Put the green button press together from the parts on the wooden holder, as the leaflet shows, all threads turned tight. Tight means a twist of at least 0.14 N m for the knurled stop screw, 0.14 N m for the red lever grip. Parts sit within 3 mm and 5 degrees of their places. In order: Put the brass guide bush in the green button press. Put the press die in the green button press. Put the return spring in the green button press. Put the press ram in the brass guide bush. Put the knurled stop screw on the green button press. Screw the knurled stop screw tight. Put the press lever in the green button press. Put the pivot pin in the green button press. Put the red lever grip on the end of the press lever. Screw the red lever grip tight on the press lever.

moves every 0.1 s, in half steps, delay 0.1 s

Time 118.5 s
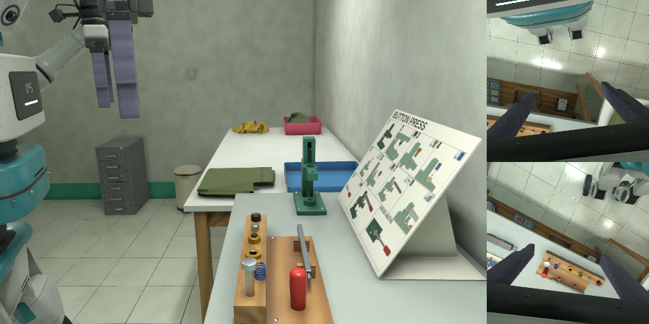C515 R455515381500600500473500596128e398462333 L414520468500600500473500596128e390466538

hold
R500494500 L500494500
R500484500e500484500 L500484500e500484500
R500476500e500474500 L500476500e500474500
R500478500e501476498 L500480500e500476500
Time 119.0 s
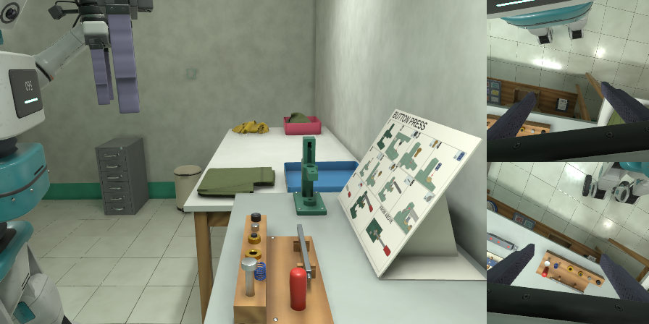C515 R455513381500600500473500596128e398460334 L414518468500600500473500596128e390465538

L500492500
hold
L500500500
hold
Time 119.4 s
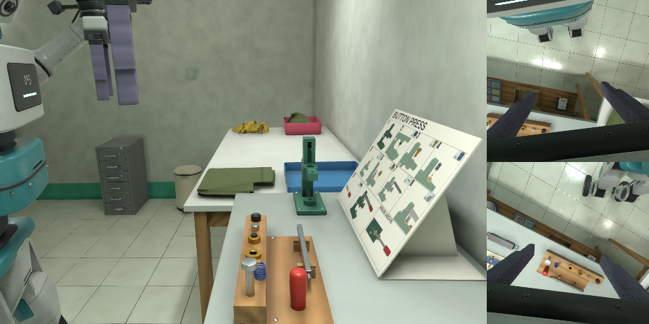C515 R455511381500600500473500596128e399457333 L414516468500600500473500596128e390462538

hold
B501500501
B510500509
B526501523
B541501536
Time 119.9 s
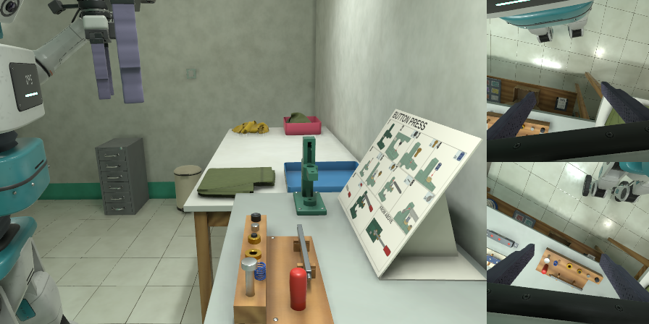C515 R458511383501600500472500596128e401457334 L415516470501600500471500596128e390462539

R510504508 B549502544
B551502546
L497498501 B546502541
B534501530
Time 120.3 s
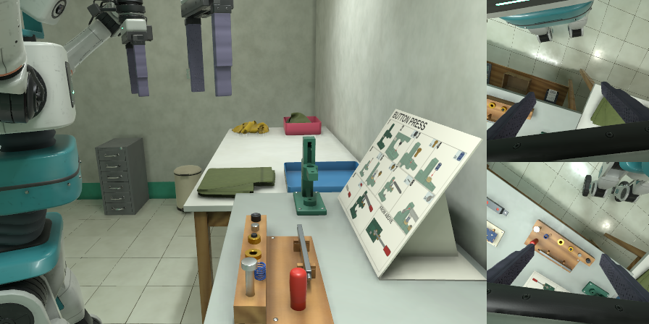C515 R485511407500600500459500591128e432457349 L432516487500600500459500591128e396462551

B518500516
R494498494 B508500499
L494498494 B511500480
B523499463
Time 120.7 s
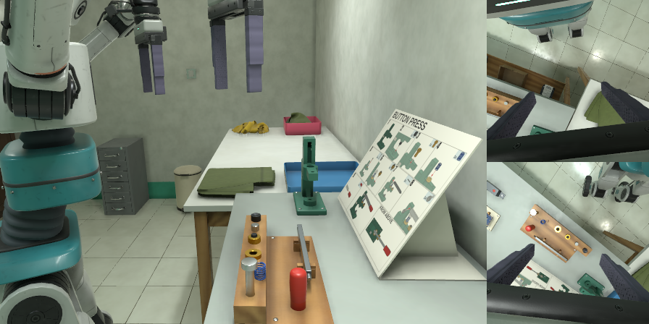C515 R493511414500600500457500590128e447457357 L437516492500600500456500590128e400462557

R506504500 B535498449
B542498440
L503500499 B544498438
R499498497 B541498442
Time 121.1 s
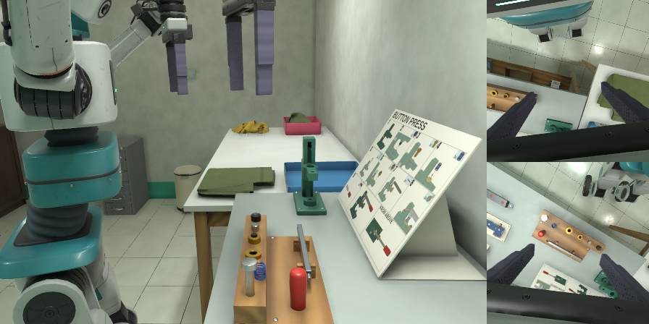C515 R500511400500600500471500596128e445457352 L458516487500600500471500596128e427462557

B533499452
B522499468
B510499486
R497498503
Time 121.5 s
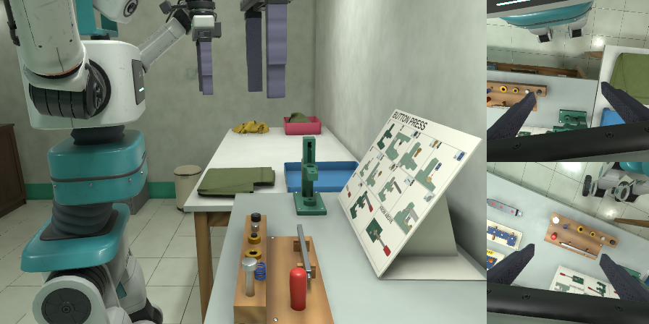C515 R505511389500600500484500599128e443458348 L474516480500600500484500599128e456462553

hold
hold
R500500500
hold
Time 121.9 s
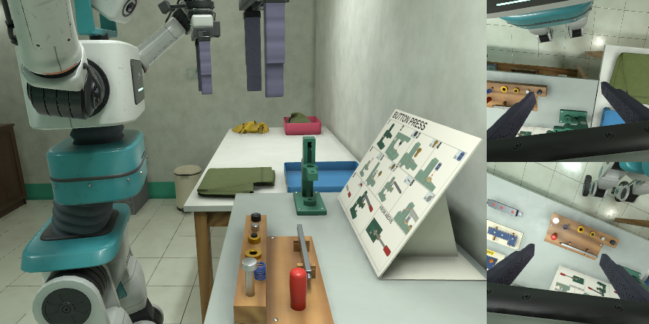C515 R505511389500600500484500599128e443457348 L473516480500600500484500599128e456462553

hold
L492520476488498509460
L486542449474494519460
L482554426463490527460
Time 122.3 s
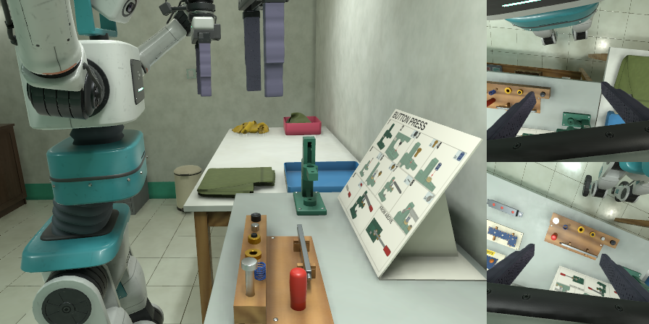C515 R504511389500600500484500599128e443457348 L472519477496600494482505598128e457463553

L476556411455484533460
L478548407452478534460e529574521
L483540409454474535460e522574521
L493532413456470535460
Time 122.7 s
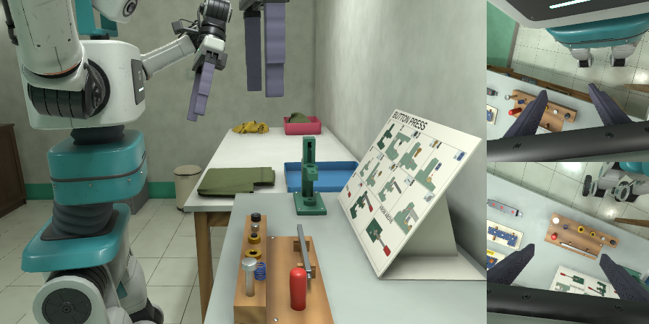C515 R505511389500600500484500599128e443457348 L467530458476589461465530589069e465478556

L503526418456464533477
L517522428459458532500
L528522438463456534500
L537524449467454533500
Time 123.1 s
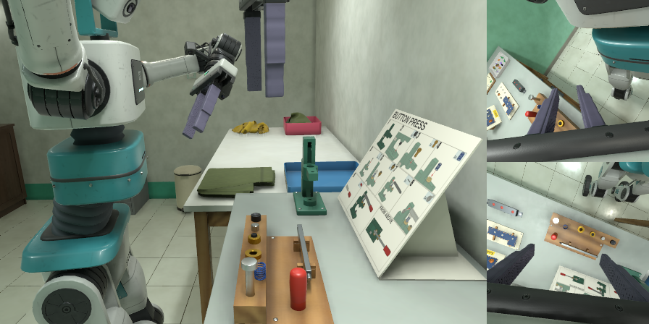C515 R505511389500600500484500599128e443457348 L469536441472565429435541563035e468495561

L543526462473454529500e490546522
L538524477480462521500
L527518488489474513500
L517510495495488507500
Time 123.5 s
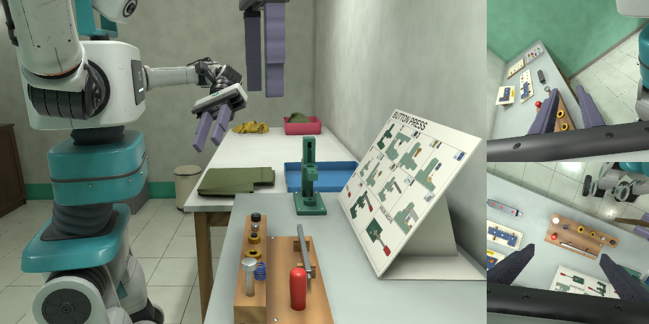C515 R505511389500600500484500599128e443458348 L477541434485546412412535533035e466506565

hold
hold
hold
R498506482500518500460
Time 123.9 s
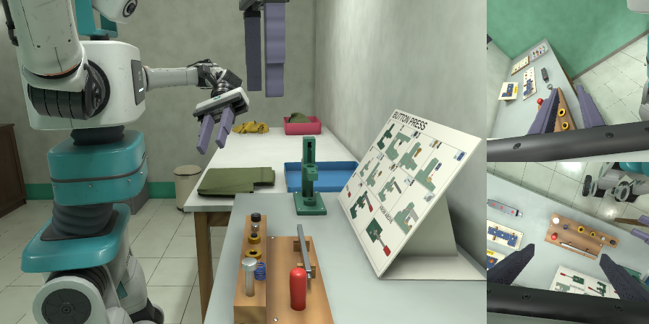C515 R505511389500600500484500599128e443457348 L478541433487545411411534530035e466507565

R496514463501540498460
R494522445503556499460 L500500500500498500500
R492526438503568499460
R490532439503574499460
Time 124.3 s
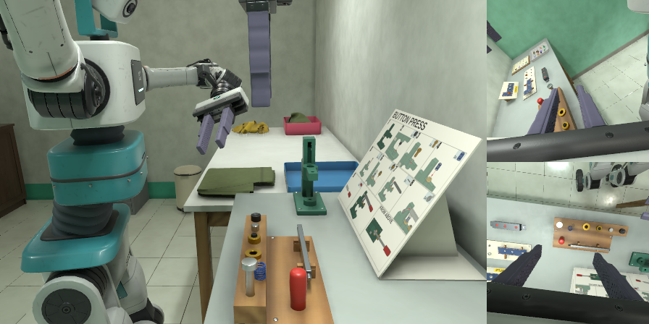C515 R504515380501600501516499599090e440461344 L478541433488545411411534529035e466507565

R488538445504574499460
R486542450506574502460
R484546454507574505478e472528477
R485550463506574506500
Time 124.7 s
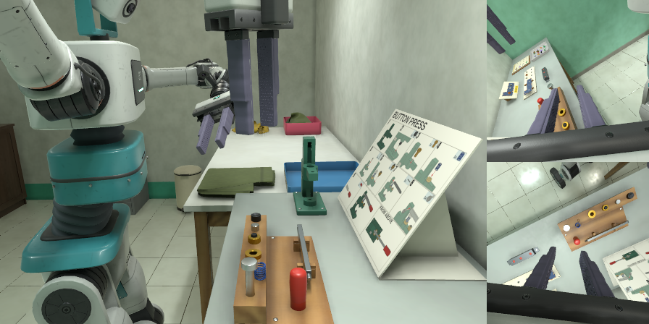C515 R501523369502600505567495574043e433469337 L478541433488545411411534529035e466507565

R487552472506574508500
R488554481506574508500 L500502500
R488556492507574511500
R490558503506574513500
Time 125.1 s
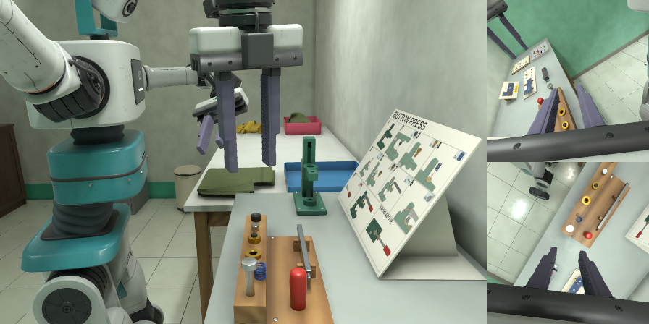C515 R498535363500600509596497527043e427474333 L478542433488545411411534529035e466507565

R493560513504574512500
R495560526504574514500e509482510
R497558537504574514500
R501556551501574515500
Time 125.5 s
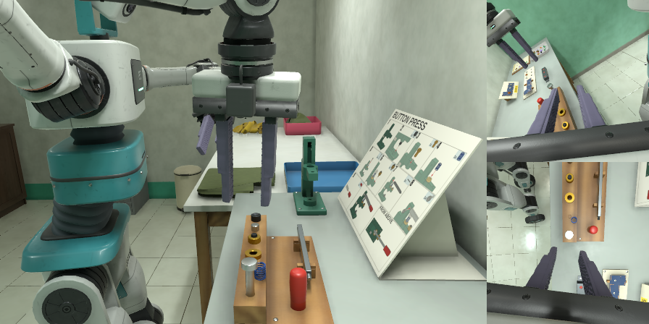C515 R496548367496599514596508472043e428472334 L478542433488545411411534529035e466507565

R503554563499574515500
R504550572495574513500e556464534
R507548581492574512500e567452551
R508548586488572509500e578448568
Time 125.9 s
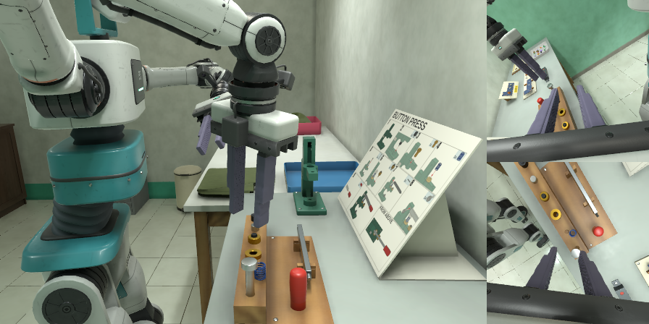C515 R497560381493599514565515425043e437466339 L478542433488545411411534529035e466506565

R507550587485572505500e580462567
R507552577484568498500e577484557
R507550564483560494500e571496552
R505542546488544492500e554500545
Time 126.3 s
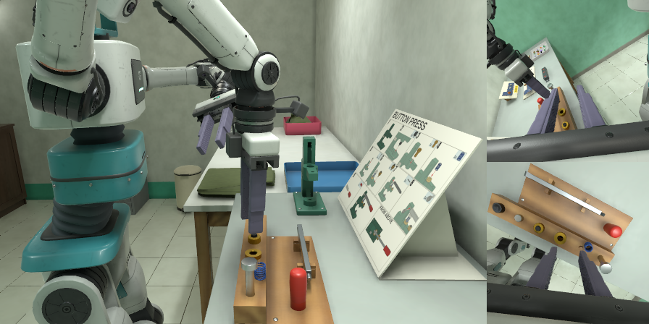C515 R498571398496600505519506402043e455458354 L478542433488545411411534529035e466506565

R504530531492530493500e536504530
R504516514498516495500
hold
hold
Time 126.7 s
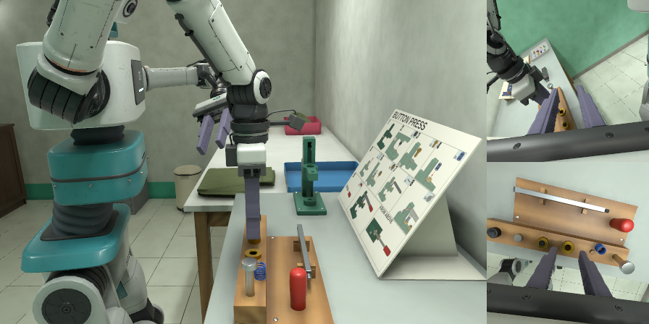C515 R499577404500600500499500400043e465459361 L478542433488545411411534529035e466507565

hold
L500500500
L499498497497500501500
L498496493492498506500e501508503
L502494488485492512500e499506504
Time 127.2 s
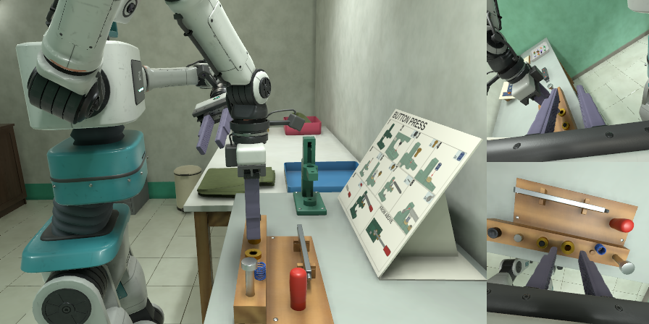C515 R499577404500600500500500400043e464459361 L478541433487544411410534529035e466507565

L509494486479486516500e495514507
L519498488476478519500e495516509
Re500502500 L536508494479468522500e492518510
L555528507486458523500e490522509
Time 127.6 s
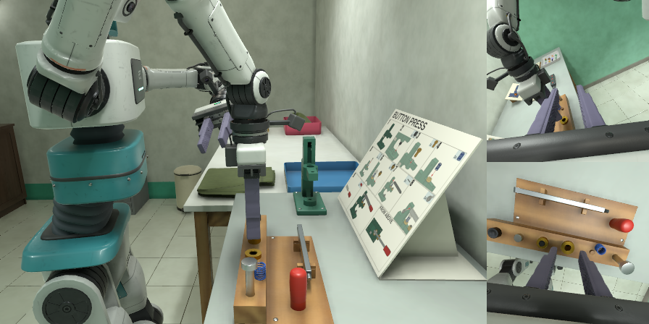C515 R499577404500600500500500400043e464459361 L480540430493530405405526515035e465509566

L565552521492452523500
L568580537502450524500e489524513
L561598549513452524500e492516510
L552620563523454525500e490516509
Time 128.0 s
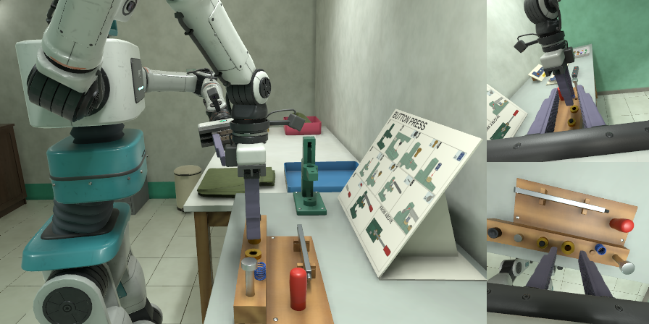C515 R499577404500600500500500400043e465458361 L493550434519524405402510483035e463514569

L532610564524464521500e490514509
L515588554522474516500
L504560536516482510500
L500526517509492505500
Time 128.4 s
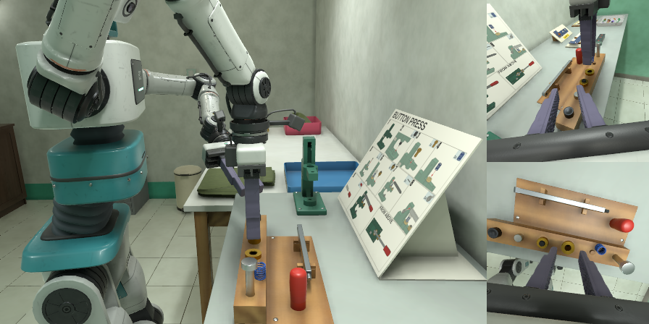C515 R499577404500600500500500400043e464459361 L500573447539543419410500456035e461517571

L500508506
hold
L501500498
hold
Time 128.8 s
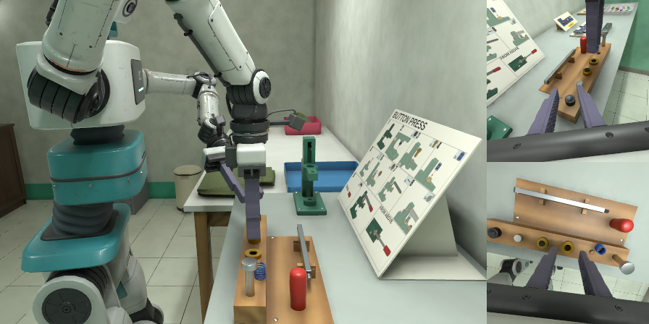C515 R499577404500600500500500400043e464459361 L501577449541547422412500453035e461517571

hold
R497520501e514516496 L506512489
R497540501e526532492 L510526478499500497500
R498546499499500502500e527540488 L511534476
R499542497e524540487 L510534484
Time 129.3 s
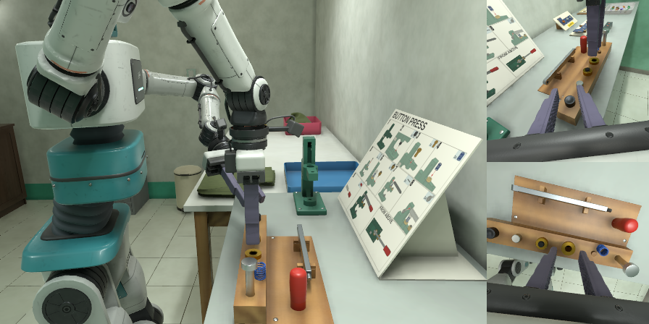C515 R499581404500600500500500400043e467462360 L502579447541547422412500453035e463520568

R498534499e519534490 L505530493
R500528500e513524492 L501524498
R502516501e508514496 L498514499
hold
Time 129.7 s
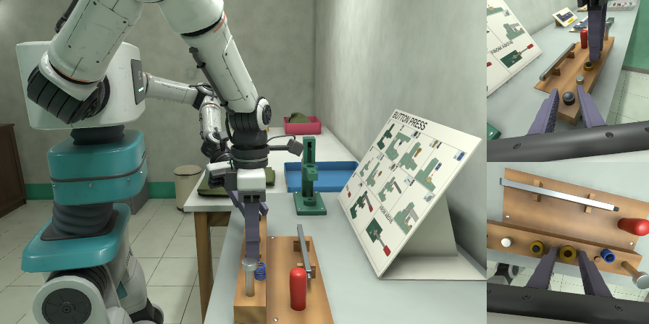C515 R499589404499600500500500400043e472469358 L503586445542546422412500453035e463526566

hold
R500500500500500500460 L500500500500500500465
R500500500500500500460
R500500500500500500460
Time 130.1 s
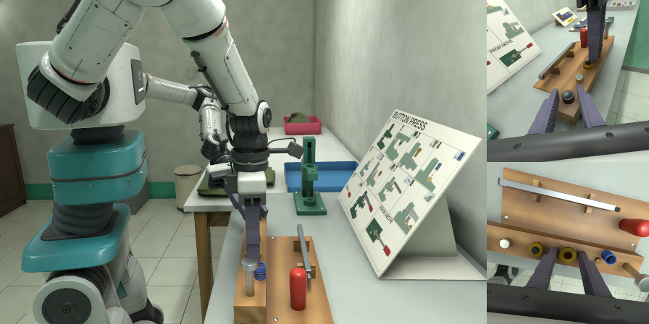C515 R499590404499600500500500400043e472470358 L503587445542546422412500453035e463527566

R500500500500500500463
hold
hold
hold
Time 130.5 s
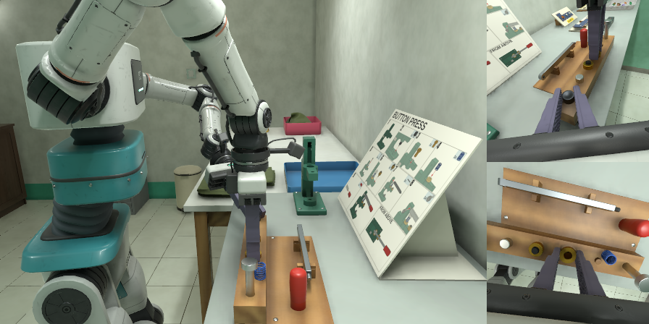C515 R499590404499600500500500400031e472470358 L503587445542546422412500453022e463527566

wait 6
R500478500e485502482 L502470501
R500454500e470502466 L506444508502498501500
R498436499e463494468 L522448533504486501500
R498430499 L541468559501474503500
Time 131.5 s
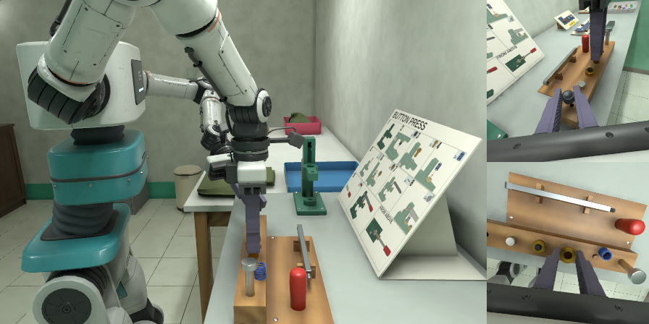C515 R499583404500600500500500400031e469470354 L504579446543547423412501452022e464521567

R499428502 L555488579501462503500
R499432502 L560502587502454501500e471524528
R500446500 L560510589502450501500
R500464500500500500500 L560512589501450498500
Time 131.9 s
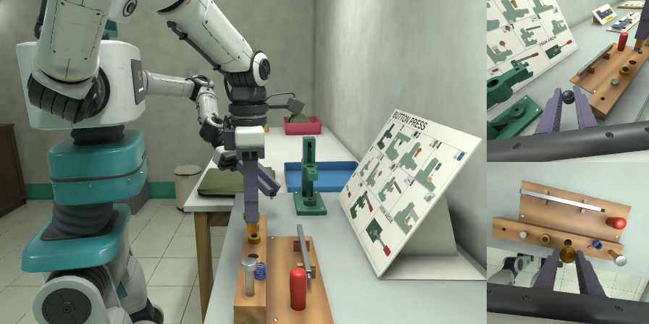C515 R499568404500600500500500400031e461466350 L516577463563549440431500428022e459519573

R500482500 L560510587499450497500
R500494500 L560510583498454495500
L558514557499468496500
L556516526499484497500
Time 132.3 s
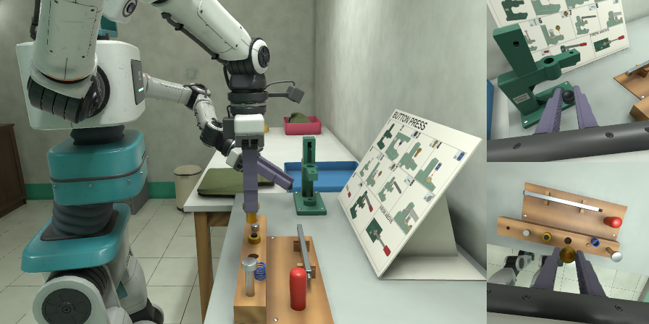C515 R499564404500600500500500400031e458465349 L529580481581547464460500409022e455526575

L550514503500494500500
L542512489500498500500
L537510485
L530510487
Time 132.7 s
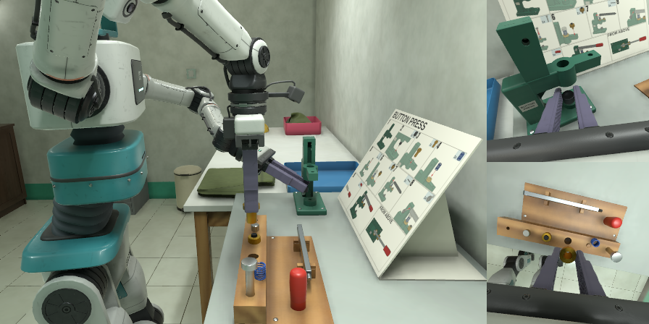C515 R499564404500600500500500400031e458465349 L539583482583547468464500407022e458528571

L517506493
hold
hold
hold
hold
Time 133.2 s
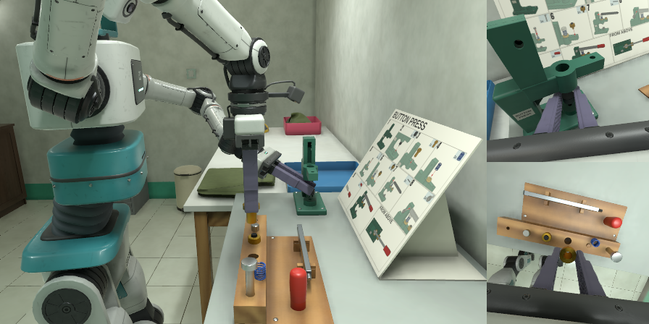C515 R499565404500600500500500400031e458465349 L543584480583547468464500407022e460529568

L500502500
L500506500
L500512500
L500514500
L498516499
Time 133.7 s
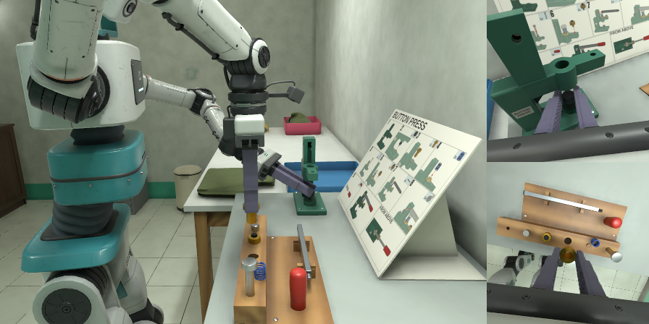C515 R499565404500600500500500400031e458465349 L543586480583547468464500407022e460530568

L500516500
L500510500
hold
hold
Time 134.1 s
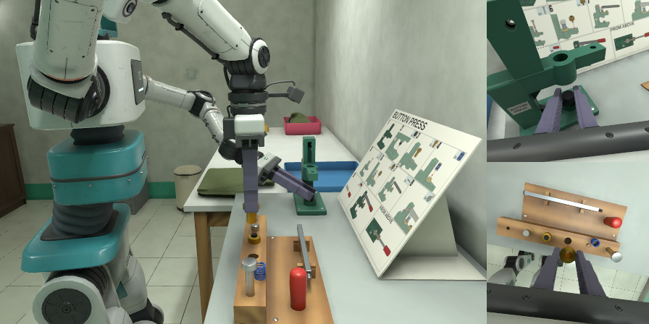C515 R499564404500600500500500400031e458465349 L543588481583546468464500407022e460532568

R503500492511500493500
R505498487522500486500
R503498484524500485500
R503498486519500488500e443556446
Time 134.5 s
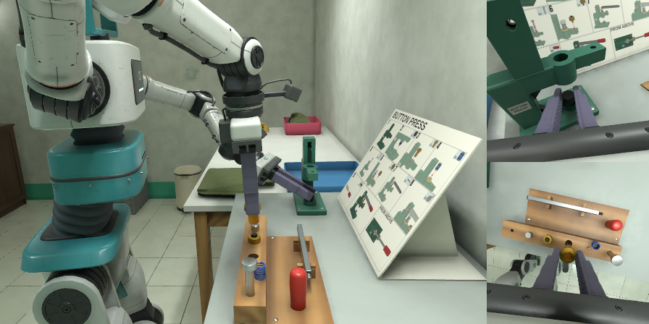C515 R499564402506599511500511401031e452471342 L543588481583546468464500407022e460532568

R504498489519500488500e443550459
R504498489519500488500e441554462
R505498491519500488500e444544472
R505496493519498488500
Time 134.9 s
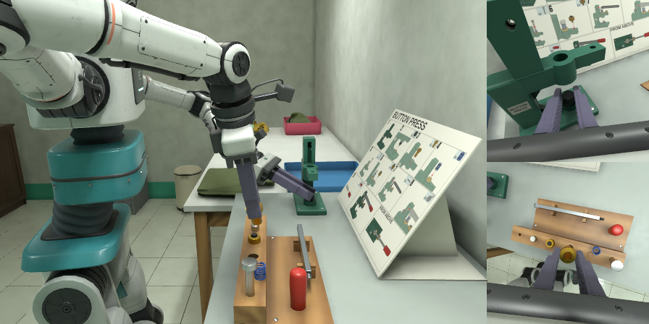C515 R500564400516595526502526403031e439484331 L543588481583546468464500407022e460532568

R505496493521500488500
R505496491522500486500
R508494490527500484500
R512490491534500480500
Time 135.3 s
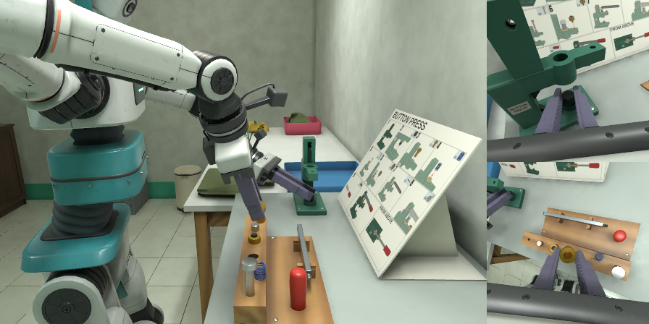C515 R501563398525587542506541409031e427483329 L543588481583546468464500407022e460532568

R524486504537504479500
R533484527535508485500
R533488545523516502500
R527494556507524522500
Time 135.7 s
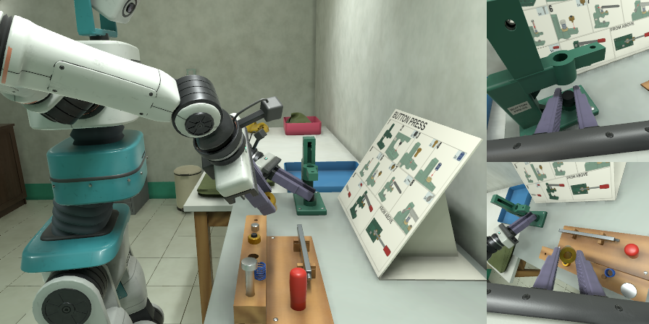C515 R507560401537570561509563423031e418486328 L543588481583546468464500407022e460532568

R521496560499528534500e575528497
R517498555498526531500e569570490
R516498544496522524500e570616495
R516498538493520521500e576652506
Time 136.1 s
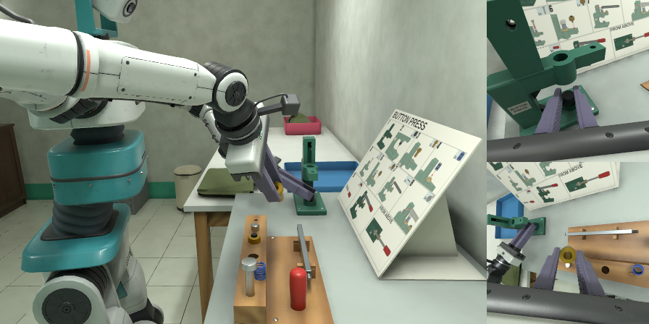C515 R511559413532578554481561423031e433494327 L543588481583546468464500407022e460532568

R520498534493522521500e592654534
R520496545490524522500e616628567
R519498555484526526500
R522496565482528528500
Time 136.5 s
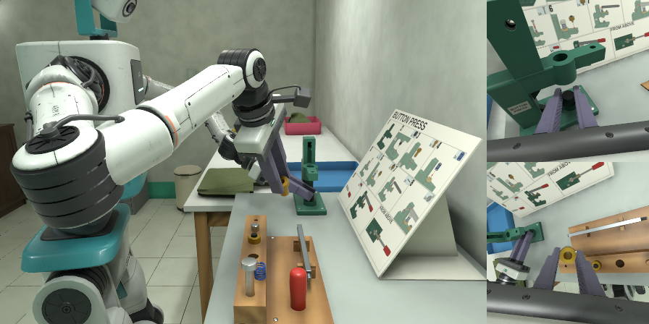C515 R515559422526586543458551425031e453525334 L542588481583546468464500407022e460532568

R525494574479534531500e637512623
R528494584476540532500e627472627
R530490589475542527500e608442627
R532488590477542524500e583424618
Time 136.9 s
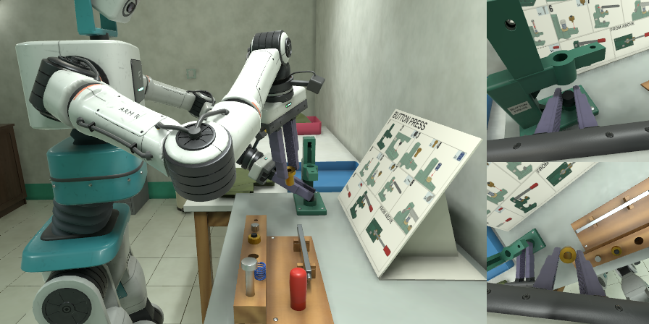C515 R521558439513597522430525433031e482530360 L543588481583546468464500407022e460532568

R534488590480544521500e563412616
R538488592484548516500e545414618
R542486591490548511500e527420616 Le499500502
R544484592493548508500e513438619
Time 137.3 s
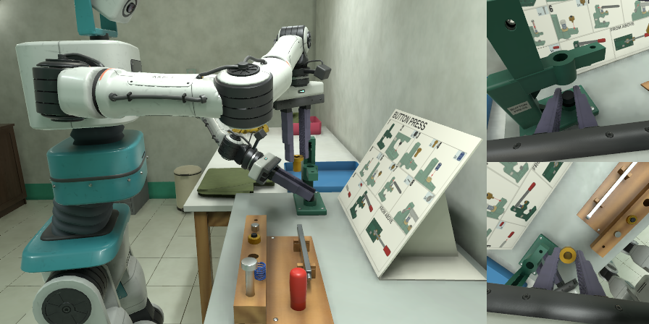C515 R529555458503600503409504459031e497512387 L543588481583546468464500407022e460532568

R546486591497548503500e502456620
R544492586500544500500e494478614
R534502567503534499500e489492585
R522516546503524499500e489502555
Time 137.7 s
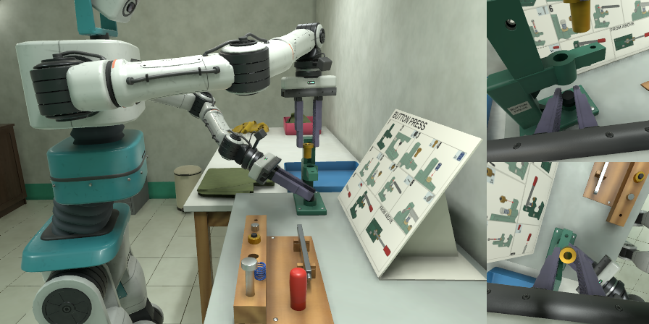C515 R538553476500600499400500492031e498501413 L543588481583546468464500407022e460532568

R515524524
R507528511
R502524505
R499514502
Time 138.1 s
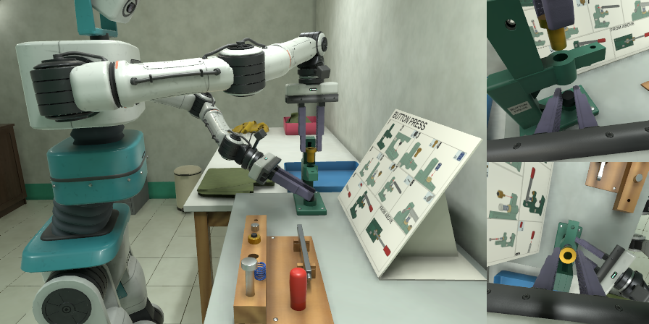C515 R541558481500600500400500500031e497502421 L543588481583546468464500407022e460532568

R500506500
hold
hold
R500504500499500491500
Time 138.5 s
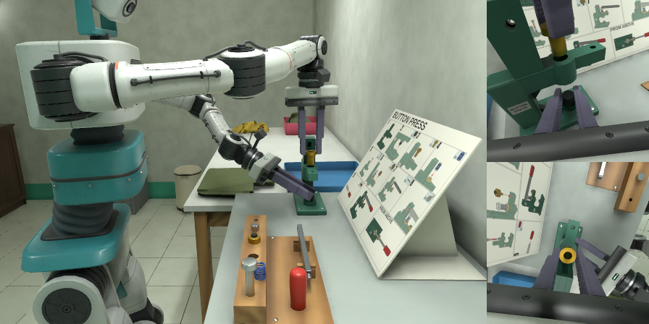C515 R541559481500600500400500500031e497503421 L543588481583546468464500407022e460532568

R499508502498500480500
R497510501498500480500
R497510501500500487500
R496506501
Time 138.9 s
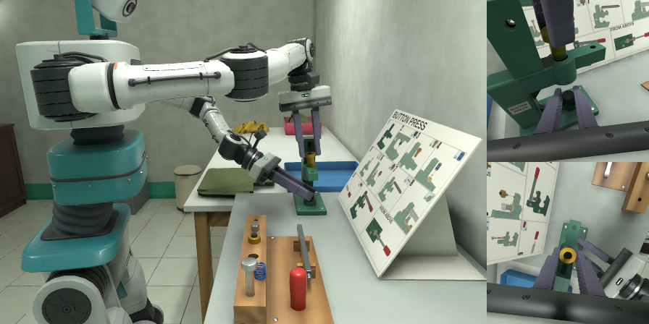C515 R540560481512599499401512500031e498504416 L543588481583546468464500407022e460532568

R496504501
hold
R498502499
R500500500501500509500
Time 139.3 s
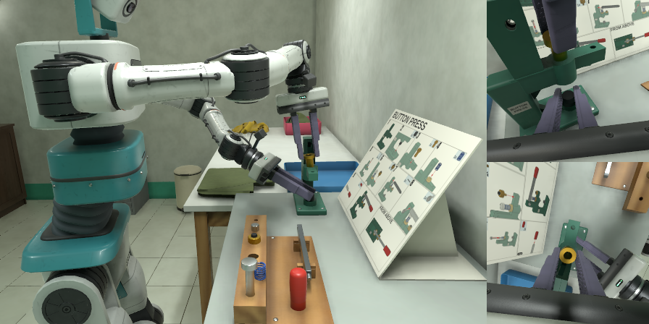C515 R540561481513599499401513500031e498505415 L543588481583546468464500407022e460532568

R502500501500500517500
R504500501500500519500
R504500501501500515500
R502500501501500509500
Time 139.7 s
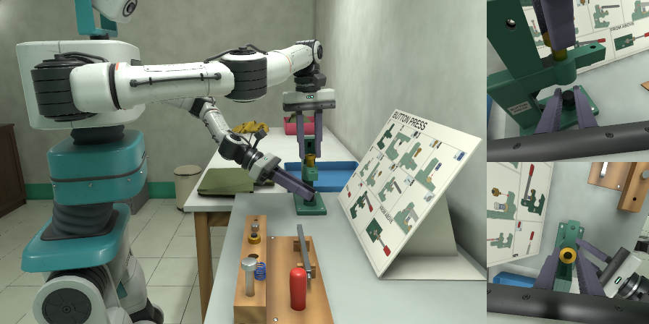C515 R540561481502600499400502500031e497505419 L543588481583546468464500407022e460532568

hold
hold
R501508498
R501518498
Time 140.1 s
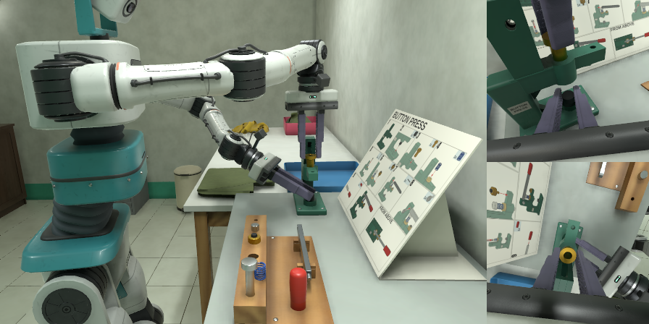C515 R541562481500600500400500500031e497505421 L543588481583546468464500407022e460532568

R503522499
R502520501
R500520500
R500518500
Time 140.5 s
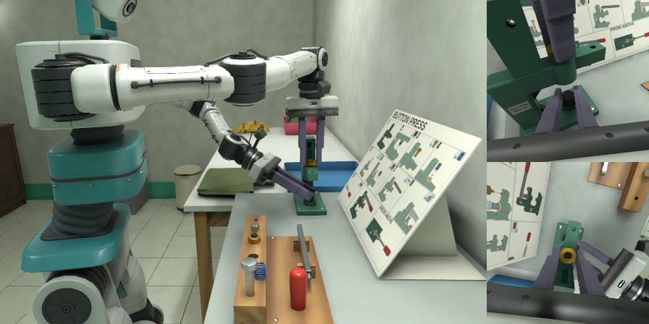C515 R541566481500600500400500500031e497507421 L543588481583546468464500407022e460532568

hold
hold
R500500500
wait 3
R500500500500500500510
R500502500500500500508
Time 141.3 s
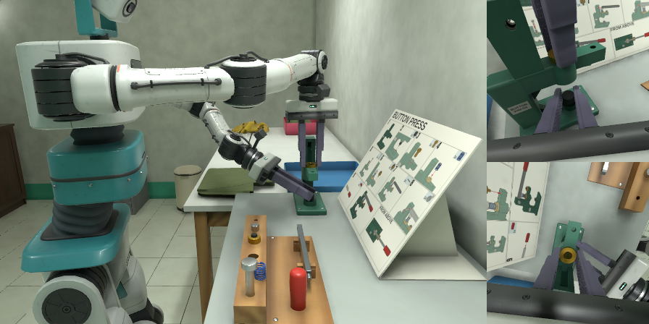C515 R541567481500600500400500500031e497508421 L543588481583546468464500407022e460532568

hold
R500502500
hold
R500498500
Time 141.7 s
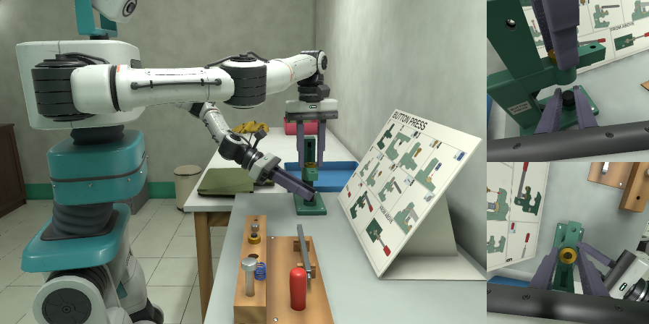C515 R541568481500600500400500500039e497508420 L543588481583546468464500407022e460532568

R500496500
R502496501
hold
hold
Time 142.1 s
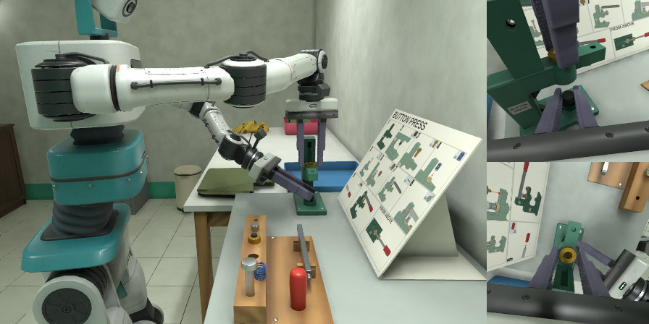C515 R541567481500600500400500500039e497508421 L543588481583546468464500407022e460532568

R500500500500500500461
hold
R500500500
hold
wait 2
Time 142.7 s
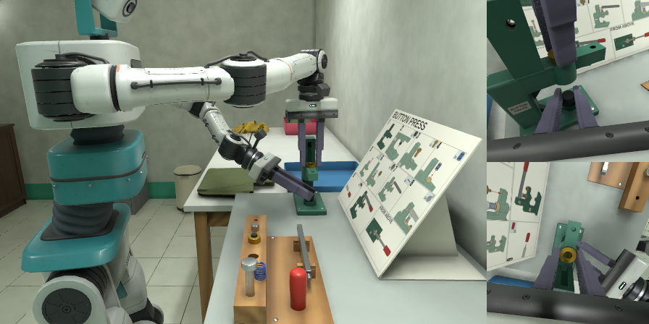C515 R541567481500600500400500500031e497508421 L543588481583546468464500407022e460532568

R500502500500494500500
R500506500500482500500
R500512500500472500500
R500514500500466500500
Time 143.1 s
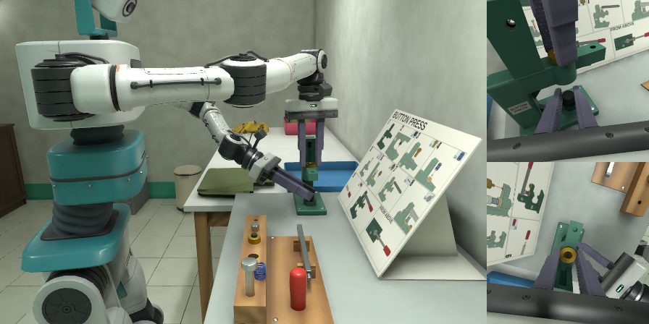C515 R541567481500600500400500491031e497508421 L543588481583546468464500407022e460532568

R500514500500464500500
R500512500499464502500
R500512500499470502500
hold
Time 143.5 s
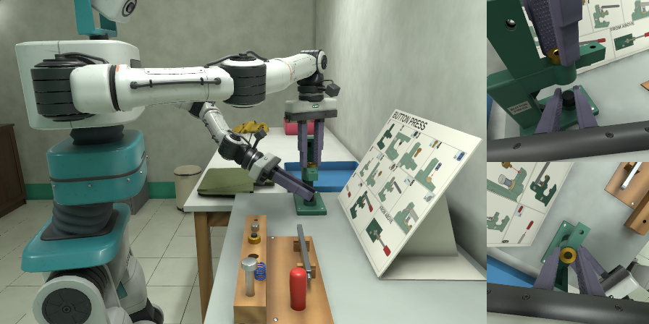C515 R541567481500600500406500467030e497508420 L542588481583546468464500407022e460532568

R500512500500498500500
R501512498500514500500
R501512498500528500500
R501514498500538500500
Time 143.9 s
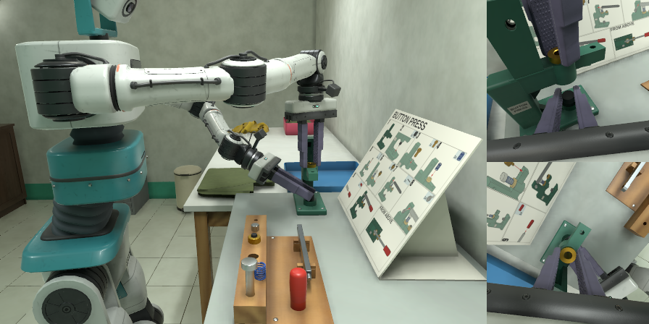C515 R541567481500600500405500469030e497508420 L542588481583546468464500407022e460532568

R500512500499540502500
R500512500499538502500
R500512500499534502500
R501514498499534502500
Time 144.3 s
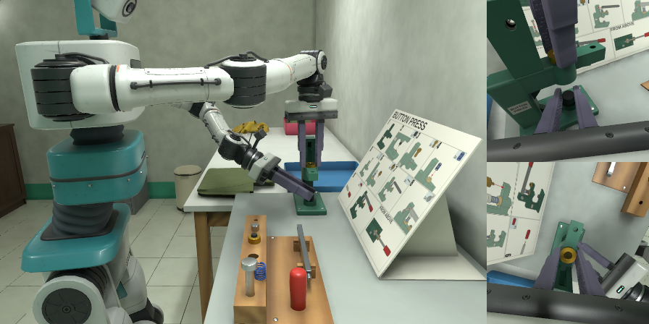C515 R541568481500600500400500495030e497508420 L542588481583546468464500407022e460532568

R501514498500536500500
R501512498498538499500
R501512498499536502500
R500514500499532502500
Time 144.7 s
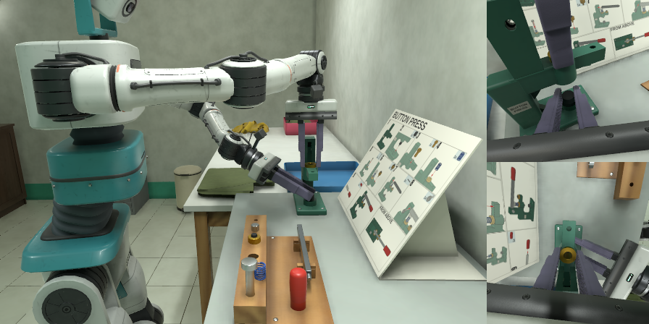C515 R541568481500600500402500520030e497508420 L542588481583546468464500407022e460532568

R500514500500522500500
R500512500500502500500
R500512500500482500500
R500512500500470500500
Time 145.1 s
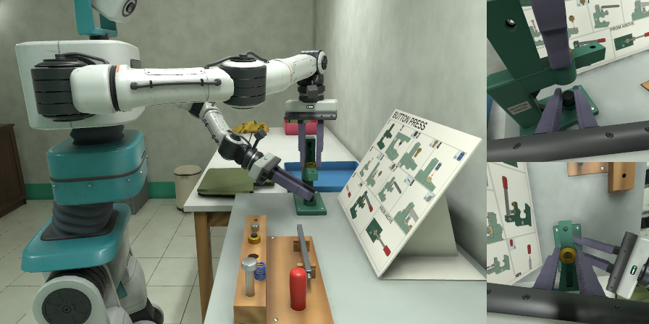C515 R541568481500600500404500528030e497508420 L542588481583546468464500407022e460532568

R501514498500464500500
R501514498500464500500
R501514498498470499500
hold
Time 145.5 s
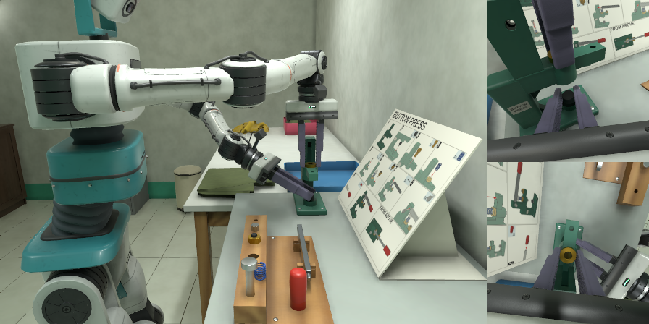C515 R541568481500600500400500505030e497508420 L542588481583546468464500407022e460532568

R501514498500494500500
hold
hold
R501508498
R501504498500498500510 L500502500500500500510
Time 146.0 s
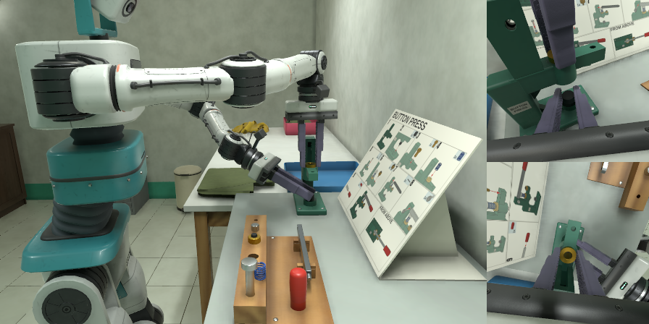C515 R541568481500600500400500501030e497508421 L542588481583546468464500407022e460532568

R501502498
hold
hold
R500496500 L497500501
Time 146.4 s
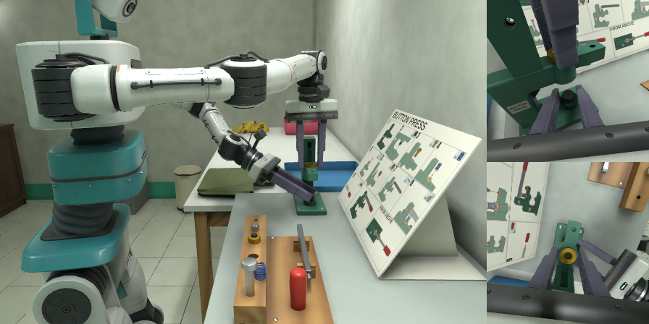C515 R541568481500600500400500500040e497508420 L542588481583546468464500407032e459532568

R499472496 L478496509
R495450485500500500491 L456490516
R482458455500498500500 L442484520500506500500
R469480425500494500500 L438482519501516503500
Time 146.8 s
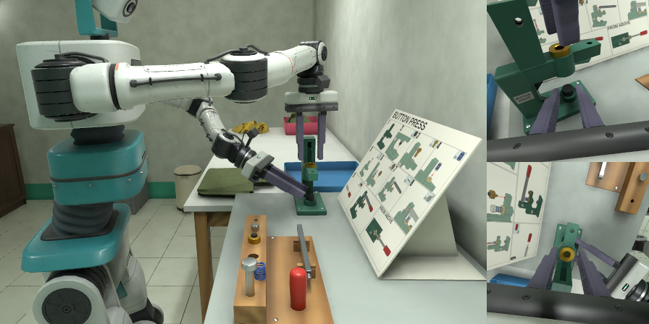C515 R540561479500600500400500500040e497505419 L536587483582546468463500407032e457532571

R463500406499488502500 L441476511501534503500
R461510401499486502500 L441468500501550503500
R460514403499486502500 L443462495499558502500
R461516401499484504500 L446460490497556501500
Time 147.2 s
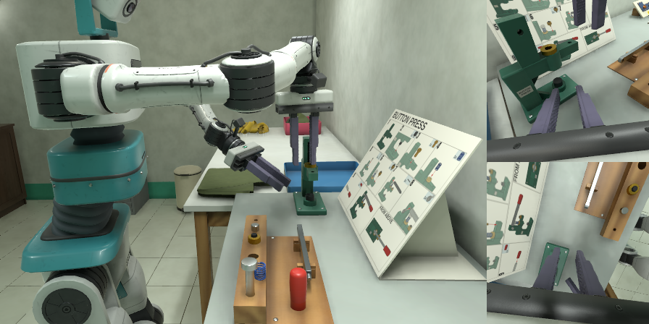C515 R532561459501600500400501491031e499507395 L523581485570548447439501421032e447523583

R461516401499484504500 L454464492498542499500
R461516401499484502500 L466472494498528499500
R461516401499484502500 L480486495
R461516401499484502500 L494496498500504500500
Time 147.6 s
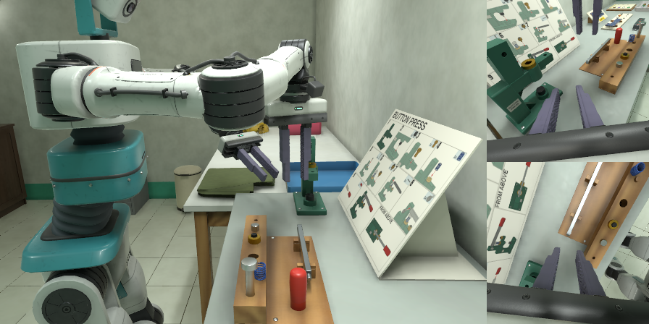C515 R523564438501600501402501479031e493510373 L514574483552547429420500441032e442510588

R461516401497486501500
R460514403497486501500
R460514403499484504500
R462514404499484502500
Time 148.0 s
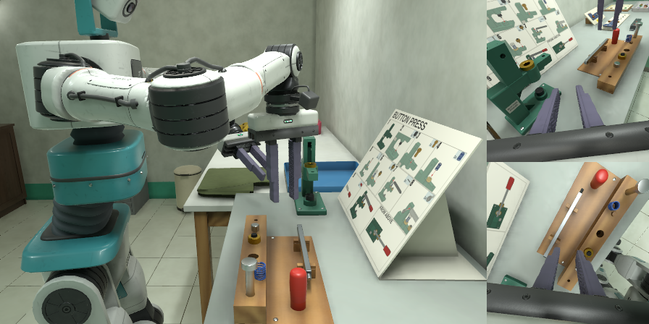C515 R515567416501600500405501468031e481512353 L513574483552547429419500441032e442509588

R462516404499484502500
R462516404499486502500
R463518406499490502500
R466522416499492502500
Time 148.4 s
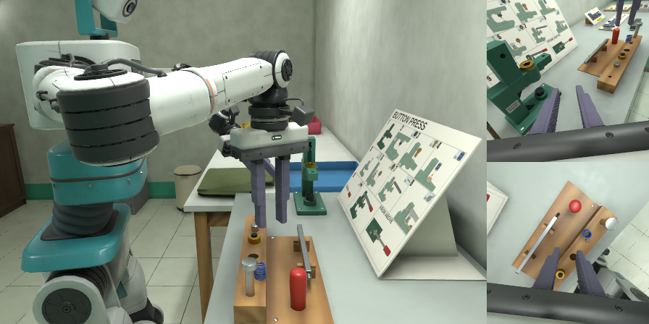C515 R506570395500600500409500458031e463512338 L513574483552547428419500441032e442509588

R477530445
R490534473
R499522491498500499500
R501508498
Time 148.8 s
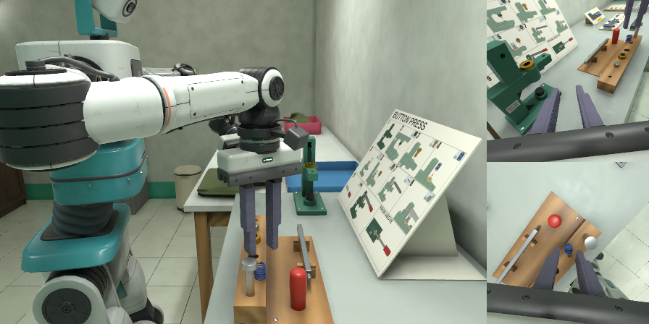C515 R502577385499600500411499455031e450511331 L513574483552547429419500441032e442509588

hold
hold
R497516503500502500500
R494530504
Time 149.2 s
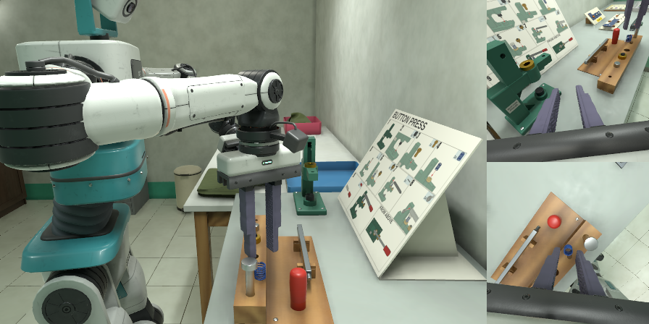C515 R502577385500600500410500456031e450511331 L513574483552547429419500441032e442509588

R494536504
R497534503
R499528502
R500522500
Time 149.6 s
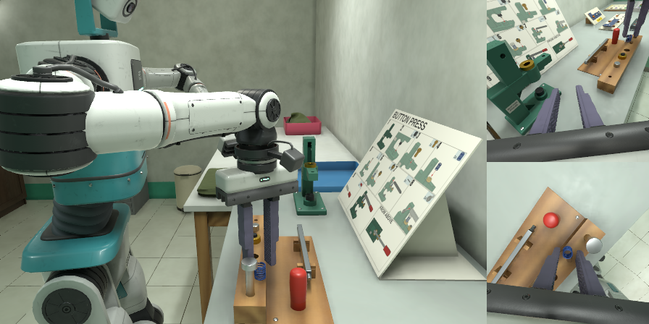C515 R501585386500600500410500456031e450512331 L513574483552547429419500441032e442509588

R500514500
hold
hold
R500498500500500500483
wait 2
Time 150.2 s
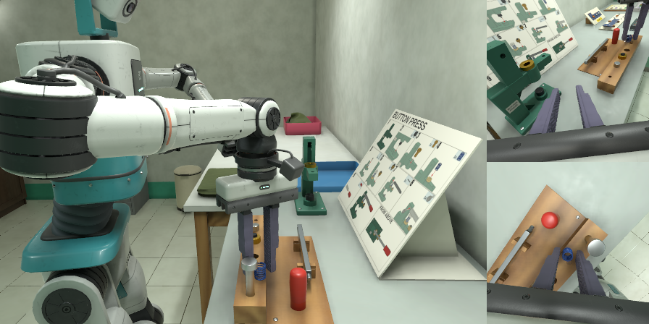C515 R501587386500600500410500456031e450513331 L513574483552547429419500441032e442509588

hold
hold
hold
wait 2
R500474500
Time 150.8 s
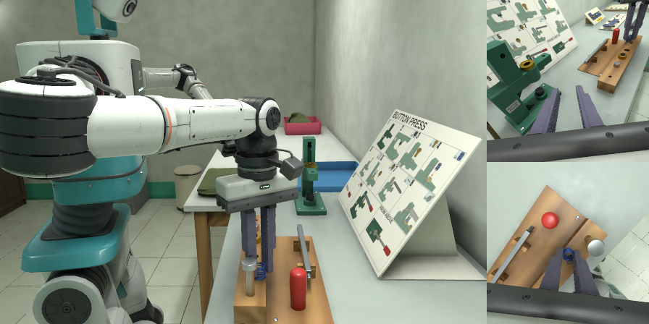C515 R501587386500600500410500456020e450513331 L513574483552547429419500441032e442509588

R502446505
R510434525500502500500
R521440550500504500500e555498526
R532456573500506500500e575502539
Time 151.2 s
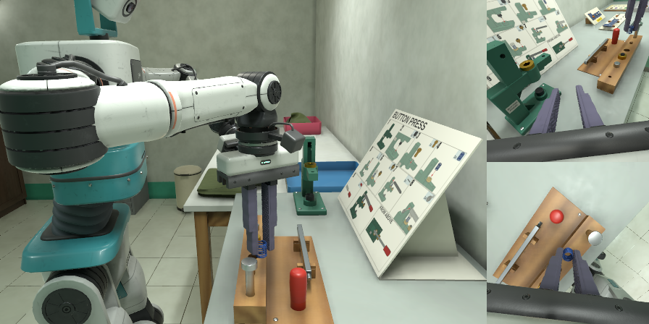C515 R503576389500600500410500457020e452512332 L513574483552547429419500441032e442509588

R537472587500508500500e589504555
R540478592500510500500e587504560
R540480592500510500500
R538480592500510500500
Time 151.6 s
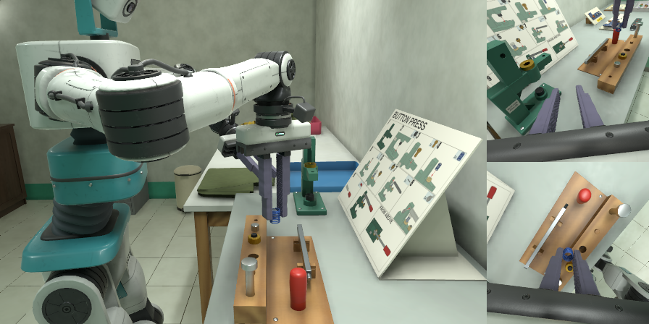C515 R511569408500600499407499463020e470512343 L513574483552547429419500441032e442509588

R538480592501512498500
R539480594503512499500
R540480592503510499500
R540480592501510498500
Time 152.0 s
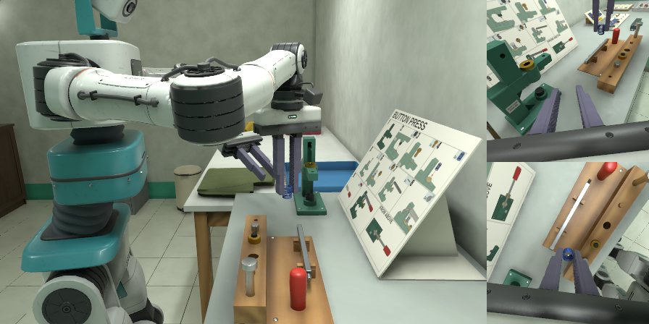C515 R519565428499600500404499471020e486512360 L513574483552547429419500441032e442509588

R538480592501512498500
R538480592501512498500
R538480592501510498500
R539480594501510498500
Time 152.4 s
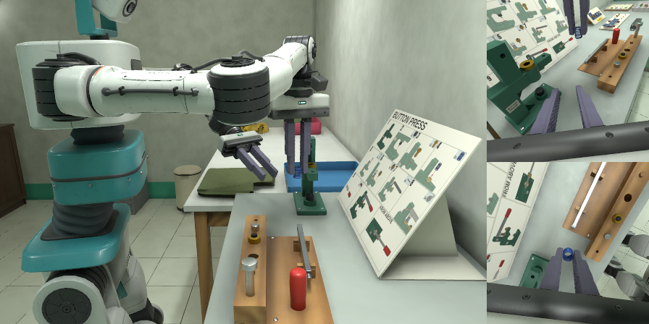C515 R527561449499600500402499479020e496509380 L513574483552547429419500441032e442509588

R539480594503510499500
R540480592503510499500
R540482591501510498500
R535494580
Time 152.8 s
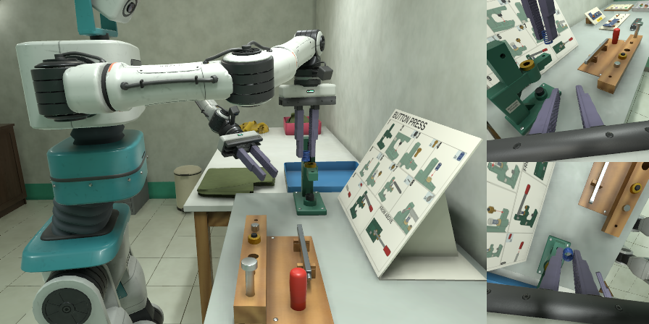C515 R536556469499600500401499487020e499505403 L513574483552547429419500441032e442509588

R529508568501504496500
R520522541
R511530517
R504522501
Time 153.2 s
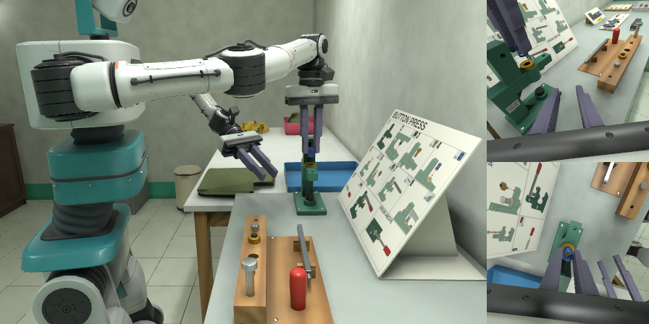C515 R541559481500600500401500490020e497503421 L513574483552547429419500441032e442509588

hold
hold
R500500500
hold
R497502501
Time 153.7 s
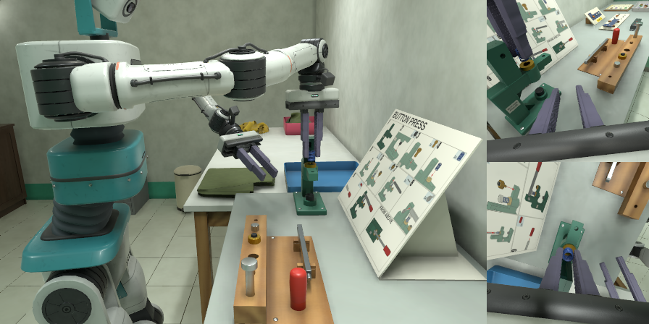C515 R541561481500600500401500490020e497504421 L513574483552547429419500441032e442509588

R497502503
R497508501
R499512502
R500508500
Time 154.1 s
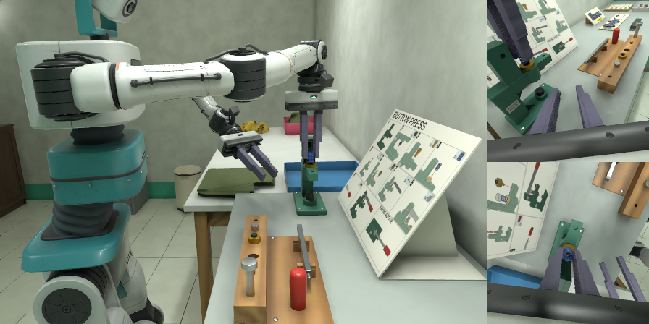C515 R541562481500600500401500490020e497505421 L513574483552547429419500441032e442509588

hold
hold
R500500500500500500510
R500500500500500500509
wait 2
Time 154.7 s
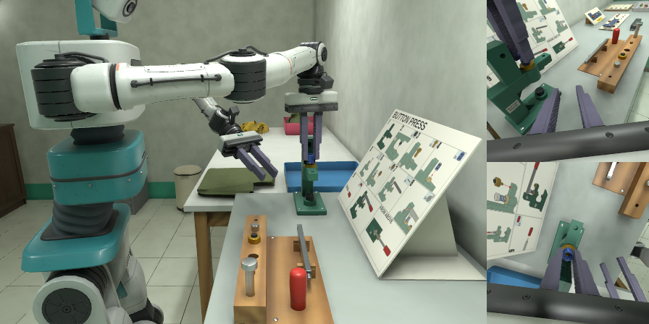C515 R541563481500600500401500490020e497506421 L513574483552547429419500441032e442509588

hold
hold
R500496500
R501474498
R498450493500500500508
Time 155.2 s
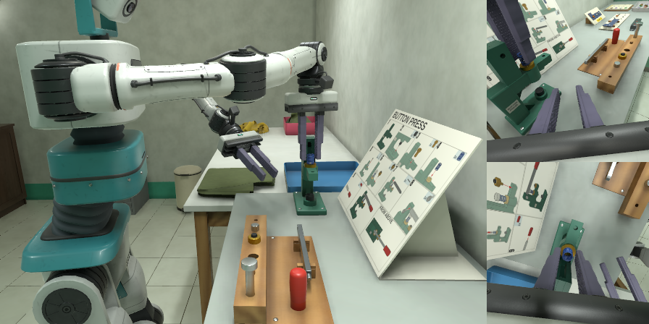C515 R541562481500600500401500490029e497505421 L513574483552547429419500441032e442509588

R486448467
R474464440502502501500
R469486419504506499500
R464504409506508500500
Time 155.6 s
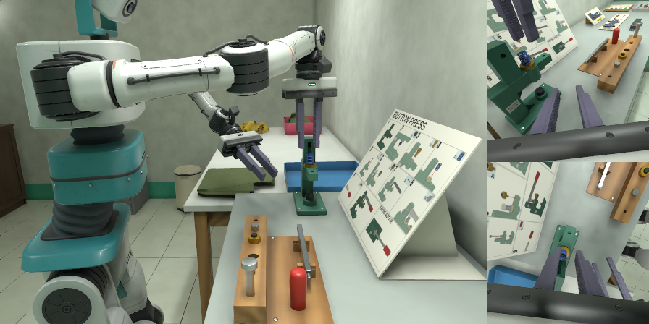C515 R538553475501600501400501490029e498502412 L513574483552547429419500441032e442509588

R462512408506510502500
R460514408506510502500
R460514408506510500500
R461514406506510500500
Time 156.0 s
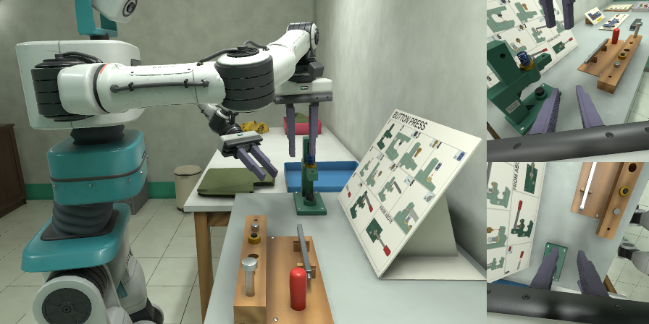C515 R530554455502600506400502497037e497506386 L513574483552547428419500441032e442509588

R463514406508510503500
R462514408508510503500
R462514408506510502500
R462512408506510500500
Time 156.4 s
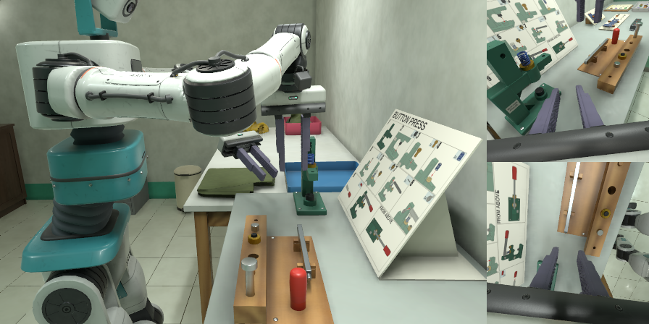C515 R522557435503599511400503505037e488511363 L513574483552547428419500441032e442509588

R462512408506510502500
R464512411508508503500
R464512411508508503500
R462512408506510500500
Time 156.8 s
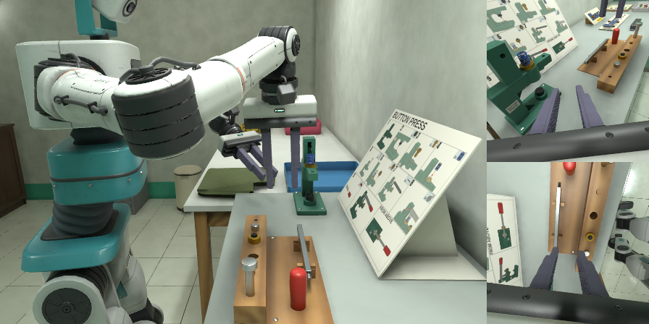C515 R514559415504599517401502512037e471512343 L513574483552547428419500441032e442509588

R462512410506510500500
R464512411506510500500
R464512409506510502500
R464512411506508502500
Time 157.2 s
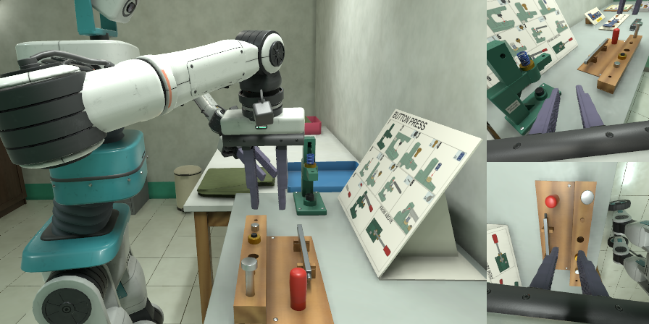C515 R506562396506597522402502519037e448509330 L513574483552547428419500441032e442509588

R464516415506506502500
R468522423
R480528448e451494493
R492532476e479500499
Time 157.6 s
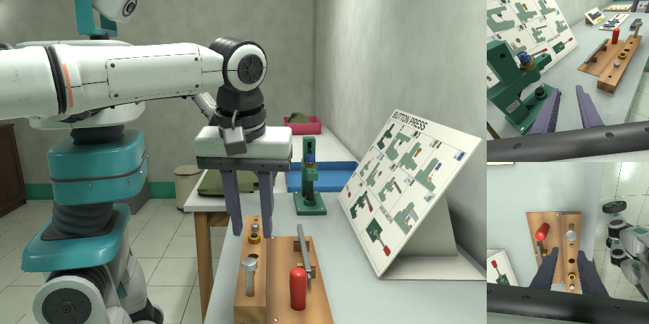C515 R498566377506597525403500524037e427503326 L513574483552547429419500441032e442509588

R498522493500502500500e494500500
hold
hold
hold
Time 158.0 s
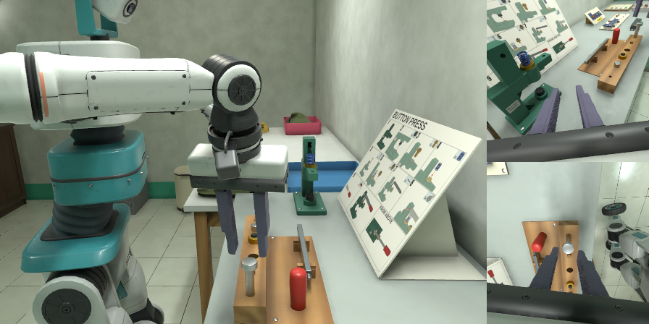C515 R497570374506596526403500525037e424503325 L513574483552547429419500441032e442509588

R502512501
R502526501 L500500500
R500530500500498500500
R500526500
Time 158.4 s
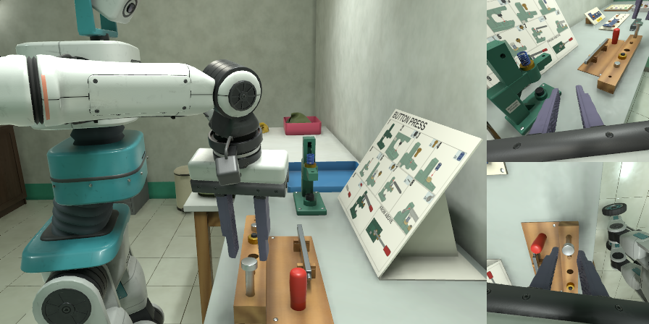C515 R497573374506597525403500525037e425503325 L513574483552547429419500441032e442509588

R500522500
R500520500
R500512500
hold
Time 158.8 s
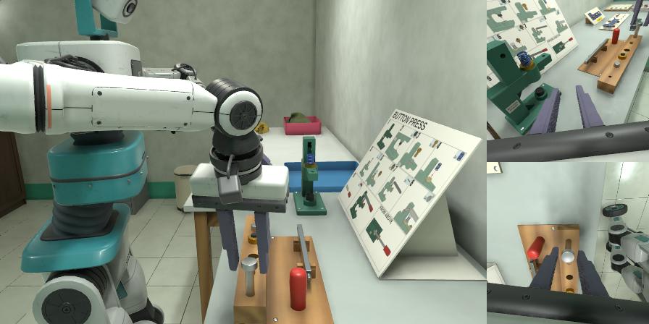C515 R497578374506597525403500524037e425503325 L513574483552547429419500441032e442509588

hold
R500500500498500499463
hold
hold
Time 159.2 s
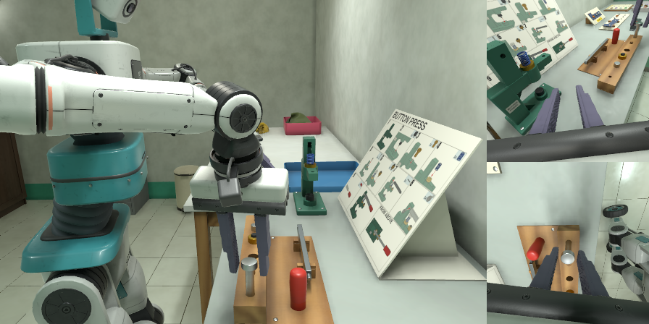C515 R497579374506597525403500524037e425503325 L513574483552547429419500441032e442509588

R500500500
hold
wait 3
R500472500
R500444500
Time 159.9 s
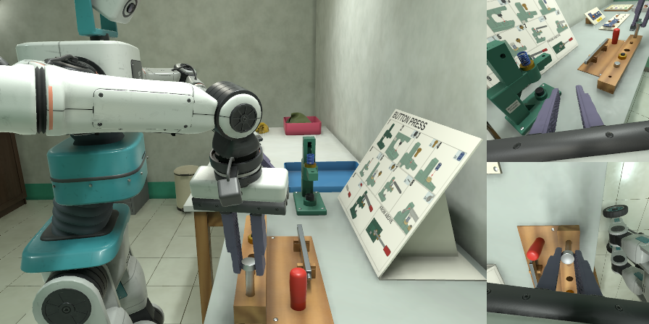C515 R497579374506597525403500524024e425503325 L513574483552547429419500441032e442509588

R503426503
R506420513
R516430539
R527448567500496500500
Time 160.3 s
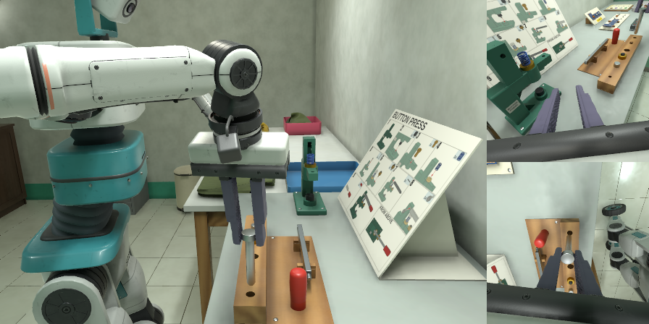C515 R497564375506597525403500524024e426503325 L513574483552547429419500441032e442509588

R534464584500492500500
R536472589502492501500
R538474590502492501500e601516531
R538474590501490498500e600508542
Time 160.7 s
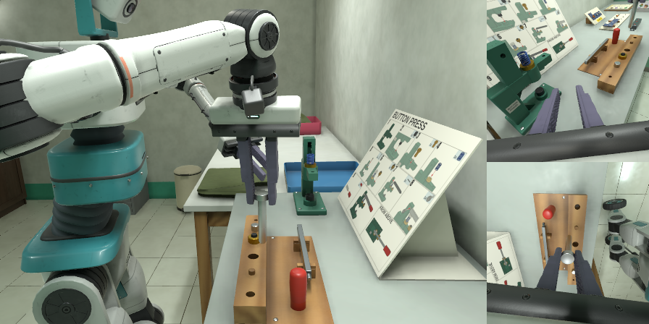C515 R504555392505597525402500520024e445508329 L513574483552547429419500441032e442509588

R538474592501490498500e595506548
R538474592500492500500e593504556
R538474590500490500500e588498563
R536474589501490498500
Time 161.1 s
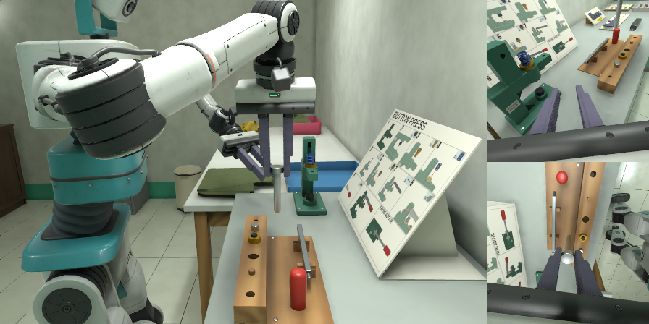C515 R513549412503597525401500513024e467510340 L513574483552547429419500441032e442509588

R536474591501490498500
R538474592501492498500
R538476592502492501500
R538474590503490499500
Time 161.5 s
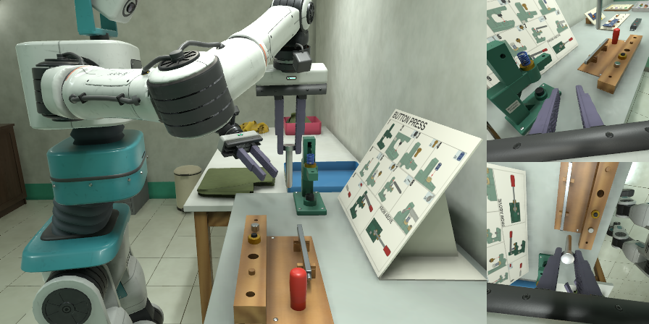C515 R521544432501597525400500505024e483508356 L513574483552547429419500441032e442509588

R536474589501490498500
R536474591501490498500
R538474592501490498500
R538474590503492499500
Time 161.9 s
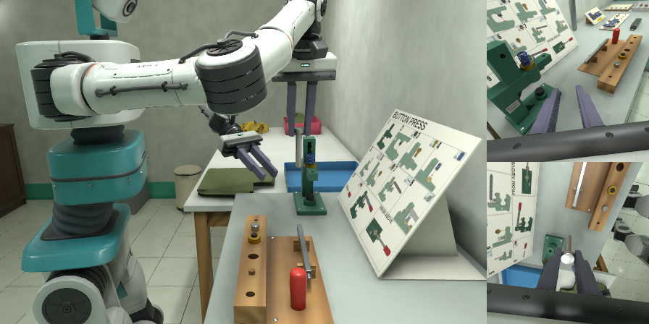C515 R529538451499597525400499498024e494503376 L513574483552547429419500441032e442509588

R538474590503492499500
R536476589501492498500
R533488582
R529504568501498496500
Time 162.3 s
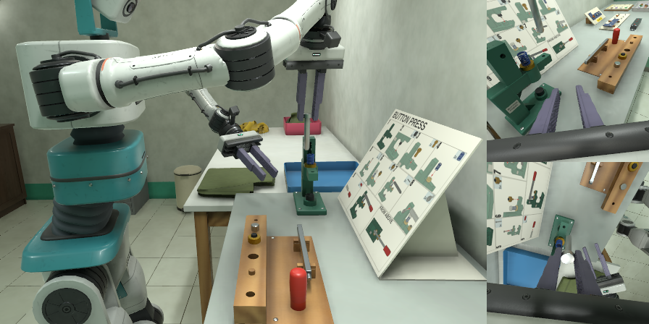C515 R537533471496597525400499491024e498497398 L513574483552547429419500441032e442509588

R520520539
R510528514503500499500
R502522501
R501508498
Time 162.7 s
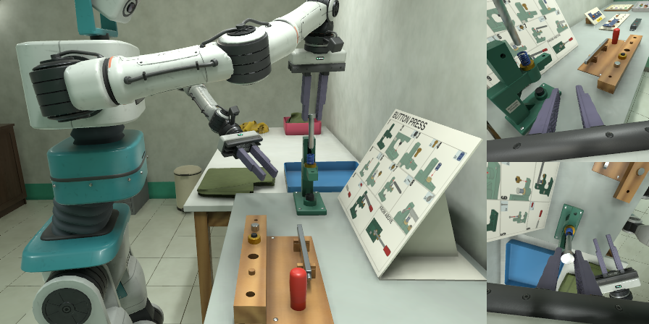C515 R541536481498597525401500490024e498497409 L513574483552547429419500441032e442509588

hold
hold
R497500501
R497504503
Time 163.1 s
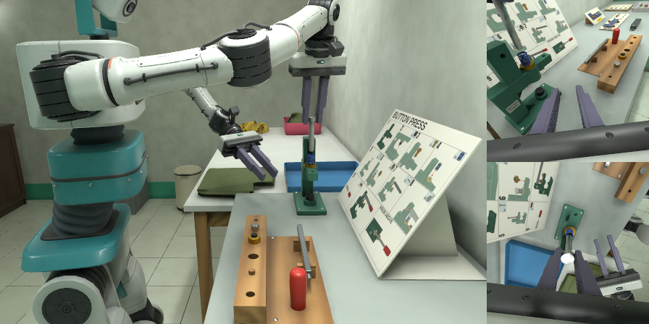C515 R541538481497597526401500490024e498497408 L513574483552547429419500441032e442509588

R499510504
R499516502
R500528500498498499500
R501540498
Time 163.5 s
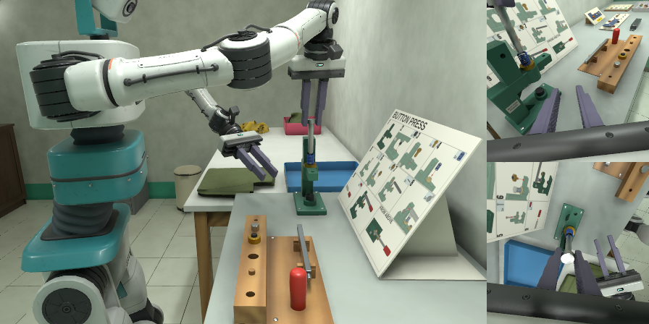C515 R541540482497597526401500490024e498499408 L513574483552547429419500441032e442509588

R500548500
R500554500
R499556497
R499552497
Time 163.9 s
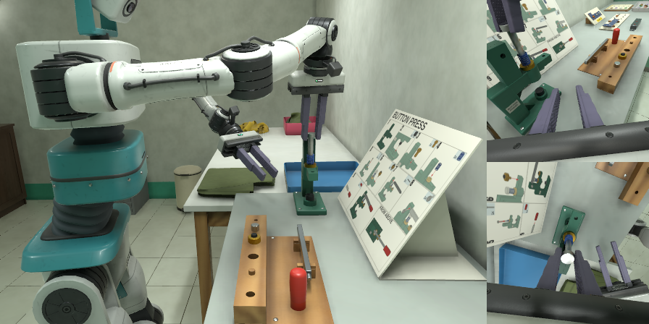C515 R541550482497597525401500489024e499504407 L513574483552547429419500441032e442509588

R500540500
R500526500
R500514500
hold
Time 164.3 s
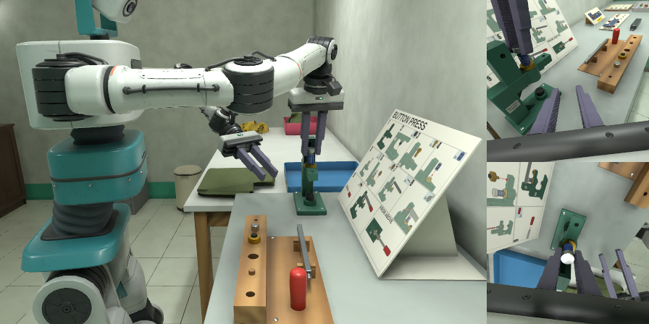C515 R541559481497597525401500489024e499509405 L513574483552547429419500441032e442509588

hold
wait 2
R500502500
R500506500
R500510500
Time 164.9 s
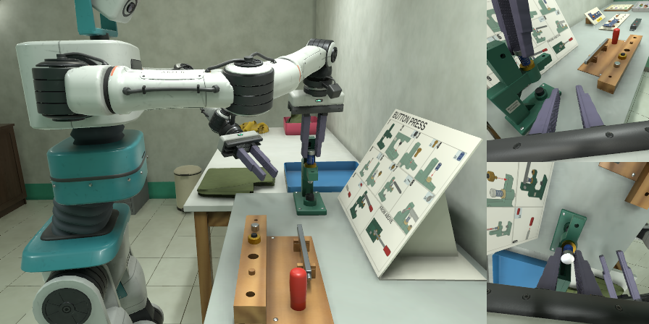C515 R541560481498597525401500489024e499509405 L513574483552547429419500441032e442509588

R500510500499502502500
R500504500
R498498499
R498496499500500500500
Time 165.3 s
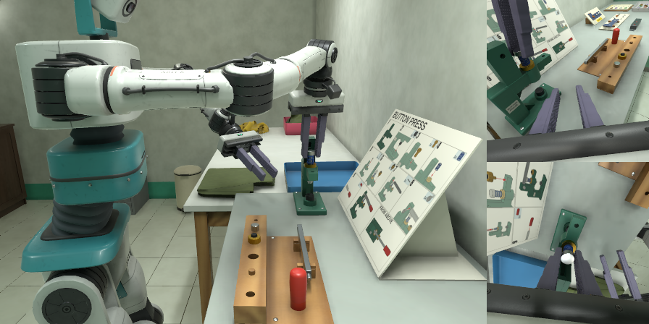C515 R541560481497597525401500490024e499510405 L513574483552547429419500441032e442509588

hold
hold
hold
R500500500500500500510
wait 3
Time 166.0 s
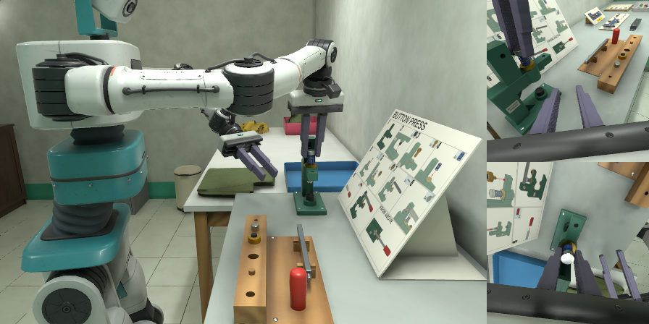C515 R541560481498597525401500490024e499510405 L513574483552547429419500441032e442509588

hold
hold
R501494498
R499470497
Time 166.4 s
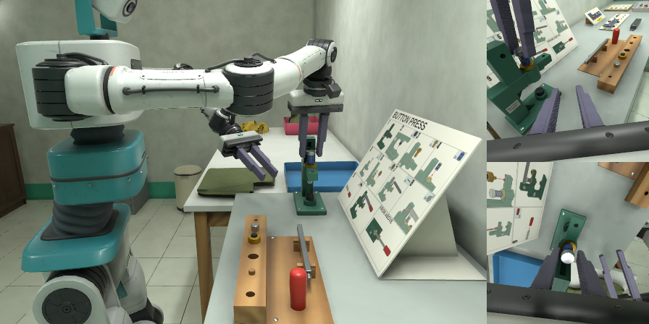C515 R541560481498597525401500490034e499509405 L513574483552547429419500441032e442509588

R494448492500496500500
R479458469499478496503
R465482443498456489500
R459504435496440486500
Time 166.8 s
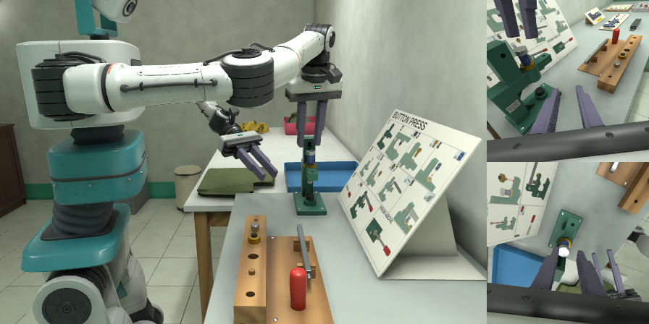C515 R538552477498597524402503479035e499506402 L513574483552547429419500441032e442509588

R463514442495430485500
R465520449493424485500
R465522449495424485500
R465520448495424485500
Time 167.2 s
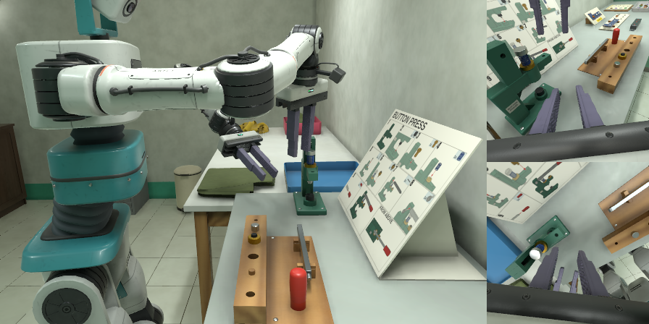C515 R529555464498598519428512432037e498508388 L513574483552547429419500441032e442509588

R465518448494424487500
R465520448494424487500
R465520448493422489500
R467520448493422491500
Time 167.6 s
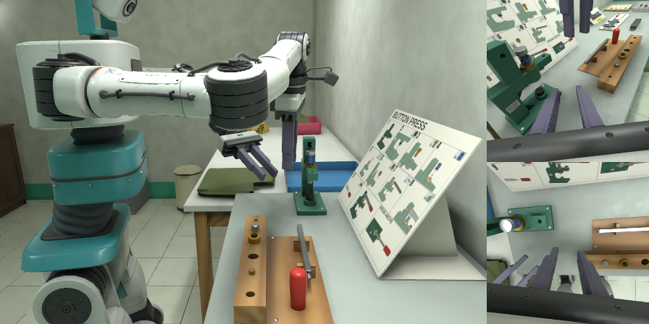C515 R522559453499599514478514403037e495511377 L513574483552547429419500441032e442509588

R467520448494424492500
R465520448494424492500
R465518448494422494500
R467518448493422495500
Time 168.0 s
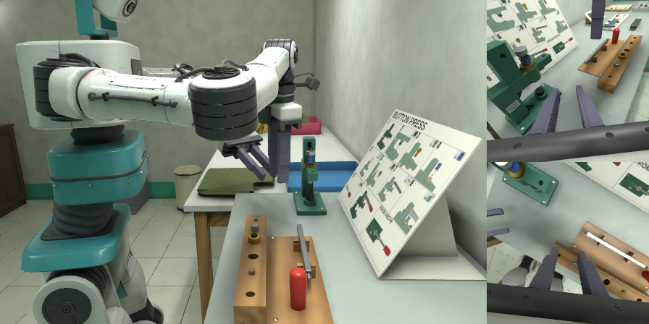C515 R514563441499600509536509407037e490513367 L513574483552547429419500441032e442509588

R467520448493422495500
R465520448493422495500
R464520447492424497500
R461526442494430498500
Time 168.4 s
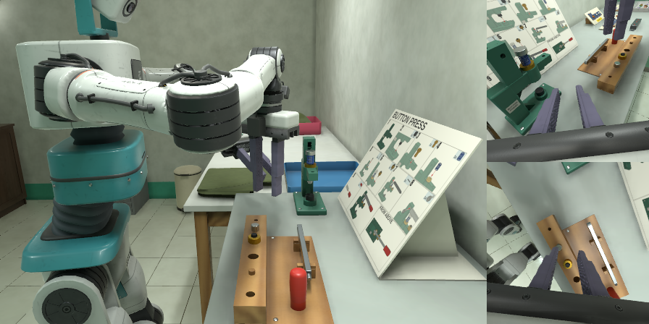C515 R507568430500600504582502443037e485514358 L513574483552547429419500441032e442509588

R462532440494440500500
R473538457496464501500
R486538480499486502500
R496524494
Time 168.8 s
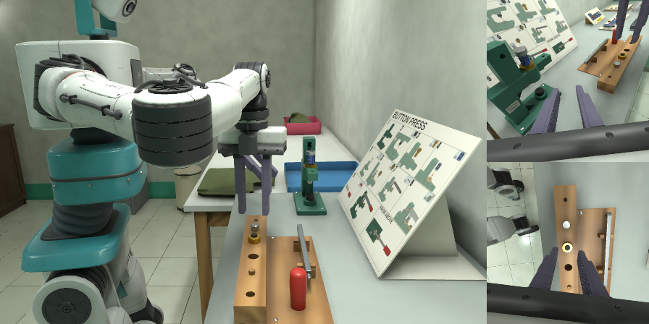C515 R500575419500600500597500475037e477516349 L513574483552547429419500441032e442509588

R500508500500500500500
hold
R500500500
R500502500
R500520500
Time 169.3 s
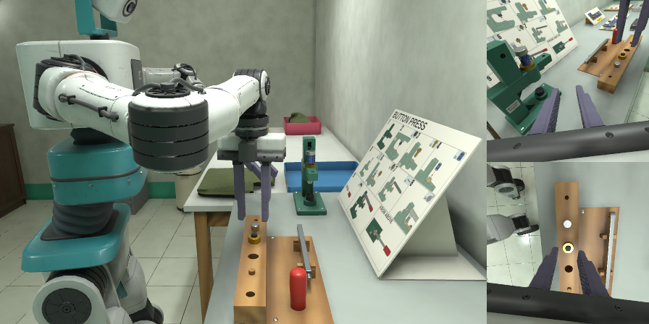C515 R500577419500600500597501476037e476517348 L513574483552547429419500441032e442509588

R502538501498500499500
R500542500
R502538501
R500534500
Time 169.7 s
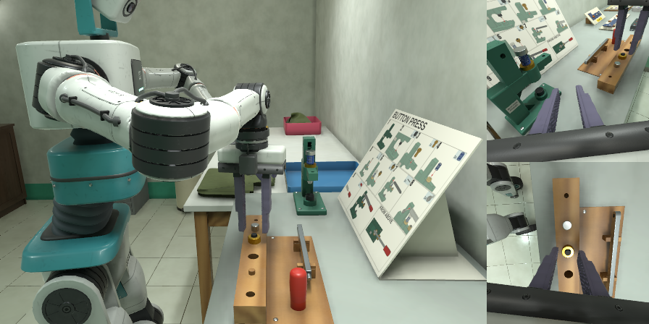C515 R500584419500600499597500476037e476520348 L513574483552547429419500441032e442509588

R500528500
R500516500
hold
hold
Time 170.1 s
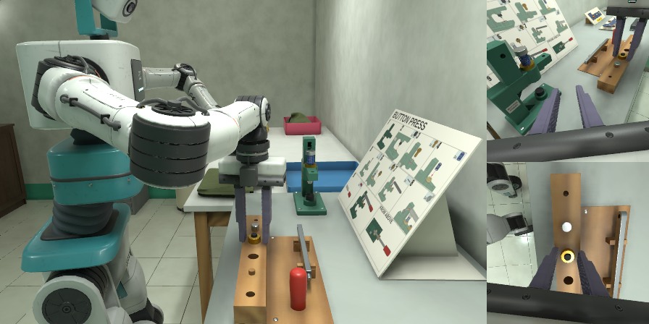C515 R500589419500600500597500476037e475522349 L513574483552547429419500441032e442509588

R500500500500500500462
hold
hold
hold
hold
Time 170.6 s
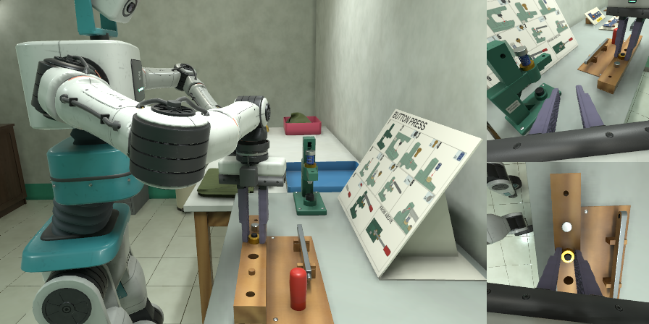C515 R500589419500600500597500476024e475522349 L513574483552547429419500441032e442509588

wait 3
R500470500
R503442503500498500500e508472501
R515428518500484500500
R527432533500468500500
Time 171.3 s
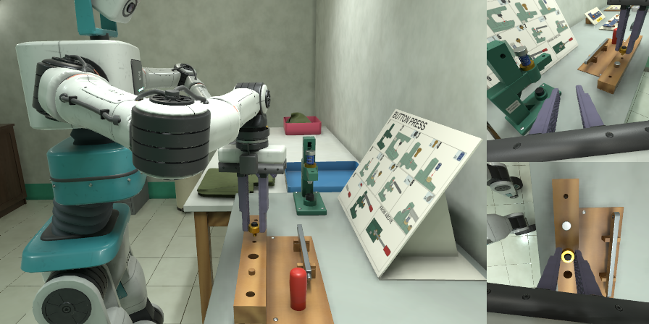C515 R501581420500600500598500478024e476519348 L513574483552547429419500441032e442509588

R535448544500448500500
R540468550500432500500
R541478553500424500500
R540480550500424500500
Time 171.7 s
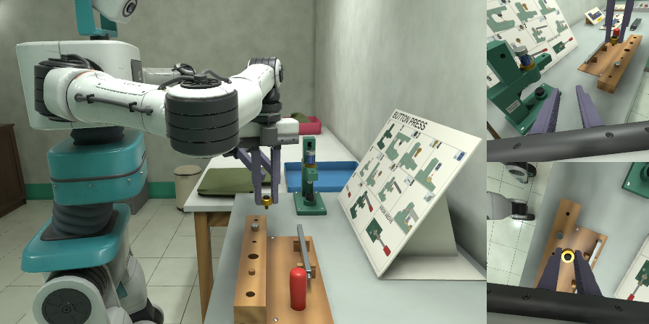C515 R508571429500600500598501520024e484515358 L513574483552547429419500441032e442509588

R540480550501424498500
R540480550501422498500
R540480550501422498500
R540480550500424500500
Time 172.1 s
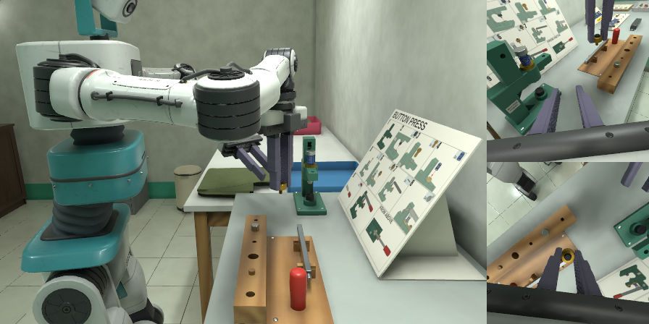C515 R517567440500600500571501571024e491513370 L513574483552547429419500441032e442509588

R540478550500424500500
R540478550501422498500
R540478548503422499500
R540480548503424499500
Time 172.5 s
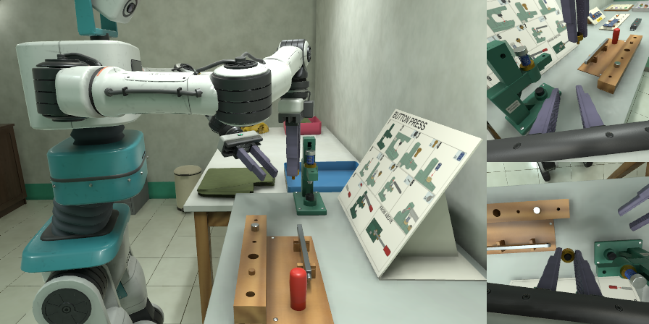C515 R526562451500600500520501598024e496510383 L513574483552547429419500441032e442509588

R540480550501424498500
R541482551501424498500
R543488553501436498500
R541500551501452498500
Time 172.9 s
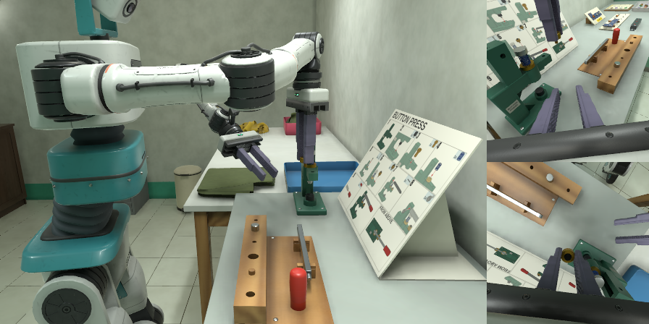C515 R535558462499600500465499594024e499506396 L513574483552547429419500441032e442509588

R528518535501472498500
R514528515
R503522503501498498500
hold
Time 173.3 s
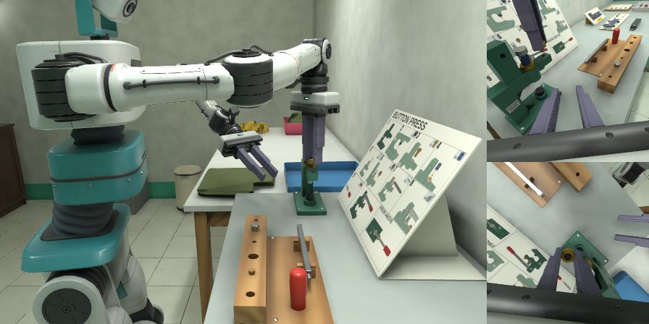C515 R540562469500600500449500586024e499506407 L513574483552547429419500441032e442509588

hold
hold
R500504500
R500508500
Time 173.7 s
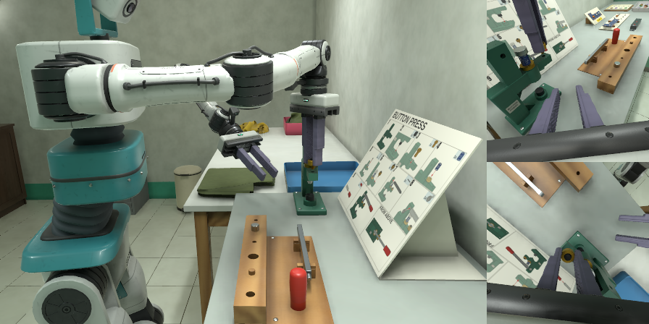C515 R540562469500600500449500586024e499507406 L513574483552547429419500441032e442509588

R500510500
R500510500
R500512500
R500514500
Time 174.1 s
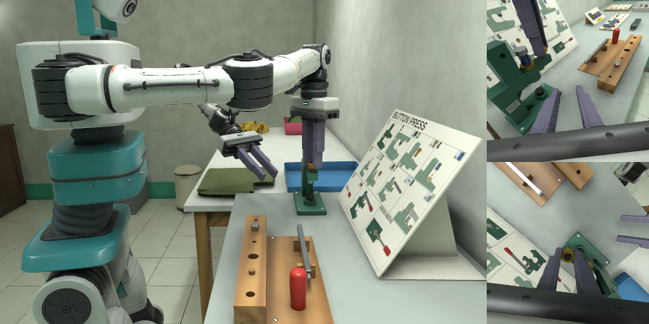C515 R540565469500600500449500586024e499508406 L513574483552547429419500441032e442509588

R500510500
hold
hold
R500504500500550500500
R500504500500600500500
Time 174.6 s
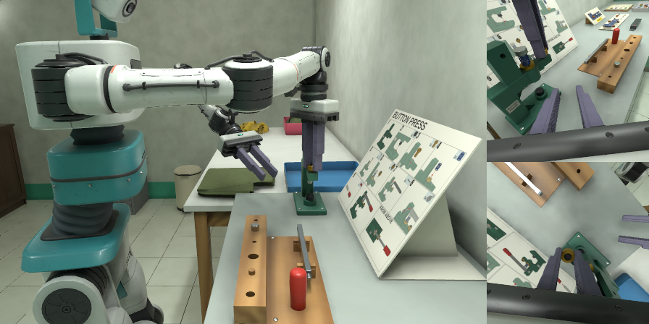C515 R540566469500600500449500586024e499508406 L513574483552547429419500441032e442509588

R500504500500618500500
R500504500500620500500
R500504500500622500500
R500504500500622500500
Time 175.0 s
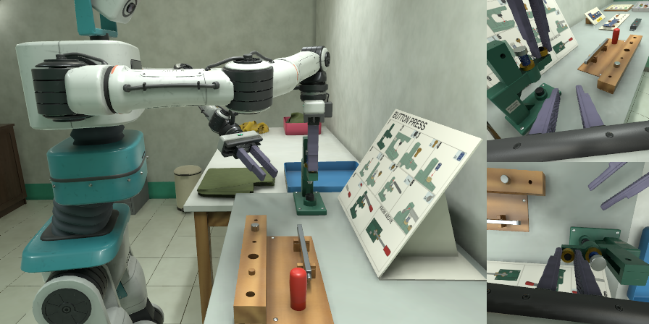C515 R540566469500600500527500596024e499509406 L513574483552547429419500441032e442509588

R500504500502620501500
R500504500502620501500
R501504498500622500500
R501504498500622500500
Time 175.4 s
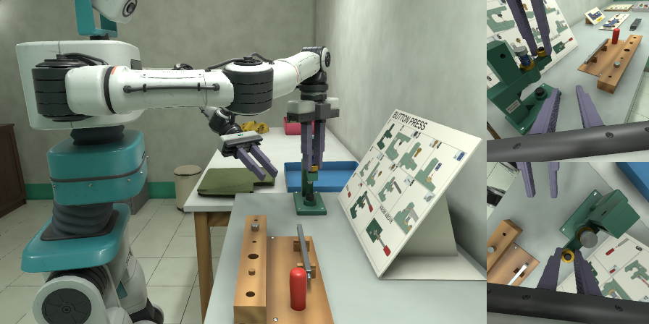C515 R540566469500600500592500539024e499510406 L513574483552547429419500441032e442509588

R500504500500622500500
R498504499500622500500
R498504499500620500500
R498504499500620500500
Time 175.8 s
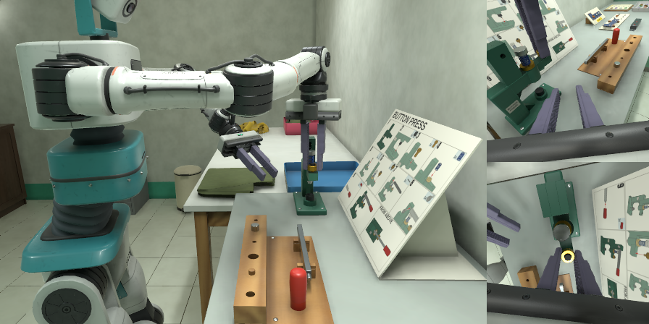C515 R540566469500600500587500451024e499510407 L513574483552547429419500441032e442509588

R498504499500622500500
R498504499502622501500
R498504499502620501500e500514500
R498504499501620503500
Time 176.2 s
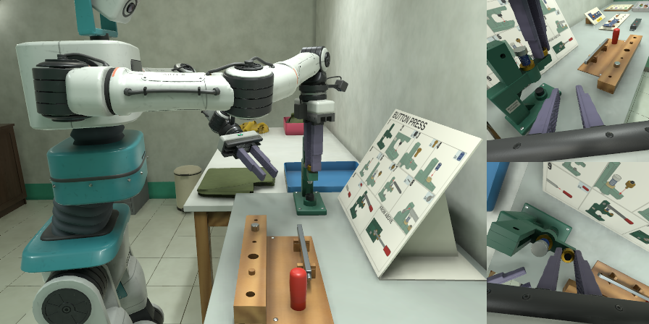C515 R540566469501600500516500401024e499511406 L513574483552547429419500441032e442509588

R498504499501622503500
R498504499500622500500
R498504499500620500500
R498504499502620501500
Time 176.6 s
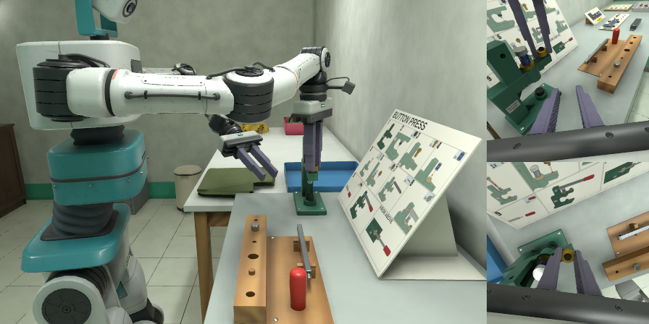C515 R540566469501600500433500426024e499513407 L513574483552547429419500441032e442509588

R498504499502622501500
R500506500502614501510
R500506500500570500500
R500506500500526500500
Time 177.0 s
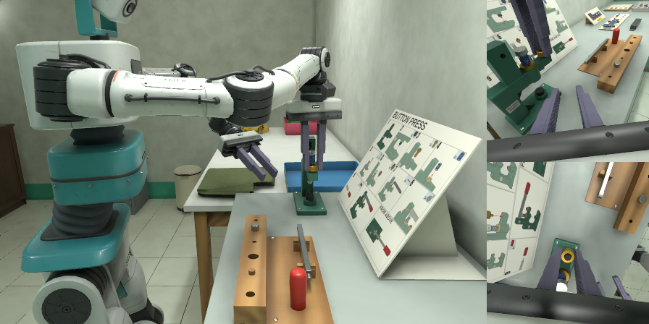C515 R540566469501600500400501504024e499515407 L513574483552547429419500441032e442509588

R500504500
hold
hold
hold
R500500500500450500500
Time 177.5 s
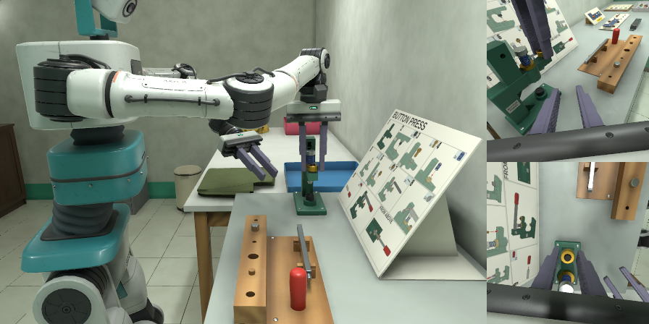C515 R540567469501600500401501516034e499515407 L513574483552547429419500441032e442509588

R500500500500400500500
R500500500500382500500
R500498500498380499500e501498504
R500498500498380499500
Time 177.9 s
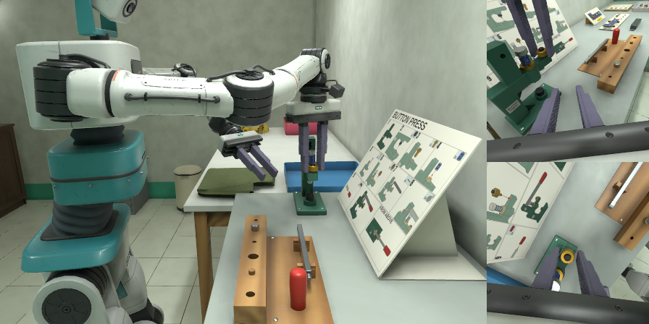C515 R540567469500600501409500458034e499514407 L513574483552547429419500441032e442509588

R500500500500380500500
R500500500500380500500
R500502500500380500500
R500500500500382500500
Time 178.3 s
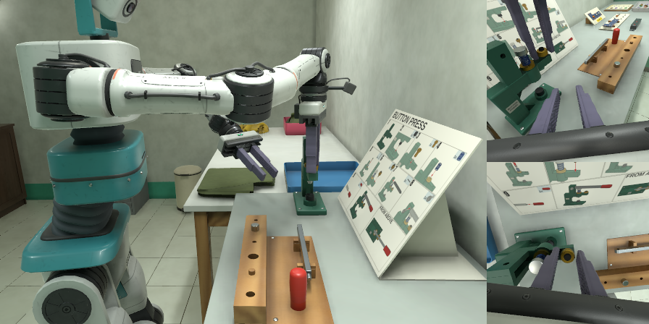C515 R540567469500600500477500403034e499513407 L513574483552547429419500441032e442509588

R500500500500382500500
R500500500500380500500
R500500500500380500500
R500500500500380500500
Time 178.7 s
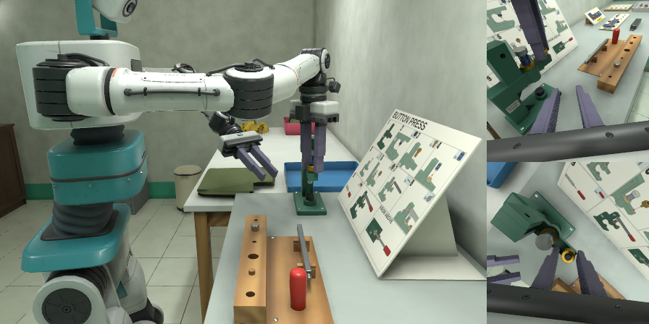C515 R540567469500600500561500421034e499511407 L513574483552547429419500441032e442509588

R500500500500380500500
R500500500500380500500
R500500500500380500500
R500500500500380500500
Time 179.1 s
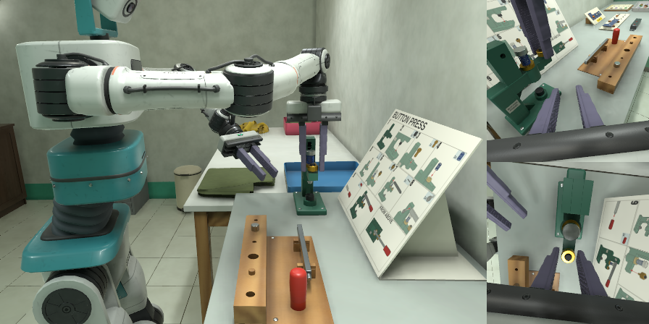C515 R540567469500600500600500499034e499510406 L513574483552547429419500441032e442509588

R500500500500380500500
R500500500500382500500
R500500500500382500500
R500500500500380500500
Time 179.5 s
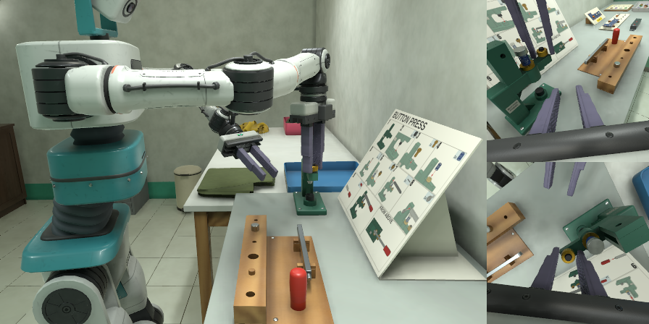C515 R540567469500600500563500578034e499509406 L513574483552547429419500441032e442509588

R500500500500388500466
R500500500500430500500
hold
R500500500498496499500
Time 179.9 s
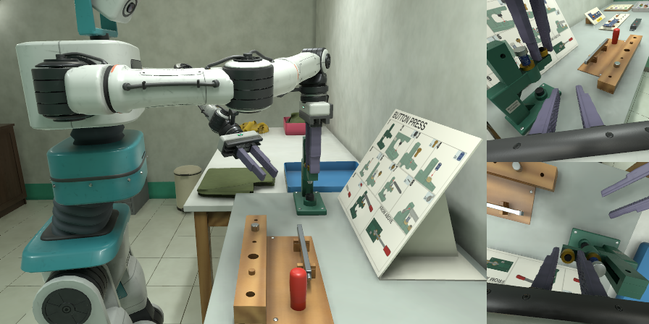C515 R540567469500600501493499600034e499508406 L513574483552547429419500441032e442509588

hold
hold
R500500500500508500500
R500500500500550500500
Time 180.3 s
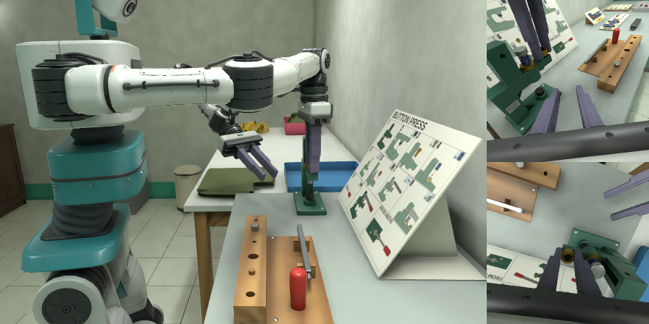C515 R540567469500600500492500600024e499508406 L513574483552547429419500441032e442509588

R500500500500596500500
R500500500500616500500
R500500500500620500500e499508502
R501500498500620500500
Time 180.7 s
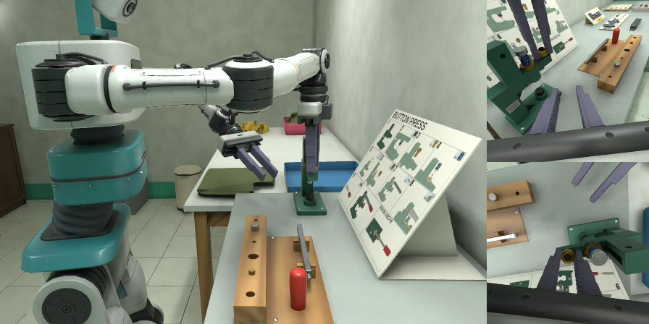C515 R540567469500600500548500587024e499508406 L513574483552547429419500441032e442509588

R501500498500620500500
R501500498500620500500
R501500498502620501500
R499500497502620501500
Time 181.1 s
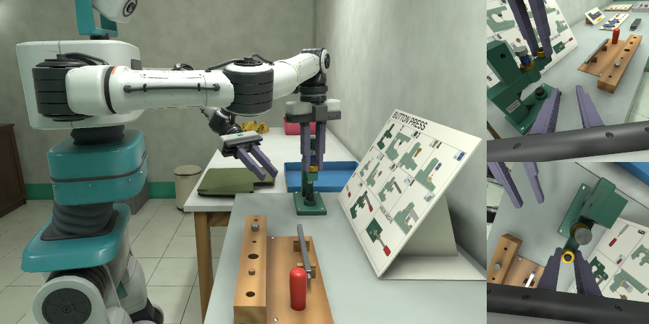C515 R540567469500600500599500516024e499510406 L513574483552547429419500441032e442509588

R499500497500620500500
R499500497499620502500
R498500499499620502500e498514506
R498500499499620502500
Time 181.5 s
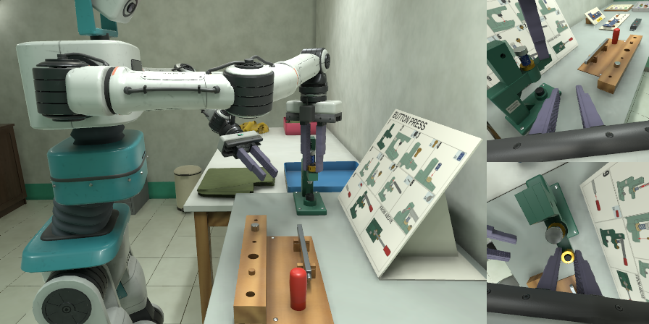C515 R540567469501600500574500433024e499511406 L513574483552547429419500441032e442509588

R498500499502618501500
R498500499502618501500
R498500499502620501500
R498500499502620501500
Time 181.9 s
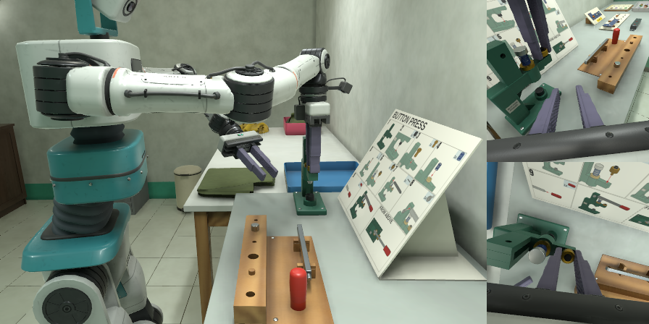C515 R540567469501600500494500400024e499513407 L513574483552547429419500441032e442509588

R498500499502620501500
R498500499502620501500
R498500499502620501500
R497500501502620501500
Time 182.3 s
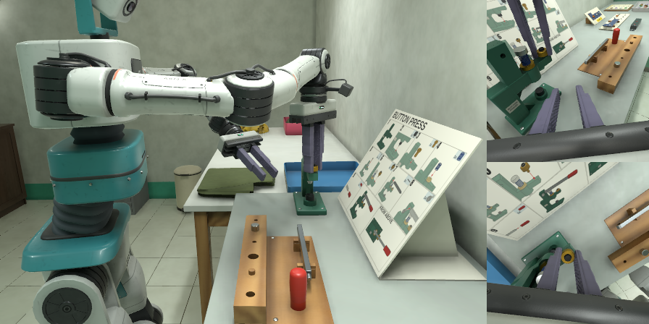C515 R540567469500600500418500443024e499514407 L513574483552547429419500441032e442509588

R499500502500612500510
R500500500500570500500
hold
hold
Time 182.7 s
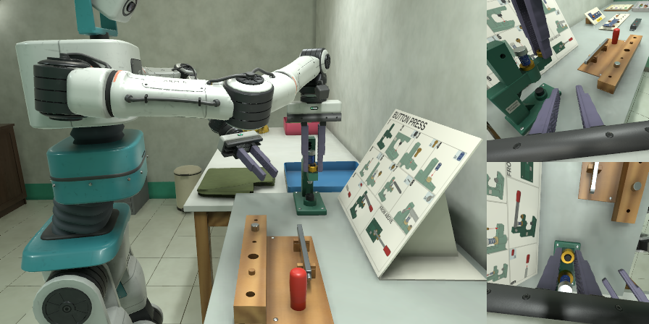C515 R540567469500600500401500514030e498516408 L513574483552547429419500441032e442509588

R499500502500500500500
hold
hold
hold
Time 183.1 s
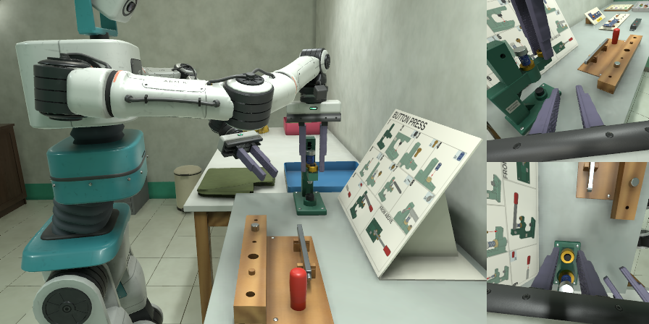C515 R540567469500600500401500516034e498516408 L513574483552547429419500441032e442509588

R500500500500450500500
R500500500500400500500
R501498498500382500500
R501500498500380500500
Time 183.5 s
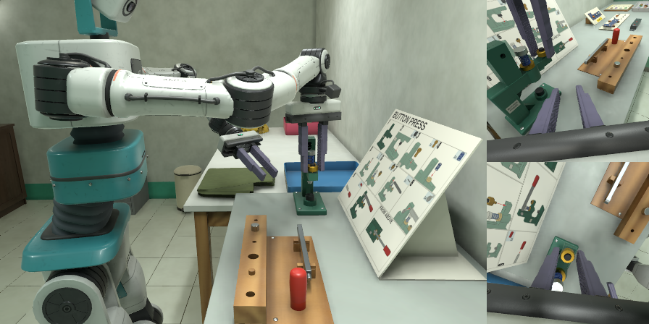C515 R540567469500600500405500469034e499515408 L513574483552547429419500441032e442509588

R500500500500380500500
R500500500500380500500
R500500500500380500500
R501500498501380498500
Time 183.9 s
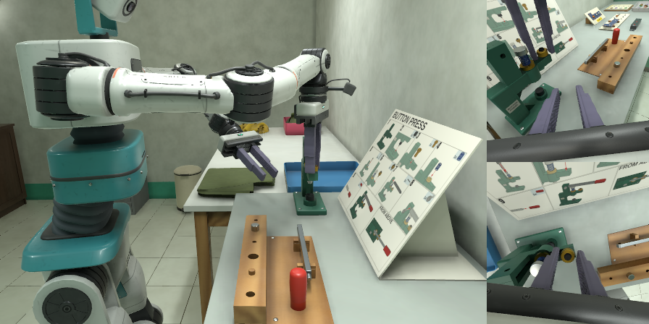C515 R540567469500600500466500406034e499513407 L513574483552547429419500441032e442509588

R500500500501382498500
R500500500500382500500
R499500502500380500500
R499500502500380500500
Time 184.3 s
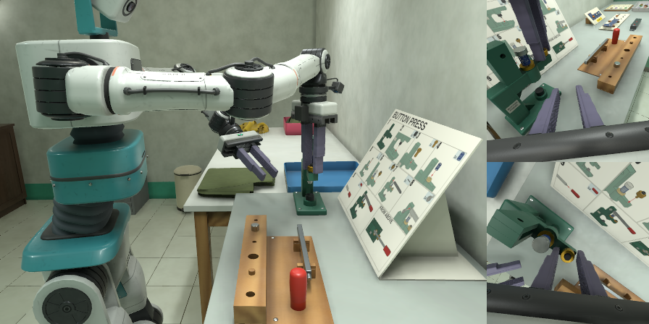C515 R540567469500600500552500415034e499511406 L513574483552547429419500441032e442509588

R500500500500380500500
R501500498500380500500
R500500500500380500500
R500500500500380500500e500500500
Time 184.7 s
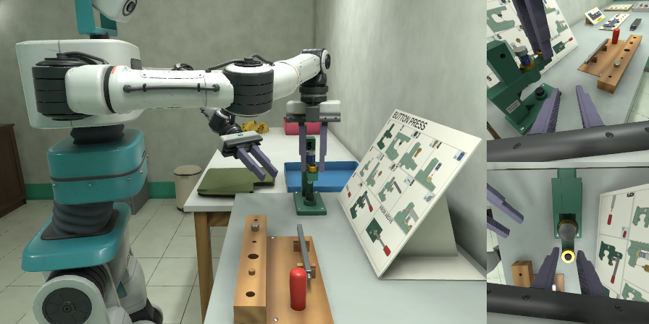C515 R540567469500600500599500488034e499510406 L513574483552547429419500441032e442509588

R500500500500380500500
R500498500500380500500
R502498501500382500500
R500500500500382500500
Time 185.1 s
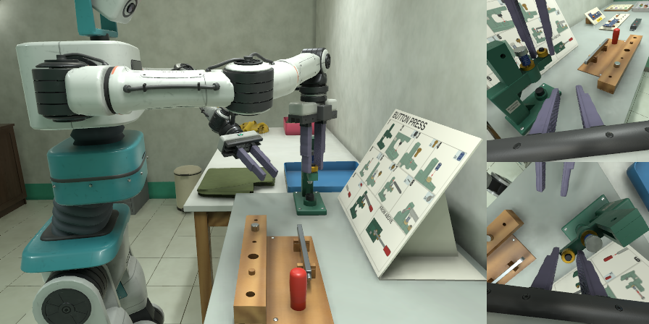C515 R540567469500600500571500570034e499509406 L513574483552547429419500441032e442509588

R500502500500380500500
R500500500500388500466
R500500500500430500500
hold
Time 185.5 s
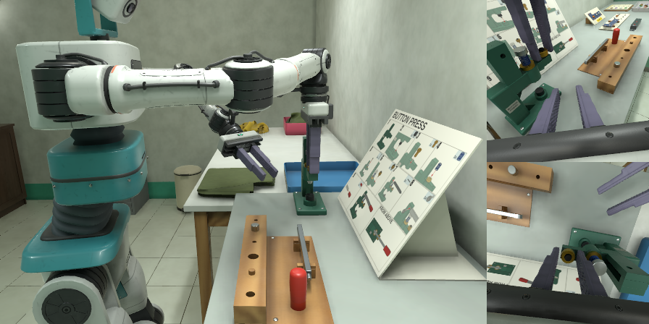C515 R540567469500600500496500600034e499508406 L513574483552547429419500441032e442509588

R500500500500496500500
hold
hold
R500500500500508500500
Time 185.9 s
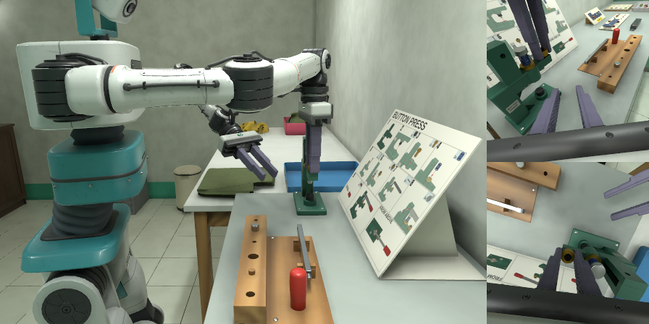C515 R540567469500600500492500600024e499508406 L513574483552547429419500441032e442509588

R500500500500550500500
R500500500500596500500
R500500500500616500500
R500500500500620500500
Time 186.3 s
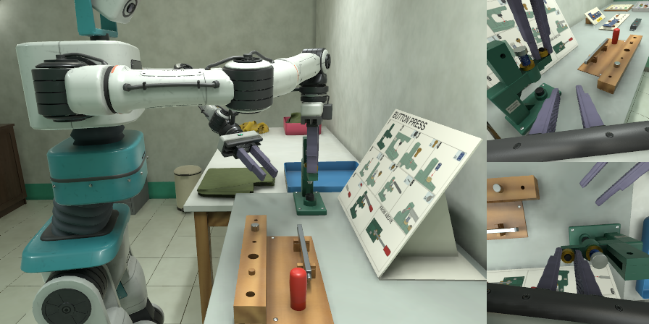C515 R540567469500600500538500592024e499509406 L513574483552547429419500441032e442509588

R500500500500620500500
R500500500500620500500e499510502
R500500500500620500500
R500500500500620500500
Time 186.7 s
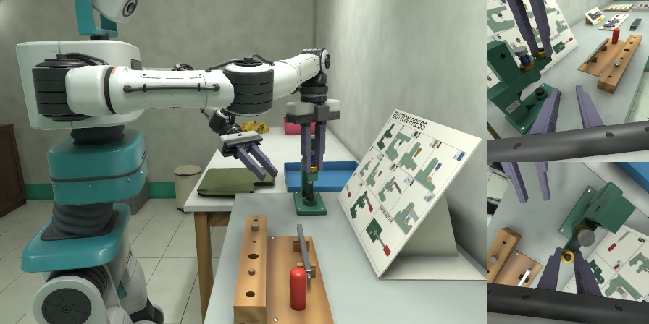C515 R540567469500600500596500527024e499510406 L513574483552547429419500441032e442509588

R500500500500618500500
R498500499500618500500
R498500499500620500500
R498500499502620501500
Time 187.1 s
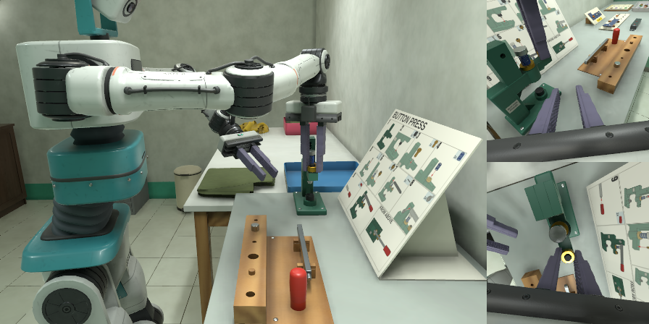C515 R540567469501600500581500442024e499511406 L513574483552547429419500441032e442509588

R498500499502620501500
R498500499500620500500
R498500499501620503500
R498500499501620503500
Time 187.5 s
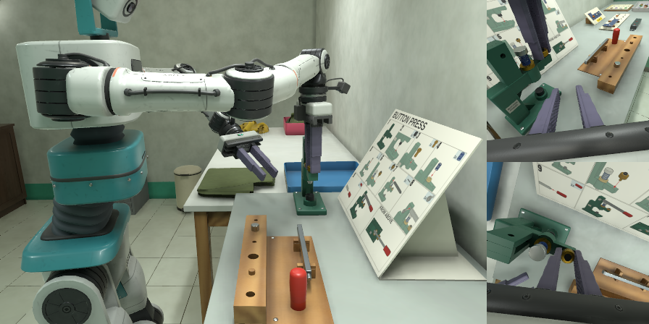C515 R540567469501600500505500400024e499512406 L513574483552547429419500441032e442509588

R498500499500620500500e499514504
R498500499500620500500
R498500499502620501500
R498500499502620501500
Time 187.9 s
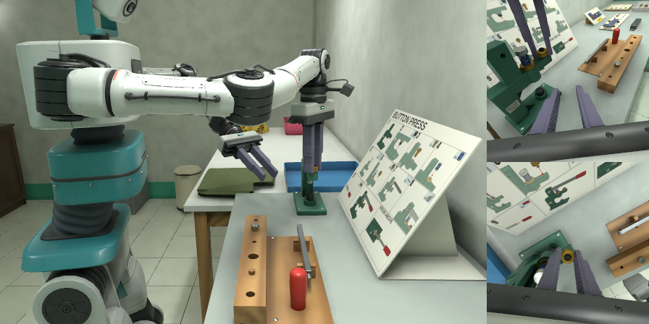C515 R540567469500600500425500434024e499514407 L513574483552547429419500441032e442509588

R500500500500620500500
R500500500500612500510
R500500500500570500500
hold
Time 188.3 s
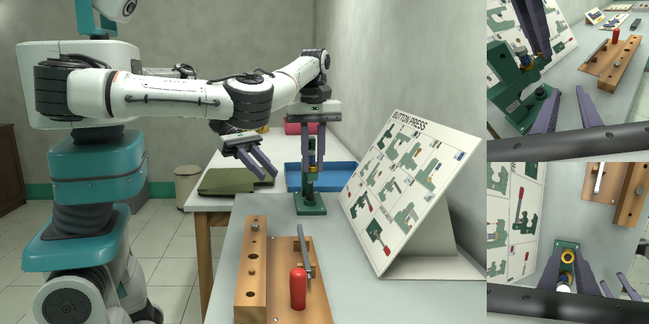C515 R540567469500600500401500511026e499516408 L513574483552547429419500441032e442509588

hold
hold
hold
R500500500500450500500
R500500500500400500500
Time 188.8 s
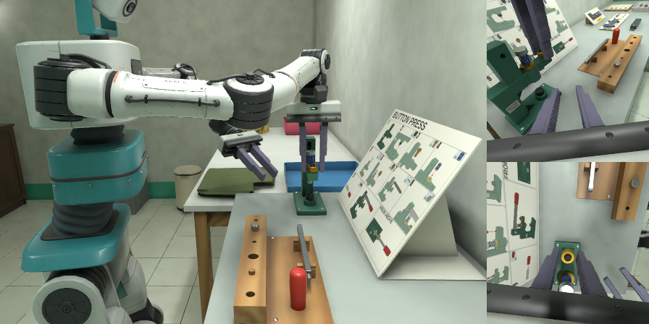C515 R540567469500600500401500511034e499516408 L513574483552547429419500441032e442509588

R500500500500382500500
R500500500500382500500
R500500500500380500500
R500500500500380500500
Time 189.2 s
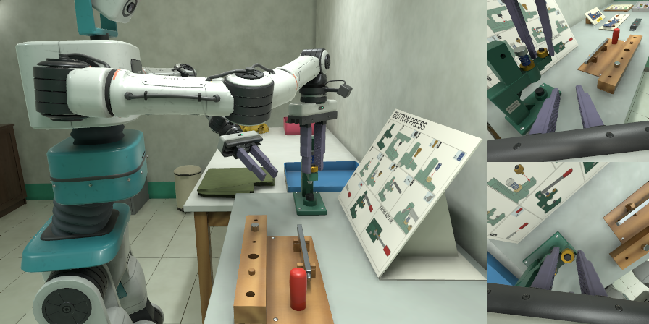C515 R540567469500600500428500430034e499514407 L513574483552547429419500441032e442509588

R500500500500380500500
R501500498500380500500
R500500500500382500500
R500500500500382500500
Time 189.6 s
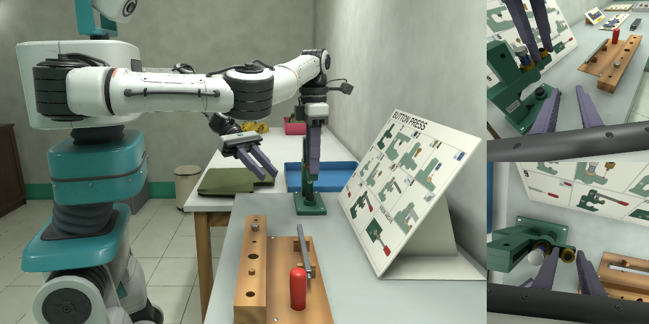C515 R540567469500600500510500401034e499512407 L513574483552547429419500441032e442509588

R500500500500380500500
R500498500500380500500
R500500500500380500500
R500500500500380500500
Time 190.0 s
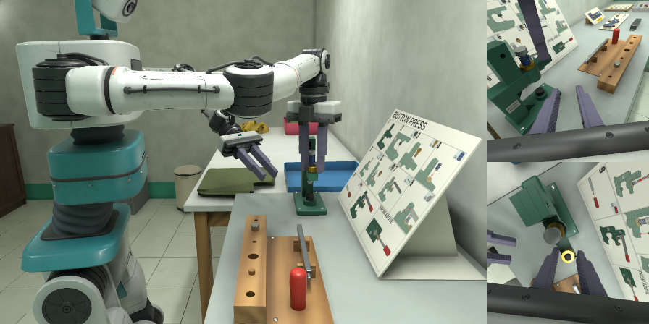C515 R540567469500600500584500446034e499511406 L513574483552547429419500441032e442509588

R500500500500380500500
R500500500500380500500
R500500500500380500500
R500500500500380500500
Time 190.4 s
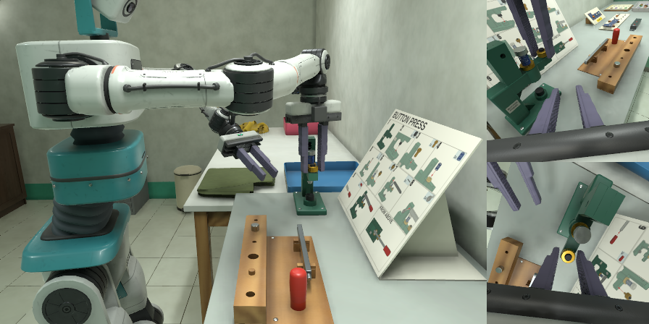C515 R540567469500600500595500532034e499509406 L513574483552547429419500441032e442509588

R500500500500380500500
R500500500500382500500
R500500500500382500500
R500500500500388500466
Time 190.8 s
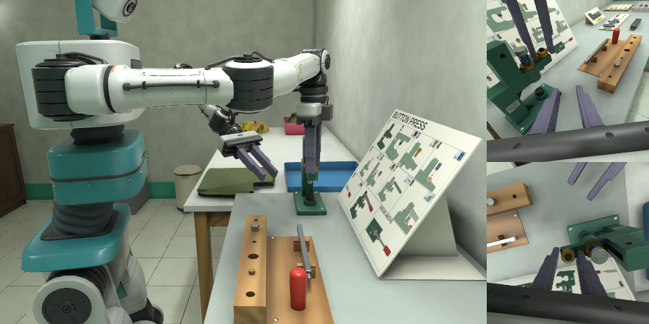C515 R540567469500600500534499594034e499508406 L513574483552547429419500441032e442509588

R500500500500430500500
R500500500500476500500
hold
hold
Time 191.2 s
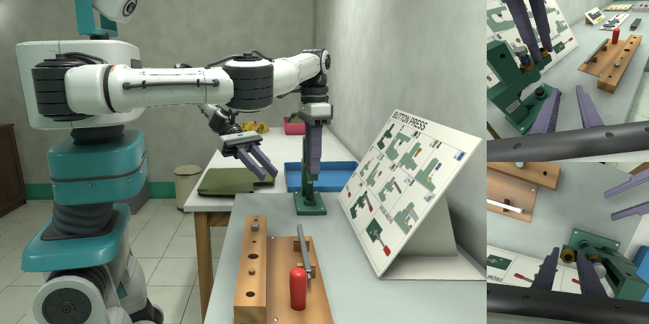C515 R540567469500600501492499600027e499508405 L513574483552547429419500441032e442509588

R500500500498500499500
R500500500498508499500
R500500500500550500500e501508504
R500500500500594500500
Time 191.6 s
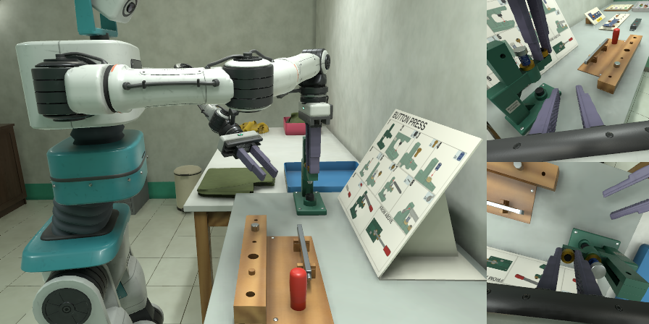C515 R540567469500600500499500600024e499508406 L513574483552547429419500441032e442509588

R500500500500614500500
R500500500500620500500
R500500500500620500500
R501500498500620500500
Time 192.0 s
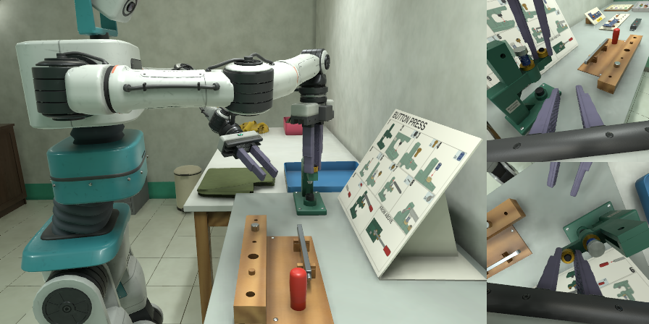C515 R540567469501600500575500566024e499509406 L513574483552547429419500441032e442509588

R501500498502620501500
R501500498502620501500
R501500498500620500500
R498500499500620500500
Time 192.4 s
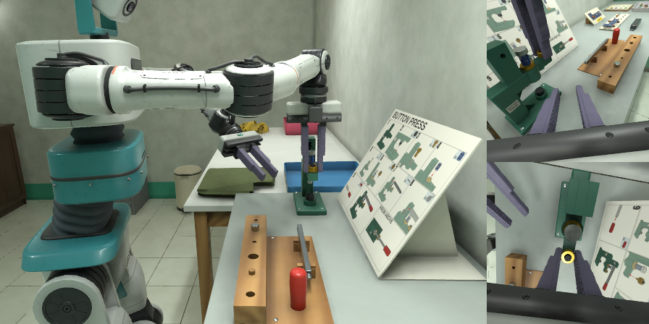C515 R540567469500600500599500483024e499510406 L513574483552547429419500441032e442509588

R498500499500620500500
R498500499499620502500
R498500499501620503500
R498500499502620501500e500512500
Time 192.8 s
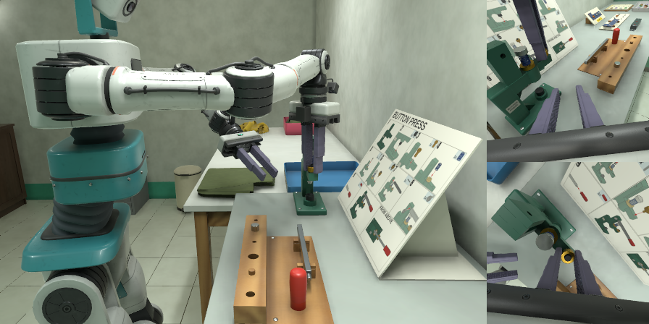C515 R540567469501600500548500412024e499511406 L513574483552547429419500441032e442509588

R498500499502620501500
R498500499502618501500
R498500499502618501500
R498500499502620501500
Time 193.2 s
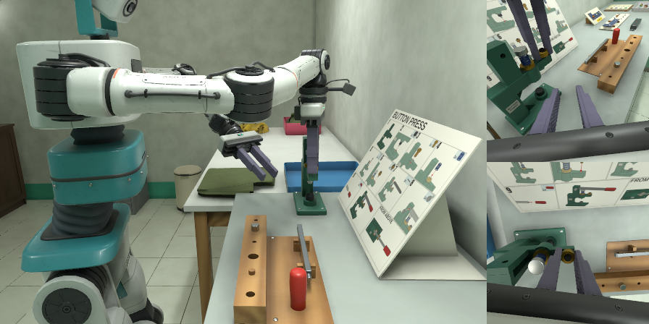C515 R540568469501600500461500408024e499513407 L513574483552547429419500441032e442509588

R498500499502620501500
R498500499502620501500
R498500499502620501500
R500500500500612500510
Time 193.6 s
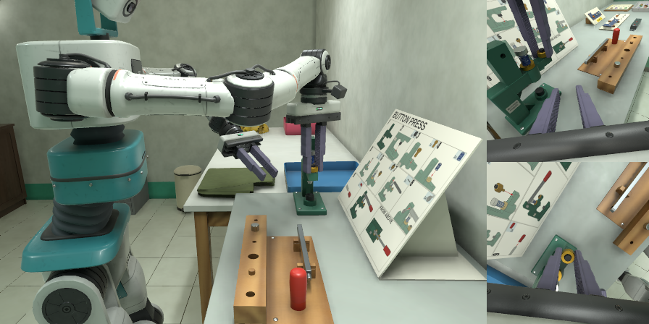C515 R540568469500600500404500473024e499514407 L513574483552547429419500441032e442509588

R500500500500570500500
R500500500501526498500
hold
hold
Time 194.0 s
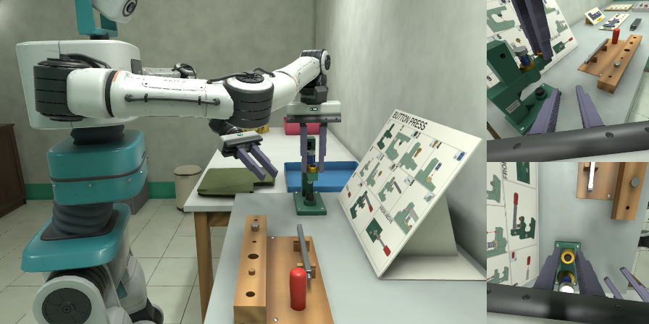C515 R540568469500600500401500516034e499515407 L513574483552547429419500441032e442509588

hold
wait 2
R500500500500452500500
R500500500500406500500
R500498500500388500500
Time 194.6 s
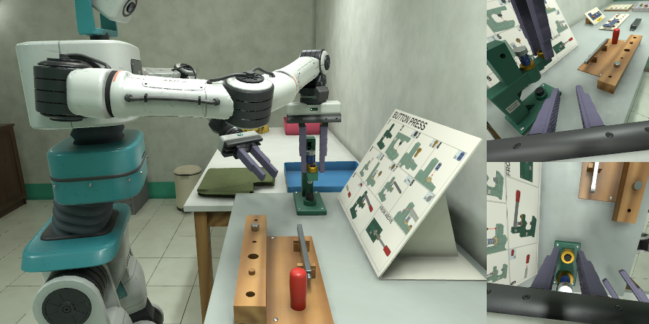C515 R540568469501600500400501502034e499515407 L513574483552547429419500441032e442509588

R500498500500388500500
R500500500500388500500e500500500
R500500500500388500500
R499500502500386500500
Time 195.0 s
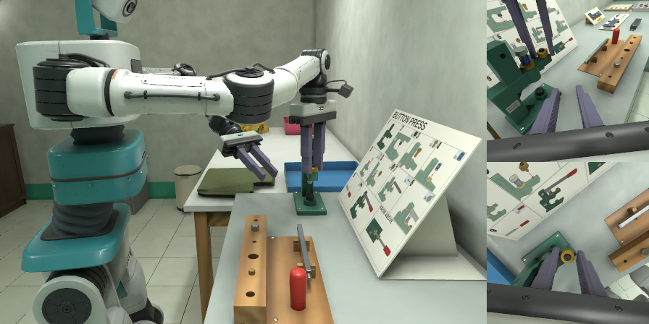C515 R540567469500600500432500427034e499514407 L513574483552547429419500441032e442509588

R499498502500386500500
R500500500500388500500
R500500500501388498500
R501500498501388498500
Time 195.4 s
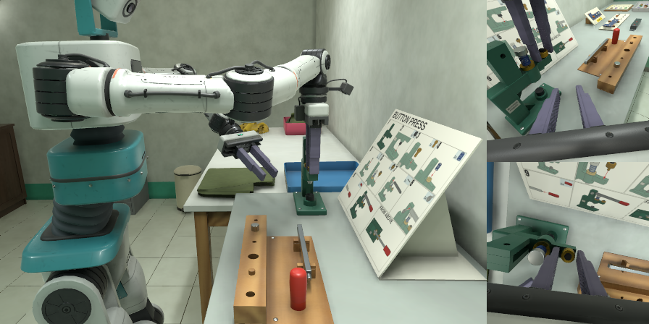C515 R540567469500600500510500401034e499512407 L513574483552547429419500441032e442509588

R500500500500388500500
R500500500500386500500
R499500502500386500500
R500500500500388500500
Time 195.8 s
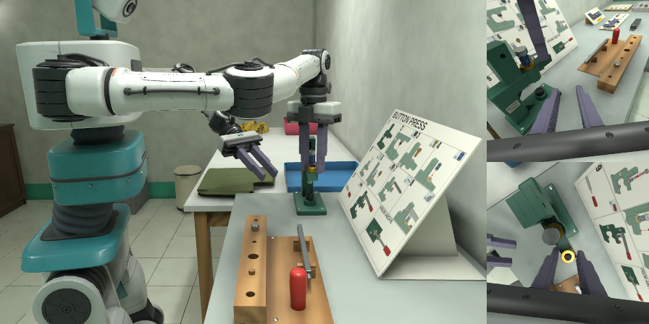C515 R540567469500600500581500442034e499511406 L513574483552547429419500441032e442509588

R500500500500388500500
R500500500500388500500
R500500500500388500500
R500500500500386500500
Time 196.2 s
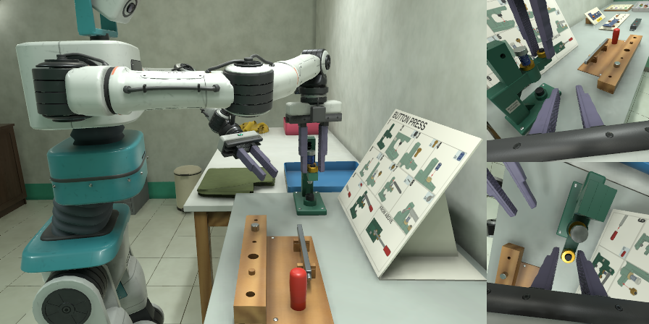C515 R540567469500600500597500522034e499510406 L513574483552547429419500441032e442509588

R500500500500386500500
R500500500500388500500
R500500500500388500500
R500500500500388500500
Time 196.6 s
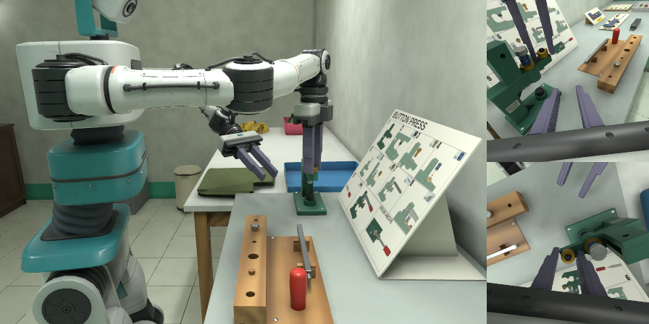C515 R540567469500600500548500588034e499509406 L513574483552547429419500441032e442509588

R500500500500388500500
R501500498501388498500
R500500500501394498466
R500500500500434500500
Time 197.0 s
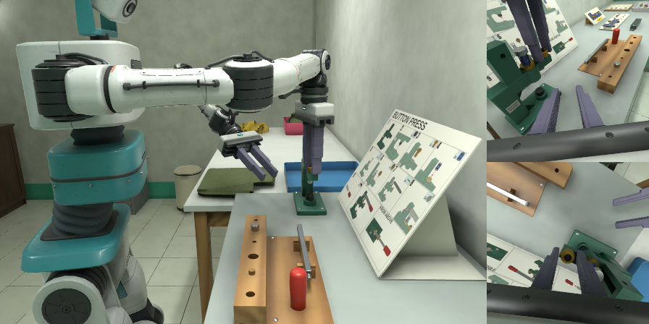C515 R540568469500600500466500594034e499508405 L513574483552547429419500441032e442509588

R502500501498476499500
hold
R500500500500500500500
hold
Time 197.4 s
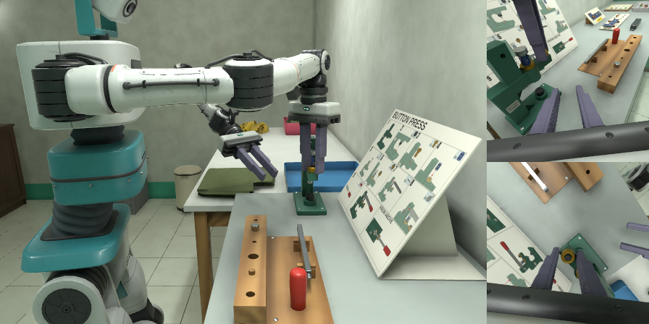C515 R540568469501600500439500580034e499508406 L513574483552547429419500441032e442509588

hold
R500500500
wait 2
R500500500500548500500
R500500500500594500500
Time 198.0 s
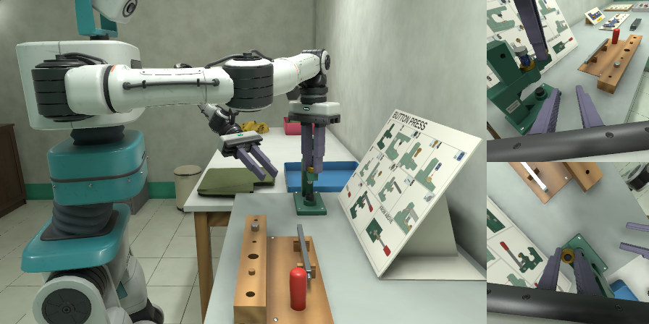C515 R540568469500600500440500580024e499508406 L513574483552547429419500441032e442509588

R500500500500612500500
R500500500502612501500
R500500500502612501500e500510500
R500500500500612500500
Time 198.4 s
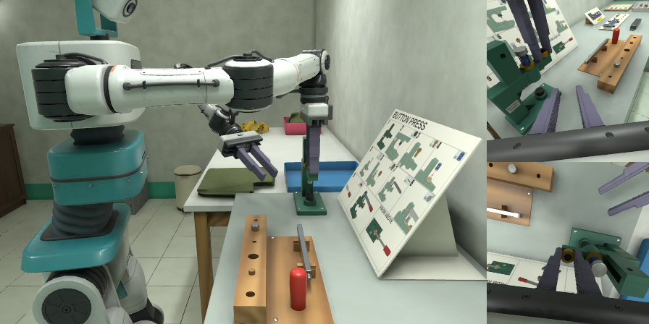C515 R540568469500600500512500599024e499508406 L513574483552547429419500441032e442509588

R500500500500614500500
R500500500502614501500
R500500500500612500500
R500500500500612500500
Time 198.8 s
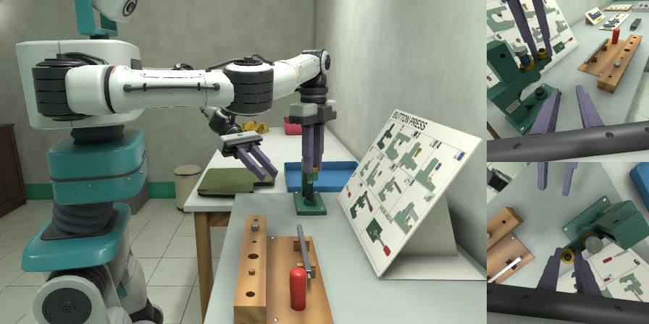C515 R540568469500600500582500557024e499510406 L513574483552547429419500441032e442509588

R500500500500614500500
R500500500500614500500
R498500499500612500500
R498500499500612500500
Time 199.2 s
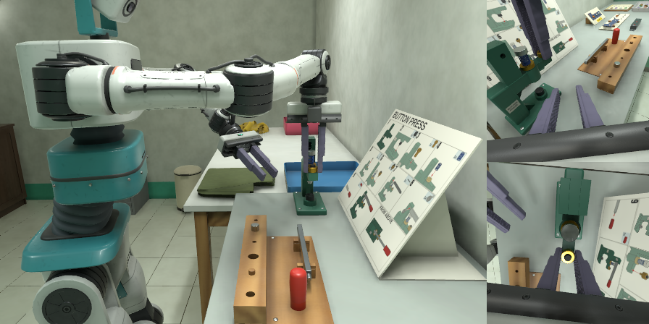C515 R540568469500600500597500475024e499510407 L513574483552547429419500441032e442509588

R498500499500612500500
R498500499500614500500
R498500499500614500500e499512502
R498500499500612500500
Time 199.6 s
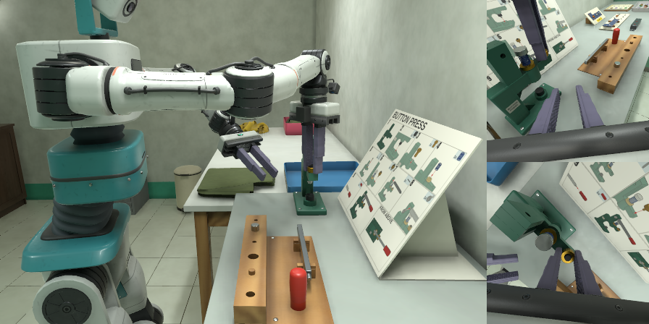C515 R540568469500600500546500411024e499511406 L513574483552547429419500441032e442509588

R498500499500612500500
R498500499500614500500
R498500499500614500500
R498500499502612501500
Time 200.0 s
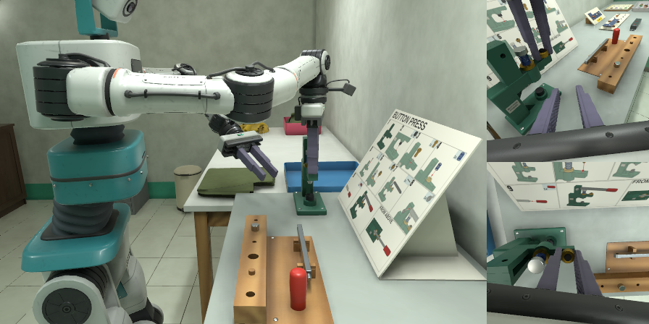C515 R540568469500600500464500407024e499513407 L513574483552547429419500441032e442509588

R498500499502612501500
R500500500500614500500
R500500500500614500500
R500500500500606500500
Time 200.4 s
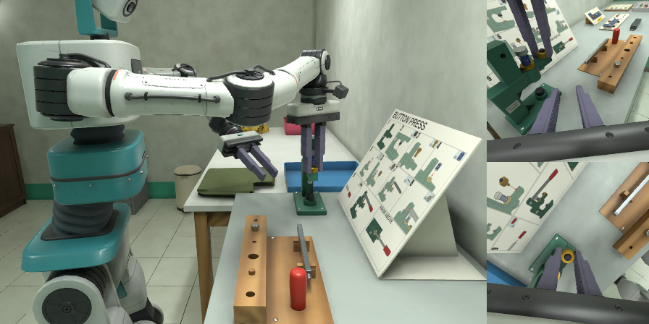C515 R540568469500600500406500465024e499514407 L513574483552547429419500441032e442509588

R500502500500568500500
R500502500500528500500
hold
hold
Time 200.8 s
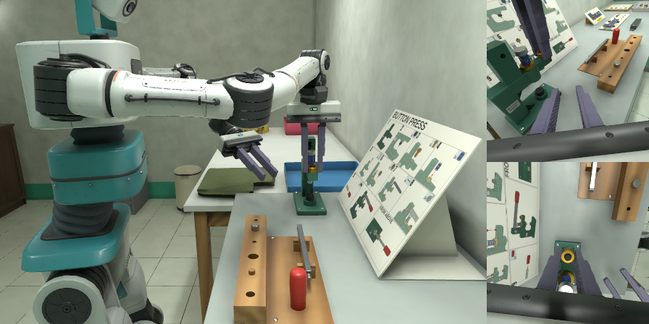C515 R540568469501600500401501514024e499515407 L513574483552547429419500441032e442509588

R498502499500502500510
hold
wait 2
R500500500
hold
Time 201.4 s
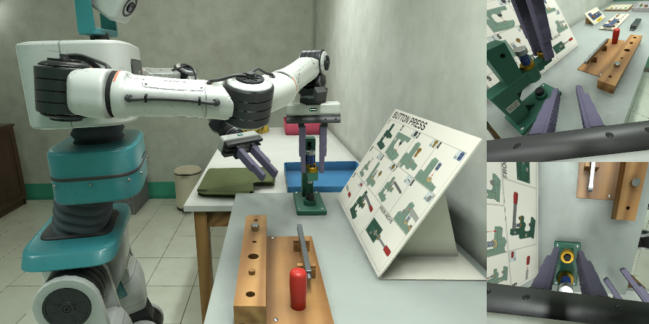C515 R539568469501600500401501515034e499516407 L513574483552547429419500441032e442509588

hold
hold
R500472500
R499448496500496500487
R493446476500480500500
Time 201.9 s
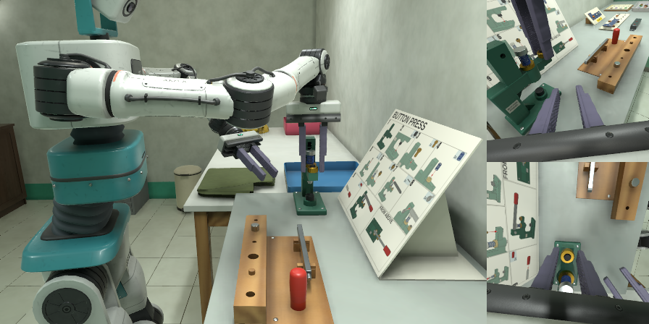C515 R540566469501600500401501516034e499514407 L513574483552547429419500441032e442509588

R488462456499460502500e502472452
R488484451499442502500e502470441
R488502456499432502500e498484446
R489510460500428500500e496500452
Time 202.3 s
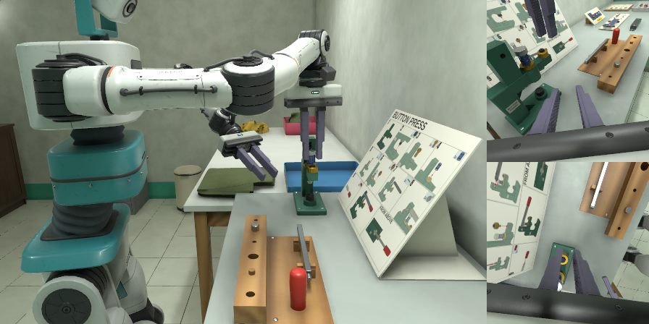C515 R538557461501600500401501488021e499508399 L513574483552547429419500441032e442509588

R490514463500426500500
R490514463499426502500
R490512463499426502500
R490512463500426500500
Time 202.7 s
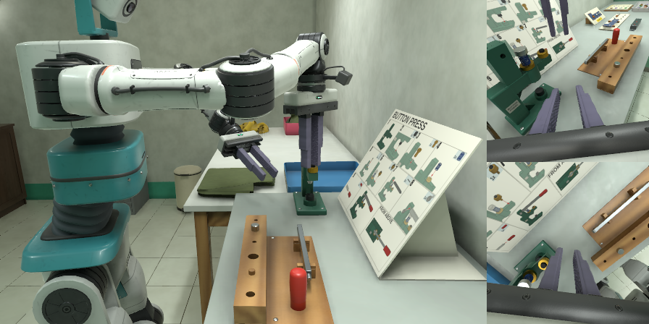C515 R535560453500600500422500438021e498509389 L513574483552547429419500441032e442509588

R491512461500428500500
R491512461500428500500
R488512462499426502500
R488512462499426502500
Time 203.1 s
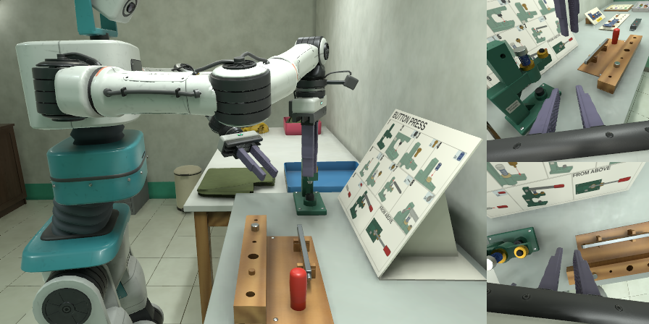C515 R533562444500600501466501406021e496510380 L513574483552547429419500441032e442509588

R491512461500426500500
R491510461500426500500
R490510463500426500500
R490512463500426500500
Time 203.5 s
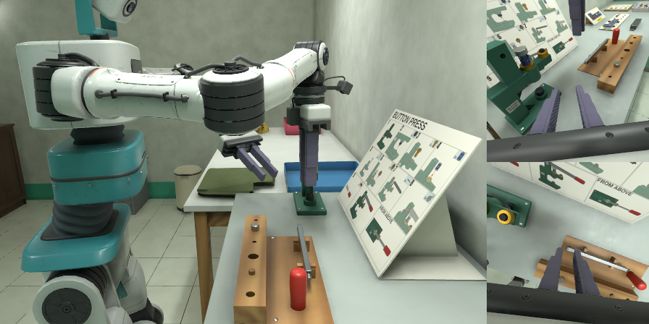C515 R531565436500600500522500402021e493512372 L513574483552547429419500441032e442509588

R490512463500426500500
R488512462499426502500
R488512462499426502500
R491512461500426500500
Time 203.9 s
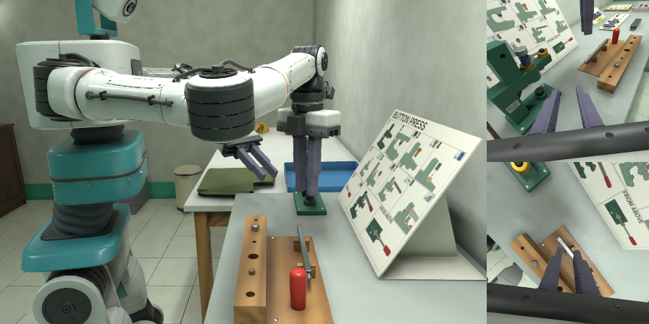C515 R528567427500600500570500429021e489513365 L513574483552547429419500441032e442509588

R491512461500428500500
R488518456500430500500
R487526453500438500500
R491532465500462500500
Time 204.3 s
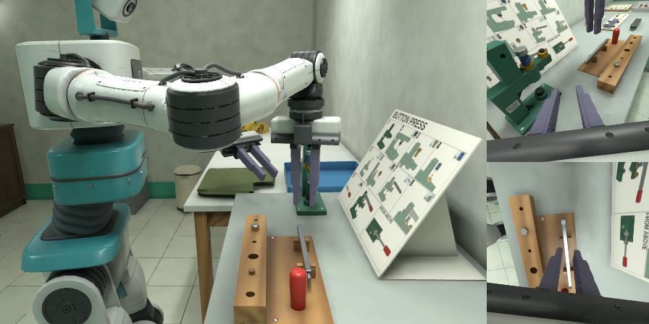C515 R526571418500600500597500475021e484514357 L513574483552547429419500441032e442509588

R495534483500484500500
R498522495
hold
hold
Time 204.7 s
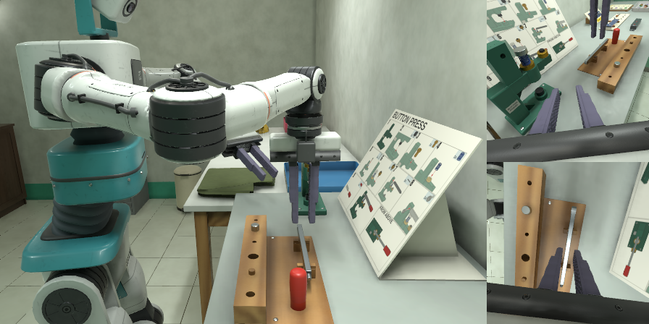C515 R525577414500600500600500494021e480516353 L513574483552547429419500441032e442509588

R500500500
R500504500
R500520500
R501536498499502502500
R501544498
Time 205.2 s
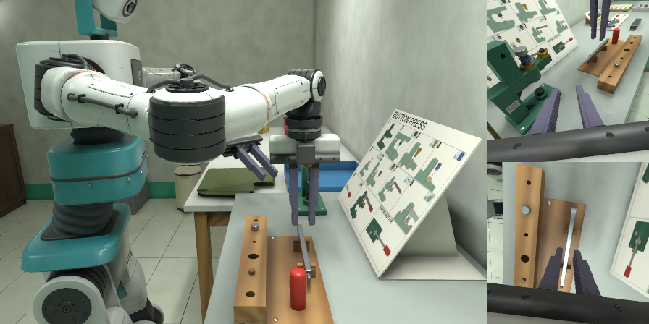C515 R524579413500600500600500493021e480517353 L513574483552547429419500441032e442509588

R500546500
R500542500
R500534500
R500528500
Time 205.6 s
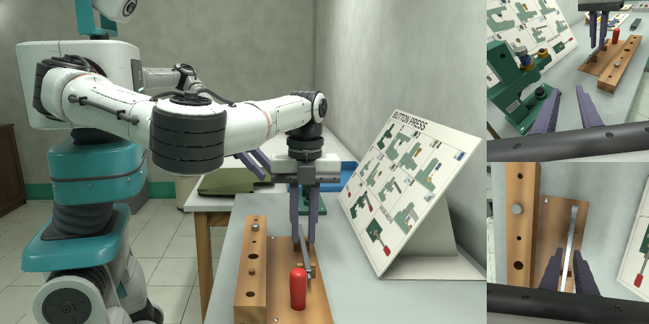C515 R525588413499600500600501492021e480520353 L513574483552547429419500441032e442509588

R500524500
R500514500
hold
hold
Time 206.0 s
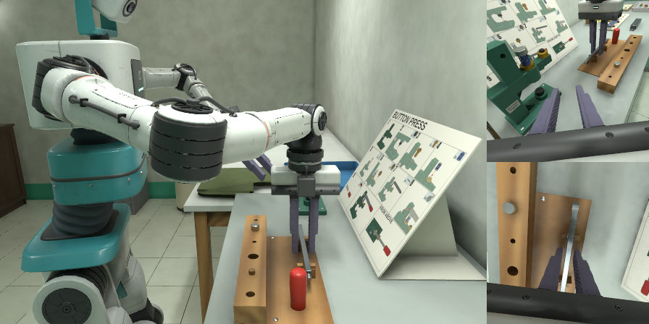C515 R525593413499600500600501492021e480522354 L513574483552547429419500441032e442509588

R500500500500500500479
hold
hold
hold
hold
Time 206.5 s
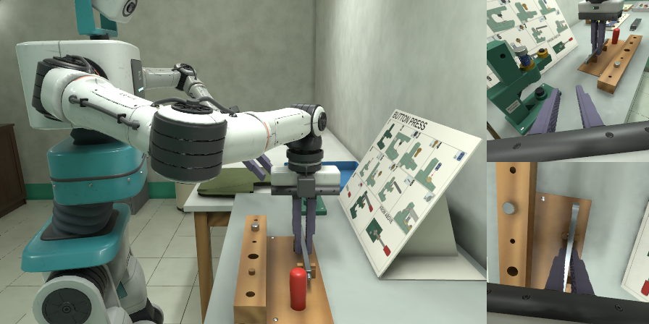C515 R525593413499600500600501492009e480522354 L513574483552547429419500441032e442509588

hold
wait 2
R500472500
R501442504
R508422520e517466512
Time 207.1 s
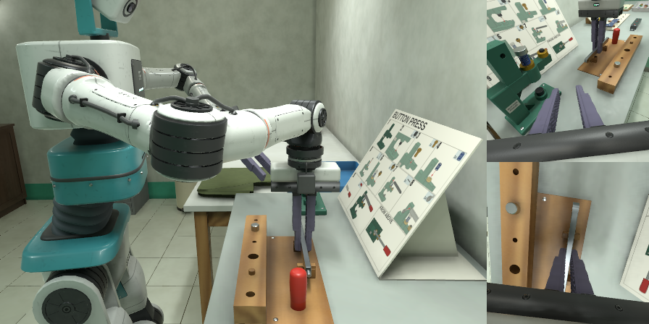C515 R525590413499600500600501492009e480522353 L513574483552547429419500441032e442509588

R510418537500502500500
R517424559498506499500
R522436576498508499500
R524440583501506498500
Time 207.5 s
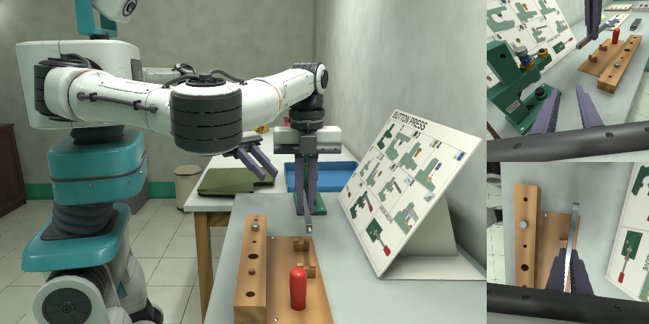C515 R527573423499600499599501489009e485515359 L513574483552547429419500441032e442509588

R524440583501506498500
R523440580501506498500
R523442580501506498500
R521452579501506498500e523464578
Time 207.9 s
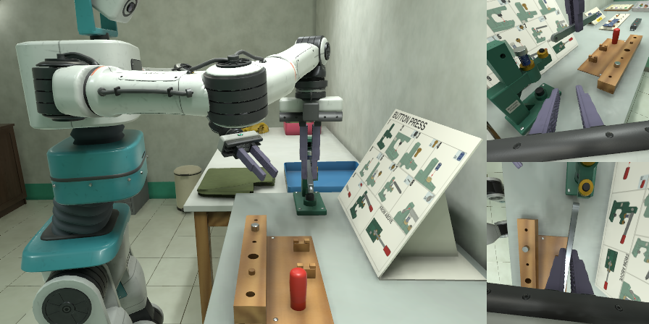C515 R533561441500600500599500485009e494510376 L513574483552547429419500441032e442509588

R518466576500506500500e515456573
R513484566e510470563
R510496556501502498500e507490553
R507504547
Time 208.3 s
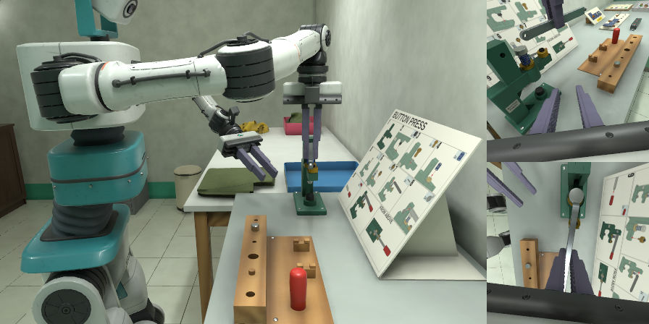C515 R536555456499600499598501481009e498502392 L513574483552547429419500441032e442509588

R503510535
R502506520
hold
hold
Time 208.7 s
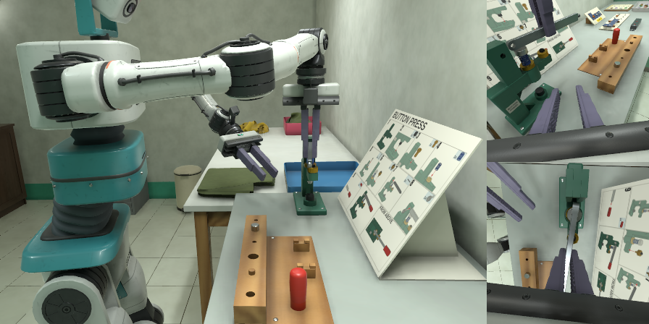C515 R537556463500600500598500481009e499502400 L513574483552547429419500441032e442509588

hold
R499500502
R500504506
R499502508
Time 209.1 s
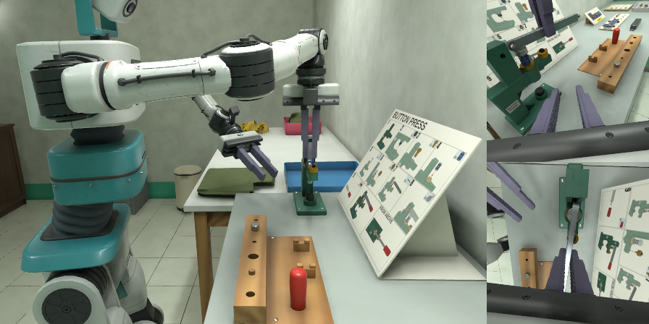C515 R537557463500600500598500481009e499502400 L513574483552547429419500441032e442509588

R500500506
R498498506
R494498504
R501498503500494500500
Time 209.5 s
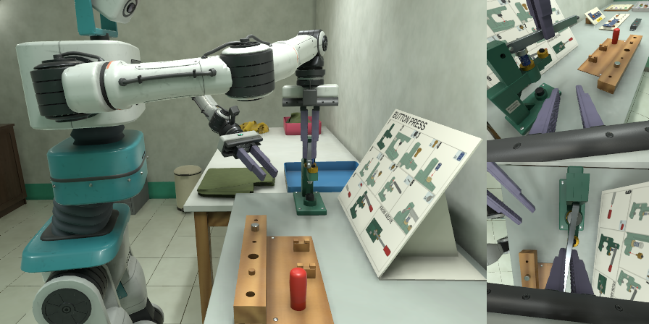C515 R537557465500600500598500481009e499503401 L513574483552547429419500441032e442509588

R510498501500486500500
R514498503500482500500
R514498503500484500500
hold
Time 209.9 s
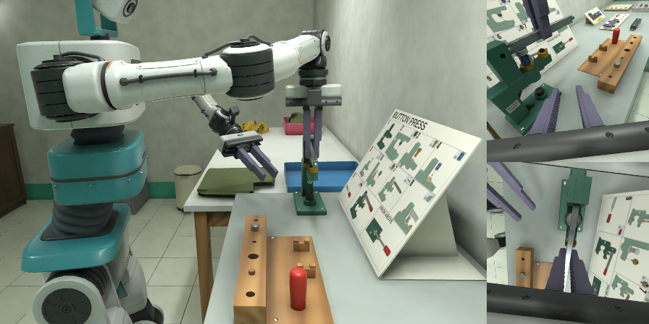C515 R539557465500600500600500490009e499502402 L513574483552547429419500441032e442509588

hold
hold
R503498510
R503498520
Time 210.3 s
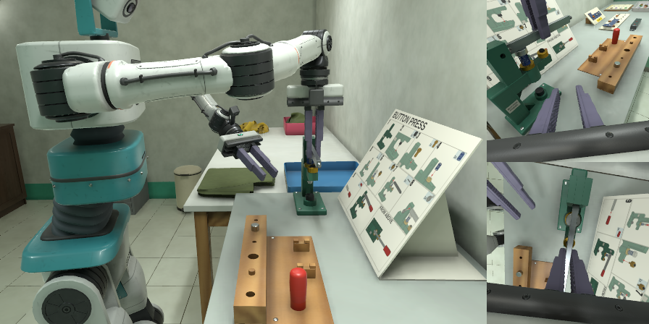C515 R539557465500600500600500492009e499502403 L513574483552547429419500441032e442509588

R501498526
R501498522
R500498513
hold
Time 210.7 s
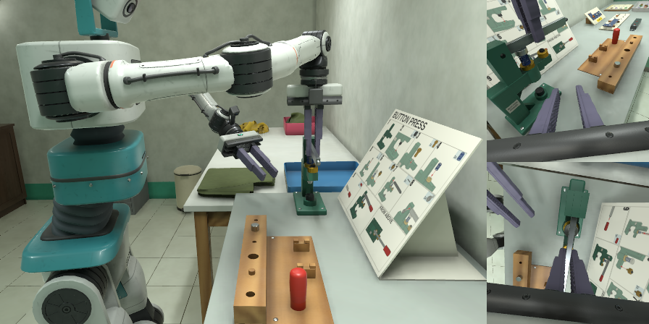C515 R540557470500600500600500492009e499502408 L513574483552547429419500441032e442509588

hold
hold
R499500502500500500510
R500500500500500500509
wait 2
R500500500
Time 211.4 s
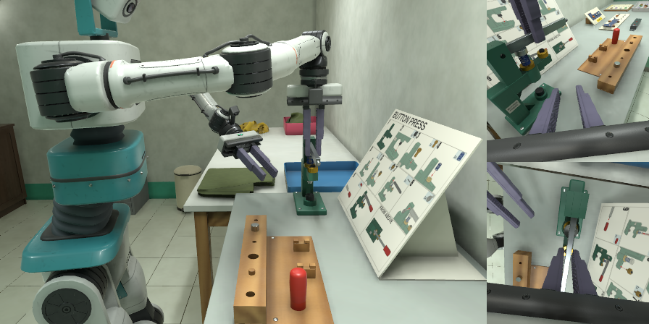C515 R540557470500600500600500492019e499502408 L513574483552547429419500441032e442509588

hold
R500484500 L497494490500500500497
R500456500 L491484471
R496438486500498500521 L485480446500504500500
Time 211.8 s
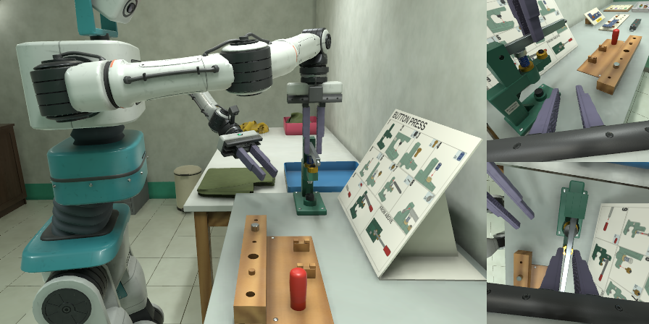C515 R540555470500600500600500492018e499501409 L513573482552547429419500441032e443509588

R491436461500496500500 L477490420500508500500
R485460433500490500500e497468431 L474498406500508500500
R480496412500484500500e494486402 L471500401500508500500
R475522402499480502500 L471500403500510500500
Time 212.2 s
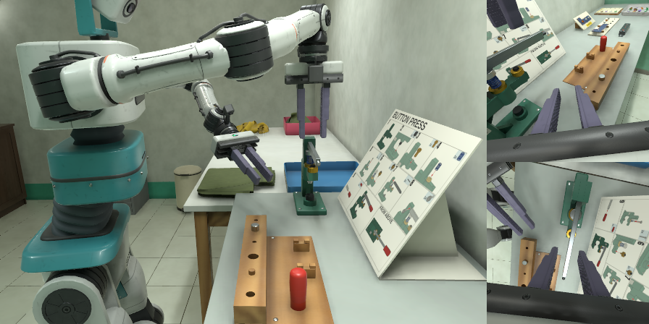C515 R538544460501600500600499498039e498494401 L508571464548547426416500445029e452509581

R476532400499476502500 L471502403500510500500
R476534400499476502500 L473502408500510500500
R476532400499476502500 L474508412500508500500
R476532400499476502500 L480516431500506500500
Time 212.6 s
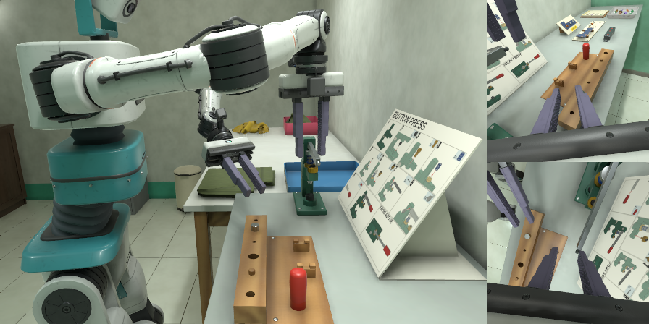C515 R532551438501600500599499515039e494498378 L502572443542547423412500452029e465512567

R475532402499476502500 L489528460
R475532402499476502500 L495526485
R475532402499476502500 L499514497
R476532400499476502500
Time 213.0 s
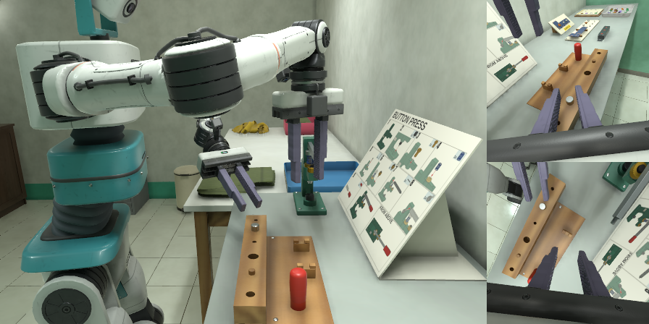C515 R527558416500600500594500533039e485503358 L499577435541547422412500453029e469518558

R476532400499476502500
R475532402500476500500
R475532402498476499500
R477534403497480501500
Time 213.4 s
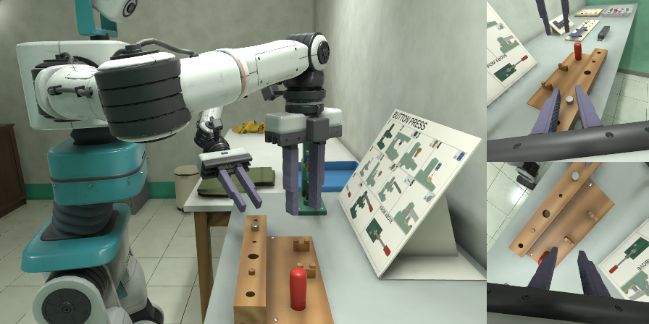C515 R521565395500600501587499550039e471507343 L499577435541547422412500453029e469519558

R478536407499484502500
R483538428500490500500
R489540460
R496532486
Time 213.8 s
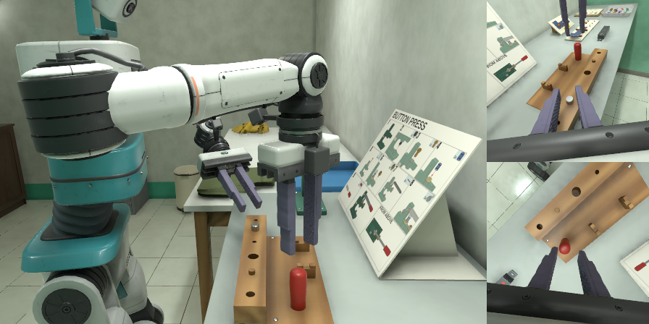C515 R517573377500600500581500559039e457509334 L499577435541547422412500453029e469519558

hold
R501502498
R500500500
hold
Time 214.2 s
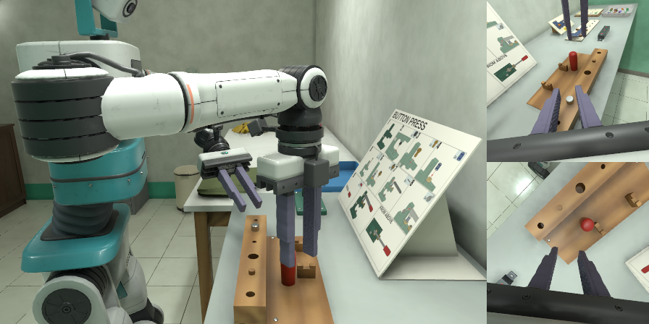C515 R517576376500600500581500559039e455510333 L499577435541547422412500453029e469519558

hold
R496500522 L506512489
R494500542 L512526479
R494500553 L512534479
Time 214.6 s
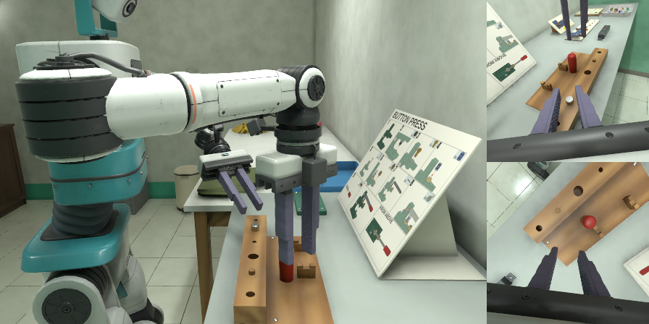C515 R516576379500600500581500559039e456510333 L500579434541547422412500453029e470519558

R493500557 L509534486498500499500
R492500559 L505530493
R493504557 L501524496
R494524540 L501514498
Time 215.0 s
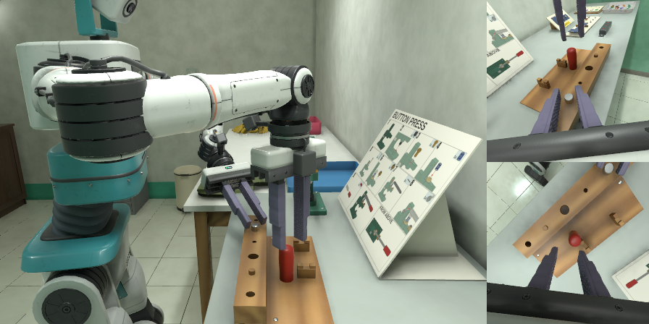C515 R515576392500600500581500559039e462511337 L502586431541547422412500453029e470527554

R496542522 L500504500
R499544508
R499540504
R500534500e503502503
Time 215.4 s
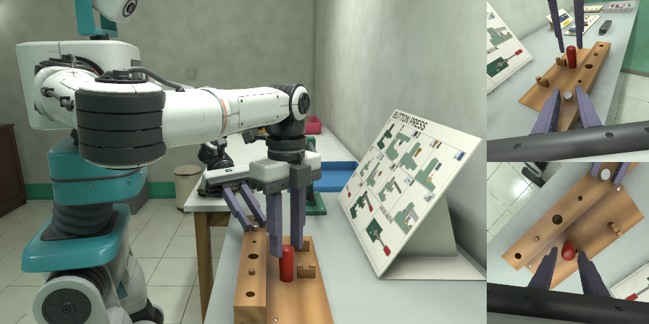C515 R514584396500600500581500559039e465513339 L502587431541546422412500453029e469528554

R500526500
R500514500500500500500
hold
hold
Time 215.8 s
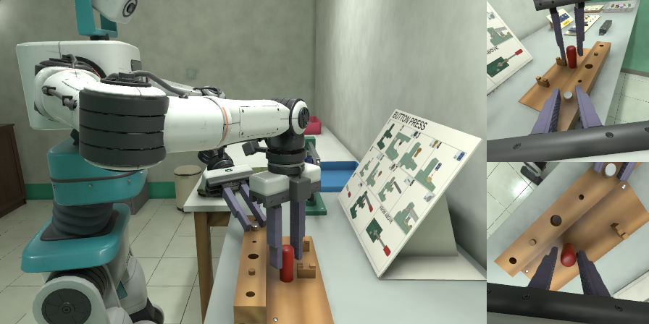C515 R514589396500600500581501559039e466514339 L502587431541547422412500453029e469528554

R500500500500500500461 L500500500500500500471
hold
hold
hold
hold
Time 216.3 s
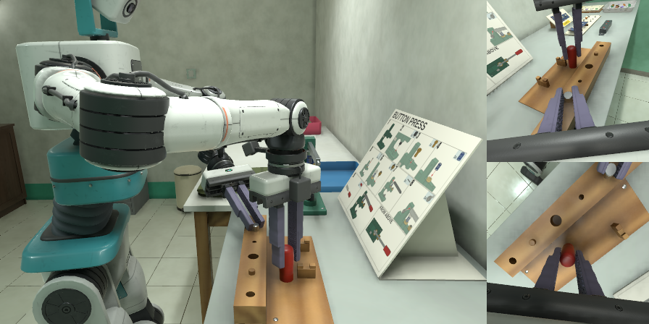C515 R514589396500600500581501559027e466514339 L502587431541547422412500453017e469528554

hold
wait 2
R502470501 L500474500
R505442504504498499500 L500444500
R511434512520496498500 L501424504501500498500
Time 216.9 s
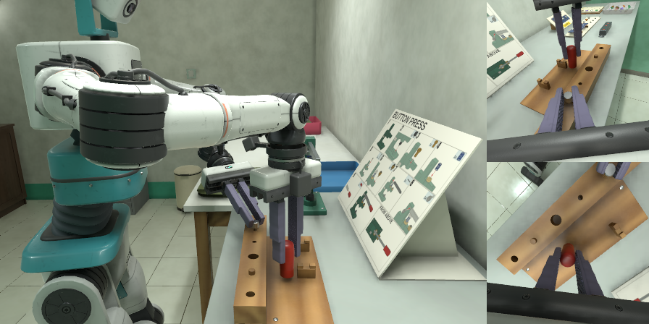C515 R514585396500600500581500559027e466513339 L502583431541546422412499453017e470527554

R517440523537496498500 L504420514502504494500
R524454530550496496500 L511434540507512479500
R525466530554494496500 L516450563512522460500
R525472530555494494500 L518466574513530445500
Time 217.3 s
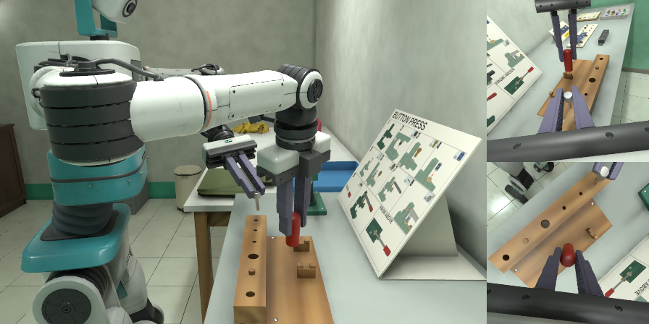C515 R518573401501596529579481559027e460511336 L503568437542545421410512459017e470510558

R527472533553494493500 L520474577515532440500
R527474533554496491500 L519480579516530438500
R527474531554496491500 L517480578516528436500
R527472531554496491500 L519482579515526433500
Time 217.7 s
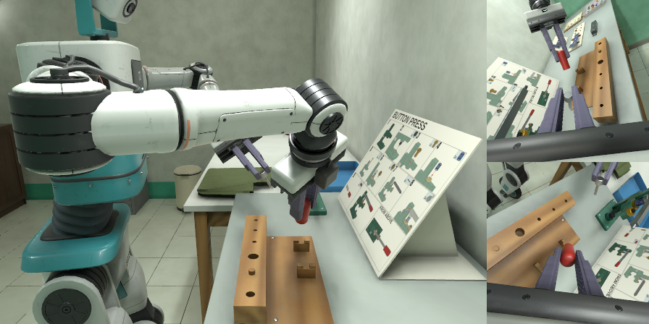C515 R524567408504576565575455549027e454512333 L507562454541535416419556483017e459508574

R527472533554496491500 L521484579515524433500
R527472533554496491500 L523484580517522434500
R527472533555496490500 L523484580517520434500e418582528
R527474533555498490500 L525486581515520433500e424578516
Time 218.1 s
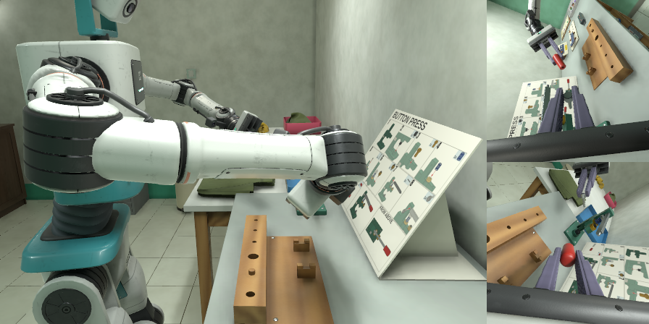C515 R530561415505544590570434528027e455517333 L512558472541526412455589505017e441522587

R526474535554500491500 L526484581513518433500e437574503
R523474542548500491500e530544530 L535484570510512446500e463562491
R521478548539500491500e529540532 L543486551506506466500e488552481
R516486546523500495500 L543490528503502484500e509540475
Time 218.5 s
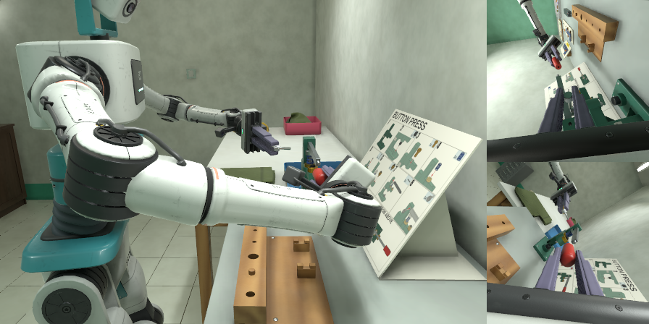C515 R536556423506507600564424501027e461527339 L519555488540517410497599517017e428537589

R508496539509500499500 L537496509e516530478
R503496522 L522496499
R499498508
hold
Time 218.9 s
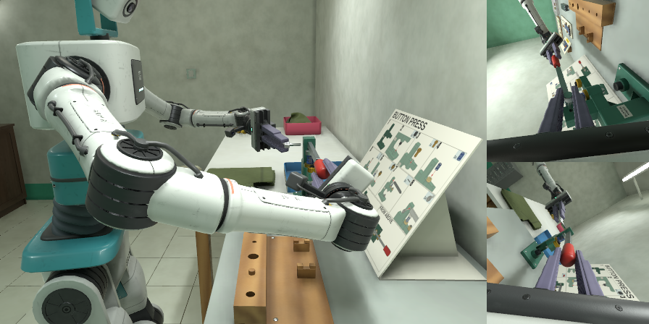C515 R537555430506500600563423496027e465531343 L525554490540516410501598518017e430544584

hold
L504500501
L508500503
L510500501e507516487
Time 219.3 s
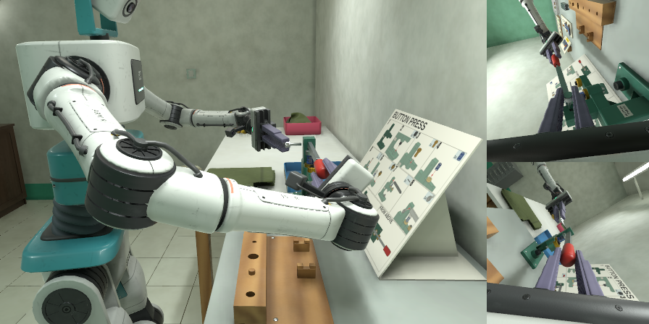C515 R537555430506500600563423496027e464531343 L525554490540516410501598518017e430544584

L513500500
L515500499
L522498499e516512484
L524500498e518518479
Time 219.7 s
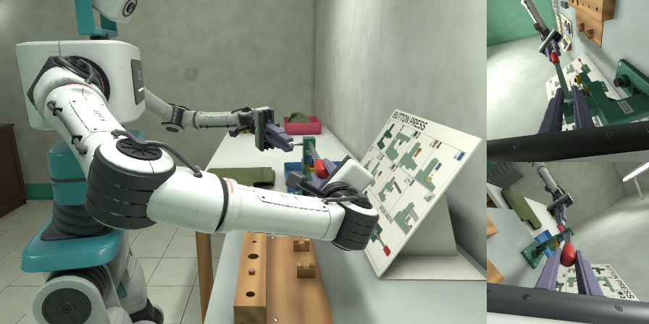C515 R537555430506500600563423496027e464531342 L528554491540516410501598518017e432546582

L524500498499500497500
L524500498
L522498499
hold
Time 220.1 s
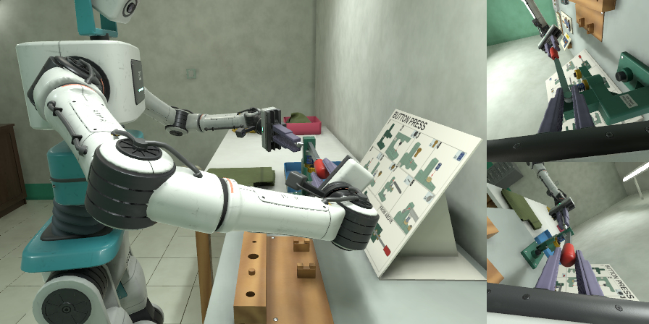C515 R537555430506500600563423496027e464531342 L534555490540515410502598517017e436549578

L504500499
hold
hold
R501502504
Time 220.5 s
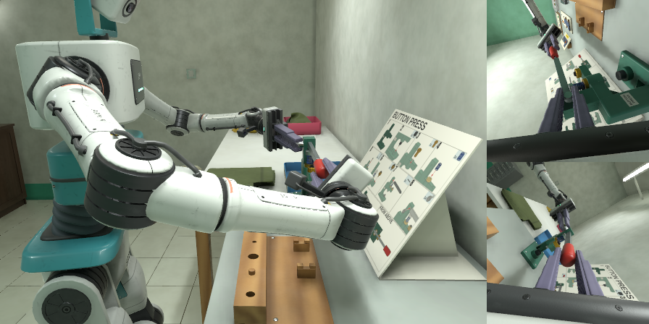C515 R537555430506500600563423496027e464531342 L534555490540516409502598518017e437549577

R501502509
R502502511
R502500511
R502500513
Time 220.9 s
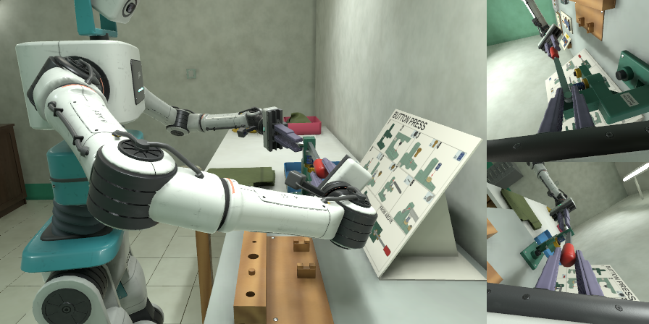C515 R537555432506500600563423496027e465531343 L534555490540516409502598518017e437549577

R502500513
R501500509
hold
hold
R501500503504500550500
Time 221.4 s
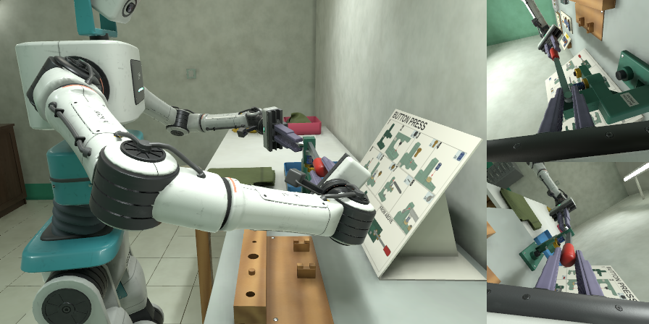C515 R537555434506500600563423496027e465532343 L534555490540516409502598518017e437549577

R501500503508502598500
R501500504507502617500e507482498
R503500503507502619500
R503502503507502619500
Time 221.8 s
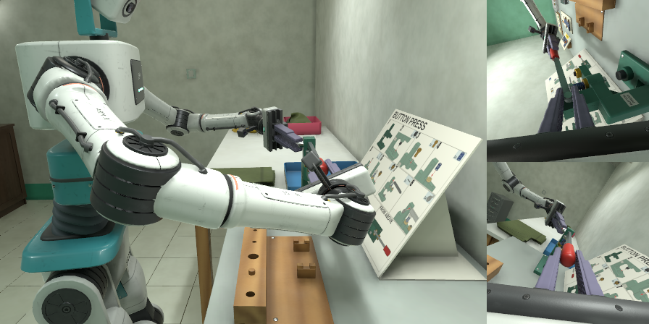C515 R537555434506500600595470494027e466529343 L534555490540516410502598518017e437549577

R503502503509502620500e508484501
R503502503507502619500
R503500503506502621500
R503502503506502621500
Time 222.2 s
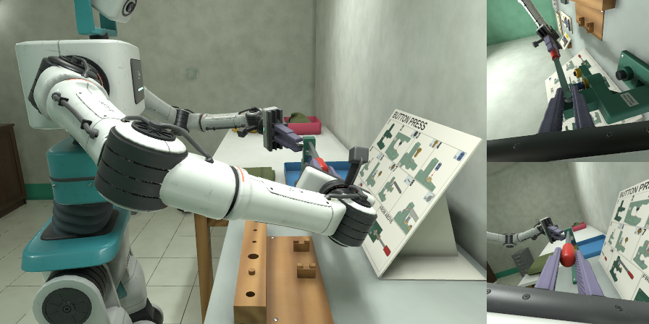C515 R537555434506499600584554496027e468526344 L534555490540516410502598518017e437549577

R503504503504502620500e505476498
R503504503504502620500
R503504503504502620500
R503504503504500620500
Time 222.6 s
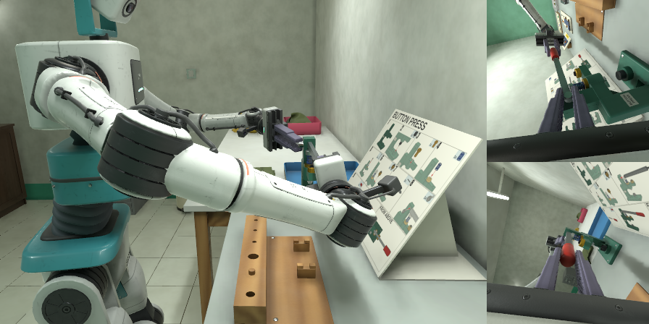C515 R537555434506498600510599501027e470523344 L534555490540516410502598518017e437549577

R501504503504500620500
R501504504505500618500e511476504
R501504504505498618500
R501502504504498620500
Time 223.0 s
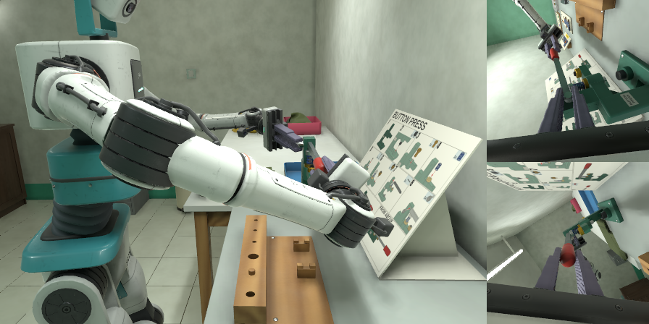C515 R537555434508498600430571507027e471519344 L534555490540516410502598518017e437549577

R499504504504498620500
R499504504507498619500
R499502504507498619500
R499502504507498619500e514478509
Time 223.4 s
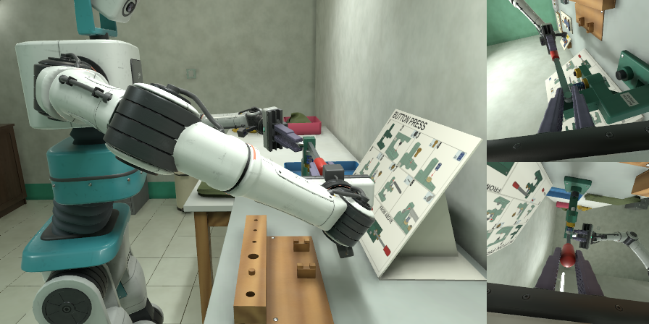C515 R538555434508499600401490508027e472516345 L534555490540516409502598518017e437549577

R499502504509498620500
R501502504509498620500
R501502503508498611510e508494507
R501502503504498572500
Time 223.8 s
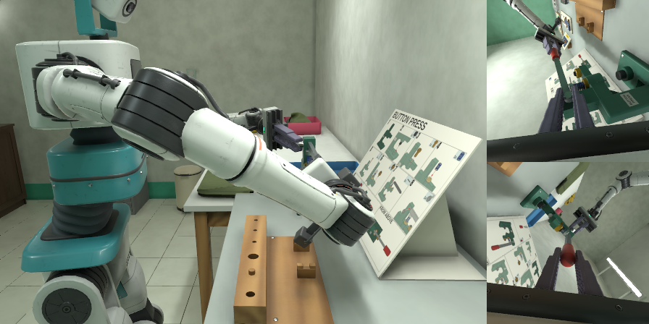C515 R537555434507500600445417504027e474512346 L534555490540515409502598518017e437549577

hold
hold
hold
hold
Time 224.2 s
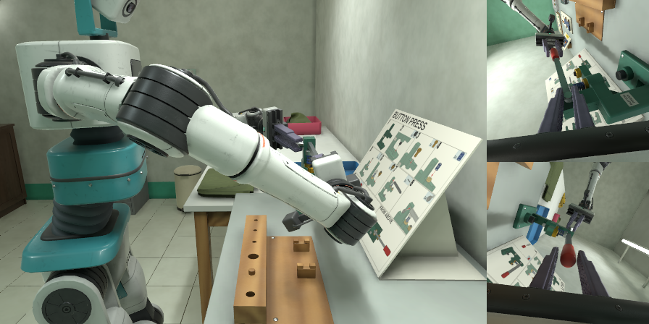C515 R537555435506500600473404502037e475512347 L534555490540515409502598518017e437549577

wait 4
R501502498496500452500
R501502498494500402500
R502500501494500384500
R502500501493500383500
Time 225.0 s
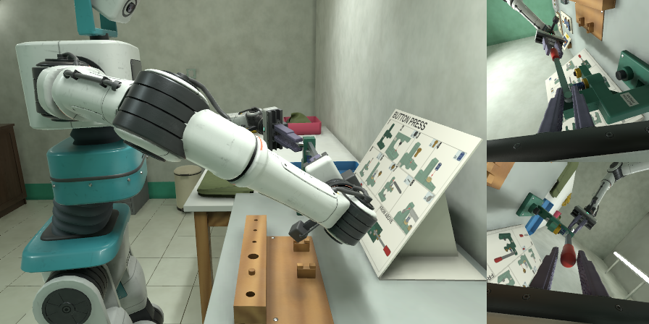C515 R537555434506500600441419504037e474514346 L534555490540515409502598518017e437549577

R503500499493502383500
R501500498493500383500e493512495
R500500500493500383500
R502500501493500383500
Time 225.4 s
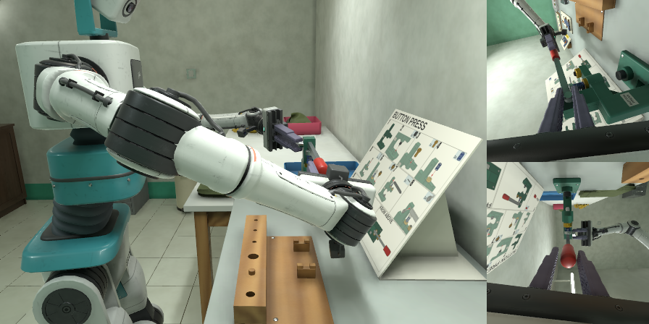C515 R537555434507500600400494507037e472518345 L534555490540516409502598518017e437549577

R500502500493500383500
R500502500493500383500e496514499
R500502500493500383500
R503500499493500383500
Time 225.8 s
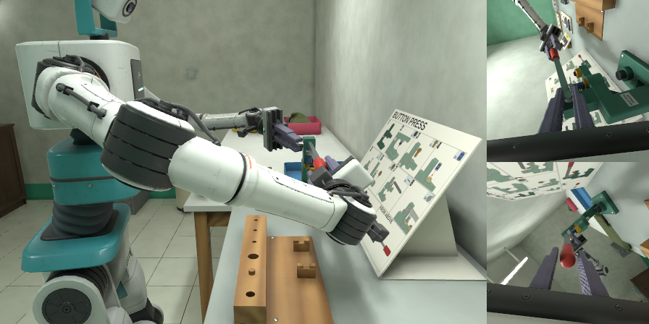C515 R537555434506500600433574504037e470521344 L534555490540516409502598518017e437549577

R503500499493500383500
R500500500493500383500e494512498
R500500500493500383500
R500500500493500383500
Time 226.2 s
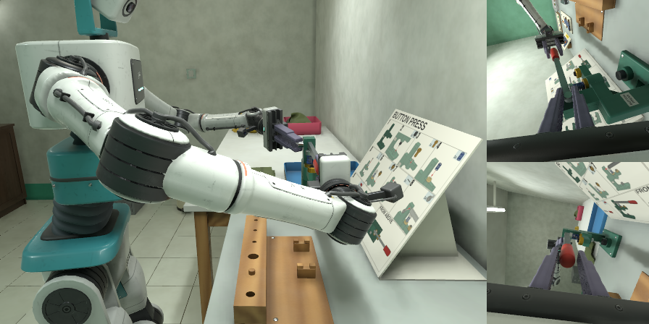C515 R537555434507501600515599498037e469524344 L534555490540516409502598518017e437549577

R500502500493500383500
R502502501493500383500e497514501
R502500501493498383500
R503500499493498383500
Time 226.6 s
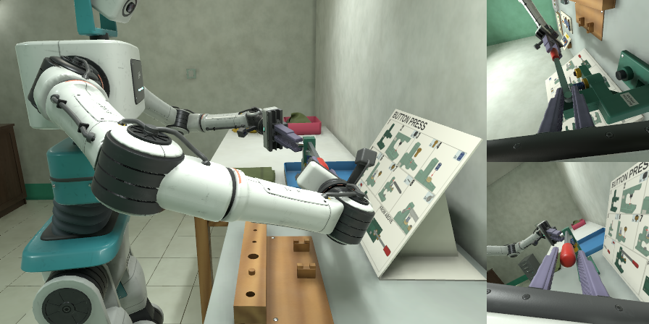C515 R537555434507501600586551494037e467528343 L534555490540515409502598518017e437549577

R501500498493500383500
R500502500493500383500e494514500
R500500500493498383500
R502500501494498390463
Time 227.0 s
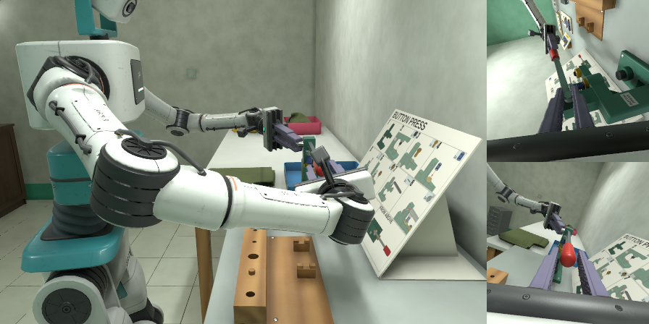C515 R537555434507501600594466494037e466531343 L534555490540515409502598518017e437549577

R500502500497500431500
hold
hold
R502500501500500500500
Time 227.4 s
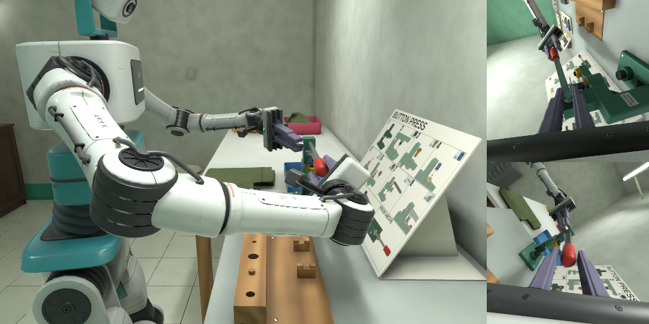C515 R537555434507500600563423496031e465534344 L534555490540515409502598518017e437549577

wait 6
R501502503
hold
hold
R501500503504500550500
R501500503505500599500e509480499
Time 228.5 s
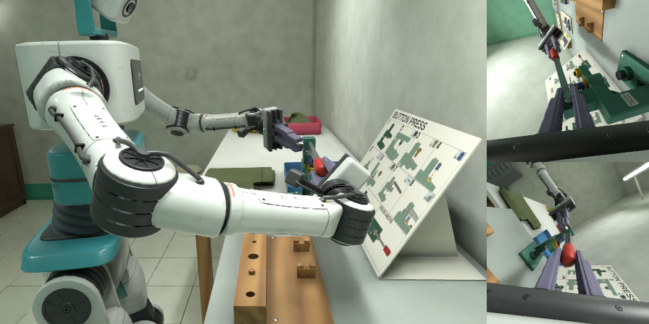C515 R538555434507500600563423496027e465534344 L534555490540516409502598518017e437549577

R501500503507500617500
R501502503507500619500
R501502503507502619500
R501502503507502619500e508476496
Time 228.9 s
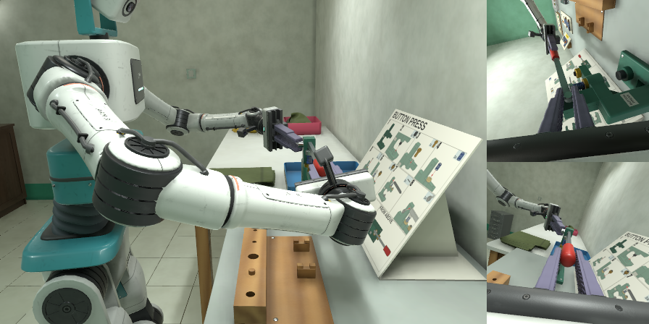C515 R537555434506500600599491494027e466530344 L534555490540516409502598518017e437549577

R503500503507502619500
R504500501507502619500
R504502501506502621500
R504502501506502621500
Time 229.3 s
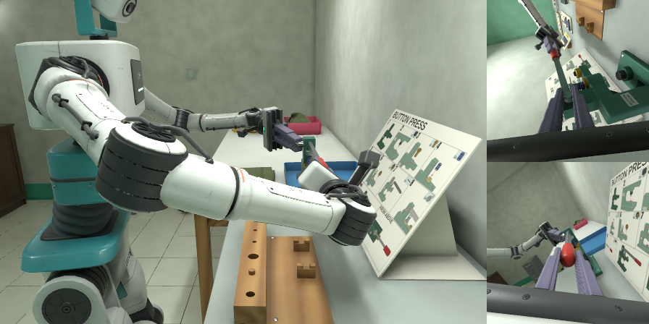C515 R537555434506499600570572496027e468527344 L534555490540516409502598518017e437549577

R506502502505502618500
R504504501505502618500e510480501
R503504503504500620500
R503504503502500620500
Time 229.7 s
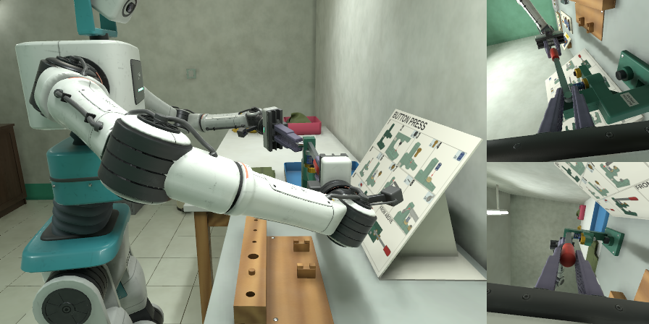C515 R537555434506498600489599503027e469524344 L534555490540516410502598518017e437549577

R501504503502500620500
R501504503504498620500
R501504503505498618500e509478503
R499504502505498618500
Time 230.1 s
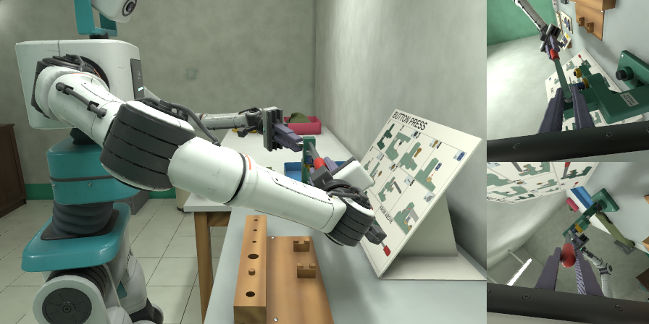C515 R538555434507499600415553507027e471521344 L534555490540516409502598518017e437549577

R499504502505498618500
R499504502507498619500e514482509
R501502503507498617500
R501502503506498616500
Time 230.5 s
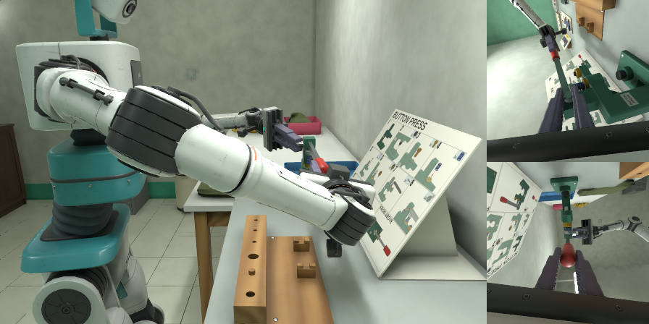C515 R538555435507499600406467507027e473517345 L534555490540516409502598518017e437549577

R501502503507500619500
R499502502508500611510e512482508
R501502503503500569500
hold
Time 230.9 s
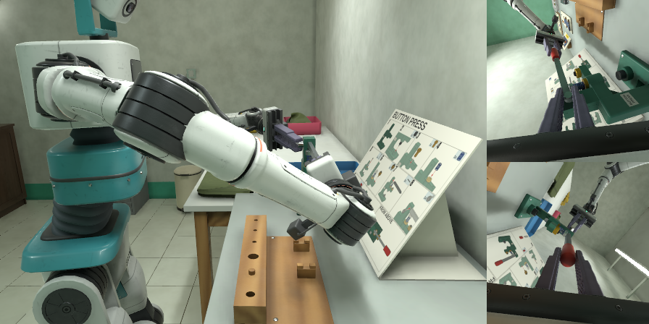C515 R538555435507500600463407502027e475513347 L534555490540516409502598518017e437549577

R501502503499500504500
hold
hold
hold
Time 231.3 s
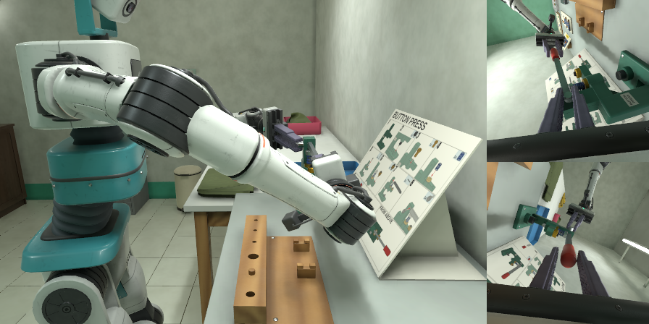C515 R538555435507500600474403502037e475512347 L534555490539515409502598518017e437549577

hold
hold
hold
R501500498
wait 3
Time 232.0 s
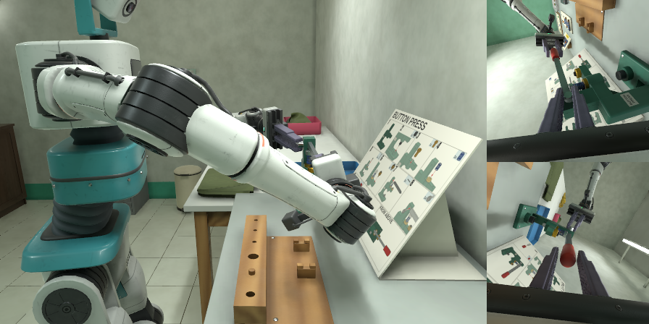C515 R538555435507500600473404502037e475512347 L534555490540515409502598518017e437549577

R503502499498500451500
R503502499494500402500
R501502498492500385500
R500500500493500383500
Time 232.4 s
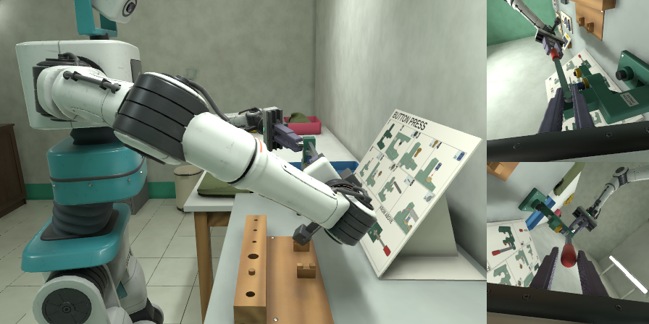C515 R538555435507500600433426505037e474514346 L534555490539515409502598518017e437549577

R500500500493500383500e495512496
R502500501493500383500
R502500501493500381500
R501502498493500383500
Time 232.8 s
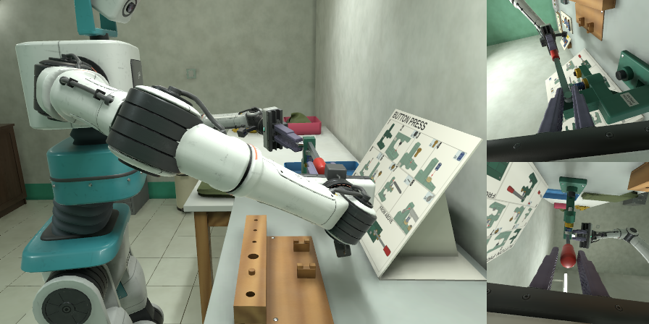C515 R538555435507500600400506507037e472517345 L534555490539515409502598518017e437549577

R500500500493500383500
R502500501493500383500e494512498
R502502501493500383500
R500500500493500383500
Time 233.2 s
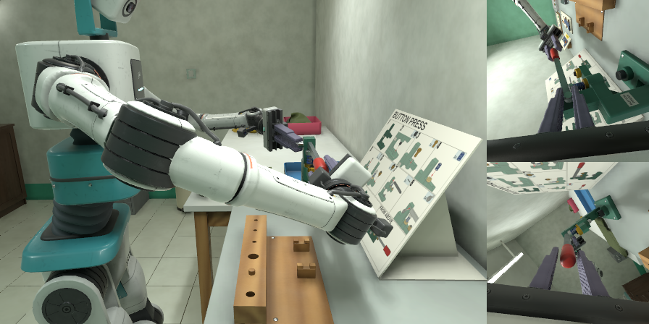C515 R538555435506500600441581504037e471521344 L534555490539516409502598518017e437549577

R501500498493500383500
R501500498493500383500e494512498
R502502501493500383500
R500500500493500383500
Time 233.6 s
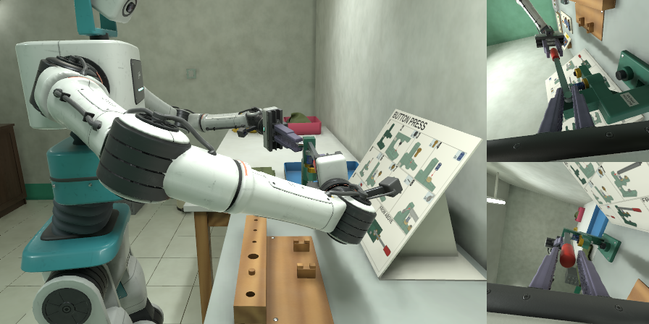C515 R538555435507501600526597498037e469524344 L534555490540515409502598518017e437549577

R500500500493500383500
R503500499493500383500e496514501
R502502501493498383500
R500502500493498383500
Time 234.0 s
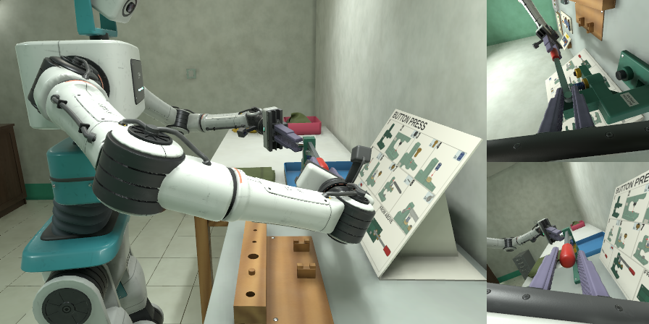C515 R538555435507501600591541493037e467527343 L534555490540516409502598518017e437549577

R500500500493500383500
R500500500493500383500e496514501
R500500500493498383500
R502500501494498390463
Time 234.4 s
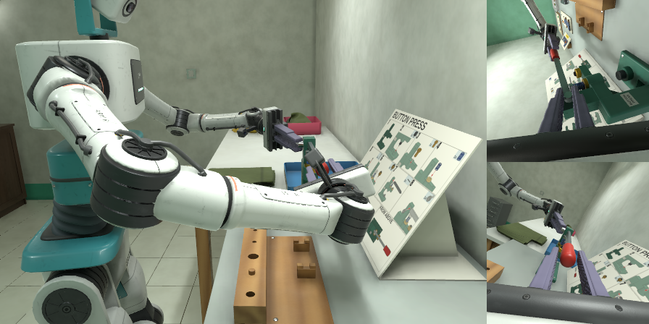C515 R538555435507501600589455494037e466531344 L534555490540515409502598518017e437549577

R502502501497500431500
hold
hold
R500500500500500500500
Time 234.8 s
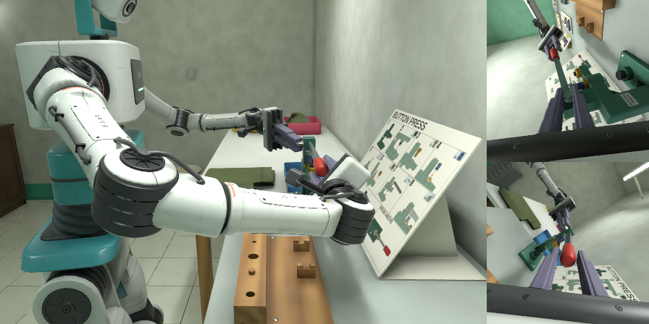C515 R538555435507500600563423496028e465534344 L534555490540515409502598518017e437549577

hold
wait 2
R500500500504500550500e505486498
R500500500507500600500
R502500501507500617500
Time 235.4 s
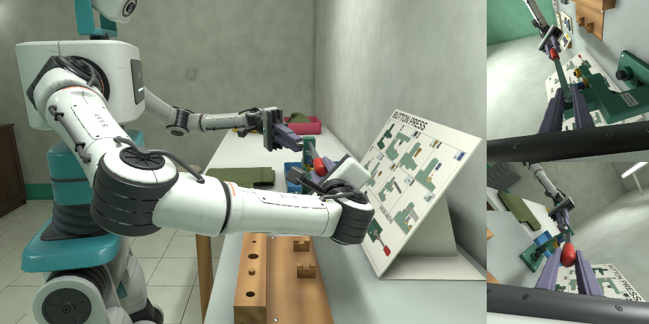C515 R538555435507500600574433495027e465533344 L534555490540515409502598518017e437549577

R503500499507500617500
R503500499507500617500
R503502499507502617500e507480498
R502502501507502617500
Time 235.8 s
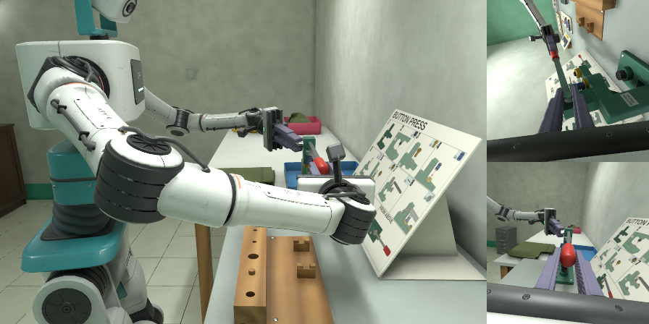C515 R537555435506500600599514494027e467530344 L534555490539515409502598518017e437549577

R503502499505502618500
R503502499505502618500
R503502499505502618500e505480498
R503502499505502618500
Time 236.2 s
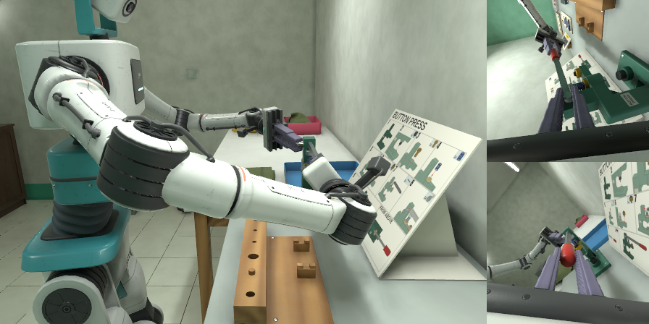C515 R537555435506499600551586498027e468526344 L534555490539515409502598518017e437549577

R503502499505502618500
R503504499505500618500
R502504501506500616500e508476501
R500504500506500616500
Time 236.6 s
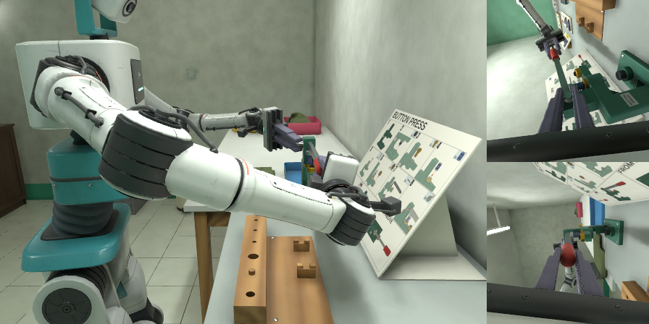C515 R538555435507499600466594503027e470523344 L534555490539515409502598518017e437549577

R500502500505500618500
R500502500505498618500
R500502500507498619500
R500504500507498617500e512482508
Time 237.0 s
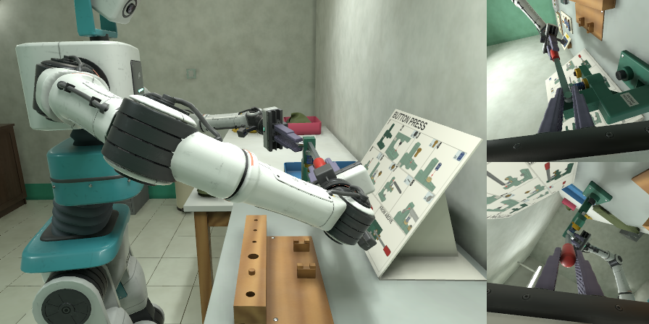C515 R538555435507500600406533507027e471519344 L534555490540515409502598518017e437549577

R500502500506498616500
R502502501505500618500
R500504500507500619500
R502502501507500617500
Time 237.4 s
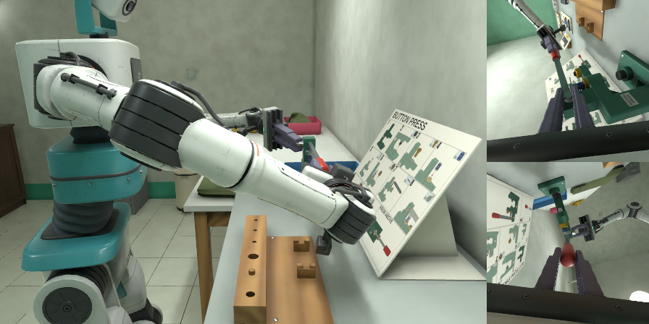C515 R538555435507500600415448506027e473515346 L534555490539516409502598518017e437548577

R503502499506500610510e512478508
R503502499503500569500
hold
R503502499499502504500
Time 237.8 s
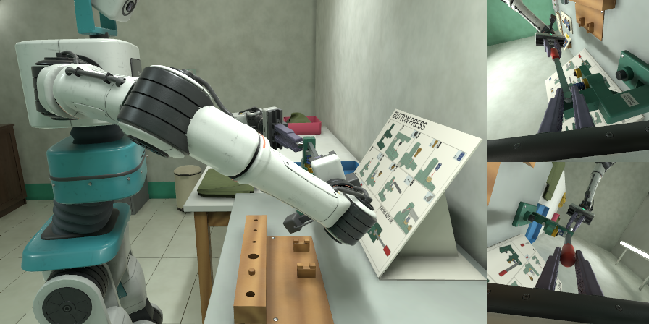C515 R538555435506499600472404501027e475512347 L534555490539515409502598518017e437548577

hold
hold
hold
hold
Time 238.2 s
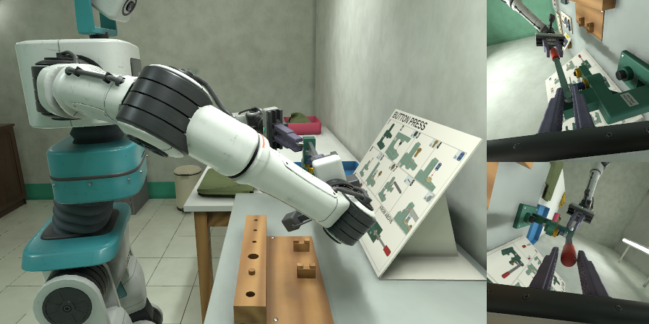C515 R538555435507500600474404502037e475512347 L534555490539515409502598518017e437548577

R500500500496500450500
R500500500494500402500
R500502500492500385500
R502502501493500383500
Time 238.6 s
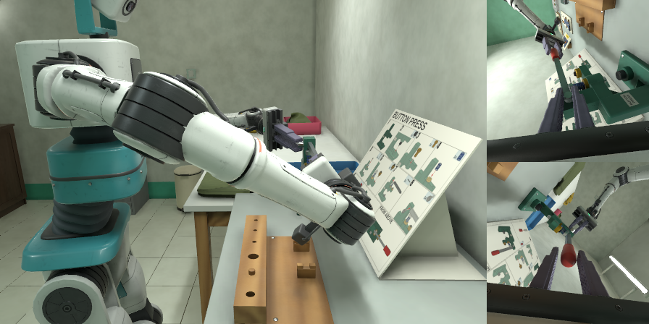C515 R538555435507500600433426505037e474514346 L534555490539515409502598518017e437548577

R502500501493500383500
R500500500493500383500e495510496
R500500500493500383500
R502500501493500383500
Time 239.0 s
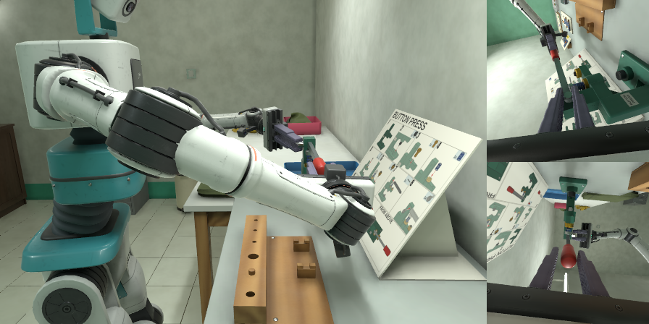C515 R537555435507500600400506507037e472517345 L534555490540515409502598518017e437549577

R503502499493500383500
R501502498493500383500
R500500500493500383500e494512498
R500500500493500383500
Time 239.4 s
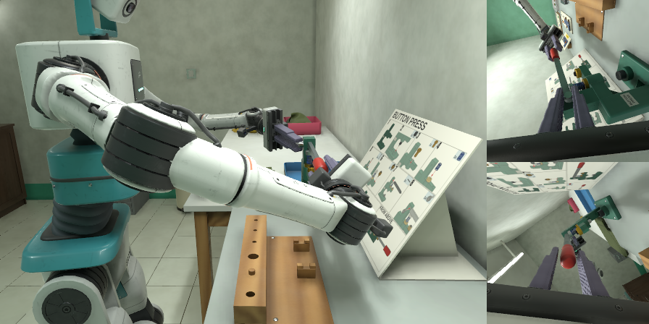C515 R538555435506500600441581504037e471521344 L534555490539516409502598518017e437549577

R500500500493500383500
R501502498493500383500
R502500501493500383500e492510497
R502500501493500383500
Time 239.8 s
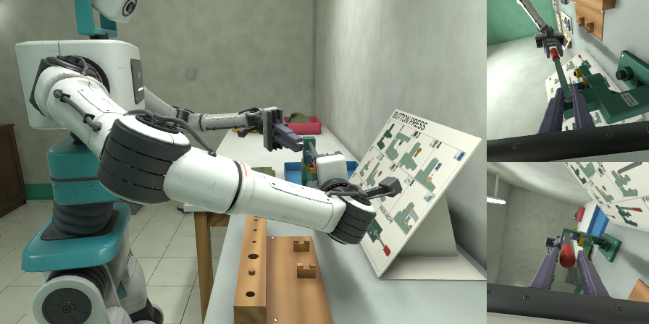C515 R538555435507500600526597498037e469525344 L534555490539515409502598518017e437549577

R500500500493500383500
R501502498493500383500
R503502499493500381500
R502502501493500383500e497516503
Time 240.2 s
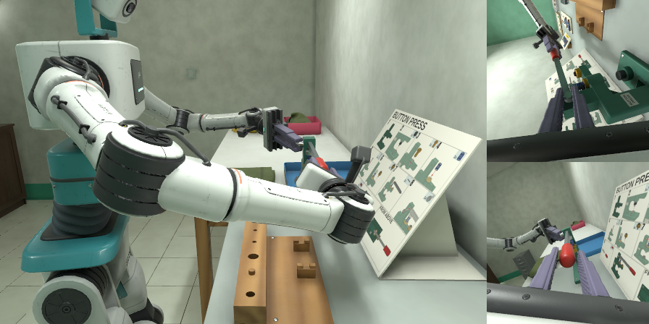C515 R538555435507501600591541493037e467528343 L534555490539515409502598518017e437549577

R500500500493500383500
R500500500493498383500
R500502500493498383500e497514503
R502500501494500392463
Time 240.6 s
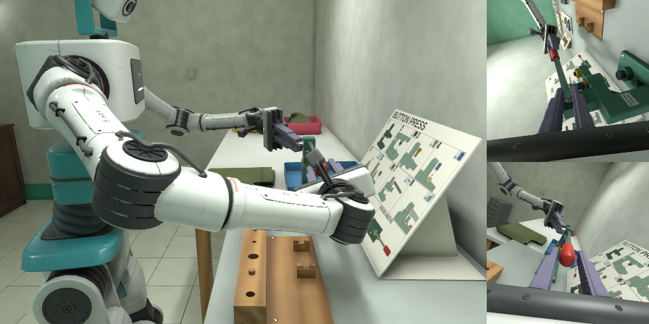C515 R538555435507500600589455494037e466532344 L534555490539516409502598518017e437549577

R500500500496500433500
R500500500498500476500
hold
hold
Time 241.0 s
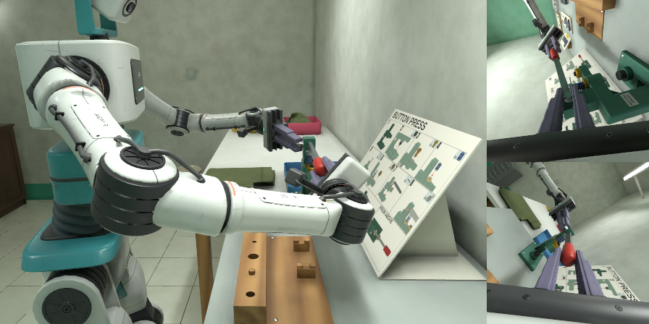C515 R538555435507500600563423496027e465533344 L534555490539515409502598518017e437549577

hold
R500500500504500550500
R500500500508500598500
R502500501508500615500
R502500501507500617500e509480499
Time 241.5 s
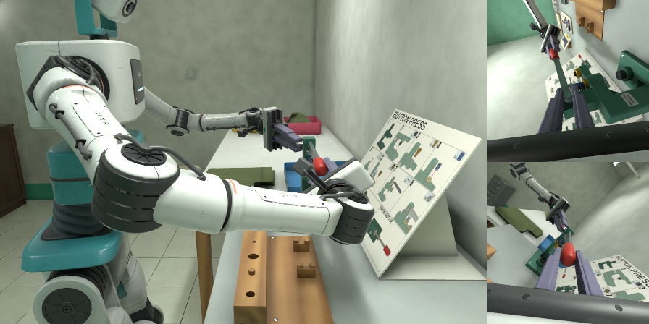C515 R537555435507500600587450494027e466532344 L534555490539515409502598518017e437549577

R502500501507500619500
R502502501507502617500
R502502501507502617500e507482498
R504502501505502618500
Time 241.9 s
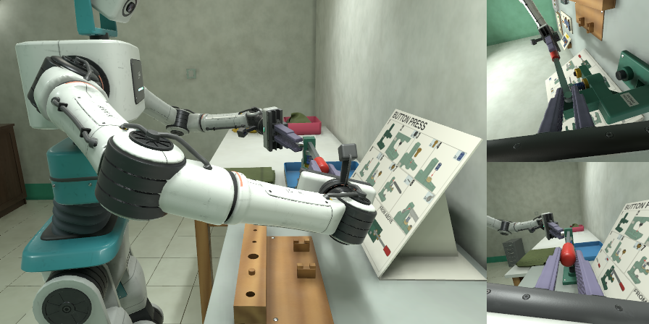C515 R537555435506500600593535495027e467529344 L534555490540516409502598518017e437549577

R504502501505502618500
R502502501505502618500
R502502501505502618500
R502504501505502618500e507478498
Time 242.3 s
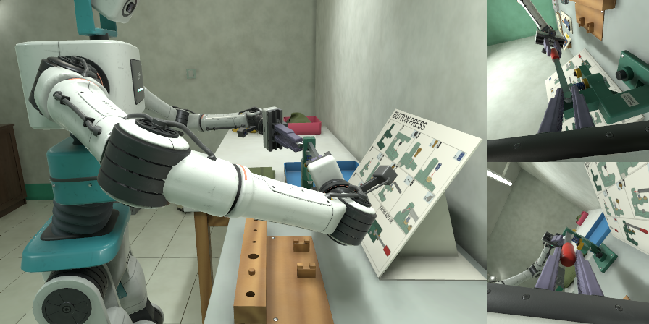C515 R537555435506499600531595499027e469525344 L534555490540516409502598518017e437549577

R502504501505500618500
R502504501505500618500
R502504501505500618500
R502504501506500616500e508482503
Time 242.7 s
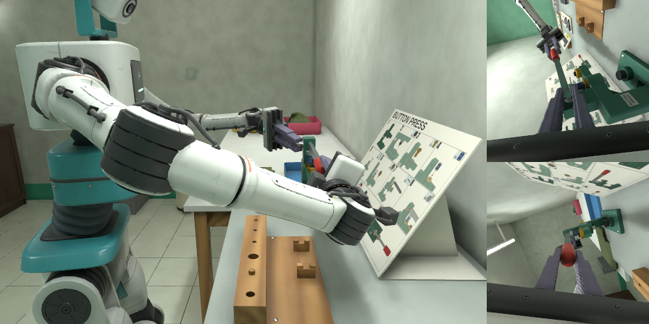C515 R538555435507499600446584505027e470522344 L534555490539515409502598518017e437549577

R502504501506498616500
R502504501505498618500
R500504500505500618500e508480503
R500504500507500619500
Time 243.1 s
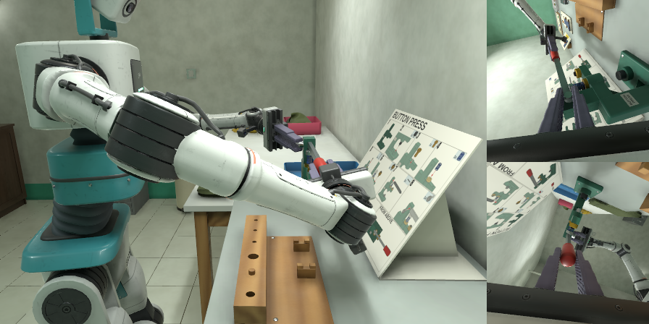C515 R538555435507500600401512507027e472518345 L534555490539516409502598518017e437549577

R500504500507500619500
R500504500507500617500
R500504500506500616500e514478509
R502504501506500610510
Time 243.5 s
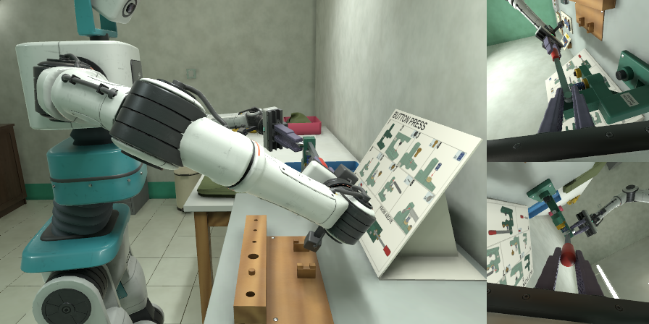C515 R538555435507499600428430505027e474515346 L534555490539515409502598518017e437549577

R502504501503500569500
R502502501500500525500
hold
R500502500
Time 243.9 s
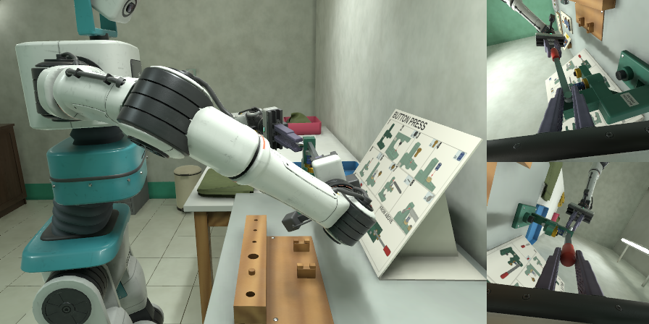C515 R538555435507499600474404501030e475512347 L534555490539516409502598518017e437549577

hold
hold
hold
R502500501496500450500
R502500501495500401500
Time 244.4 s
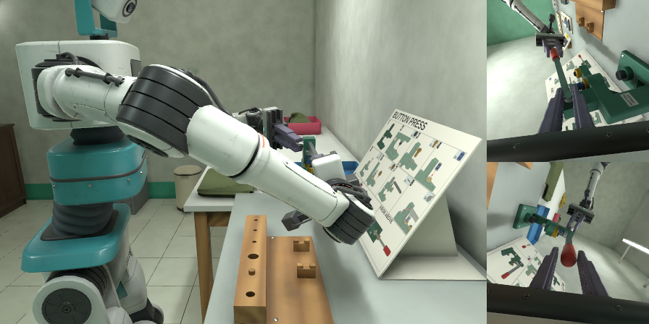C515 R538555435507500600474404502037e475512347 L534555490539515409502598518017e437549577

R500500500492500385500
R500500500493500383500
R501500498493500383500e493512495
R503502499493500383500
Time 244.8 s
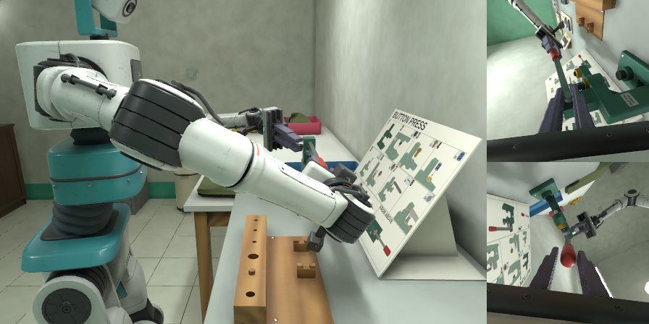C515 R537555435507500600412452506037e473516345 L534555490539515409502598518017e437549577

R502500501493500383500
R502502501493500383500
R500500500493500383500e491512495
R500500500493500383500
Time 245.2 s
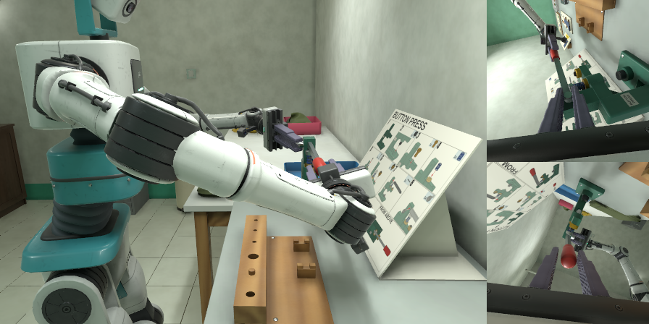C515 R538555435507500600408538506037e471520345 L534555490539515409502598518017e437549577

R500500500493500383500
R501502498493500383500
R501502498493500383500e496514501
R503500499493500383500
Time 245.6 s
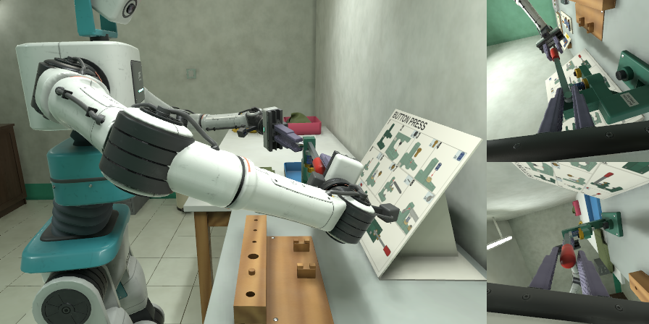C515 R537555435507500600471596502037e470523344 L534555490539515409502598518017e437549577

R502500501493500383500
R500502500493500383500
R500500500493500383500e496512499
R502500501493500383500
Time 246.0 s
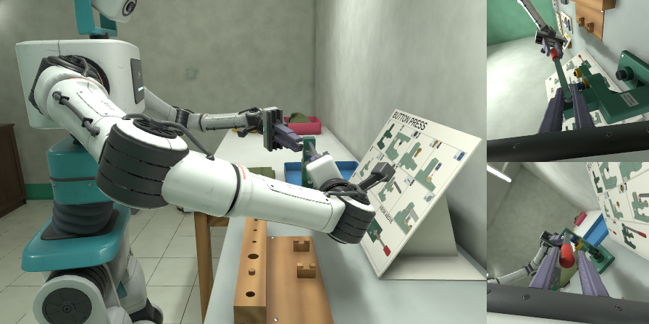C515 R538555435507500600556583496037e468526344 L534555490539515409502598518017e437549577

R502500501493500383500
R500502500493500383500
R500502500493498383500e495514502
R502500501493498383500
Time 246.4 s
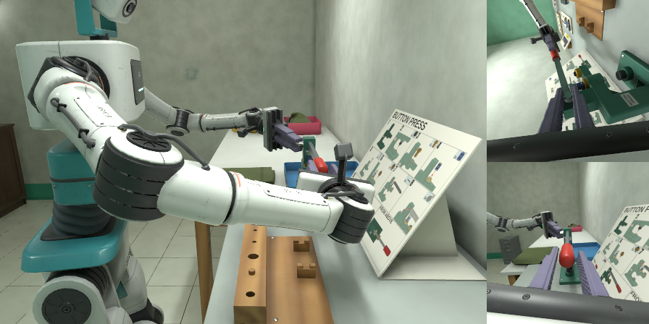C515 R538555435507500600599509493037e466530344 L534555490539515409502598518017e437549577

R502500501493500383500
R500502500494500392485
R500500500497500431500
R500500500499500474500
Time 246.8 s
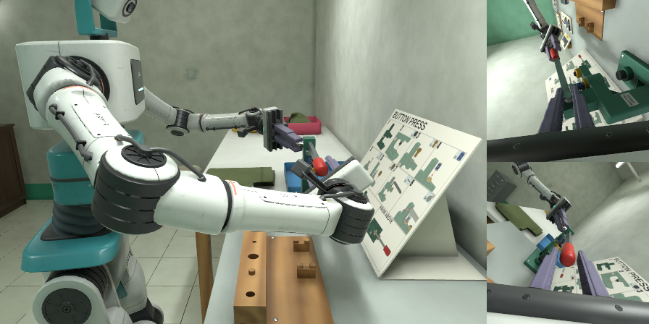C515 R538555435507500600572430495037e465534344 L534555490539515409502598518017e437549577

R500500500
hold
hold
R503500499501500509500
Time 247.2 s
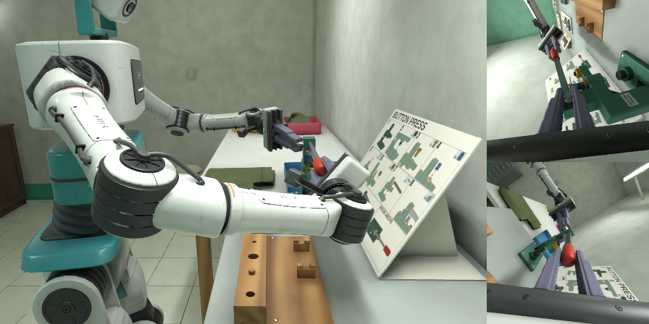C515 R538555435507500600563422496027e465534344 L534555490539515409502598518017e437549577

R503500499502500547494e505486498
R500500500505500589500
R500502500507500606500
R503502499506500608500
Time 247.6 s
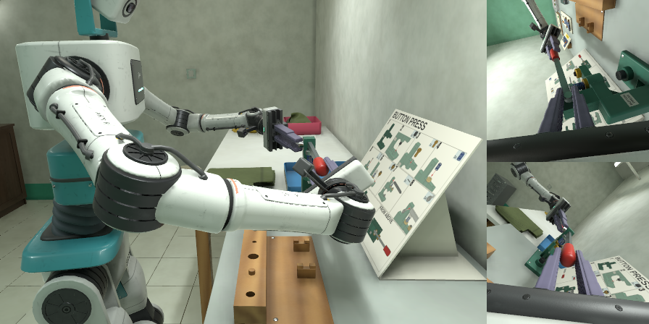C515 R538555435506500600586448495027e466532344 L534555490539515409502598518017e437549577

R503500499506500610500e507478498
R503500499506502610500
R503502499506502610500
R503502499506502610500
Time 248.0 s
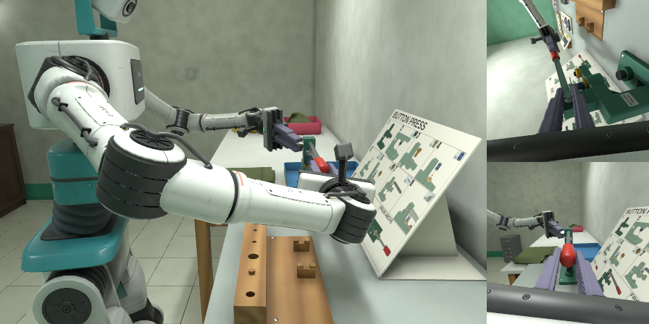C515 R538555435506500600596528494027e468529344 L534555490539515409502598518017e437549577

R503502499506502610500e505480498
R503502499506502610500
R503502499506502610500
R503502499506502610500
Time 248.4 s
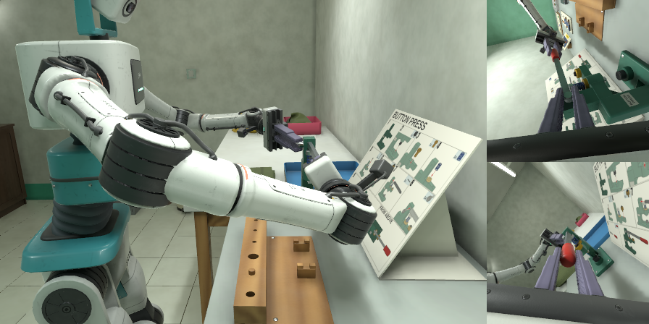C515 R538555435506499600544590498027e469526344 L534555490539515409502598518017e437549577

R502502501504502609500
R500502500504500609500e508480501
R500504500506500610500
R500504500506500610500
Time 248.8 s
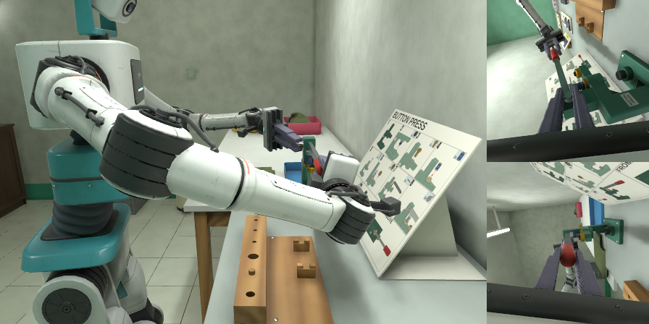C515 R538555435507499600464593503027e470522344 L534555490539516409502598518017e437549577

R500502500506498610500
R500502500506498610500e509480503
R500502500506500610500
R500502500506500604500
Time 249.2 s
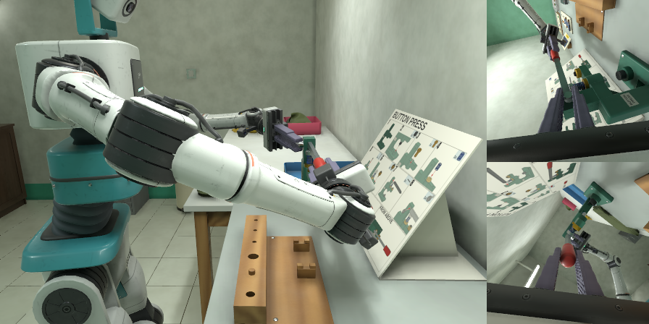C515 R538555435507500600407537507027e472519345 L534555490539515409502598518017e437549577

R501504498504500567500
hold
R500502500500500506500
hold
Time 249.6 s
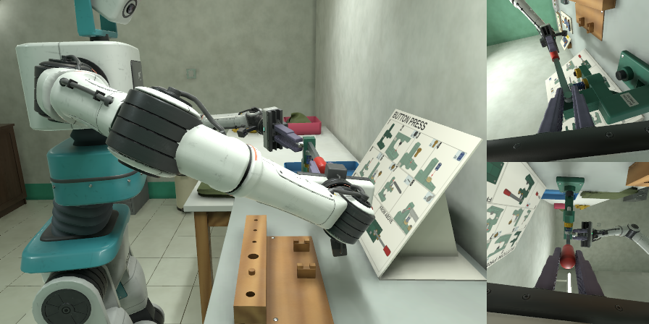C515 R538555435507500600401489507027e472517345 L534555490539515409502598518017e437549577

hold
R503502499499498502510
hold
R500502500
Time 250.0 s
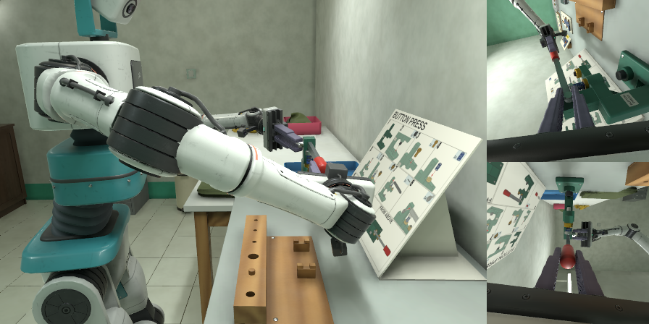C515 R538555435507500600401488507031e472517345 L534555490539515409502598518017e437549577

hold
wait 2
L500500500500500500500
hold
hold
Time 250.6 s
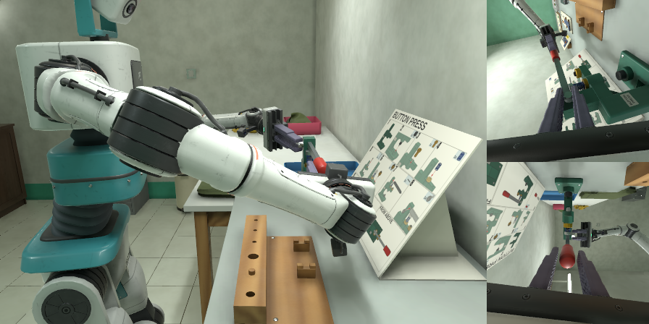C515 R538555435506500600401487506037e473517345 L534555490539516409502598518017e437549577

hold
L500500500500500500510
hold
hold
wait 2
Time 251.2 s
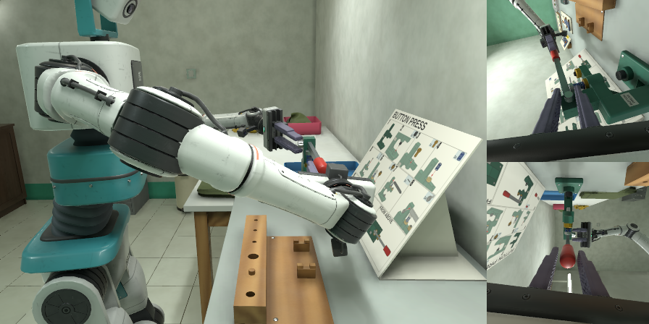C515 R538555435506500600401488506037e473517345 L534554490539516409502598518027e437549578

hold
R500500489500500500523 L493502502
R498500463 L475500506
R496500439 L456498510500498500500
R493500423 L443498512
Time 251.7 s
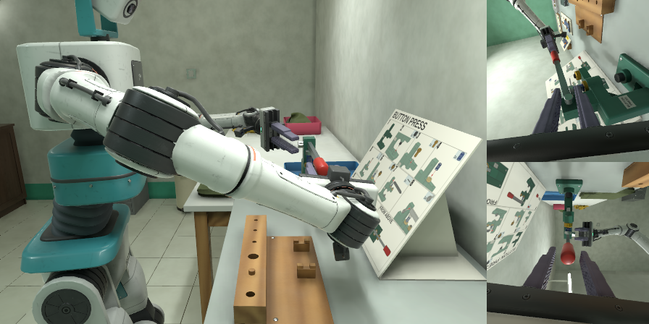C515 R538555430506500600401488506058e472517344 L531555491540516410502598518027e435549579

R493500423 L443500512e447508519
R497502437 L454500509
R498502459 L468500506
L486500504
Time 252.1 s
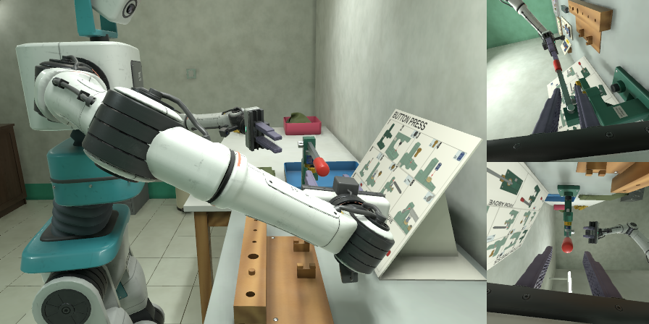C515 R536555415506501600401487507060e468517341 L520554493541516410501598518027e424549584

hold
R500500500
hold
hold
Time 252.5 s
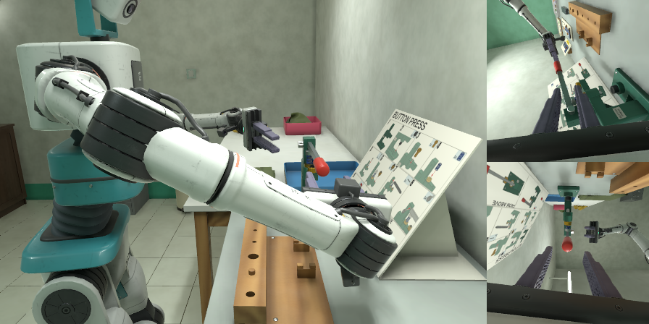C515 R536555414506500600401487506060e467517341 L519554493540516410502598518027e423549585

hold
hold
hold
hold
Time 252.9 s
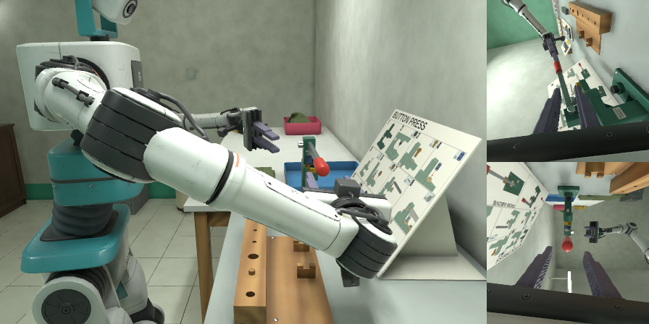C515 R536555414506500600401487506060e467517341 L519554493540516410502598518027e423549584

hold
hold
hold
hold
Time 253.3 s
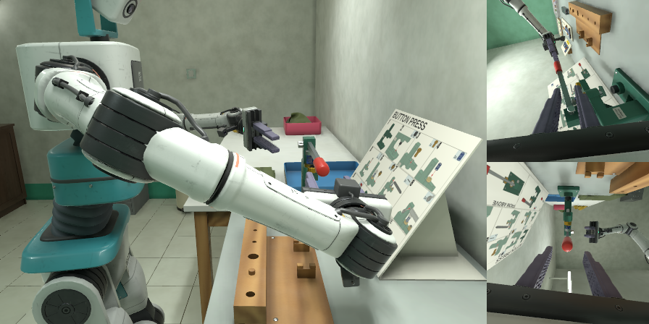C515 R536555414506500600401487506060e467517341 L519554493540516410502598518027e423549584

done
